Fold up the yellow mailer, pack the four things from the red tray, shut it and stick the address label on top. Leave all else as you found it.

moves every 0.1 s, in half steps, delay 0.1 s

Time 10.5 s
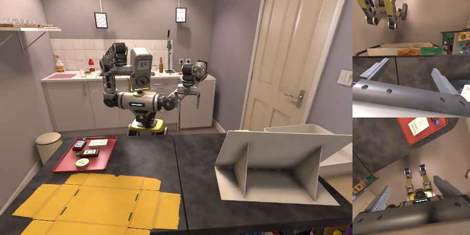C524 R431576510500600500401500516110e394551565 L521602510500600500599500484110e545566575

hold
R500496500 L500496500
R500488500e500488500 L500488500e500488500
R500476500e499474501 L500476500e500474500
R500466500e499462501 L500466500e500464500
R500456500e501460499 L500456500e500458500
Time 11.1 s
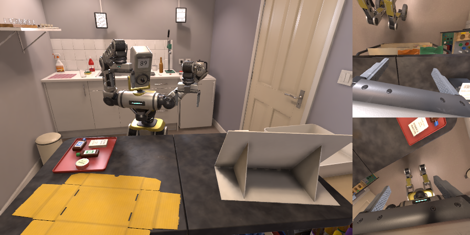C524 R431572510500600500401500516110e394548565 L521598510500600500599500484110e545563575

R500446500e504460496 L500448500e497454500
R500448500e504460496 L500450500e497456500
R500458500e501460499 L500456500e500458500
R500462500e500460500 L500460500e500460500
R500462500e499460501 L500462500e500462500
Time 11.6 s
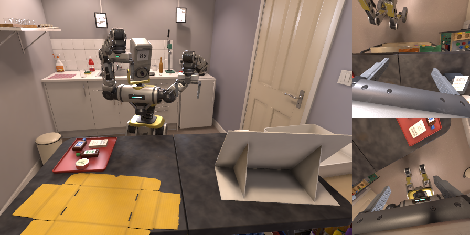C524 R431559510500600500401500516110e395537564 L521585510500600500599500484110e545551575

R500460500e500460500 L500462500e500460500
R500462500e499458501 L500462500e501460499
R500462500e499458501 L500462500e501460499
R500460500e500458500 L500460500e500460500
R500458500e501460499 L500458500e500458500
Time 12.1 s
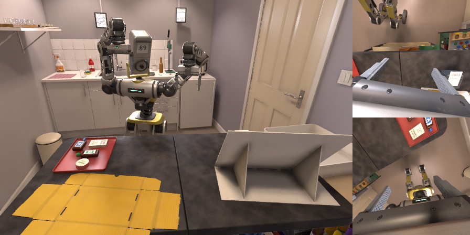C524 R431547510500600500401500516110e395523564 L521573510500600500599500484110e545538575

R500460500e500460500 L500458500e500460500
R500460500e500460500 L500460500e500460500
R500460500e500460500 L500460500e500460500
R500460500e500460500 L500462500e500460500
R500464500e499460501 L500464500e500460500
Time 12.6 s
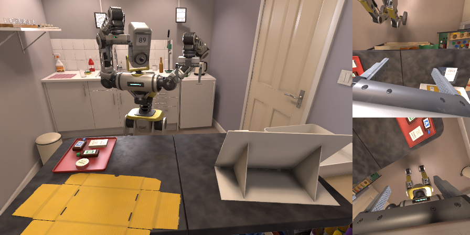C524 R431536510500600500401500516110e395512564 L521562510500600500599500484110e545527575

R500472500e496458504 L500472500e504464501
R500482500e496468504 L500482500e504474501
hold
hold
hold
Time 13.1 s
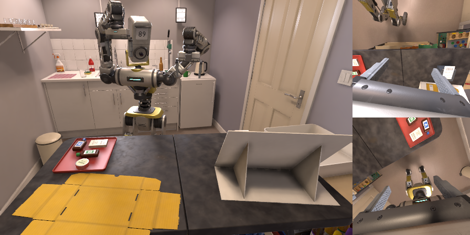C524 R431532510500600500401500516110e394506565 L521558510500600500599500484110e545521575

hold
hold
B502500500
B512500502
B527500505
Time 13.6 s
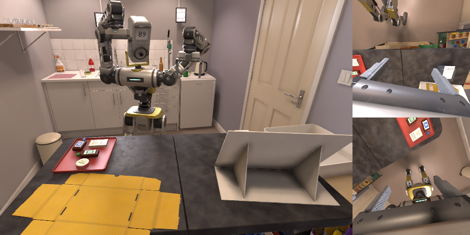C524 R431532510500600500401500516110e394506565 L521558510500600500599500484110e545522575

B541500507
B550500508
B553501509
B548501508
B537500506
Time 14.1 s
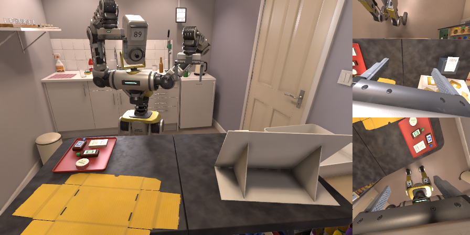C524 R430532485500600500401500513110e392506542 L520558488500600500599500487110e543522556

B521500503
hold
hold
hold
hold
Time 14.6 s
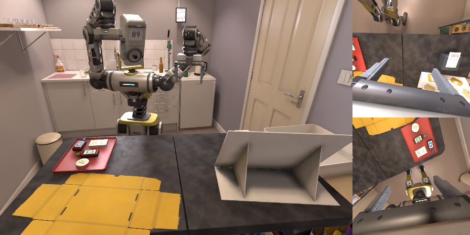C524 R430532478500600500401500512110e391506531 L520558481500600500599500488110e542521547

hold
hold
hold
hold
hold
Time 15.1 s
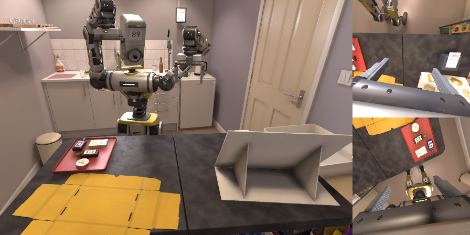C524 R429532477500600500401500512110e391506531 L520558481500600500599500488110e542522547

L503500500497502500500
L506500500494504503500
L508500500493504505500
L510500498492506503500e509510514
L510500498490508505500e509512517
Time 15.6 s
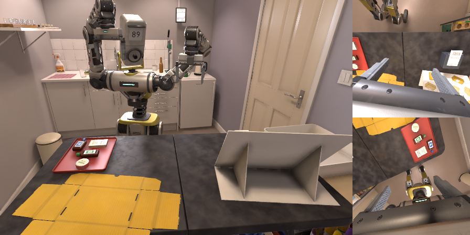C524 R430532477500600500401500512110e391506531 L521558481498600495599502484110e544524549

L510500498487508505500e513518518
L511502497485510505500e518522519
L513502495483514506500e521526519
L513502495483514506500e521530519
L510502493480516506500e521534519
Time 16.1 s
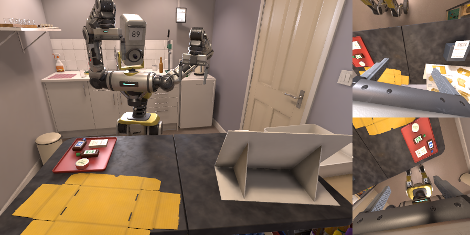C524 R429532477500600500401500512110e391506531 L525558480491598481596504473110e549531554

L510500490478518507500e522538518
L508500488476520505500e523542516
L507500487475522504500e525546515
L501498484470524503500e526550510
L498496482468526503500e524552506
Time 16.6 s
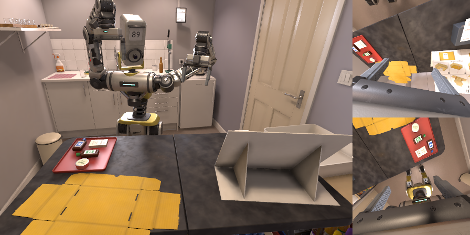C524 R429532477500600500401500512110e391506531 L526558476480590461589500454110e555543558

L494494480466526501500
L488490478466528498500
L481486474463532496500
L476486467460534493500e520556478
L470488456453536483500e520560464
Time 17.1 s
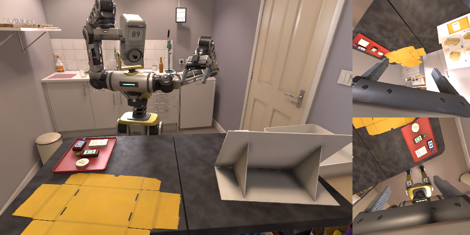C524 R429532477500600500401500512110e391506531 L522555469467573440572478434110e561558556

L461496436446540467500e519558447
L455510422446538453500e513542441
L455524422450530445500e507526449
L456530430455524445500
L455528437457522446500
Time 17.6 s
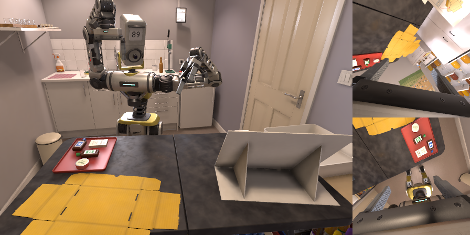C524 R429532477500600500401500512110e391506531 L510559450471553420528425440110e564568542

L450526443457524449500
L440516450456524456500
L432500459453526465500
L424482465448528477500
L417464472444532487500
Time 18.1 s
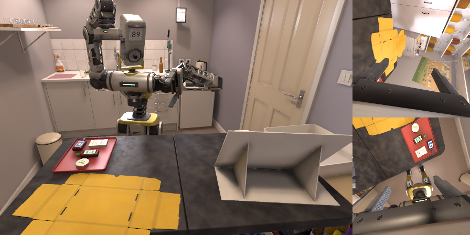C524 R429532477500600500401500512110e391506531 L495561438468529410487404473110e564572532

L412446481443536499500e494520459
Re499496501 L412434495445540506500e491512462
L416432512449544510500e491508462
L418438527454546506500e490502461
L414450543456550500500e489498459
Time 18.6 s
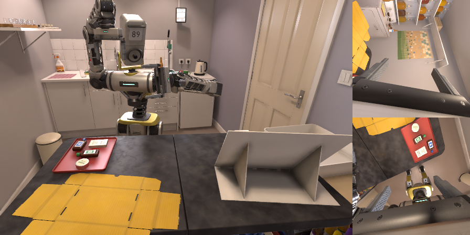C524 R429532477500600500401500512110e391506531 L471546437437484424490405528110e561577521

L410464559457552493500
L409486571458554483500
L411506581459556473500e481484458
L416530591459556465500
L424556591459552456500
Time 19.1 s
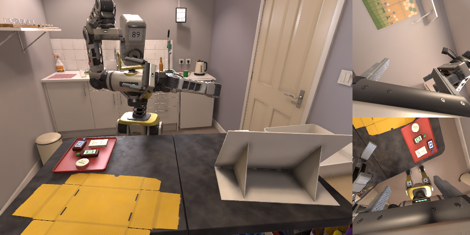C524 R429532477500600500401500512110e391506531 L447541455406476474502424565110e556575509

L440574586458550451500
L456590574463546446500
L477602560467542442500
L496608545468536438500e476458475
L514608529469532436500e475450480
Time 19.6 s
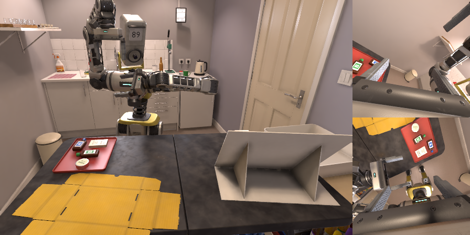C524 R429532477500600500401500512110e391506531 L435568477407530520504452588110e549565498

L530602512471526437500e477454484
L544592497475520439500e477458487
L555580488476516440500
L562566481478512441500
L565554473478508444500e480462495
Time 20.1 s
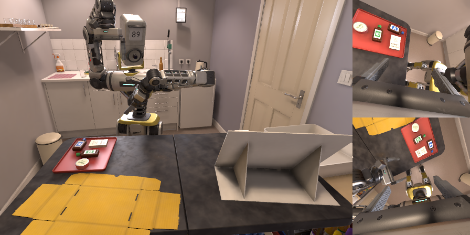C524 R429532477500600500401500512110e391506531 L447592476444580521500474597110e543554495

L567540469480504448500e480462498
L564528469483502454500e482466499
L560518471484500458500
L556510472486498462500
L550504475489498468500
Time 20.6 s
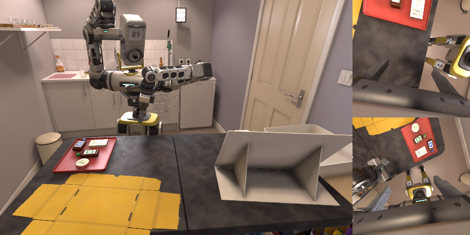C524 R429532477500600500401500512110e391506531 L464599467483598507494492599110e539546495

L540502480491498475500
L532500483492498479500e492482503
L524498489494498486500
L514498494497498492500
L507500498498500496500
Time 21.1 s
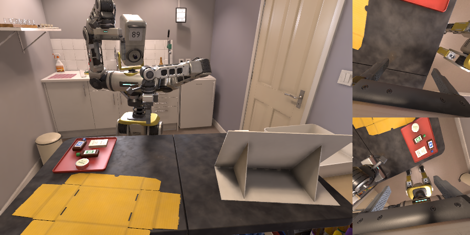C524 R429532477500600500401500512110e391506531 L472599463499600500491500600110e537543496

hold
hold
R482508499500512500496 L476508494500500500496
R460518496500526500488e455490507 L451516485500500500487
R435528494499542499500e427490506 L421524476
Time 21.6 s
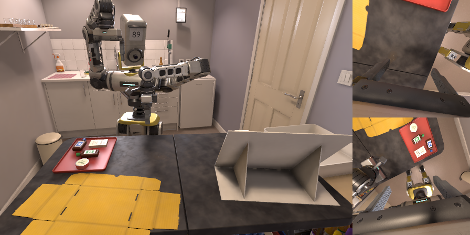C524 R427533477500600500402500518098e390506532 L469600462500600500491500600097e535542494

R419536490499554499493e412496506 L403532470500500500491
R415538492497558500500e411504505 L395536469
R416538490497560500491e411510502 L395538469499500501492
R417540489499562499500e412516498 L397542467
R419544485497564497491e415524495 L397544467499500501492
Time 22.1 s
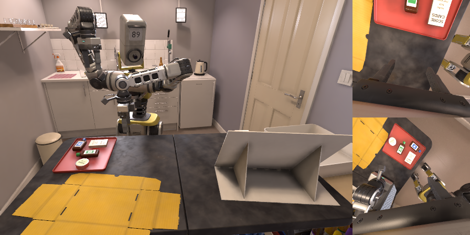C524 R403544475500600498428502569082e362507533 L440610453500600500492500600080e506543478

R421548482497566497500e420530492 L401552468
R424550479497568497491e427534490 L411562472
R431552474497568497500e433538487 L437582480
R439556471496570496491e437542483 L463594487
R445556468496570496500e443546480 L486578495
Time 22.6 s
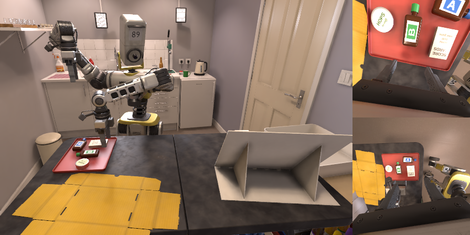C524 R383558468501600494484506599055e342517530 L420630448500600500492500600072e485555472

R448558465496570496492e448548479 L497552497500500500497
R451558465494570495500e454548482 L501534499
R451558465494570495491e464540489 L506524500500500500497
R451560465494570495500e470538488 L511514502
R453558465494568495495e477532490 L517504502
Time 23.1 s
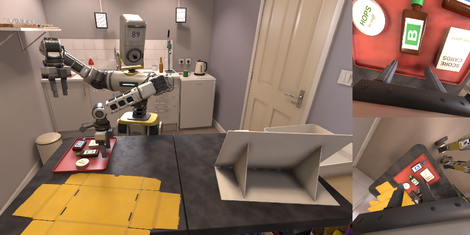C524 R370573460501599489542510590038e332527526 L420639447500600500492500600069e483559471

R464546472496556496500e481526491 L520500502
R474532481496540499500e485524489 L520498502
R485518489497520500500 L513498501
L506500500
R500498500500500500500
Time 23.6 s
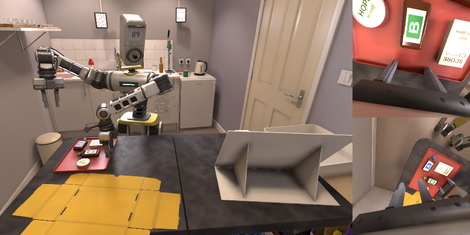C524 R363583454498599486573511567033e327534524 L424639448500600500492500600069e487559471

hold
hold
hold
hold
R504498501
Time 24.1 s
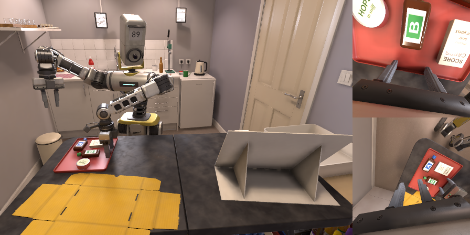C524 R363582454498599486573511567033e327534524 L424639448500600500492500600069e487559471

hold
R501500501
hold
hold
L517500502
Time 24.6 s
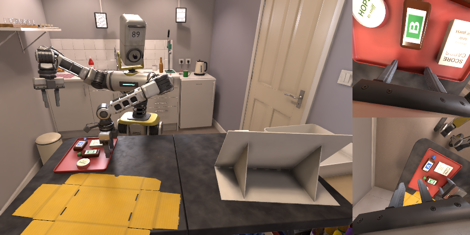C524 R363582454498599486573511568033e327534524 L424639448500600500492500600069e487559471

L534500504
L555500508
L574500511
L595500515
L610500517e597482525
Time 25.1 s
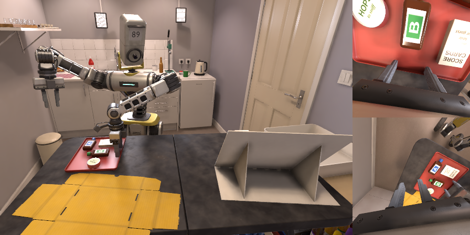C524 R363582454498599486573511568033e327534524 L440639450500600500492500600069e503556473

L614500518e600486533
L614500518e599492540
L613500520e601506547
L613500520e604522555
L614502518e602532564
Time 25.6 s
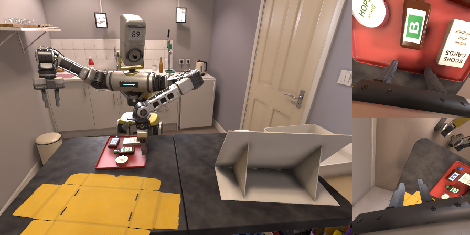C524 R363582454498599486573511568033e327534524 L468639454500600500492500600069e526555481

L612500517e596538573
L612500517
L612502517e577542585
L614502518
L617502518
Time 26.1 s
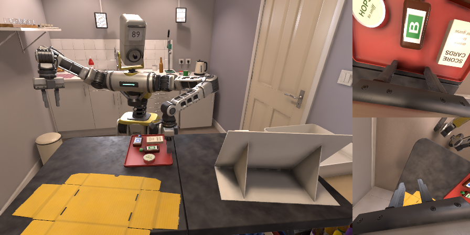C524 R363582454498599486573511568033e327533524 L502639460500600500492500600069e554567507

L615502517
L614502518
L614500515
L615500511
L614500510
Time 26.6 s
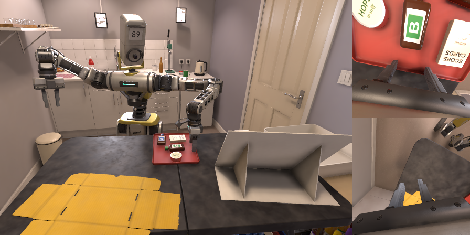C524 R363582454498599486573511568033e327534524 L530639464500600500492500600069e562574526

R503502497500502500497 L611500510
R511510485499506499500 L599502507
R524522471497512497495 L582502505e498516523
R541536453494520495500 L561502505
R553544440491526495495 L541498503
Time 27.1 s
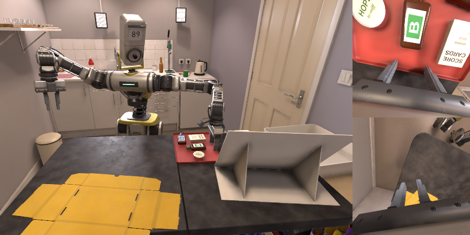C524 R368587448499599484579510560027e331534519 L558639466500600500492500600069e564580537

R555548434490528493500 L516484501
R555548434490528493496 L491464495500500500495
R555550434491528492500 L465442479497500500500
R554550433491526492496 L443434458496502499484
R554552433490526493500 L424450438496504499500
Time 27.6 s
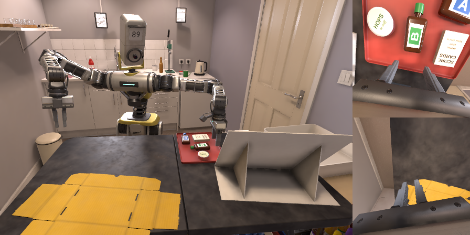C524 R383600430500597476592509537014e344538503 L553628462500600498492502600053e564577534

R554554436490528493496 L412472424494506500489
R553554437490528493500 L408486420493506502500
R551556436490526493500e568532456 L406490419493506502489
R550558437491526495500 L408494417493506502500
R550560440491524495490 L409498419492504500491e453462415
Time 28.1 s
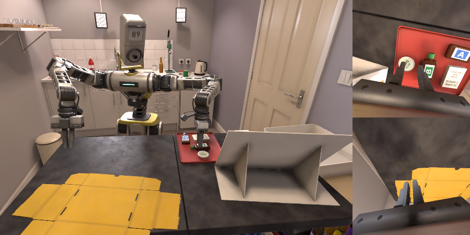C524 R396614414499595469599506514010e358544492 L531624442500600494497506600031e559568515

R549564442491524492500 L409500419492504500500
R543562445491524492500 L408500417493506499492
R535550453493520496500 L406506419494506500500
R526536466494514497500 L408510417492506500495
R512518484 L411516420492506500500
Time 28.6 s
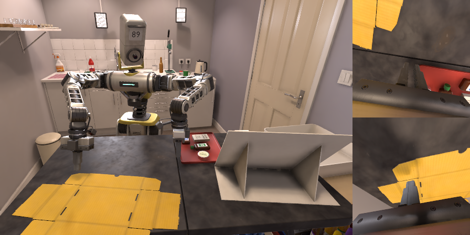C524 R409630400497593463600500492000e379563483 L503625418500599487503513599008e538561488

R503506494 L411520420492506500500
L409524419492506500500
R500500500 L414524423492506500492
L431520436
L452514455494502500500
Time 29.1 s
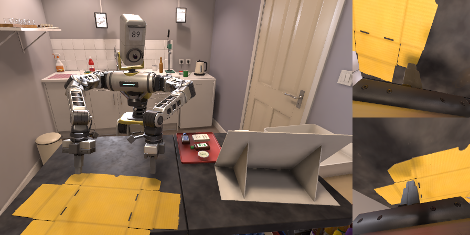C524 R409631399497593463600500492000e380564483 L479631397498598481507519598000e511568472

L476508475
L497502492497502500500
hold
hold
L500500500
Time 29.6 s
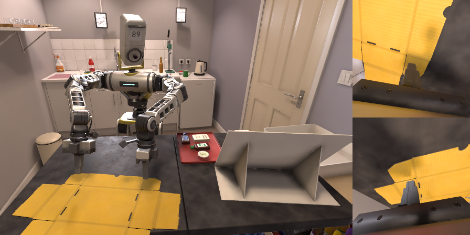C524 R409631399497593463600500492000e380564483 L476632394498598479508521597000e507569471

hold
hold
R497502500
hold
hold
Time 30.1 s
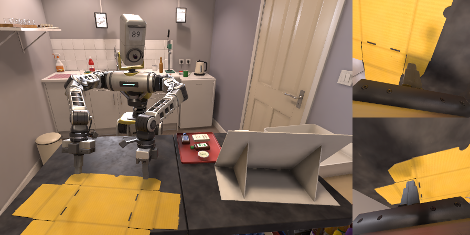C524 R409631399497593463600500492000e380564483 L476632394498598479508521597000e507569471

hold
R501522499e498524496 L500522500
R503544497e501540496 L501544499
R500548497e504536496 L501548499
R500534500 L500536500
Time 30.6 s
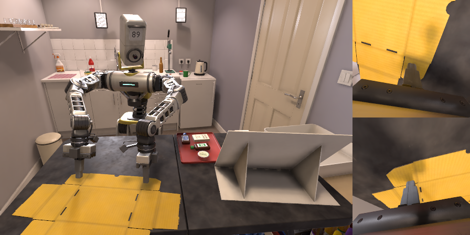C524 R409637399497593463600500492000e380569482 L476638394498598479508521597000e507572471

R498518514501500501500 L496520516501500499500
R493510531506500500500 L491512530
R485510554508500500500 L484512553506500500500e536480511
R479512576511502500500 L479514573508500500500e540478513
R475512592515502498500e428462516 L475514589511502500500e540478515
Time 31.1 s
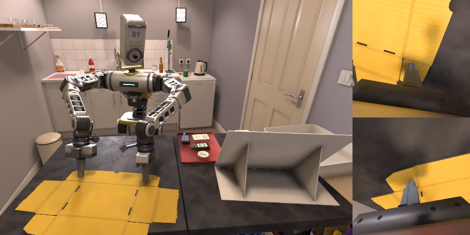C524 R406639409497594466600500491000e370563484 L473640404499598480508520598000e513569473

R473512600517502499500e424474520 L473514597511502500500
R471512602517502499500 L471514599511502500500
R471512604517502499500 L473514600511502500500
R471512604518502498500 L473514600511502500500
R471514604520500499500 L474512601513502498500
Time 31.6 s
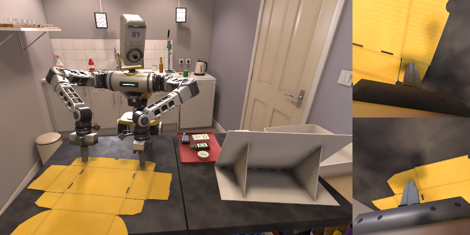C524 R400640432498597477599500490000e355556489 L467640426499599486510514599000e521564476

R471514604518500501500 L473512600513502498500
R470512606517502499500e442502531 L473512600511500500500e506488505
R472512607518502498500 L471512602511500500500
R471512604517502499500 L473512600511502500500
R473512597517502499500 L475512592510502498500
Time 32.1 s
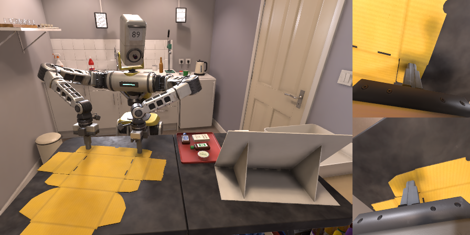C524 R393640459500600490599499489000e340553498 L460640452499600494511506599000e524561478

R476512587514502499500e453518530 L481512583510500498500
R480510569511500500500e461522524 L483510566508500500500
R485506549510500501500 L488508549
R491488527 L494490527
R500468506504502498500 L491470516503502500500
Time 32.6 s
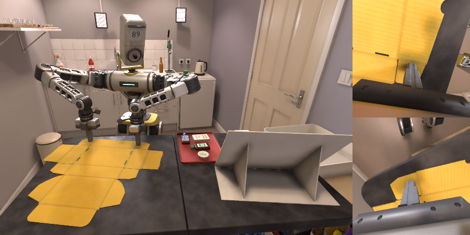C524 R388640477500600499599500488000e330554506 L455640469500600499512501599000e522559478

R525458461505502483500 L456460522
R547464423507502469500 L417466540e424472476
R556476404507502463500 L397478549e398476471
R560482400507502460500 L393488551e392486476
R563490400507502460500 L394498552e388494483
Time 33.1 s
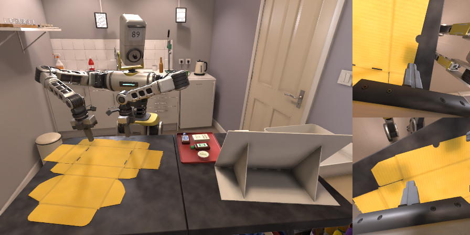C524 R400631458526596505596475486000e333559501 L434632479500600500512500599000e502554473

R560500403506504462500 L400506549
R546504420504504469500 L417508540
R533504444502502477500 L440508529
R519502471501502487500 L469504515
R508500491
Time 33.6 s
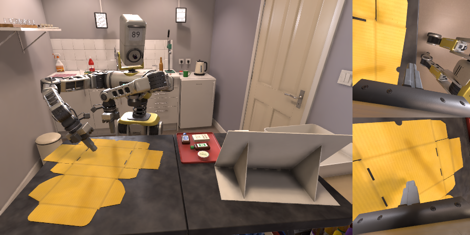C524 R411631440549587508586453482000e341569493 L415633489500600500512500599000e482555472

R501500499
hold
hold
hold
R507524487500496500500 L502520486501496499500
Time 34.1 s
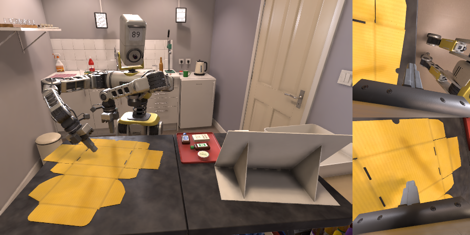C524 R411631439550586507586452482000e342570493 L415633489500600500512500599000e481555472

R512546475500494500500 L505540474501494499500
R511554480 L503540479
R504544493500498500500 L501528490
R499526501 L498514493
L498506487
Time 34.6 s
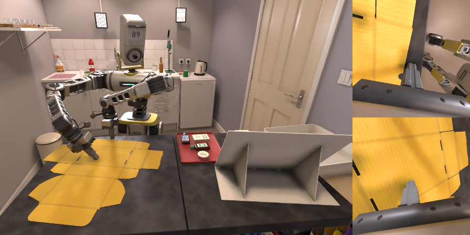C524 R413639435550586509586451485000e347576490 L415641485501600500510500600000e481559471

L498504482
L499504480
L499498483
L499490486
L498478485
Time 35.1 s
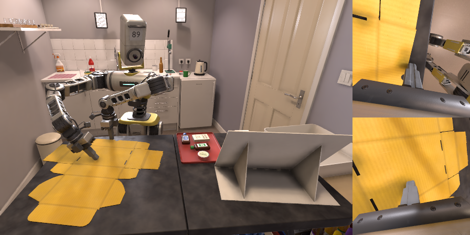C524 R413640435550586508586451485000e347576490 L415641483500600501510499600000e481560471

L498470482
R500518506503500503500 L499466477
L498462473
L496464469
L497468470
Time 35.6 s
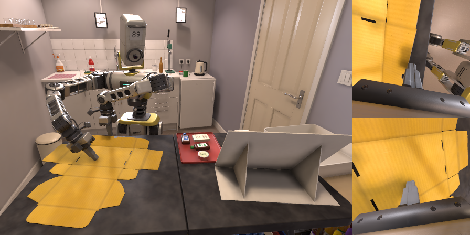C524 R412639434550586507586451485000e347576490 L415633480501600502510498599000e483557471

L500478494487498502500
L504496525477498504500
L503534541476500502500
L503560535482500502500e462498506
L501544520490500502500e472502504
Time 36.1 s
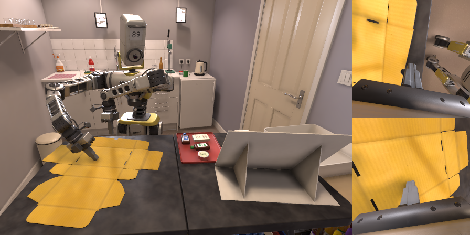C524 R412640434550586507586451485000e347576490 L415635484499599488509512599000e481553473

L502514507e492504500
Le500502500
hold
R500518508 L500502497
R499518504 L500510489496502499500
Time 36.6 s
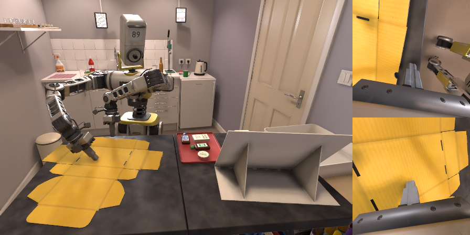C524 R412640434550586507586451485000e347576490 L416638486498599485509515598000e478553473

R500518500 L499518480492502500500
L498514476492500500500
L498504476492500500500
L498490476490500502500
L499476480490500502500
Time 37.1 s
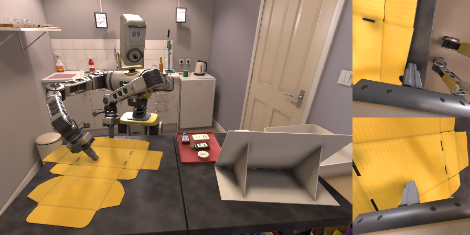C524 R412640434550586508586451485000e348576489 L415640481498597477510523597000e477553474

L498464479490500502500
L497458470489498500500
L496456458487498502500
L495458446489500500500
L495468438
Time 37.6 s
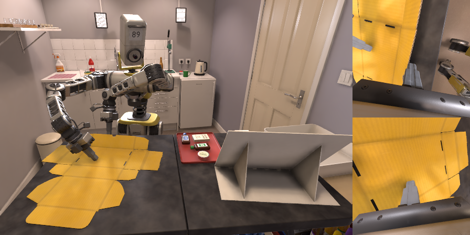C524 R412640434550586508586451485000e348576489 L414630475497595468509532594000e479548475

L495482432497500500500
L494498429
L496510431
L496522439
L497532448
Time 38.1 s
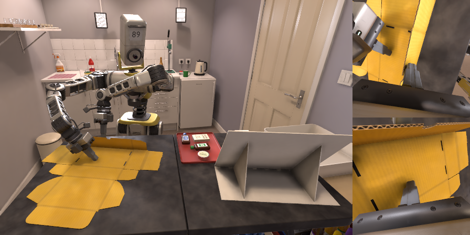C524 R412640434550586508586451485000e348576489 L413628457497594466509534594000e482550474

L497538459
L497538470
L501526484
L500516494
L502496510e499486504
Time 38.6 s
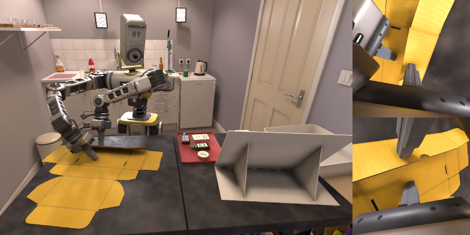C524 R412640434550586507586451485000e348576489 L412632451497594466509535593000e481553473

R500514506 L503478530
R500498506 L506470546503500500500
R496478502 L509466555506500500500
R474454490 L525454550510500498500
R448440474500500503525 L541444535513494501522
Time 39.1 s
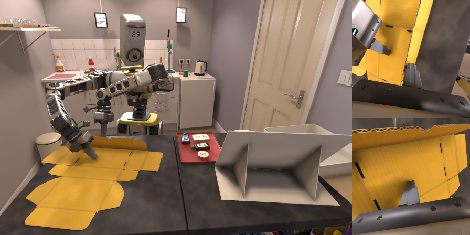C524 R410635433549586509586452484000e347574490 L415623463497595469509531595000e484546475

R435450464496500513500 L556456481514466505500
R433466460495498523540 L564474425516436509531
R438484461495498528527 L567490398517420511500
R445494463494498530537 L565500394515418511522
R449502467493498531500 L563512397515420511500
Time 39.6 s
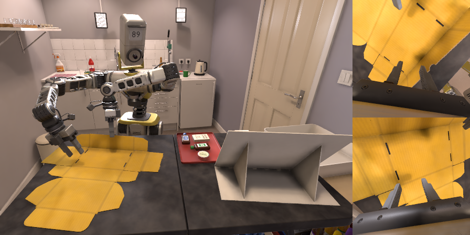C524 R394627424534594506594467487067e350568489 L430616448502598482461517591058e496546475

R451506468493498531527 L563522397515420511521
R453514468493496531500 L561530399512420511500e502536489
R455520469493496529504 L560534400512422511520e490538488
R471528481494498519500 L553536407510430510500
R487536491498500509500 L549540415509436508504
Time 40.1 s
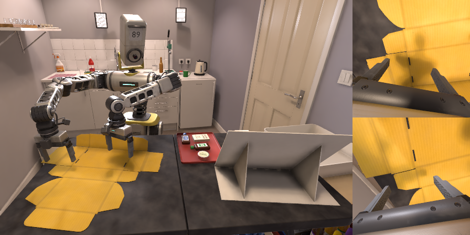C524 R382629416507600500599493491110e360567485 L447623420499600497408501540107e499556472

R494530497 L536544435507450507500
L521552462504472504500
R501502501499500501500 L506540484500488500500
L501518496
hold
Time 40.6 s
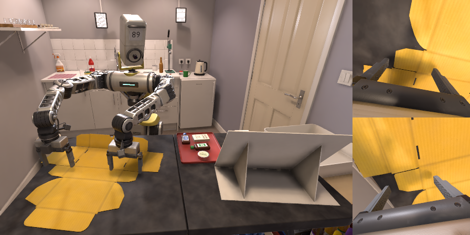C524 R381634415504600500599496491110e361570485 L453635408496600501401496509110e492568469

hold
R500502497 L500500497
R501514487 L498512487499502501500
R505528480501502499500 L496524477
R506532484 L495530482
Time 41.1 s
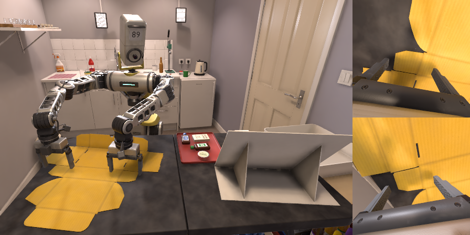C524 R381636413504600500599496490110e363571484 L453636406495600500401495510110e490570469

R505526494 L494526495
R508514500 L492514500
R511504500 L487504502
R514504499 L485504502
R514502499 L487502502
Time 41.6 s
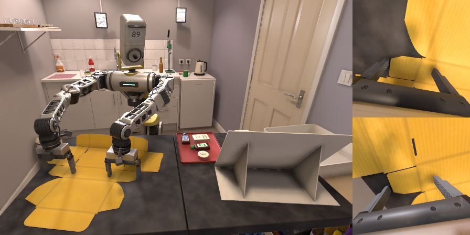C524 R383640412504600500599496489110e370576483 L451640405496600500401496510110e485574469

R511496500 L492496500
R507488498 L493488499
R510476498 L492476500500502503500
R513466498 L489466503
R520458499 L480458504
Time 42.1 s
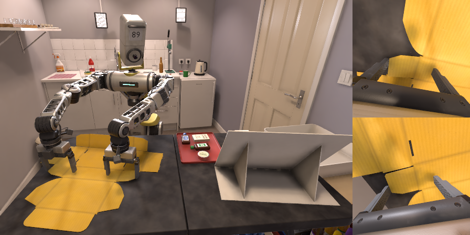C524 R384637412504600500599496489110e371575483 L450637405496600500401496511110e484573469

R520458499498500496489 L480458504502500504489
R493474502498500487500 L506474500502500513500
R468496505498498476488 L532494497502502524485
R451514503497500470500 L551514492503500530500
R456522503497500470500 L545522495503500530500
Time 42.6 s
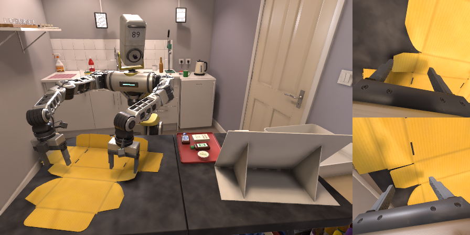C524 R380631412515599498598485490088e364571484 L454631405485599501402485511088e490570469

R476518502498500482500 L525518499502500518500
R492506500498500493500
hold
hold
R506512500500500494500 L493510499500500506500
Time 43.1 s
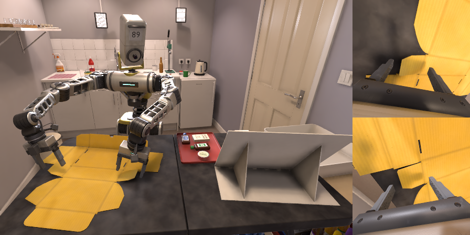C524 R376634413526596497596474490088e356574486 L458634404474597503404474510088e499573469

R513522498500500489500 L486520501500500511500
R513516498501500490500 L485518502502500510500
R514504499500500494494 L487506502502500507495
R513502501498500496500 L489500500500500506500
R508500500500500494493 L492500500499500504491
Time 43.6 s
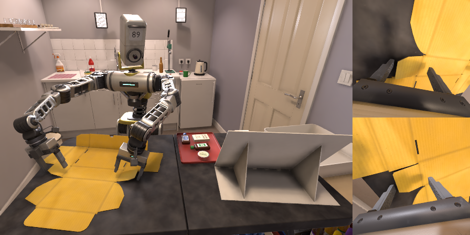C524 R379637413533594496594467490082e356577486 L454637405467594504406467510083e499576469

R504492498 L494492500500500503500
R504480498500500500494 L497480500501500501495
R507466498498500496500 L493466502502500504500
R516458501498500493489 L483456503500500508488
R524458503500500494500 L478458509
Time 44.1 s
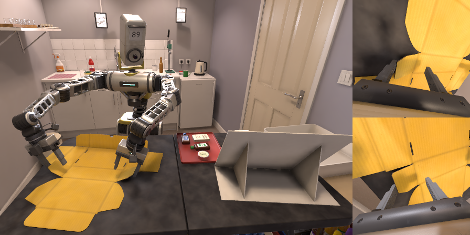C524 R381630412537593496592463490061e355574486 L453630405463593504408463510061e500573469

R534464507500500497483 L469466515500500503484
R543478510500500497500e496474502 L460478517
R551490509500500497489e501486499 L451490517500500503488
R557504509500500494500e503502497 L445502518500500506500
R558514508500500492500e504508498 L444514519500500508500
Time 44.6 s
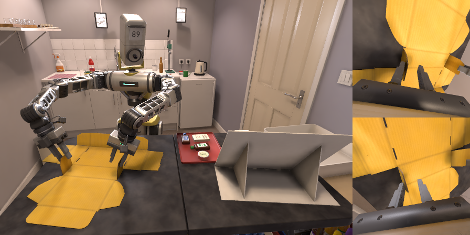C524 R392625414539592496592461490033e355570487 L443625409461592504409461510033e500569470

R554524506500500492500 L448526518500500508500
R547532508498500493500 L457534517502500507500
R537540510500500494500 L468540517502500504500
R523534510 L481534515502500504500
R500502508 L500504508500500500500
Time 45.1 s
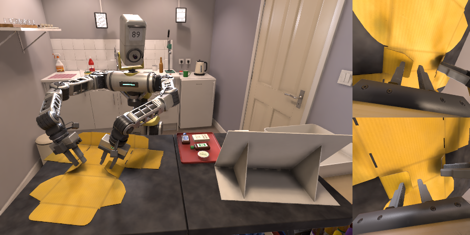C524 R405634417545589496589455490033e356574486 L431634414455589505411455509033e498574469

R479470505500500503500 L521468501500500497500
R463460504500500511500 L542448496498500490500
R455470505502500521497 L554446495499500486500
R448490503507498537500 L558438494
R446508502513498548492 L557434501497506494517e533458511
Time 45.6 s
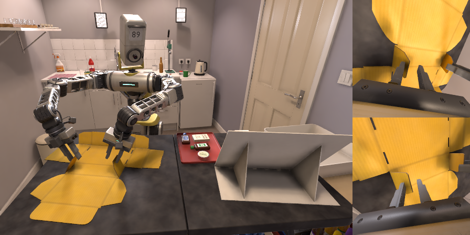C524 R395627418530596498595470490030e355568487 L441621413462592504408462509033e503566471

R459516500516498548500 L547460538490536490500e547462517
R473516500514498540478 L536492582480568484500e563468523
R489510500511498524500 L534506608475586480500
R497508503 L537506622474592478500
R496512502 L539508629472596477500
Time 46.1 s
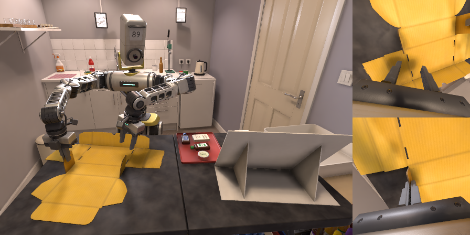C524 R389629418502600508599499490002e370568483 L452616432477597505423479560050e517559476

R496518502501500501500 L539508632472596477500
L540508627474596476500e553480540
R496518502 L536512615474594476500e541484535
L521536574481572482500e520500516
L508562529488544489494
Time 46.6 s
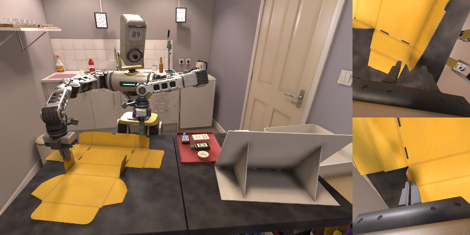C524 R389629418502600507600499490002e370569483 L462619465496599489497511599050e533554487

L500570497497520494500
L497564483500506497460
L495538476500500500460
L496512477501500501486
R496518502 L498516496
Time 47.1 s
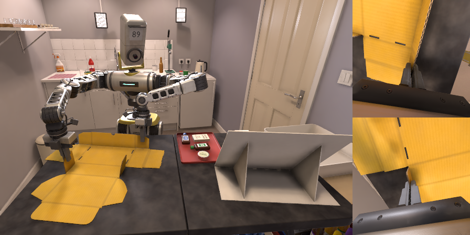C524 R389629418502600507600499490002e370568483 L462631462498599483510517598003e532559484

hold
hold
R497518494 L499518504516480501500
R500518489 L500518506526454502500
R500518489501500501500 L496516516524426503500e485504489
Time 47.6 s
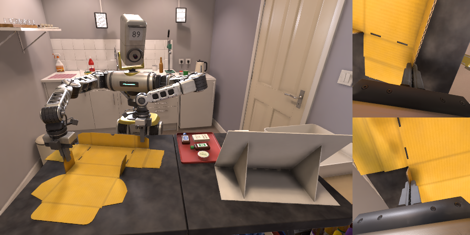C524 R389629418501600508600499490002e373570483 L462631462498600490494510599002e531559483

R498516493496500502500 L491516524519404504500e488498492
R497514497490502502500 L484516529511394502500e483498489
R497510500483502501500 L480516528507392501500e477498487
R497506503475500501500 L474516522507392501500e471494484
R497502506468500503500 L471516517507390501500
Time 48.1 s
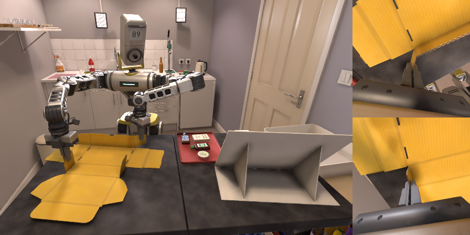C524 R389629418500600500600500490002e366566484 L458631469499600496422502562002e528558482

R499500510463502504500 L466516510507390501500
R499500513458502504500 L465516503506392503500
R499498516456500503500e450450536 L466516496506396503500
R498500517459500503500e462458533 L473514491506408503540
R499500518459500503500e463476528 L491506495507464501540
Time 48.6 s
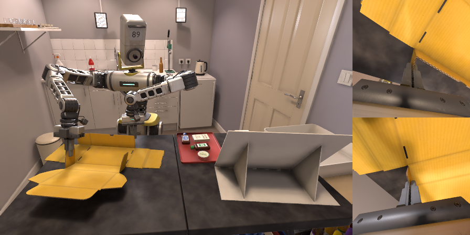C524 R389626422496592461599500490002e347551494 L449632470500600496407499462023e517555477

R502502521459500503500e464496521 L506482503504524501521
R504502523462500503500e468512514 L519440506500560500500
R504504520468500503500e471524508 L524412498500568500500
R505504515472498501500 L514418458501546499500
R505504515473498500500 L501438414501520499500
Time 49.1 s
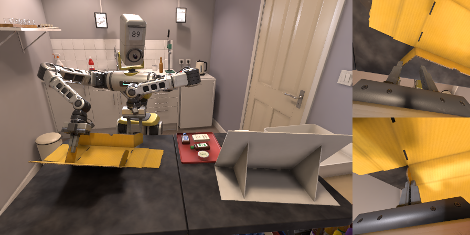C524 R390625427493574433600501490002e339553498 L453617467499600498400499501044e523551481

R503504511479500499500 L496462387500510500500
R502504507487500499500 L498480378500508500500
R503504503 L499492374499508499500e451510476
L498502376499508499500e441510475
R501504501499500499500 L499522395e445524474
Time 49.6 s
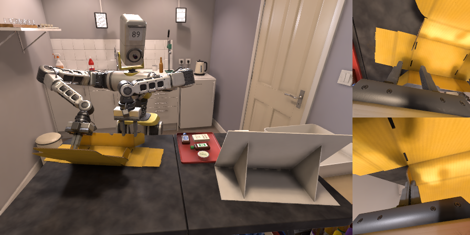C524 R390625429492566425599500490002e337555499 L452611438499600499400500508044e515552477

L497536421497502500500e455532478
L497530456497502500500e473518488
Le490504496
hold
hold
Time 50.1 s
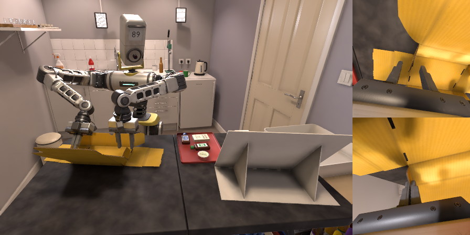C524 R390625429492566425599500490002e337555499 L451616424499600498401500510044e505557473

L501502499
hold
L499518499503498500500
L498548496511496500500
L496568496513496498500
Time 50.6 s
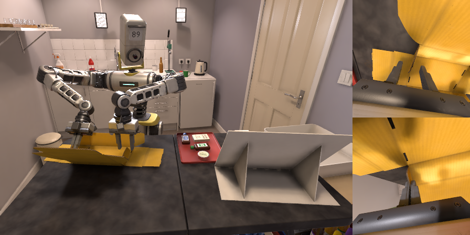C524 R390625429492566425599500490002e337556499 L451621423500600502400499509044e504560472

L494570500
L492554503501500501482
L490528502
L489510500500500500468
L492502500
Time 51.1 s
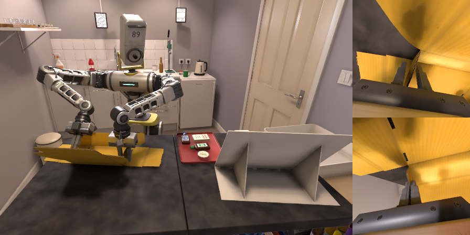C524 R390625429492566425599500490002e337556499 L449632424500600505400499508011e501566470

R500504500500500500525 L496500499
hold
R500502500499500499500
R500500500
R500490511500498500500 L501502501492498500500
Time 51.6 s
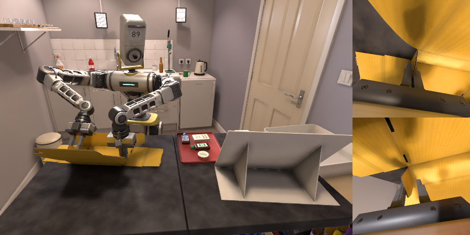C524 R390626429493566425600500490027e337556499 L448632424500600506400500508002e499566470

R501474531503496500500 L502504504479498502500
R493460543513486504490e473458538 L502504507468500503500
R483458545526468507500e463444558 L502504510460500502500
R475460542534456510500 L500504511458500502500
R476462546534448510493 L500504511455500502500
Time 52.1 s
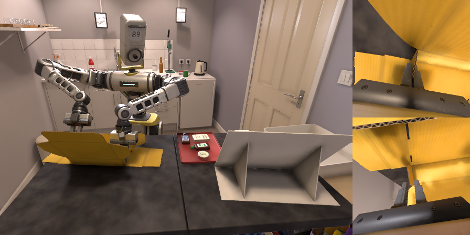C524 R388617438502575434600504507017e332548507 L449633426498598481400500507002e508562472

R485468554529440510500 L500506511452500502500
R487478564523434510500e450524554 L500508511452500502500
R489488580517422511497e443552553 L500510508451500503500
R494498604510408512500 L502512504448500503500
R502512616503400511495 L499508501459500503500
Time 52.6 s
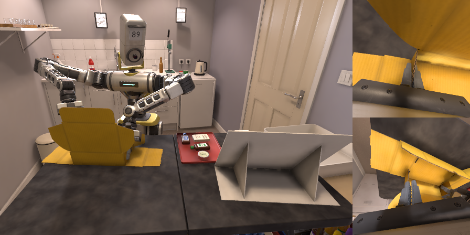C524 R384611459529589464569506572004e315551527 L449636429495577436400500508002e515560475

R506532620500398508500 L499500499479500502500
R504564593500416506500 L499504499
R505602548500446506500e495532493
R505610513500472503500
R504588496
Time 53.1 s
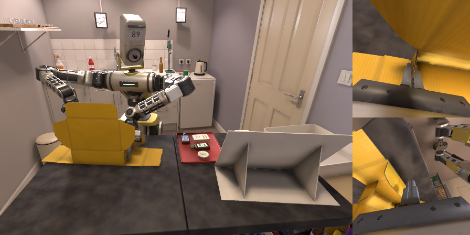C524 R385630478540590487512509599000e311562532 L449635429494573431400500508003e515561474

R501554493
R501522496
hold
R500500500
hold
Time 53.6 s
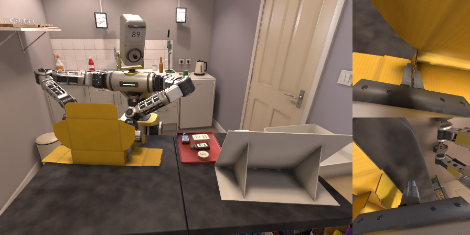C524 R386637477541590487512509599000e311564529 L448635429494572431400500508002e515561474

R487498485501498501500
R467492459501494501500 L501510499
R459492441501494501500 L500512497
R465500440503496503500
R481502447504498504500 L501508499
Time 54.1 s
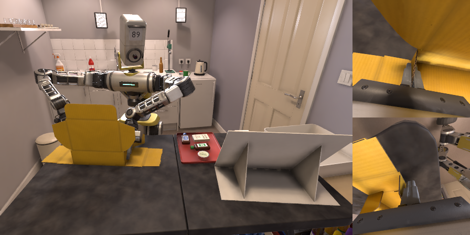C524 R378636467540591490508507599000e313565526 L449636429494573431400500508003e515562474

R499498448506498508500
R518496451506498511500
R535496456506498511500
R545496463507498510500
R551496465509498508500
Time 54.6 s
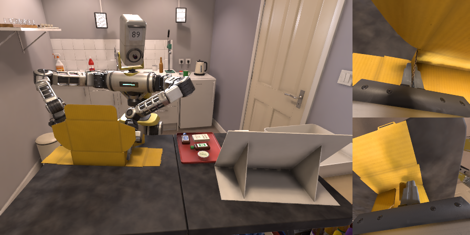C524 R383635456533594496505502600000e320562513 L449636429495572431400500507002e515562474

R553498472512496505500
R555502485516494504500
R553504505518494501500
R548504522520494499500
R538504532518496498500e525498482
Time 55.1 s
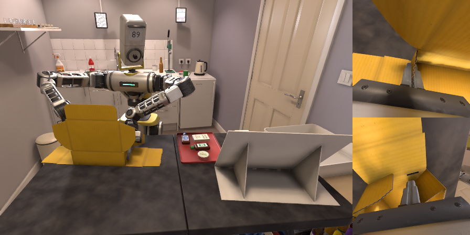C524 R398636453529595514500486599000e336563498 L449636429495572431400500508002e515562474

R534504537515496498500e515500490
R515502519e507500495
R488502483494502500500
R463500460483506501500
R452500461477506501500
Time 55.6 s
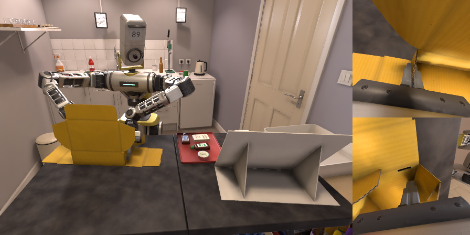C524 R400636455529594516500483599000e338562496 L448636429494572431400500508002e515562474

R447498478477506501500
R443500499479506499500
R429492506481500496500 L503506497497500500500
R409474495480486495500 L501504496506500500500
R403462478471466493500 L501504496508500500500
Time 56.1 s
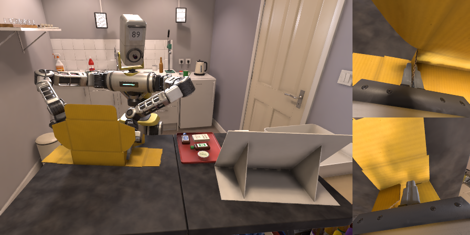C524 R380633451532595495499505600000e322562511 L448636429494573432400500508002e515562474

R408464470457444488500
R417472466446434485500
R417480466434434488500
R417488469430440493500e464556565
R420496475428452496500e473560565 Le499504499
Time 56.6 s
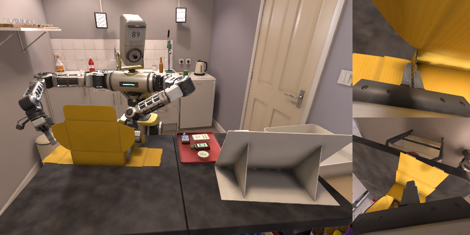C524 R358626444548583473456550575000e312570525 L448636429494574433400500508002e515561475

R423502478429464497500e480554563
R447502486452478499500e489534539 Le496500499
R479502494480492501500
hold
R503502500500500500500
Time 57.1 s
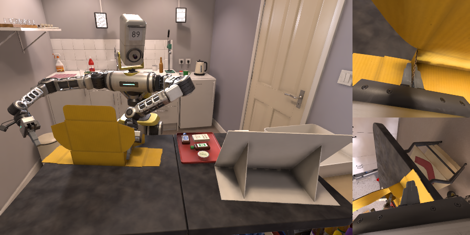C524 R344626440558567453444574536000e308581537 L448636429494574434400500508002e515561474

hold
hold
R504524498501498496500 L503504497502498507500
R507548495501498490500 L504504496502498515500
R515556495500498489500 L506504497502500518500
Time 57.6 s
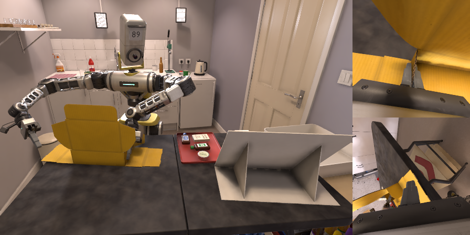C524 R345630440560565454446576536000e308582537 L449636429492574434400496508002e515561475

R527546498498500493500 L506504497501500517500
R541528500500500497500 L503504497502498513500
R552508499
R555482496500500497500
R549456497500500494500
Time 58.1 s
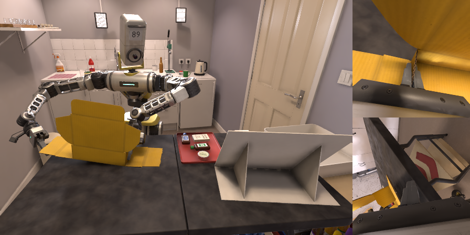C524 R355637439563562454449578536000e309586534 L449636429484574434401486508002e522564477

R544442500497498494500
R544440503496496496511 L501504499500500500500
R547448502493494499500 L500504497500500494500
R551456501489490498526 L500504497501500490500
R558470499486488495500 L497506497498500487500
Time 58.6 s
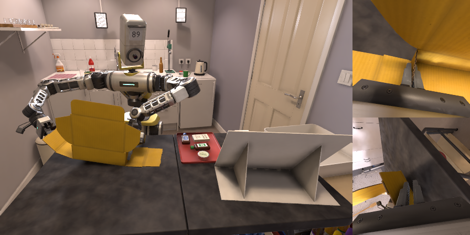C524 R367623439567558453451581530024e309583534 L449635429486575436401487507003e521563477

R564486499484486494517e505502486 L496508499494500486500
R561496496483486498500 L496506499498500487500
R556500495483488506513 L499506499501500487500e474488493
R556504495485490516500 L499506499501500490500
R556502495487490526503
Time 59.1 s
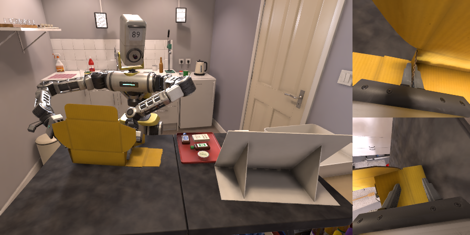C524 R383620439572552453447584512055e311584529 L449636429494574433400498507002e516561475

R554508495492490544500
R547516497495492561500 L501506499503502497500
R535526497497496574500
R520534496498502582500
R504538496494506577500
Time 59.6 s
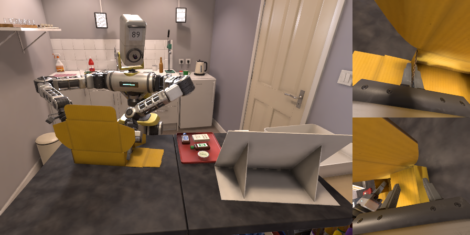C524 R396625438534582454408540502058e322571510 L449636429495574433400500507002e514560475

R494540497493506564491
R484540499493504548500
R479536499496502534478e529494475
R479522499498500520500e511492491
R483510501500500508484 L499506499
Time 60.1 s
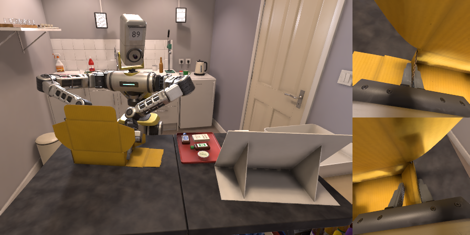C524 R393632438500586448400502504035e332567500 L449636429495574433400500508002e514560474

R485502502
R485498502501502501490
R487498502501500501490
R490500502500500503490
R493502502499500504491
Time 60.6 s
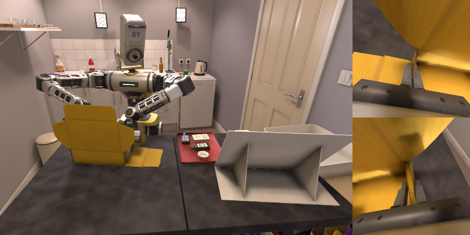C524 R391632438500586449400502504017e331566501 L448636429493574434400499509002e514560474

R494502500500500506492
R497502500502498504493
R497500500500498503494
R500500500500498503495
R500500500499498501497
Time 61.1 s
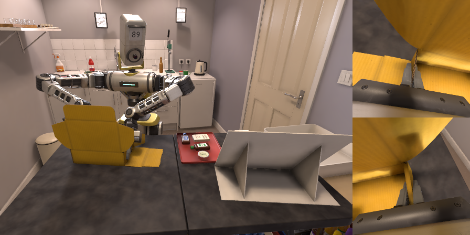C524 R390633438498586449400501505010e331566501 L448636429494575434400500509002e514560474

R500512500500498500500
R500528500
R500542500
R499554501
R500562503
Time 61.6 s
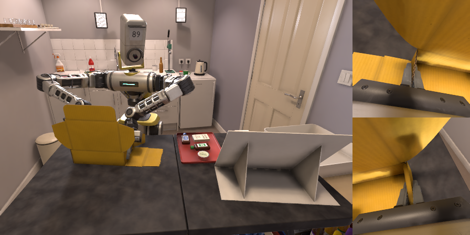C524 R390634438497585447400500506010e331567501 L448636429494574434400500508002e514560474

R500562503
R499552501
R500542500504496498512
hold
hold
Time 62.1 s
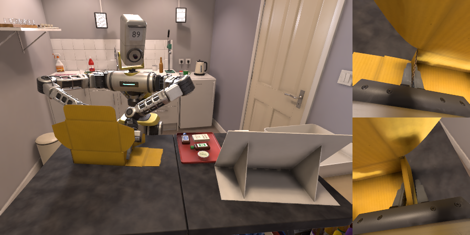C524 R390638439498586449400501505022e332569500 L448636429494574433400500508002e514561474

hold
hold
hold
R495504506496502502500 L502506491501498501522
R495482517492506503500 L503502494
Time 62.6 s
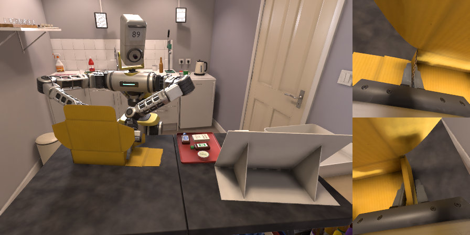C524 R390638440498587451400500505022e331569500 L449636429494575434400499508023e515561474

R501468531476504502500 L502480510
R504464542463502501500 L504454534501502499497
R503478530473500500500 L512430552505516494500
R502492507490500499478 L524420563512530490494e558436549
L533428561521546484500e569434564
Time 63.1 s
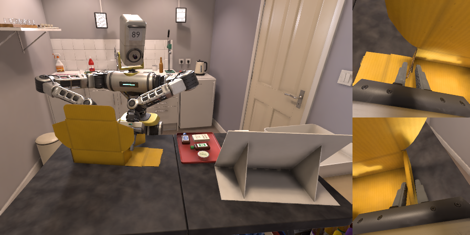C524 R391632447496577436400501507021e328569504 L451625437491577437401502516016e519555478

L540442556525560479500e571448571
R500500500 L536452555525568479495
L524464560523576484500
R500502500 L511472568522582488497
R500506500 L493484578520590496500
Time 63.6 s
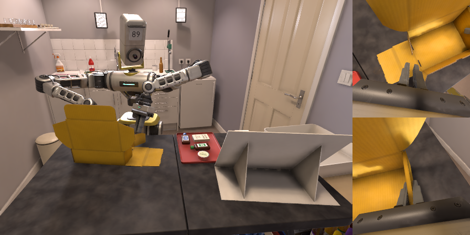C524 R391632447496577436400500507009e328568504 L459611453475590465429508570005e538545495

R500508500 L479498587517594502495
R500510500 L469524589516594506500
L466550581514584508500
L474584549510556507500
L482604519506528505500
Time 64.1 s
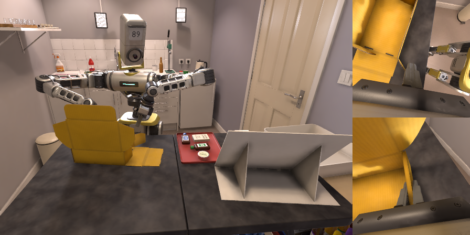C524 R391632447496577436400500507009e328569504 L453617476460592505502495600000e543554496

L492592503503510503500
L496566499500502500500e487520482
L500534497e491504492
hold
hold
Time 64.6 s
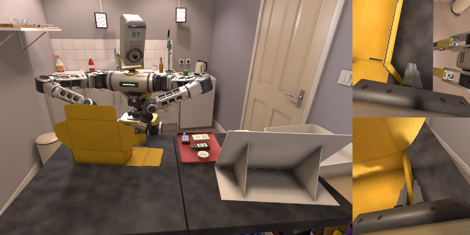C524 R391632446496576436400501507009e328569504 L451635477459591510510494599000e539562489

hold
hold
L524500495492498500500
L548498487485496502500
L550498473482492502500
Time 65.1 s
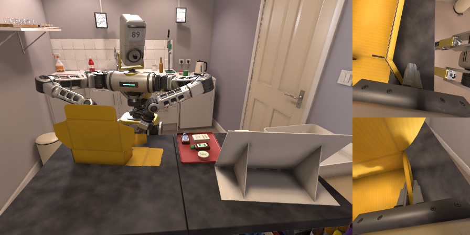C524 R391632446496576435400501507009e328569504 L455635476459591506509498600000e541562491

L541502456483492501500
L533506444490496499500
L530510438497498497500
L513508439501500493500
L494504442504502490500e462486456
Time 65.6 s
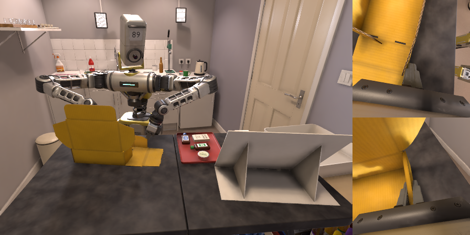C524 R391632446495576435400500508009e328569504 L465636461460592495505507600000e547565497

L471500452507504487500e447478445
L457498461507504487500e436480443
L448498465508502488500e427486443
L441498470510502490500
L440500483514504494500
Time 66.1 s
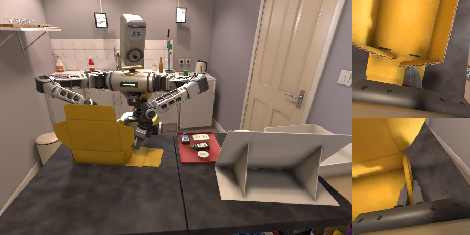C524 R391632446495576435400500508009e328569504 L455636451470595503508500600000e533561484

L443502499518506498500
L451502520520506499500
L459502533520506499500
L469502539517506499500
L476502535511504500500
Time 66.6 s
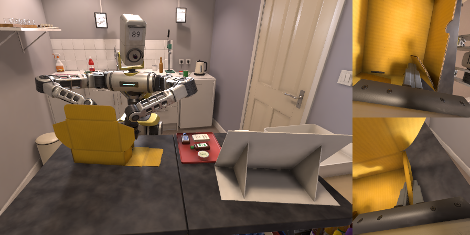C524 R391632446496576435400500507009e327569504 L441636456474594522514481597000e517563475

L499502501500500500500
L523502467487496502500
L541502453480494504500
L547502461479492502500e540488521
L553502481479492502500e549484529
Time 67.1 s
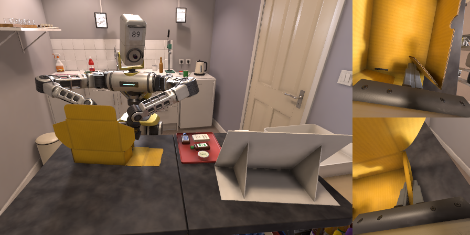C524 R391632446496576435400501507009e327569504 L447637450471595511510492599000e522562478

R499510501 L559500498480496504500
R493510502 L575482490480510506500
R486510503 L584464471475528509500
R475510507503504500500 L571458459464552516500
R466510507 L551462454451570520500
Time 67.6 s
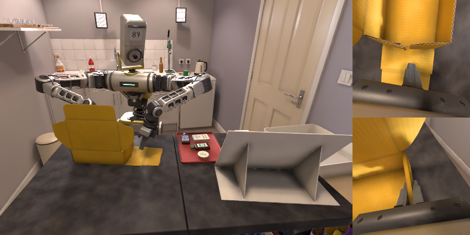C524 R389632447496576435400501507009e326569505 L465631446465593496523513596000e538562488

R465510506504504501500 L545472452440572521500
R466510507504504501500 L551482454431566518500
R473510505503504500500 L558492461428552516500
R480510504 L561500467431540515500
R486510503e495502506 L550502475444528511500e530538555
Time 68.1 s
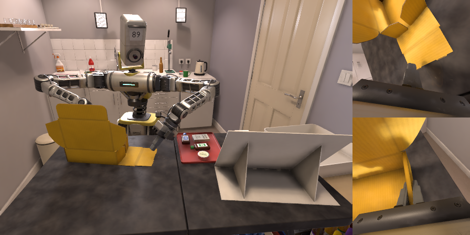C524 R382632448495576435400501509009e322569510 L479626434440575472561565545000e554572505

Re499492501 L526502486470512505500
hold
hold
hold
hold
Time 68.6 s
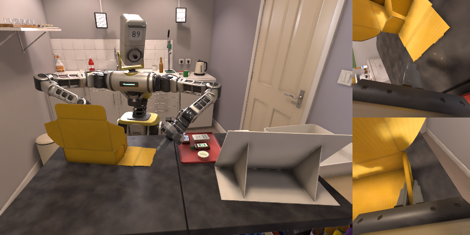C524 R381632448495576435400501509009e321568511 L484626432435566463561575527000e558577512

hold
L497500500
hold
hold
R496510502503500494500 L497528503500500506500
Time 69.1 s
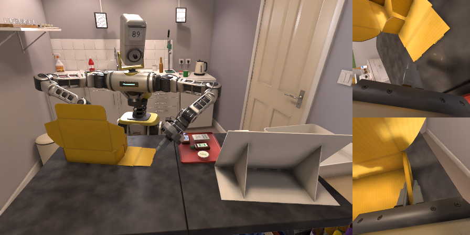C524 R381632448495576435400501509009e321568511 L484626432435566463561575527000e558577512

R496510502501500487500 L495554506502498510500
R496510502501500484500 L485558505500498508500
R496510502502500486500 L473544502500500506500
L459524503
R499510501503500497500 L446504505
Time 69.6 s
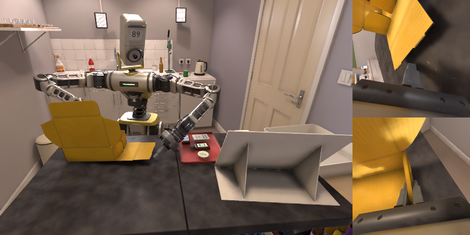C524 R380632448503575434401511509009e317570516 L478638433431562464556578528000e556581509

L446476505500500503500
L451452506500500508500
L455442505497502506500
L455442507496506502511e494476486
R501510501503500503500 L452448508493508502500
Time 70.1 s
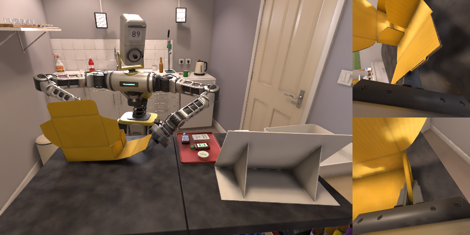C524 R380632448503575434401512509009e317570516 L465626435428559464553581525000e554577505

R503510503503500508500 L449460508487510505526
R504510501505500513500 L447476508485510508500
R504510501505500513500 L442488506485512508517
R503510500503500511500 L441496505485512502500
R503510500505500510500 L442500504484512494513e470486459
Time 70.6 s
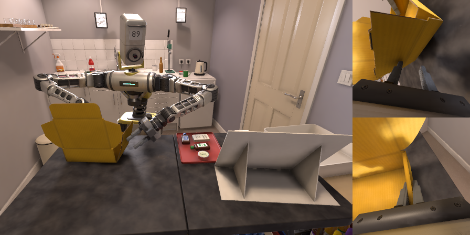C524 R381632448497576435401504509009e320569513 L452620437422551464551585511043e551577501

R501510501 L442502504482512484500e463470455
R500510500503500503500 L443506502483512474503
L448512503487510455500
R501510501 L456518503488506437500
L469526501487502423500
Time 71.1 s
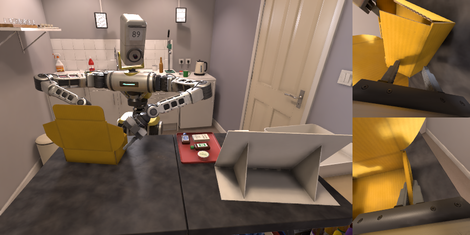C524 R381632448494576435400500509009e321568511 L436622438439570463577563492058e535567484

L483534498486498418500e379436440
L497540497484496428500
L506542497486496441491
L514538497488498457500
L518532498490498469478
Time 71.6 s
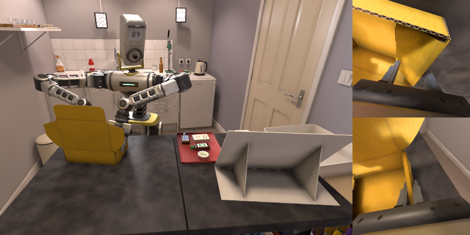C524 R381632448494576435400500510009e321568511 L435631438488586450599508489050e508556474

L521520498497498483500
L517508499500500494490
L517500499501500499484
L514496499500500500490
L510498501501500499490
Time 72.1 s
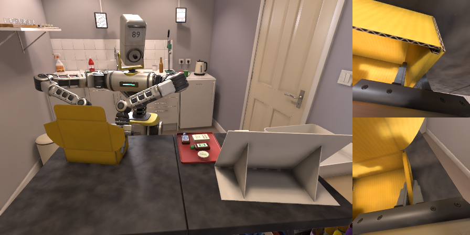C524 R382632448495576435400501509009e321569511 L438632438493586449599501489023e507556473

L507500498500500497490
L506502500500500497490
L504502498500500494490
L504502498500500494491
L504502498498502496491
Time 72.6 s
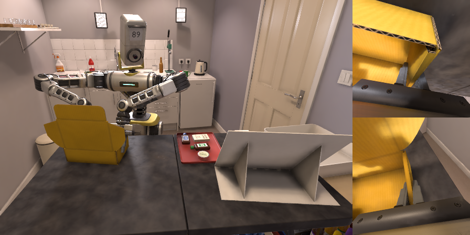C524 R382632448495576435400501509009e321569511 L439632438493586449599502490018e508556474

L503502500498502496492
L501502499500500494492
L500502500501500496493
L500502500500502497494
L497502500499502499495
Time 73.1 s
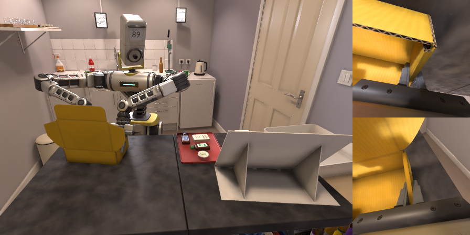C524 R382632448494576435400500509009e321569511 L440632438494586449600501490010e508556474

L497500500499502499495
L497502500500502500497
L497516500
L497530500
L497544500500502500508
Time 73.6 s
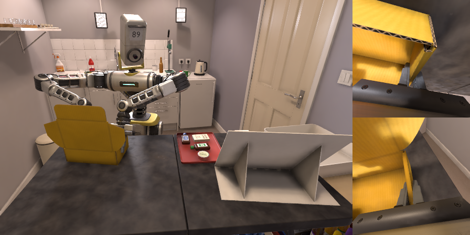C524 R382632448494576435400500509009e321568511 L440632438494586449599501490009e508556474

L497556500501502499500
L497548500
L497538500
L499534499
L499534499500502500512
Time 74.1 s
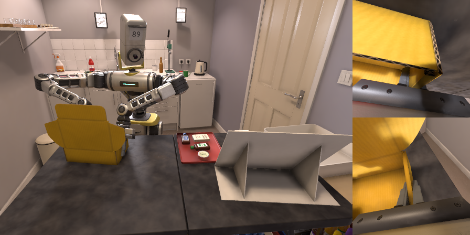C524 R381632448494576435400500510009e321569511 L439638438495586449600500490010e507559472

hold
hold
hold
hold
hold
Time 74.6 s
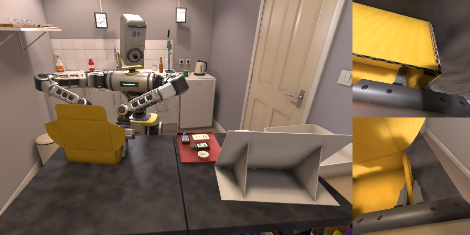C524 R381632448494576435400500510009e321569511 L439638439494587451599501489022e507560472

R499504499501500499500 L503510500494500500503
R499500499 L503490506
R499500499500500500500 L502460513
R500500500500502500500 L501430517e508452515
L502412518
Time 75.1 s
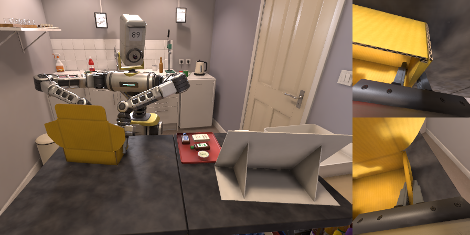C524 R381632448494576435400500509009e321569511 L439632441494586450599501489025e508557473

R500500500 L508410524500496500504
L537424534514482502500
L570444545530468506508
R506500497 L597474551541454508500
R511500494 L613498555548444509508
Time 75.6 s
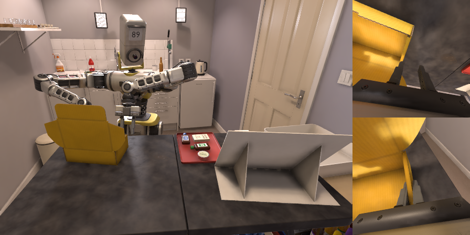C524 R382632448494576435400500510009e322568510 L453612451500594465599504512037e523546483

R517500491 L617508554547440511500
R521500489 L618508552541438511507e593528562
R519500491 L619508551530438509500e592532574
R512500492 L618510549521438506508e588540584
R507500495 L618510546511438502500
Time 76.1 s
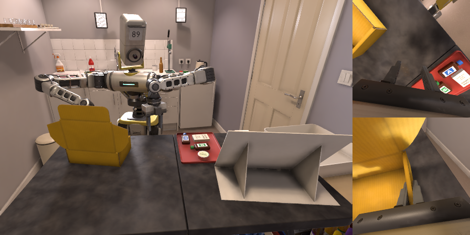C524 R386632446494576435400500510009e325568507 L482614464500600496580502560060e543552496

L619508545506438500507
L621508543503438500500
L619508542501438499508
L619508542501438499500
L619508542501438499508
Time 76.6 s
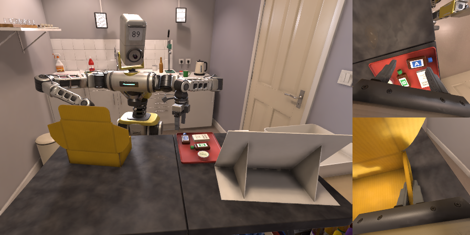C524 R386632445494576435400500510009e326568506 L517615476499600500529501596075e563575530

L619514542501438499500
L612520541501440499500
L582532529501458499500e494530565
L546540515501476499500e496508543
L520530508e498498523
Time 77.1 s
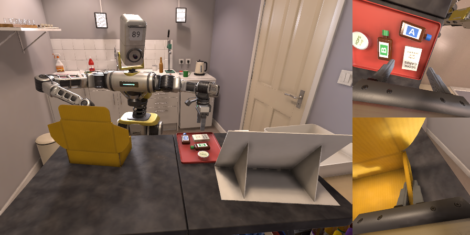C524 R386632445494576435400500510009e326568506 L541622485499600500487500599083e563587551

hold
hold
hold
hold
L501500499
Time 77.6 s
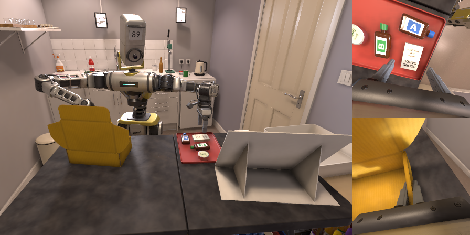C524 R386632445494576435400500510009e326568506 L541623485499600500486500599083e563586552

hold
hold
hold
L501516499500500500496
L501534499
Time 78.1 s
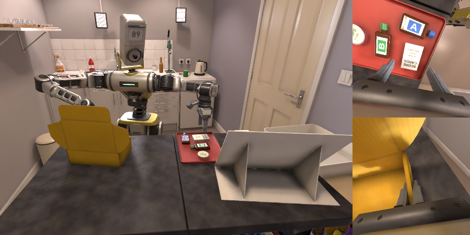C524 R386632445494576435400500510009e326568506 L542624485499600500486500599079e563586552

L501554499500500500496
L499564499
L499558499e499506507
L500542500
L500520500
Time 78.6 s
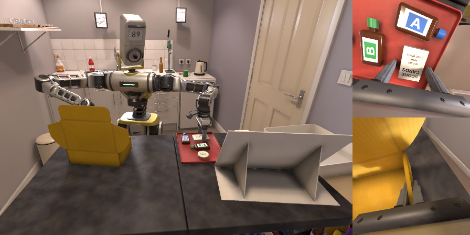C524 R386632445494576435400500510009e326568506 L542639484499600500486500599075e563587553

hold
L500500500500502500497
L500500500500502500496
L500500500500500500496
hold
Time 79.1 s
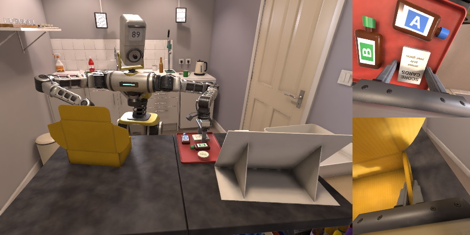C524 R386632445494576435400500510009e326568506 L542639485499600500486500599068e563587554

L500500500500500500496
hold
L500500500500500500496
hold
L500500500500500500496
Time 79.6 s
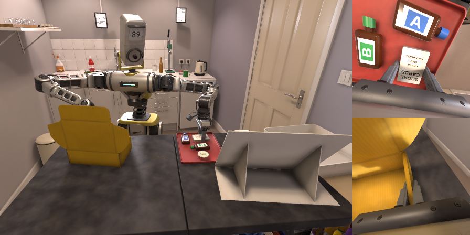C524 R386632445494576435400500510009e326568506 L542639485499600500486500599060e563587554

hold
L500500500500500500496
hold
hold
L500496500
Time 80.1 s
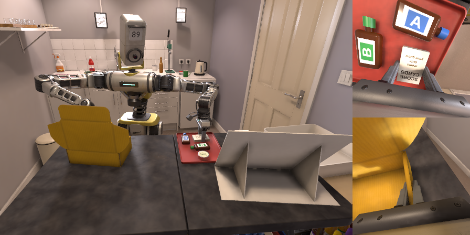C524 R386632445494576435400500510009e326568506 L542640485499600500486500599058e563587554

L500484500
L501468499
L500442500
L500426500
L500450500
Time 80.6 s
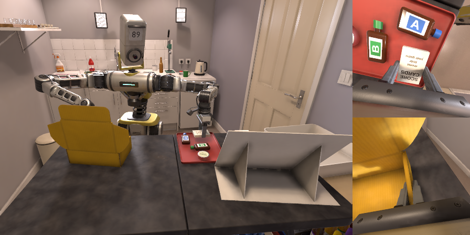C524 R386632445494576435400500510009e326568506 L542628485500600500486500599057e563586552

L500484500500500500500
L500498500
hold
L496500499500502500500
L474498490499510504500e501504484
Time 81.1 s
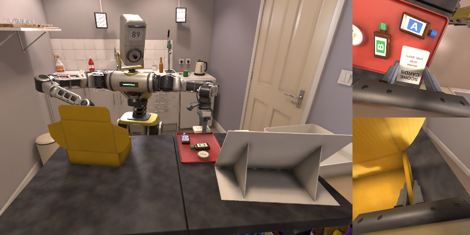C524 R386632445494576435400500510009e326568506 L541625484500600500487500599057e563585552

L448494479498520509500
L417490466493532513500
L392488460494542516500
L382484456494546516500
L382484456494548516500
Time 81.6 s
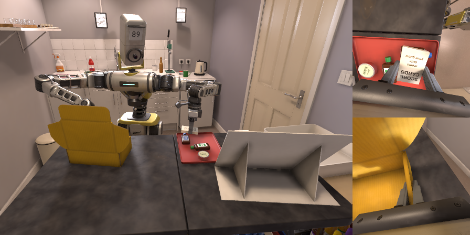C524 R386632445494576435400500510009e326568506 L518623476488599498518505598057e564578537

L381484458493548513500
L382484459495546509500
L385482459496546502500e455436387
L385482459496548496500
L387480461495548490500
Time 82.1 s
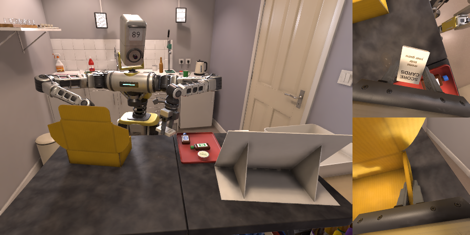C524 R386632445494576435400500510009e326569506 L490619466483599500555509583057e558566513

L388482462495548487500
L388482462494548486500
L385482462494548489500
L385484462494548492500e385472429
L385488462496548496500e386482444
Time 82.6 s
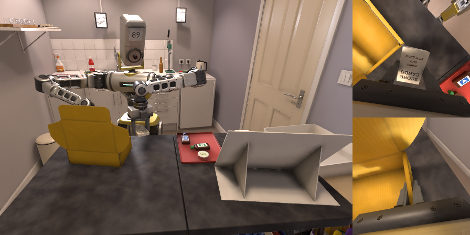C524 R386632445494576435400500510009e326569506 L458614456495600501587504549057e531553485

L384490463494548500500e388496453
L384492463494548503500e392506463
L382496462497548506500e391516470
L385506465497546506500e392522479
L411538472497536506500
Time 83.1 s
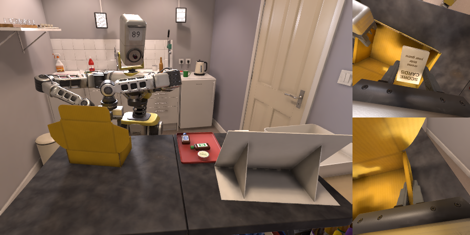C524 R386632445494576435400500510009e326568506 L426612446495600501600505506057e499552473

L441574481497524503500
L473602488499512501500
L493610493499504501500
L503582497
L503544500
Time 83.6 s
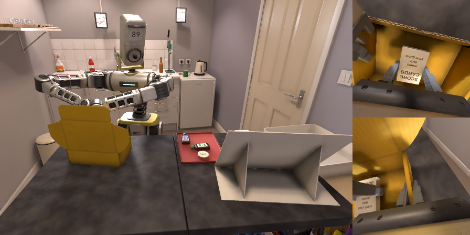C524 R386632445494576435400500510009e326568506 L415635443493600501599507490057e485565470

L501518499
L501508499500500500513
hold
hold
hold
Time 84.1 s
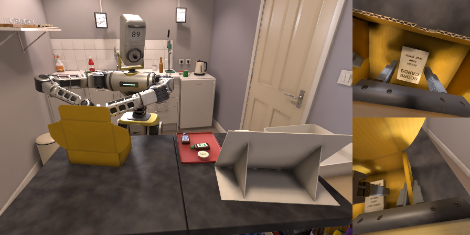C524 R386632445494576435400500510009e326568506 L415639443493600500599507490070e485569469

hold
hold
L500468503
L500434506
L502406507
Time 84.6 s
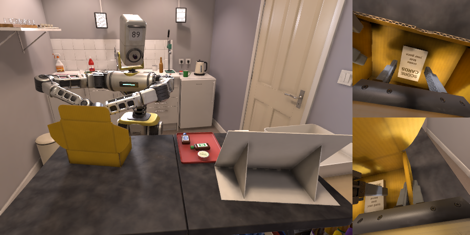C524 R386632445494576435400500510009e326568506 L415634443493600500599507490070e485568469

L507398507e507442510
L533406506500498497500
L567428505501496496503
L599462499501496496500
L620490497500496494500
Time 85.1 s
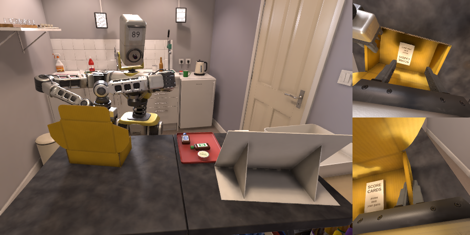C524 R386632445494576435400500510009e326568506 L425611445494600500600506492073e493554472

L627504495500496494500
L627506495500496494500e600502530
L626508497501494496500e595504536
L626508497501494496503e589506542
L626508497501494496500
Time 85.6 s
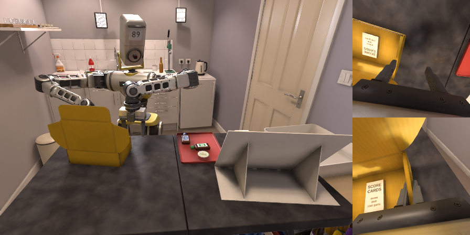C524 R386632445494576435400500510009e326568506 L460612443498600500600502497073e521554479

L626508497
L627508495500496500500
L627508495500494500503
L626508497501494499500e557518556
L624508495501494499500e549518553
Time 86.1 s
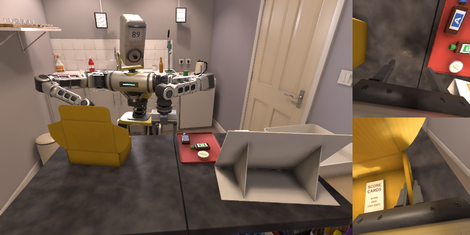C524 R386632445494576435400500510009e326568506 L495614442499600500600501501079e543560493

L624506495499494499500e543516554
L624508495499496499500
L624512495500496500500
L617518497501494499503
L583530498
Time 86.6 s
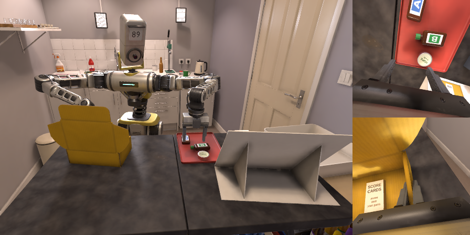C524 R386632445494576435400500510009e326568506 L529617440499600500600501506079e554565507

L545538498
L515528498
L504510498
hold
hold
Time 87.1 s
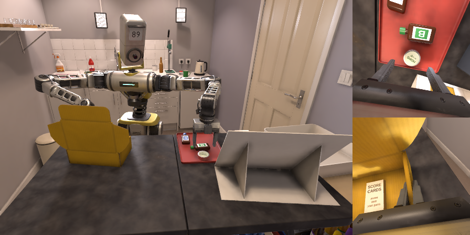C524 R386632445494576435400500510009e326568506 L538623440500600500600500507082e556568510

hold
hold
L500514500500500500496
L501534501500500500494
L503554503
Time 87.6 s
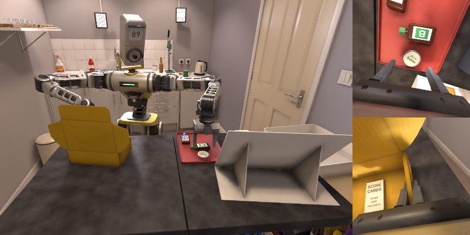C524 R386632445494576435400500510009e326568506 L538625440500600500600500507077e556568510

L503564503
L501558501
L501542501
L500520500
hold
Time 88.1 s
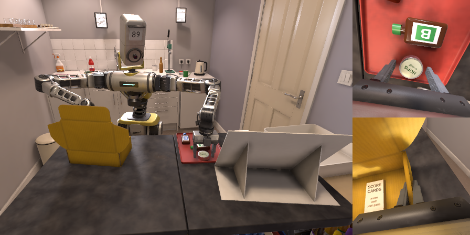C524 R386632445494576435400500510009e326568506 L539639441500600501600500507076e556571509

hold
L500500500500500500493
hold
L500500500500500500493
hold
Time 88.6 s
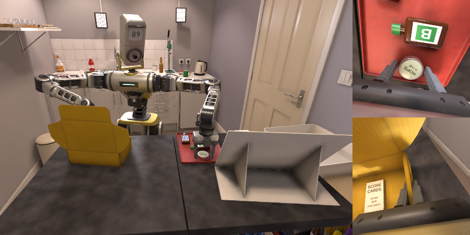C524 R386632445494576435400500510009e326568506 L539639441500600500600500507063e556572509

L500500500500500500493
hold
L500500500500500500493
hold
L500496500
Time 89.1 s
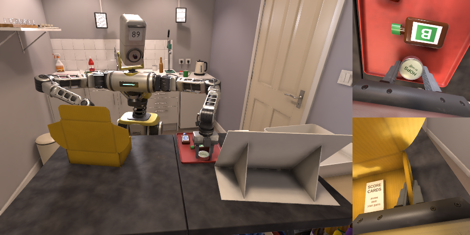C524 R386632445494576435400500510009e326568506 L539639441500600500600500507054e556572509

L500484500
L500468500499500501493
L500442500500500500504e502484507
L500426500e500478506
L499448501
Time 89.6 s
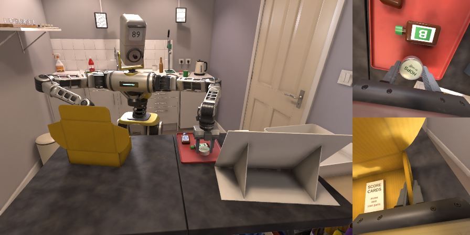C524 R386632445494576435400500510009e326568506 L539630440500600500600500507054e557570510

hold
L500500500
hold
hold
hold
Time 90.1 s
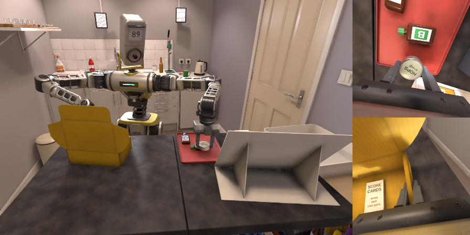C524 R386632445494576435400500510009e326568506 L539626441500600500600500507054e557568510

L476494500
L446486499500502500500
L412478501500504500500
L390474501500504500500
L381472502500504500500e472474460
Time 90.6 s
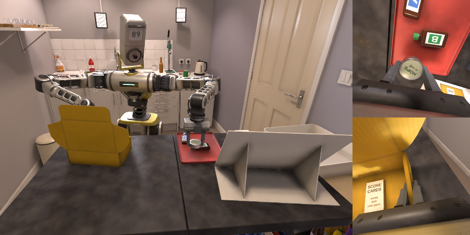C524 R386632445494576435400500510009e326568506 L525622441500600500600500505054e555567508

L380474503499504501500e464472453
L380476500499506501500e457472449
L380480500501506501500
L378484502501504501500
L378488502500504500500
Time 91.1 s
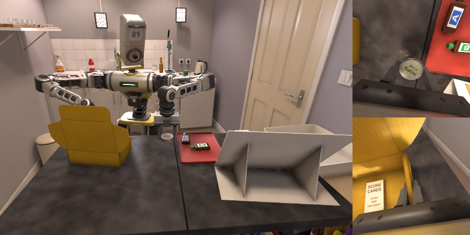C524 R386632445494576435400500510009e326568506 L488615441500600500600500500054e540559491

L378490502499506501500
L377492501500506503500e422480449
L378494502500504503500e415480454
L378492502500504503500e411486458
L377492501499506504500e408494464
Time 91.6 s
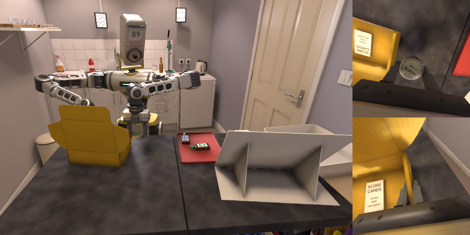C524 R386632445494576435400500510009e326568506 L458613442499600500600501496054e523555480

L377492501500506506500e403496470
L376494502500506506500
L378500502499506507500
L392524501499504507500
L412550501
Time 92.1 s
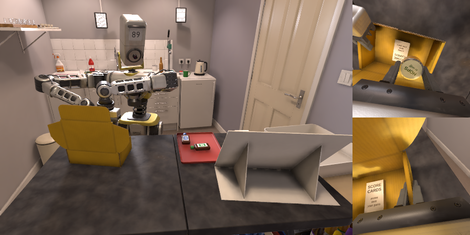C524 R386632445494576435400500510009e326568506 L424613443495600501599505491054e496554472

L452586499500502503500
L487606499
L503582500
L503544500
L501516499
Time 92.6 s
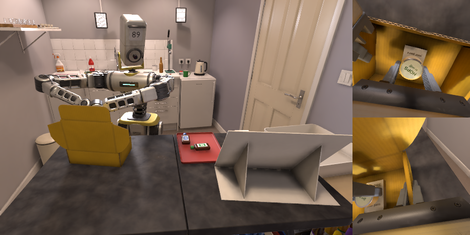C524 R386632445494576435400500510009e326568506 L415634443493600501599507490054e485567469

L501508499500500500514
hold
hold
hold
hold
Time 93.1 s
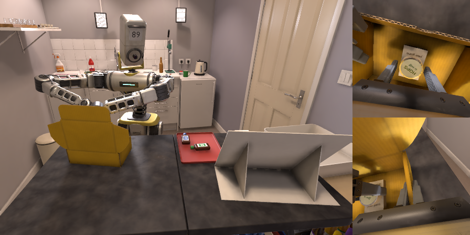C524 R386632445494576435400500510009e326568506 L415635443493600501599507490068e485567469

hold
L501474501e503478503
L502446504
L500424506
L506416508500498500500
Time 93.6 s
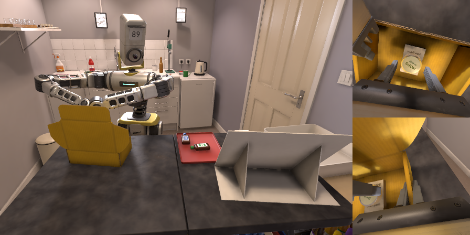C524 R386632445494576435400500510009e326568506 L415625444493600501599507490068e486561470

L533418511500486497500
L567432513501472496500
L600460516501458496500
L621488517503450494500
L629504516503446494500e607484531
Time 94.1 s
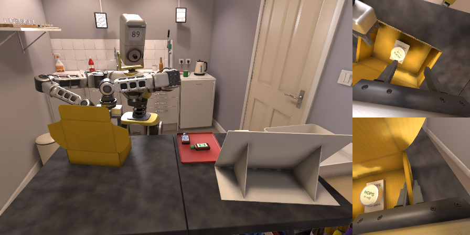C524 R386632445494576435400500510009e326568506 L432611447495600499599505514068e499552473

L629508516503446494503e605488540
L628508518501446496500e602498546
L627510516501446496500e601506553
L628510515503446497500e597514560
L627508516501446499500e593520567
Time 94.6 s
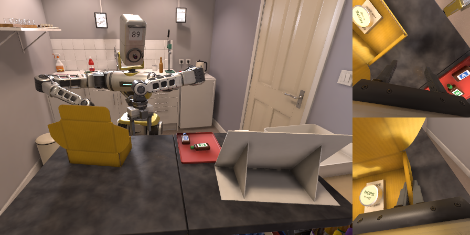C524 R386632445494576435400500510009e326568506 L467613451499600499579501561071e528551484

L627506516501448499500e588526573
L627508516501448499500e578530578
L627508516501446499500
L627508516501446499500
L627508516501446499500
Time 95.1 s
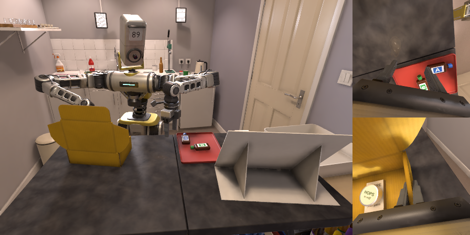C524 R386632445494576435400500510009e326569506 L502615455499600500539500592071e552559505

L628508515501448499500
L628512515500448497500
L619518515500450497500
L585530511500464500500
L547538505500480500500
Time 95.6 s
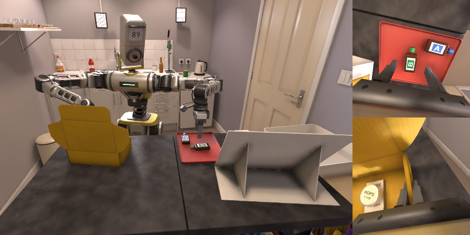C524 R386632445494576435400500510009e326568506 L537620460499600500489500599071e563573527

L518526501
L504508498500498497500
hold
hold
L500516500500500500497
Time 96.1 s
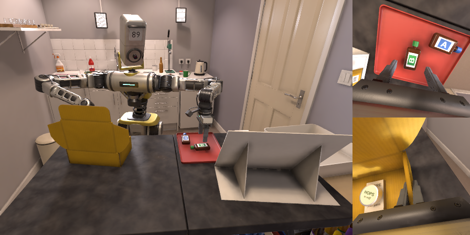C524 R386632445494576435400500510009e326568506 L539623460500600500485500599071e563574528

L500534500
L500552500
L500564500
L500558500
L500540500
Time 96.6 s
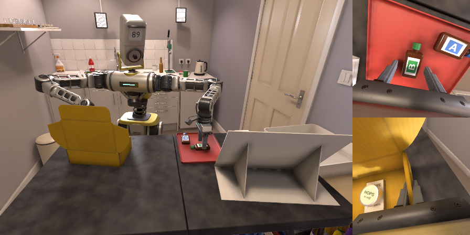C524 R386632445494576435400500510009e326569506 L539637460500600500485500599068e563575528

L500520500
L500506500
hold
L500500500500500500493
hold
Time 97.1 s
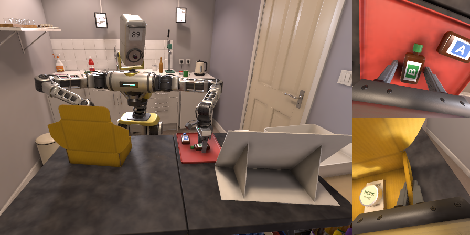C524 R386632445494576435400500510009e326569506 L539639460500600500485500599061e563575528

L500500500500500500493
hold
L500500500500500500493
hold
L500500500500500500493
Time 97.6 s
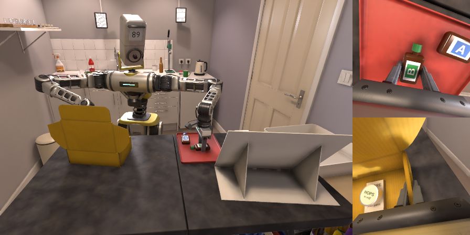C524 R386632445494576435400500510009e326569506 L539639460500600500485500599047e563575528

hold
L500496500
L500484500
L500468500500500500493
L500442500500500500504
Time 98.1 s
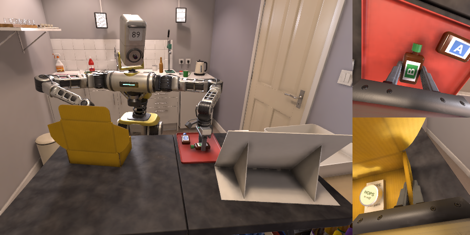C524 R386632445494576435400500510009e326569506 L539637460500600500485500599045e563575528

L500426500
L500448500
L500482500
hold
hold
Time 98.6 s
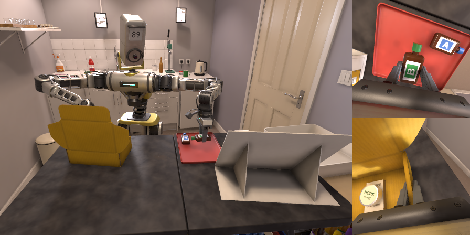C524 R386632445494576435400500510009e326569506 L539625460500600500485500599045e563574528

hold
hold
L474492495500514500500
L446484491500528500500
L414476483500542500500
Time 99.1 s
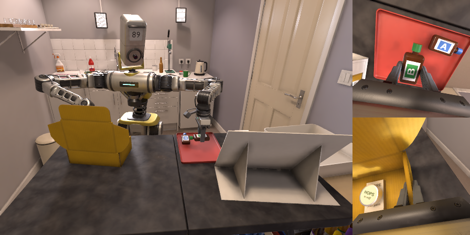C524 R386632445494576435400500510009e326568506 L533624459500600500495500600045e562573525

L390470480500552500500e476458434
L379470478500558500500e469448428
L379470478499560501500
L377476479500560503500
L377480479501560501500
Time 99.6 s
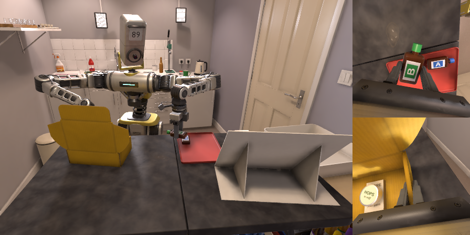C524 R386632445494576435400500510009e326568506 L501616453500600500548500588045e552561505

L377484476500560500500
L376488478499560501500e421466424
L376490478499560501500
L377492476499560501500
L377492476499560501500
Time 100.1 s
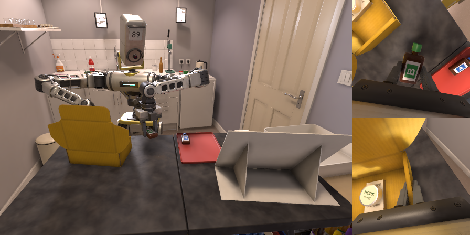C524 R386632445494576435400500510009e326568506 L471613448500600500585500553045e535554488

L376492478499560501500
L376494478500560500500
L382504478500558500500e390504463
L404538482499544501500e413518474
L436574487499530501500e440538480
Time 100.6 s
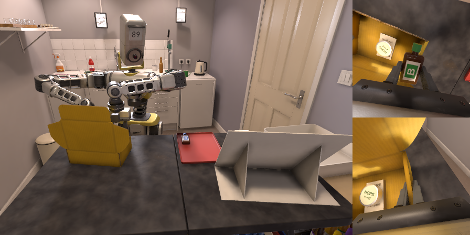C524 R386632445494576435400500510009e326568506 L437613443500600500600500500045e505554474

L473604491e471552484
L498614496499504501500
L506584500
L506544500
L503516500
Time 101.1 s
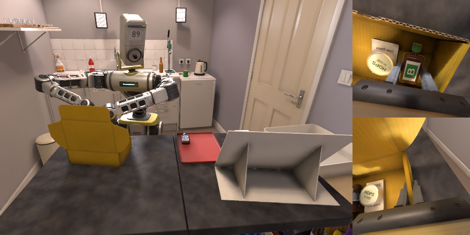C524 R386632445494576435400500510009e326568506 L432638441499600500599501489045e497566470

L503506500500498500513
L500502500
hold
L500500500
hold
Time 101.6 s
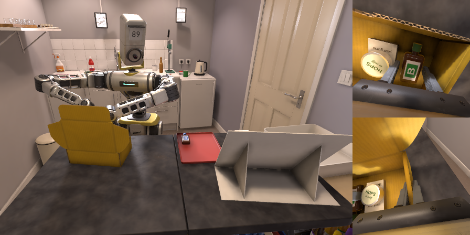C524 R386632445494576435400500510009e326568506 L432639441499600500600501490058e497567470

hold
L497468503
L495432506
L496406507
L505398510
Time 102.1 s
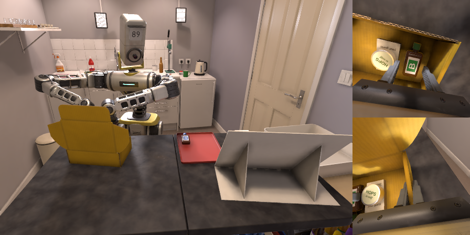C524 R386632445494576435400500510009e326568506 L431627442499600500600501490058e498561470

L529406519
L559426530501498499503e562454525
L589462539501496499500
L609492544500494500504
L618508546500494500500
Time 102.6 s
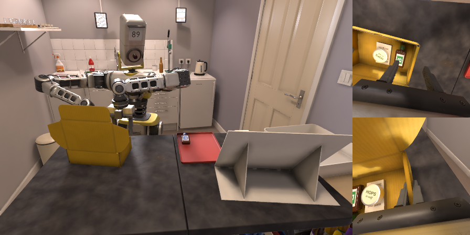C524 R386632445494576435400500510009e326568506 L450611451499600499600501493064e517553478

L619510548501494499500
L618512549501494499500e606516568
L618512549501494499504e599518578
L619510548501492499500
L619510548501492499500
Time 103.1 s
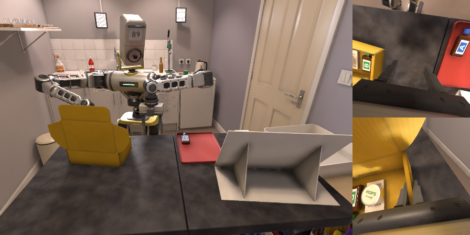C524 R386632445494576435400500510009e326568506 L479613462500600499600500498068e541556492

L619512548501494499500
L619512548501494499504
L619516548501494499500
L611520545500494500500
L579534532
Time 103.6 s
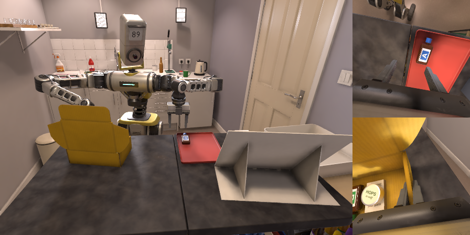C524 R386632445494576435400500510009e326568506 L513617476499600499600501505072e563574528

L545542517501498499500
L517530505
hold
hold
hold
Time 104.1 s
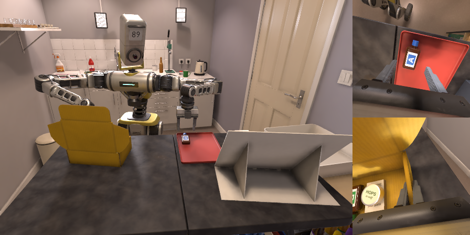C524 R386632445494576435400500510009e326568506 L519623479499600500600501506072e564577535

L501514499500502500497
L501530499500502500494
L500548500500502500500
L500558500
L500550500
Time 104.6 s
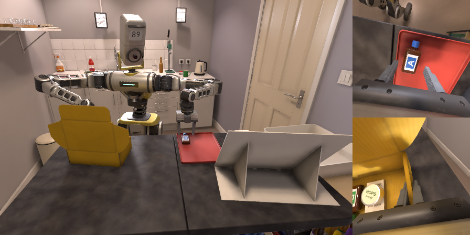C524 R386632445494576435400500510009e326568506 L519633478499600500600501504066e564577535

L501536499
L508518500
L518506501
L526500502
L524500503e499512521
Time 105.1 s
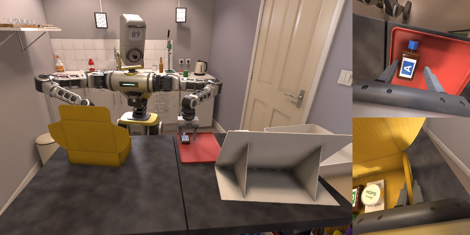C524 R386632445494576435400500510009e326568506 L522637478499600500600501504066e564578537

L513502501
L499506499
L490508499
L487508499
L492506500
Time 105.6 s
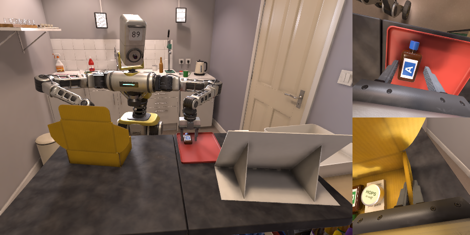C524 R386632445494576435400500510009e326568506 L523639478499600500600501504066e564579538

hold
hold
L500498500500500500493
hold
L500500500
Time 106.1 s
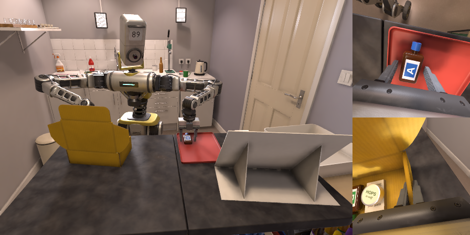C524 R386632445494576435400500510009e326568506 L522639479500600500600500504066e564579537

hold
hold
hold
L500500500500500500493
hold
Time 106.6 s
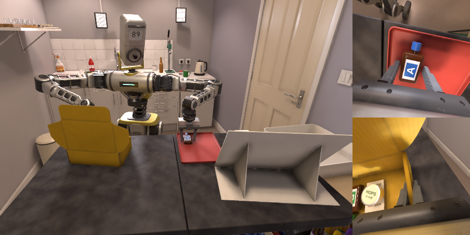C524 R386632445494576435400500510009e326568506 L522639479500600500600500504052e564579537

L500500500500500500493
hold
L500500500500500500493
hold
L500498500
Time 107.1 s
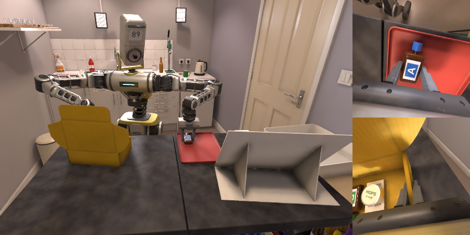C524 R386632445494576435400500510009e326568506 L522639479500600500600500504046e564579537

L500486500
L500468500
L500440500
L500424500
L500448500
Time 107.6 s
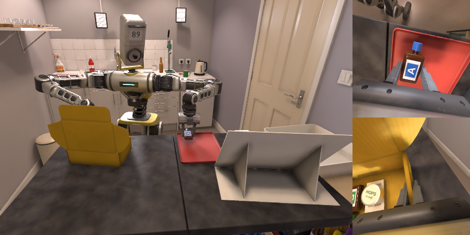C524 R386632445494576435400500510009e326568506 L522628478499600500600501504045e564578537

hold
hold
L500500500
L496498499
L477494490500504503500
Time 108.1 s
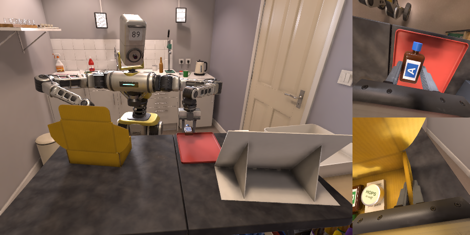C524 R386632445494576435400500510009e326568506 L522625478500600500600500504045e564578536

L450490478500506506500
L419482466500506508500
L396476456499508510500
L388474453499508507500e462446394
L388476453500508503500e446440390
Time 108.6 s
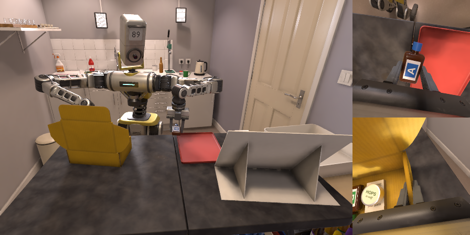C524 R386632445494576435400500510009e326568506 L502621470494600500600506498045e561571521

L391476453498504496500
L389478455500502492500
L388478453500502492500
L388480453498502493500
L388484453497504497500e397472429
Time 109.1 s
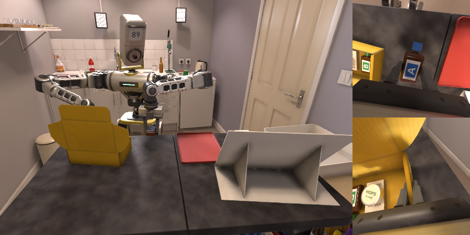C524 R386632445494576435400500510009e326568506 L472615458499600501600501495045e540557491

L389486452499504499500e393474442
L388488451499504501500
L389496452499504501500
L396516456499504501500
L411540461499504501500
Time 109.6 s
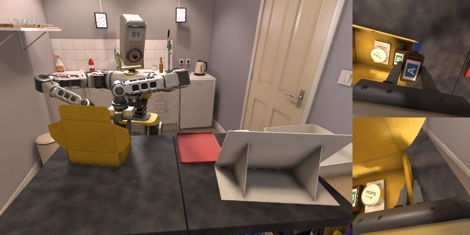C524 R386632445494576435400500510009e326568506 L438614445500600501600500491045e504554473

L450576475
L490600490
L508582497
L507544498e503516497
L503518500e499504499
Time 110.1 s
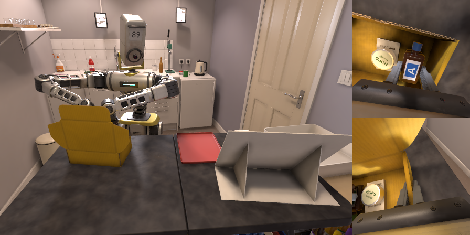C524 R386632445494576435400500510009e326568506 L432632441500600500599500490045e497563470

L500506500500500500513e500502500
hold
hold
hold
hold
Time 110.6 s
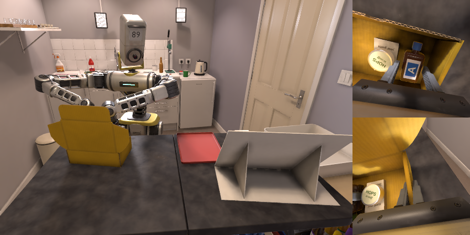C524 R386632445494576435400500510009e326568506 L432634441500600500600500490058e497564470

hold
R500500500500500500515 L497476503
L493450505
L496430504
R499496501 L500422506497500500493
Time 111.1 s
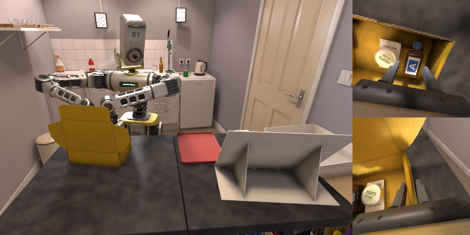C524 R386632445494576435400500510024e326568506 L431627442500600500600500490058e497561470

R500478506 L513422509483500501500
R500458511 L527432512465500503485e549440526
R502442515 L541458511445500504500
R501434517501502499497 L551486512432500505490
R484436515513508480500 L548516509431500507500
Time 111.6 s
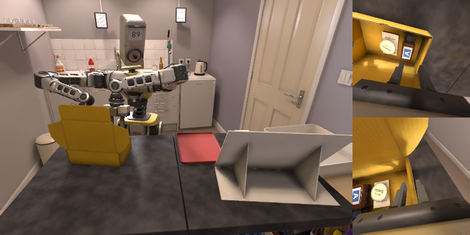C524 R386620448494576435401501510021e324563509 L440610445497592461600499490026e511546478

R459440511529516456497 L541544505439500507500
R442456506541522435500 L521568495463500504500
R435472500549524420497 L504584481485500502500
R435482494552526414500 L498578476497500500500
R437482491551528416496 L498558482500502500474
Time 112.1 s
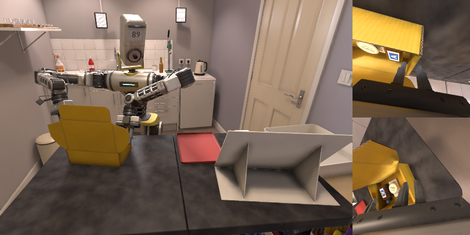C524 R371609449536586465422548539015e311567528 L445628442494576436600500490026e514554476

R447480486552530417500 L500530489
R455478478552532417500 L501512496
R463476463551536419500e509526476
R470476453549538420496e512528470
R481474441549542420500e514528467
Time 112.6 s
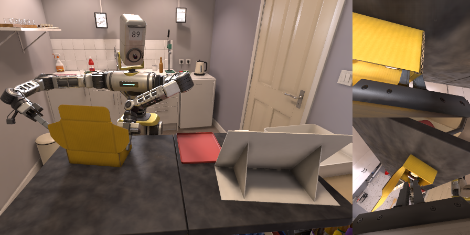C524 R360603443581555479480559578004e311573528 L445631441493576436599501490009e513557475

R490474431549546423495e516534468
R497476424549546423500e516538474
R504478422548546425500
R520484440536534443500
R540490463520520470500
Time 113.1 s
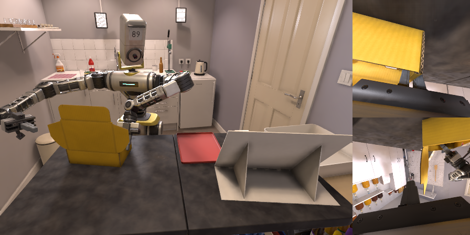C524 R358597425590505456544509590000e315582520 L445631441493576436599500490009e513557475

R533496482509510487500
R514498494
hold
hold
R531500496
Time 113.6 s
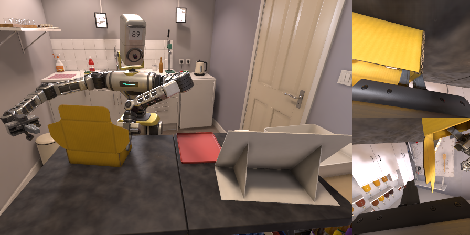C524 R364596421587500450550499587000e316584520 L445631441493576436599500490009e513557475

R558500496503500500523
R552502518503496500500
R531502543500492500540
R525500550500488500525
R536498541500482500520
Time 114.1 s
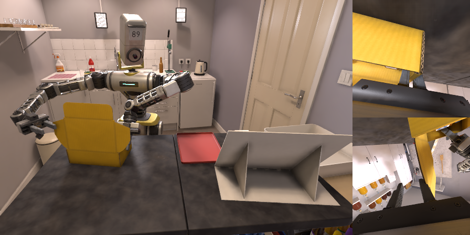C524 R374596427589500454546498589047e315585522 L445631441493576436599500489009e513557475

R553498525500476500500
R571500514500472500500e524500457
R577500503500472500500e533496444
R575498493500472497477
R567498486500474497500
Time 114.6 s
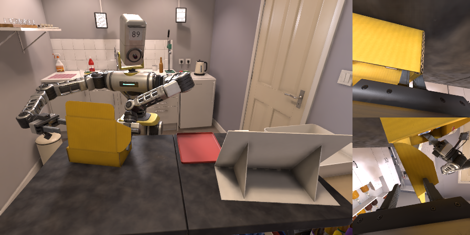C524 R389596431597500475525499597059e318584516 L445631441492576436599502489009e514557475

R559502481500480500465
R542502479500486500500 L499506499501500499500
R527500479500490500487 L499506499501500499515
R513500480500494500500
R509502484
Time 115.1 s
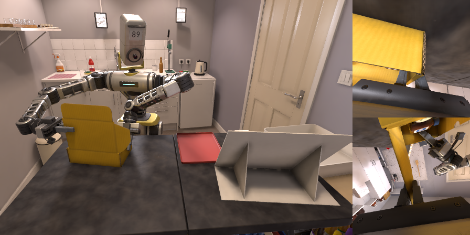C524 R400596427600499491509499600008e329586503 L445632441493576436599500490024e513557475

R501502490
L499496501
L500478506
L500454511
L502436515
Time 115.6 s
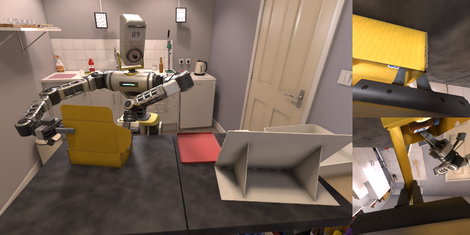C524 R400596425600499491508498600008e332586500 L445627442493577436599500490024e514554476

L505428515503498503496
L522430509519484518500
L543438501537468534493
R500500497500502503500 L555456491549456548500
L559474484556450554495e582528546
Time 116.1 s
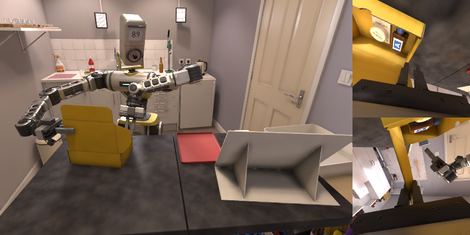C524 R400596425600499491509498600008e332586500 L453610443486587454596522514014e530550486

L560484479560448559500
L557482474560448559500
L551480468560448556500
L541478459563448553492
L523474442564448551500
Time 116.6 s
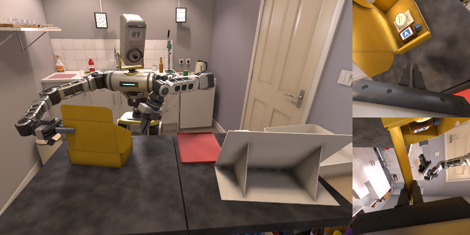C524 R400596425600499491509498600008e332586500 L467605436455588488561540568000e543559493

L506468426564450548500
L483468419560456539500
L466472416552464529500
L452478431539474520500
L446486461522484512500
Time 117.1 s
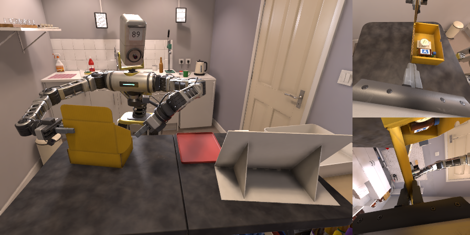C524 R400596425600499491509498600008e332586500 L464597416426567508516506599000e531565482

L457494485507492504500
L480498495
L496500499500498500500
hold
hold
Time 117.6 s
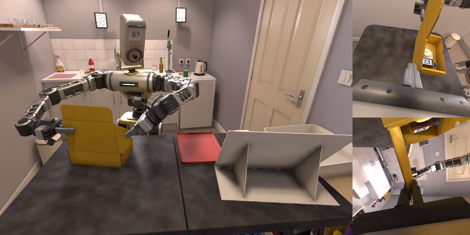C524 R400596425600499491509498600008e332586500 L456596413424564508510500599000e522566477

R499500499500502500500 L493502505e501492501
R499500499500500500500 L488504510
R499498501497500500500 L497506524
R500498503 L509510538
R500498506494500500500 L510512548
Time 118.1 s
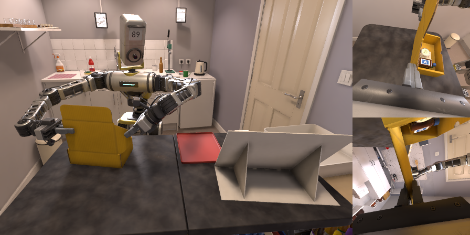C524 R400596425600498491509499600008e332586500 L455597417424564508510500599000e525565478

R500498506492502500500 L504516555
R499498504492504500500 L492516555
R499500504493504499500 L478514553
R499500504493504499500 L466510548
R500500506490506499500 L461510545
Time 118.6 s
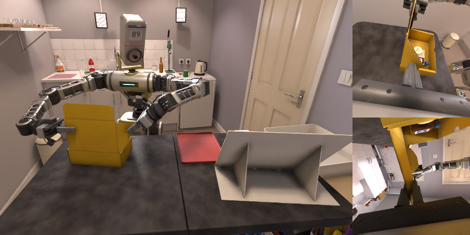C524 R400596428600499493507507599008e331587502 L452600432423564507510500600000e537565486

R502500510486504501500 L461510543
R502502515479504502500 L465512541500502500500e501494501
R502504521469504501500 L476520535e504498504
R504508528459502503500 L488524527e507502507
R507514531456500506500e481506521 L499530521
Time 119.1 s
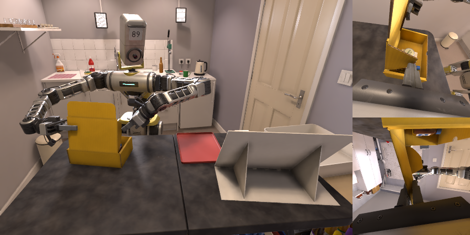C524 R400597432600498491509526596008e327588506 L445604441424564508511500599000e538565487

R504518531455500505500 L502534518
R503522530455500505500 L502538515
R504522525458500504500 L505530513
R502518518465500503500 L522492509500496503500
R502514513472500504500 L536450506500492506500
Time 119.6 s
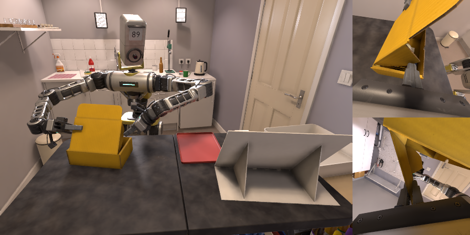C524 R401603440600499491507563577008e322592512 L447611446423564507509500600000e542568491

R502512507476500502500 L529424507499488510500
R502512504479502502500 L513418509501484514500
R500508500486502501500 L500416508502482515500
R499506499492500500500 L490418507501482514500
R498502496 L465434506499486513500e499476504
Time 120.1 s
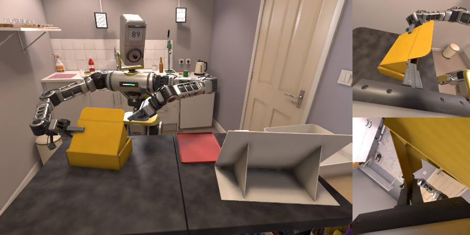C524 R402605442600500491506574567008e322594513 L451591448416555497496500600000e549565498

R500500494 L441456502499490510500
L427488503500494506500
L425512504
R499498499 L441516516
L461512527
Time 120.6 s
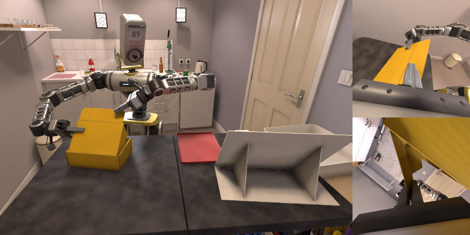C524 R402605441600500492506574567008e323594513 L434586450414550491490500599000e543560494

R499500501494500500500 L479522535
R500502503493500499500 L489538536
R501504501493502499500 L494554538
R504502501493504499500 L497566541e503508503
R504502501493504499500 L496572531501500501500e504516498
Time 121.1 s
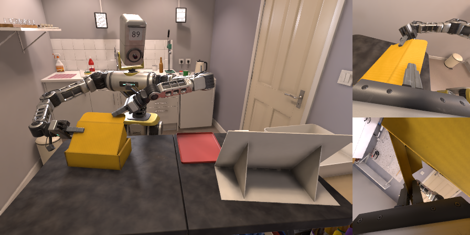C524 R401607442600500493504578562008e323595513 L430594458413549490489501599000e543559493

R502500504494504497500 L498572511500498506500e501530493
R502502504493502496500 L500568489500496508500
R502502504493500496500 L500560473500496508500
R502502504493500496500 L503552465502496507500
R502504504493500496500 L506546464500496506500
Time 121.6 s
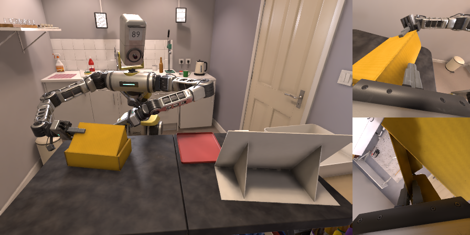C524 R402608443600501491504583556008e322596514 L429610458410542488486500599000e543568491

R502506507489498498500 L506538473499496507500
R502510510484498499500 L506530484499498507500
R502512510484498499500 L508522494
R502514510483498501500 L506514503
R500514511482496499500 L505508507
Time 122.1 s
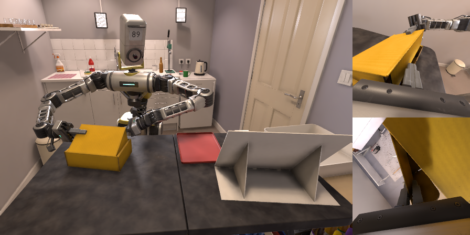C524 R402611444599501490504590544008e322599516 L430618455408537487485499599000e544581492

R499516510483496501500 L503502508
R500512506489496500500 L503498503
R502508504
hold
hold
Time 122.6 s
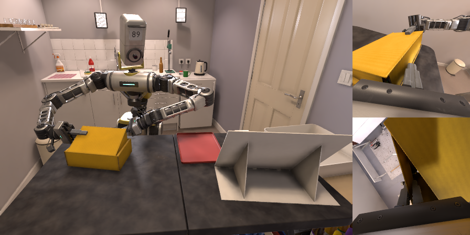C524 R402613445600500490503593537008e322600517 L430618456408538486485499599000e544580492

L497474503500502489500
L493450510502506474500e481408482
L487442502504510460500e461394475
L484446479505512450500
L478460456504508457500
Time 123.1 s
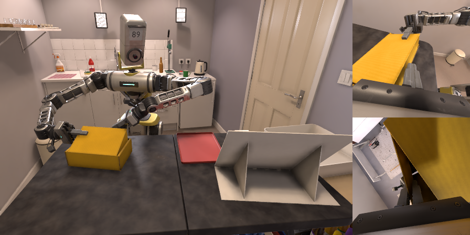C524 R402613445600501491503593537008e322600517 L427607456421561493492501600000e536559487

L474480443502504474500
L481508453502502489500
R500500500499500499517 L490528472
R508502500499498507500e504504498 L497524489
R515502498499496521538
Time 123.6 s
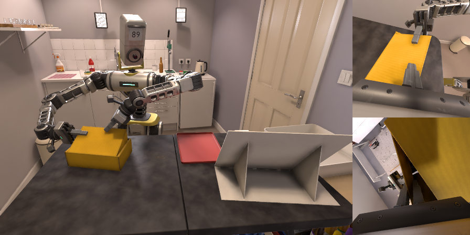C524 R403613445600503492500593537025e322600516 L423608446429571496494500600000e526557480

R513502498500490533500e505476480
R503506500503486538506e506464473
R483504501503490530500
R466502504501494517500
R449498505500500500500
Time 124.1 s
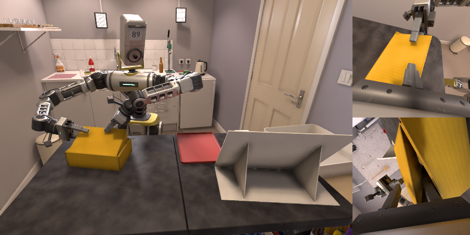C524 R401614446596529501473589537054e322593513 L423608446429570496494500600000e526557480

R438492502500504489496 L500504500
R427490503498506482500 L500510503
R421488503496508480495 L500518508
R410488503499506486500 L501530514
R405490505500502494500e487488518 L501538517
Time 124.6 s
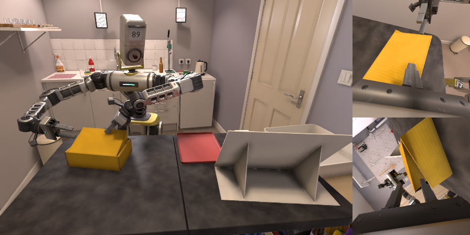C524 R383612447598517495486592537045e318595520 L423610447429570495494500600000e526558480

R435494505 L501540514
R476496502 L499538513
R497500500 L500532508
L502526504
L500514500
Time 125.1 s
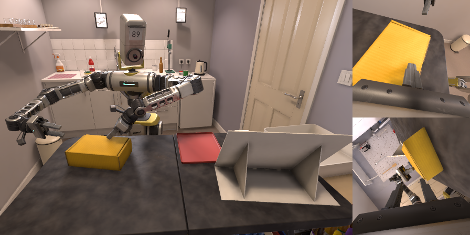C524 R371611448599516495487592537045e316593522 L423621450429570496494500600000e526561480

L500506500
hold
hold
L507476501
L521450503501498501500
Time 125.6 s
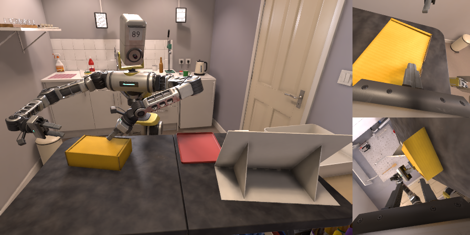C524 R371611448599516495487592537045e316593522 L424621450429571496494500600000e526562479

L554440512506486511500
L591450522514472521510e602504581
L611468527517464526507e616524607
L617484529520462529500e608544625
L619494531521460530504
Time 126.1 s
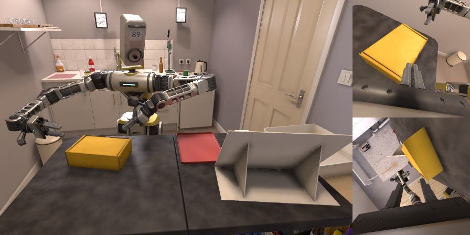C524 R371611448599516495487592537045e316593522 L448608456420557484470484594004e552565503

R501500499503502500500 L620498529520460529506
R512498492513514501500 L623500529520460529500
R525498482526532502500 L624500528520460529500
R536494473541550503500 L626500529520460529500
R543494466552562502497e475464542 L623502529520460529504
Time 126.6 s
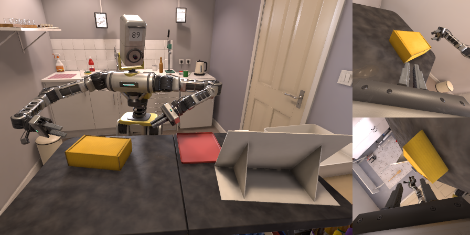C524 R375610445596518481494586551045e314593525 L478608463416541463448460575010e564580538

R540494466551562501500e480456530 L610502525518464528500
R534498472545556501500 L596502520515470522500
R529500475540550501500 L586502517513474518503e470528573
R525496479531540502500 L571502514512478517500e474522555
R521496484527534500500 L559502513509482514500
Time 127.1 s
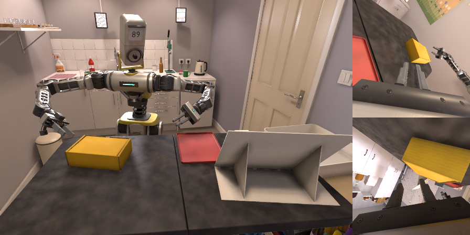C524 R385609437577535447527557577042e310582530 L505608469423529444440437550017e558590570

R518500487525530499500 L553502511508482512500
R518500487525530499500 L553502511508482512500
R517500488524528500500 L548502509509486511500
R511498491518522501500 L537502507506490508503
R505500494513516501500 L524500506503492506500
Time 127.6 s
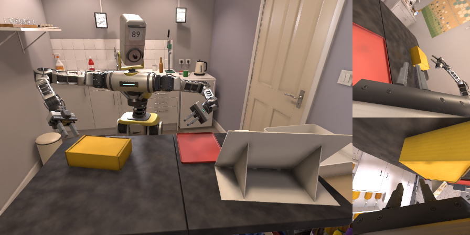C524 R391609433560549437549539578042e316558522 L520608472429525434442427535020e553591580

R507502495511512500500 L520500505503492506500
R506502497511512500500e539436482 L521500503504492504500
R504502496511512502500e528460488 L523500505504494504500
R505500494510512501500e511490491 L521500506503494506500
R505500494511514500500 L520500505503494506500
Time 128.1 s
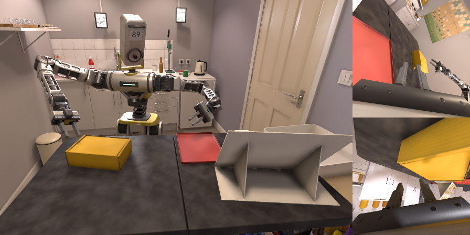C524 R392609432553556436557532575042e323546518 L526608473432524430443423529020e551591583

R505498494511514500500 L521500503502494504500
R507500495510514501500 L523502505502492504500
R507500495510512501500 L523500505503492506500
R507500495508512500500 L521500506504492504500
R514498491518524501497e515502478 L543502510507488510500e492502514
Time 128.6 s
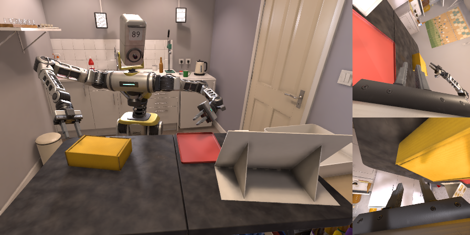C524 R394609431546561436566526571042e324546516 L531608475436523427445420523020e550591585

R528500485540546501500e541502450 L586502519514474521500e488500519
R539498482555564502497e578482430 L620504527518464528504e485494525
R543498483558572502500 L630506530520460529500
R543498486557572503500 L629506532520460529503
R543496488557570503500 L627504530520460529500
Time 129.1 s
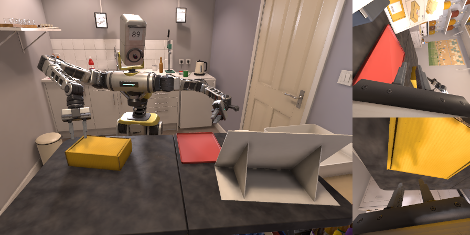C524 R403608427515586452594503535038e340543503 L559609481454523414461408497026e547590589

R544496491552562502500 L624506531518460528503
R537496493543550501500 L627506530518460528500
R523496496528534502500 L619506531518462528500e512480487
R510496498513516501500 L593504526515470522500e515484484
L561502516509480514500e512486487
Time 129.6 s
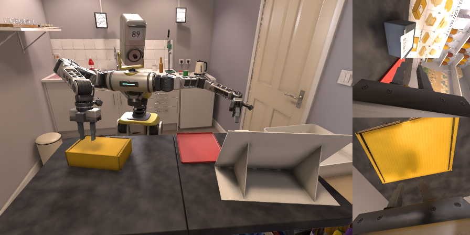C524 R412607425499599486599500489038e367545489 L592611489480530407492405471029e549582588

L527502506
L507500501
L500500500500498500500
hold
hold
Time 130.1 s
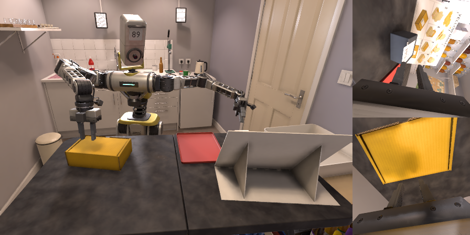C524 R412607425499599486599500489038e369546489 L598611491485532406498405468029e551581586

L498512493494500500500
L497526486486500501500
L496538477477500501500
L496544469475500501500
L493538455479502502500
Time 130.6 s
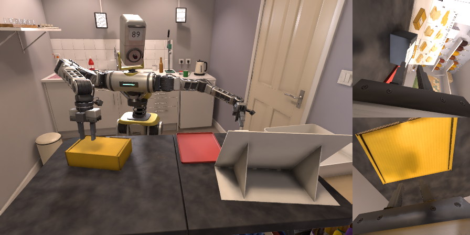C524 R412607425499599486599500489038e368546489 L597617487485520403499402480029e550589585

L491528448486502501500
L491516454493500499500
L494508465
L498502482
L500500494
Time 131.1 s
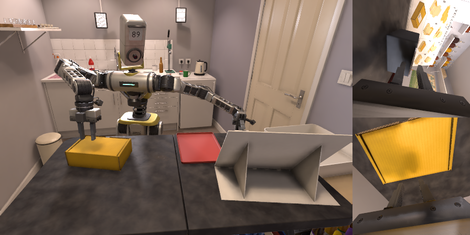C524 R412607425499599486599500489038e368546489 L595623475484510402499401490029e552599577

hold
L499500501500500500471
hold
hold
hold
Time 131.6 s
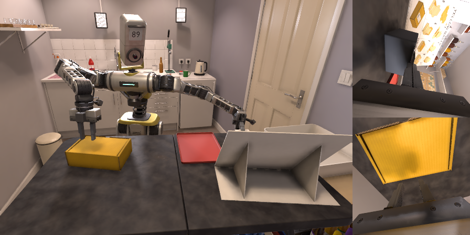C524 R412607425499599486599500489038e368546489 L595622475484510402500400490000e552599577

L501506501
L501502501
L500494500
L500484500
L501474499
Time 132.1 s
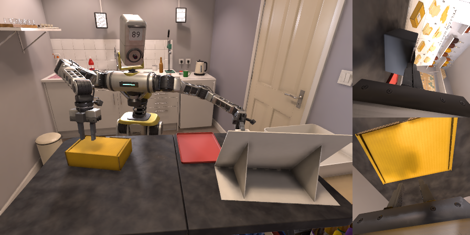C524 R412607425499599486599500489038e368546489 L595621475484510402500401490000e552599577

L500464497
L500456497
L500452497
L500454497
L500470497
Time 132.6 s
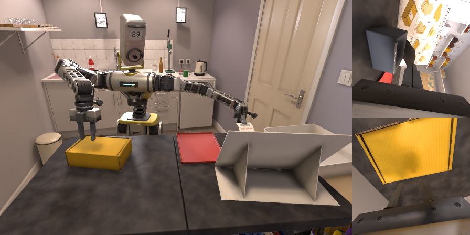C524 R412607425499599486599500489038e368546489 L595610475484511402499401489000e553593579

hold
hold
L500500500
hold
Le503488500
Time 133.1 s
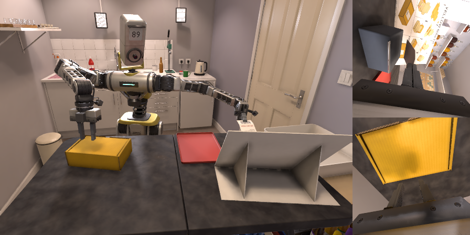C524 R412607425499599486599500489038e368546489 L595607474484511402499401489000e554591579

Le504474501
Le507466498
Le508460497
Le508462494
Le508462494
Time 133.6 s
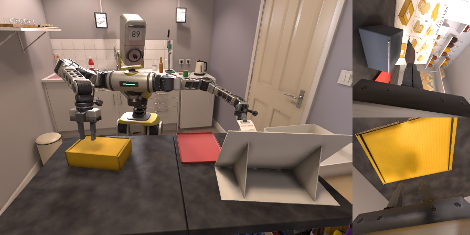C524 R412607425499599486599500489038e368545489 L595607474484511402499401489000e555582578

Re501502501 Le508462491
Le508464488
Re500494500 Le507462487
Le506464484
Le505468486
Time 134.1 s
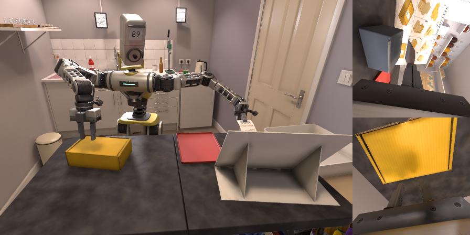C524 R412607425499599486599500489038e369546489 L595608475484511402499401489000e557572575

Le505466483
Le506464479
Le505466477
Le505466474
Le505470474
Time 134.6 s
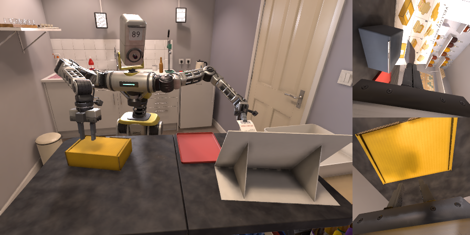C524 R412607425499599486599500489038e369546489 L595608474484511402499401489000e559563569

Le503470473
Le503472470
Le502474472
Le502474469
Le502474466
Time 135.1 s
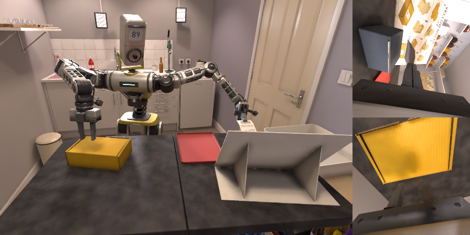C524 R412607425499599486599500489038e369546489 L595607474484511402499401489000e559556563

Le500476465
Le500480465
Le500482465
Le499482463
Le499484463
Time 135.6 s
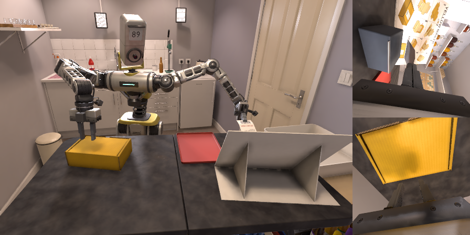C524 R412607425499599486599500489038e369546489 L595607474484511402499401489000e560549551

Le497486462
Le497490462
Le497492462
L491500498e495488468
L469498493e492480485
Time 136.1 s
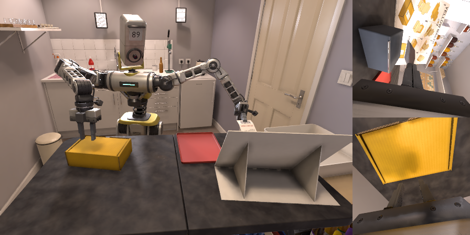C524 R412607425499599486599500489038e369546489 L594608474484511402499401489000e559546541

L441498487501502501500
L414496481
L397496476503504500500
L390496475503506500500
L389498476501506499500e480468504
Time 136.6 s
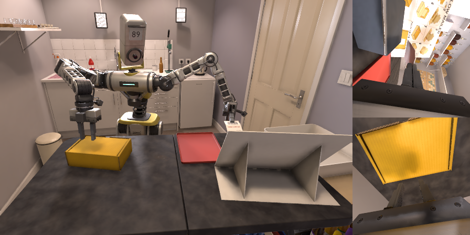C524 R412607425499599486599500489038e369546489 L571607469481512403499401488000e554536543

L389498476501508499500
L387500477501512501500
L386500476499514501500
L386502476499518501500
L384502478497526503500e509514487
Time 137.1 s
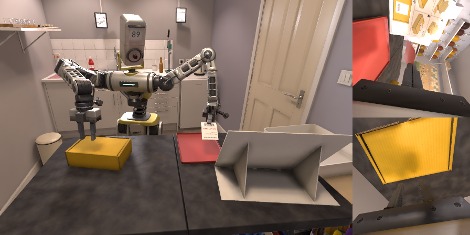C524 R412607425499599486599500489038e369546489 L543607463473512405498401488000e552533544

L383504479494532503500e516524480
L383508479494536503500
L382508481493540505500
L382508483490544505500
L381510485490548505500
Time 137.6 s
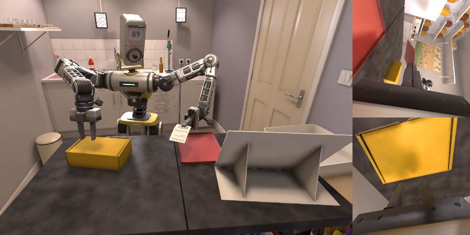C524 R412607425499599486599500489038e369546489 L510608458443506418498400494000e557542539

L382512486490550505500
L383510488492546506500
L386510487493538505500
L388508489496526502500
L390504486500514500500
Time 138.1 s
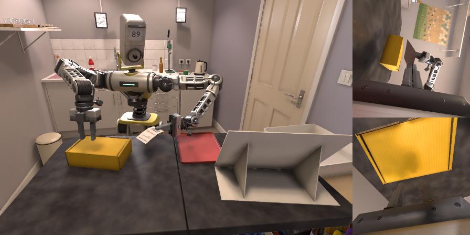C524 R412607425499599486599500489038e369546489 L475611454414496449502400503000e563578530

L389500484501502499500
L390498483503490497500
L392498487506482497500
L403496490510474495500e406662489
L416496490511466494500e384650490
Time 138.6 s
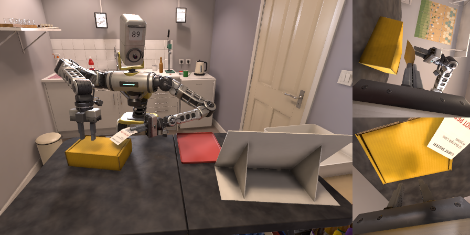C524 R412607425499599486599500489038e369546489 L448610451418499443500400501000e554609525

L420494489511460494500e361630480
L417492489512456492500e340604467
L417492489512452492500e327574454
L416496490512450492500e321546455
L421500495512452492500e322526471
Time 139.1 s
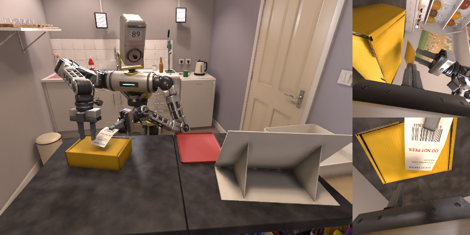C524 R412607425499599486599500489038e369546489 L425608448447511416496401489000e515641518

L442514498508464494500
L467530500506480497500
L487532502
R500502500 L497524503500498500500
R500512506 L502520504
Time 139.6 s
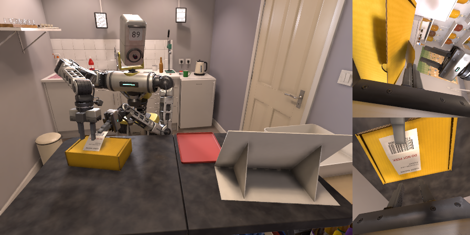C524 R412607425499599486599500489038e369546489 L414613448468518407496402483000e487645517

R499526510 L502516504
R501540514 L502516504
R501552514 L500516503
R500550511 L500516503
R502542507 L500514503
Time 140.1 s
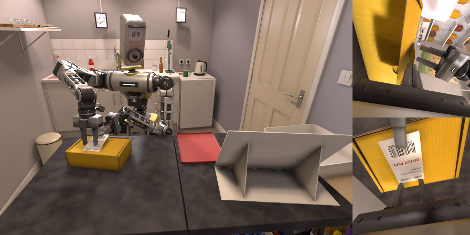C524 R412618428499599486599500489038e366549489 L415618449468517407496402483000e490646521

R502530504
R500522500
R500512500
hold
hold
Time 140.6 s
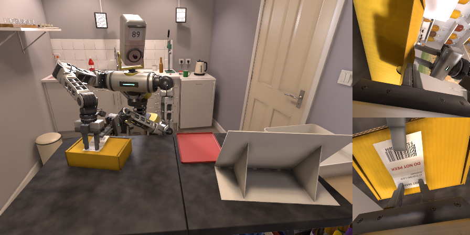C524 R412622428499599486599499489037e366550488 L415619449468517407496402483000e490646521

L500496500500500500512
L500490500
hold
L500496503
L503496511
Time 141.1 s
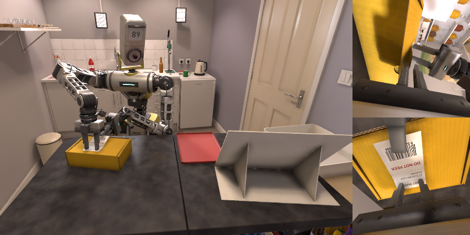C524 R412622428499599486599499489037e366550488 L415618449468517407496402483012e490646521

R500508500 L509496522
R500498500 L513494531
R499488504 L513494536
R502486527 L511492538
R505492548 L510496534504500498500
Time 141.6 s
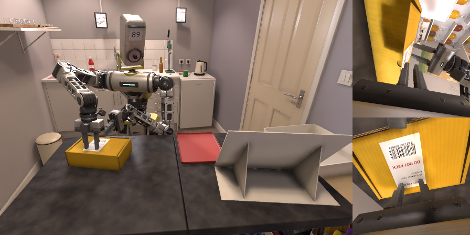C524 R412621429499599486599500489038e365550488 L417616457468518407496402483012e491648524

R503510535 L500508527527500495500
R500524511 L491520522549502491504e436492481
R500520500 L496518519559502489500e428482458
L506514517558500488500e438474443
L506508511535500492500e479472431
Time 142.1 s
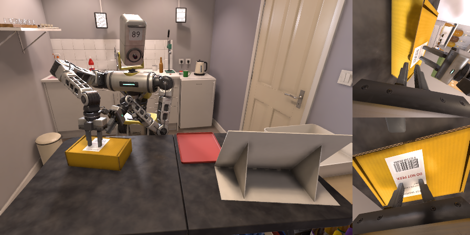C524 R413622436499599486599500489038e363547490 L418619464471555422488417445016e478645519

Le521474427
L503502497503500500500e540470428
R500502497 L500502497
L499504499
hold
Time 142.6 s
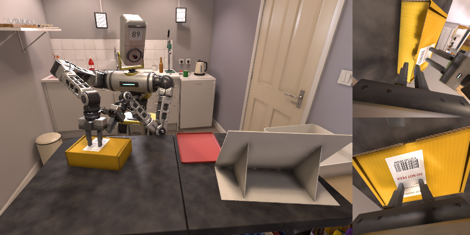C524 R413622436498599486599500489038e363547490 L418620466471560425487420441016e480642512

hold
hold
R500500497 L501498496499500501500
R503496497 L505494494487504505500
R504490501 L511490491474506511500
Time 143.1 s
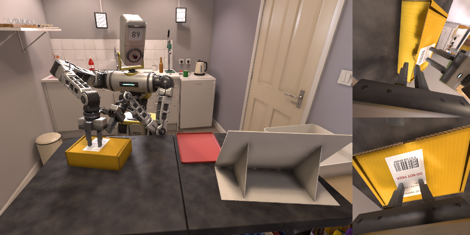C524 R413622435499599486599500489038e363547490 L418620466470559425487419442016e480642512

R508490527 L517482491457510520500
R505496551 L520476494446514526500
R503512538 L525472496440516526500
R502524513 L532470495440516526500
R501522501 L546474488444516525500
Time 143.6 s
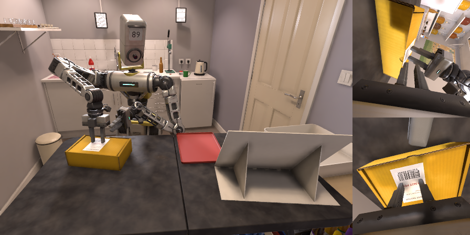C524 R414622443499599486599500489038e360544492 L423614463454513412502401484016e507644519

R500512500 L562478483450516519504e614458545
R500500500 L573490477472512507500e602448529
R500490506 L578502472494506497504e590438512
R504486528 L581506466508502491500e585424497
R506492549 L582510464519498485504e583410487
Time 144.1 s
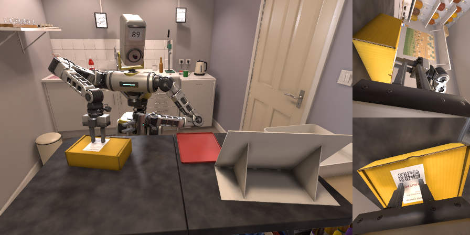C524 R414621444499599486599500489038e360544492 L442611457445486418510401510024e537631528

R504512537 L583514463526496483500e576398483
R500526511 L583516463529494483504e569388487
R500522500 L585516464530492482500
R500512500 L586514466528492482505
R500496500 L588516467529492483500
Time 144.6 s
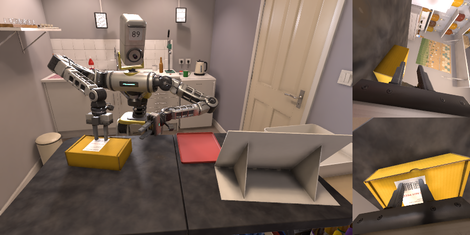C524 R415623450499599485599500489038e359542493 L467615447449519416492402483037e559596525

R503478506500500500517 L588516467528490485507
R520456529489500500500 L588512470526488486500
R536450558476500502525 L588510475528488488508
R540482572469500504500 L590510482531486487500
R534522569469500504510 L587512488535482486506
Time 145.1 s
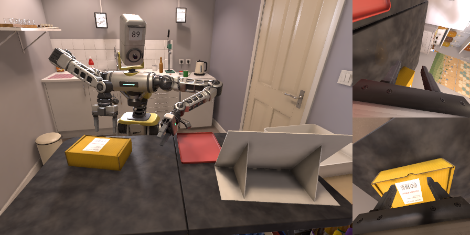C524 R420614458497597474599500489079e360534498 L489618439461544419484410459052e563578529

R524556544473500502500e565478503 L579514503545478487500
R516580512479500502500e570506483 L569514520552478488505
R508582494485500502500e558528472 L554514536556476489500
R504566487490500499500e539534473 L540512548560476491504
R501540487 L531512558563476490500
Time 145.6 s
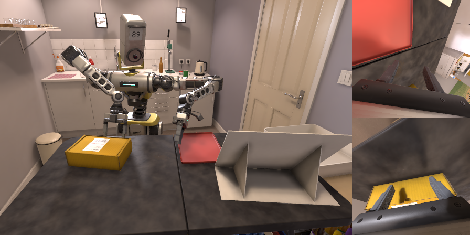C524 R425632465495589454599500489089e376531497 L508621443483579442487439421066e564571532

R500516494497500500500 L524510566565474492503
L521514569565474492500
L518520569563474490500
L513530553548480492500
L505540527527488495500
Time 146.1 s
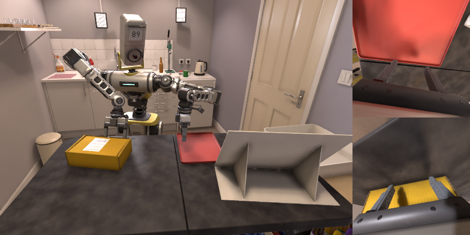C524 R425635464495588453599500489089e379534494 L515625462498600496506496400070e559589519

L502536510
hold
hold
hold
R498500482 L500508500
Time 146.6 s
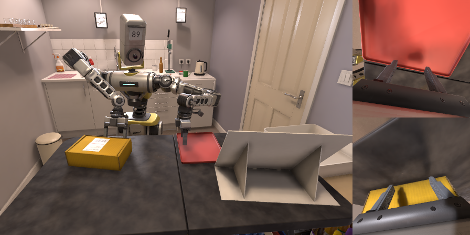C524 R425635464495588453599500489089e379534494 L515630463500600500508500400070e559590519

R496500463500502500500 L500514500
R494500442 L499522499
R492500427e478526485 L499528499
R491500418e471538481 L500532500
R491500418e478538482 L500530500
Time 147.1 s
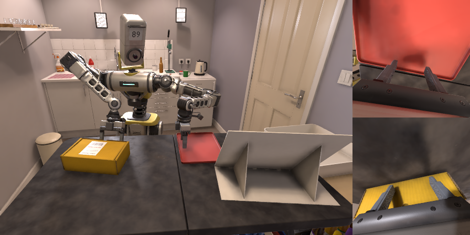C524 R424635450495588453599500489089e375538492 L515635463500600500508500400070e559591519

R490498420e479544481 L500524500
R491498421e482546481 L497516500
R490500420e495540485 L486508498
R491500418e507534487 L476502497
R493500420e514536485 L467500497
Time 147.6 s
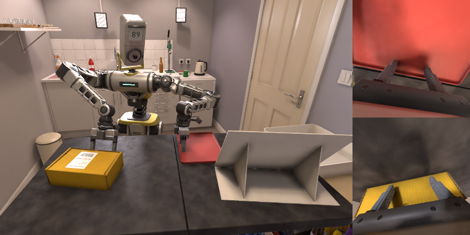C524 R421635426495588453599500489089e371551487 L513640463500600500509500400070e558594518

R491500421500502500500e518538487 L460500496
R491500421 L452500496500500503500
R491500421 L442500495
R492500435 L420500492500500506500e466530455
R494496456 L401500490499500510500e457524444
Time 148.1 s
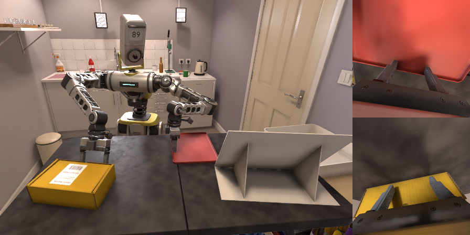C524 R418635406494589454599500488089e377563483 L498640461498600500509500400069e551602509

R497482494 L391500491499500510500e452514437
R496464531 L389500490500500511500e447512437
R477436552 L386500490500502511500e442508439
R454414556500500500503 L388502489499500513500e437512444
R436408555 L390500486499500513500
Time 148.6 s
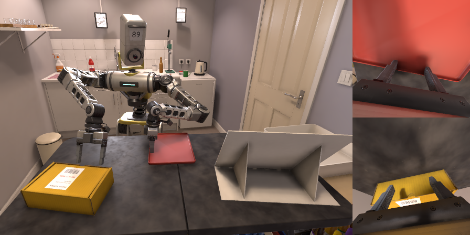C524 R415625412494588453599500488089e372555485 L471640459491600499508500400070e539605495

R424416552503502500500 L390500486499500513500
R410432553506504497500 L389500482499500513500
R397450555508506497503 L390500480501500514500
R389466558510508498500e412476563 L390500480499500513500
R388476560510508498503e416484567 L390502477498500514500
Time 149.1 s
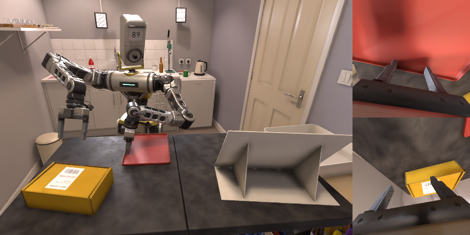C524 R388605428494590457599499484095e344539503 L439639454480598499508500400070e513610481

R386482558511510497500 L393500477498500514500
R385488557513510498500 L394500479499500513500
R382494557513510498500e419534567 L392498476499500513500
R382496557513510498505 L392500476499500513500
R383496558513510498500 L393500480499500513500
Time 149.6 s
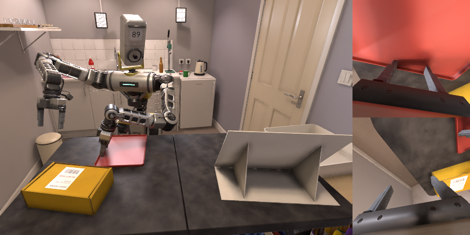C524 R361602442493594466597498476103e326541518 L412639449470595498508501400069e494609477

R386496558513510498503e443548570 L392500484498500514500
R385498557513510498500 L392500484496498513500
R383500555513510498503 L393500486498498511500
R383498555513510498500 L413500491499500510500
R390496554511510497500 L437500494
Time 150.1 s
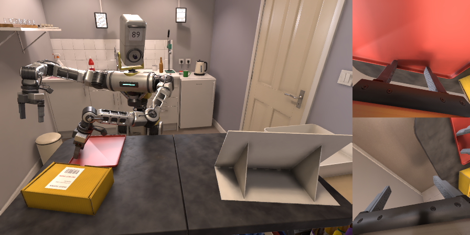C524 R329601458493597477594499467109e311554537 L383639445460592496509500400069e471605478

R411498543510508498500 L453498495499500504500
R436498531507506498500 L466500496500500503500
R467498515 L481500496
R489500503501500501500
hold
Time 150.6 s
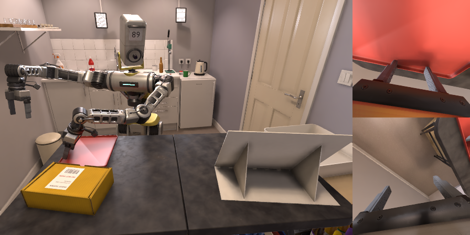C524 R311600467494598483593499463109e307561547 L374639444458591497509500400070e459601480

R500500500
L503498500
L513478501
L528456502500500500512
L544428503500500497500
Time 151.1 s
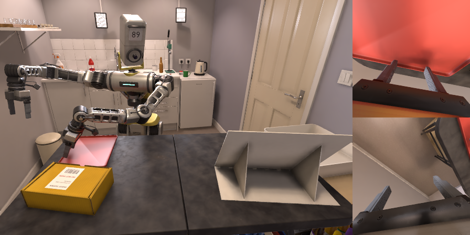C524 R311600467494598484593500463109e307560547 L377634444458591496509500400081e463600479

L555410505501500493512
L567404507501500490500e543460474
L577410508501500490511
L588420508501500490500
L592432506501500490506e562466481
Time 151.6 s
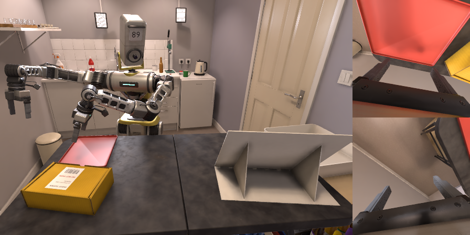C524 R311600467494598484593500463109e307561547 L393612446464593496509500400104e472593473

L578448507502500491500e563454482
L558464505503500494500e553454487
L533482503501500496500e531470493
Le507492498
hold
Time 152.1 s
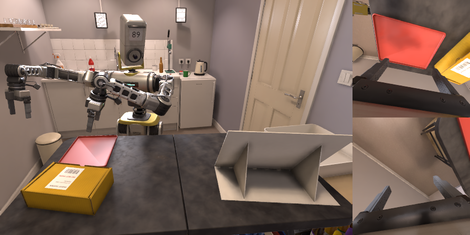C524 R311600467494598484593500463109e307560547 L409602447469595497509500400110e486584469

hold
L500500500
hold
hold
hold
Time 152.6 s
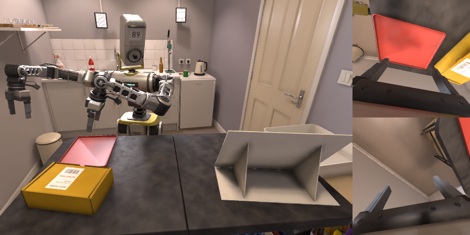C524 R311600467494598484593500463109e307560547 L409602447469595497509500400110e486584469

hold
hold
hold
hold
hold
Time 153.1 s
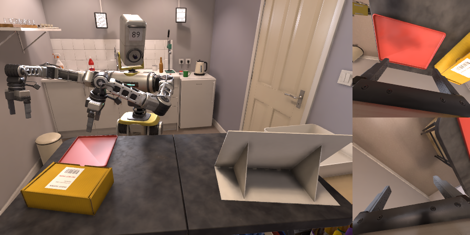C524 R311600467494598484593500463109e307560547 L409602447469595497509500400110e486584469

hold
hold
hold
hold
hold
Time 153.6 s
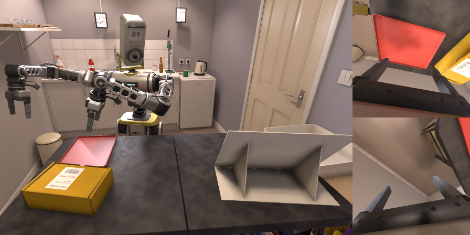C524 R311600467494598484593500463109e307560547 L409602447469595497509500400110e486584469

done
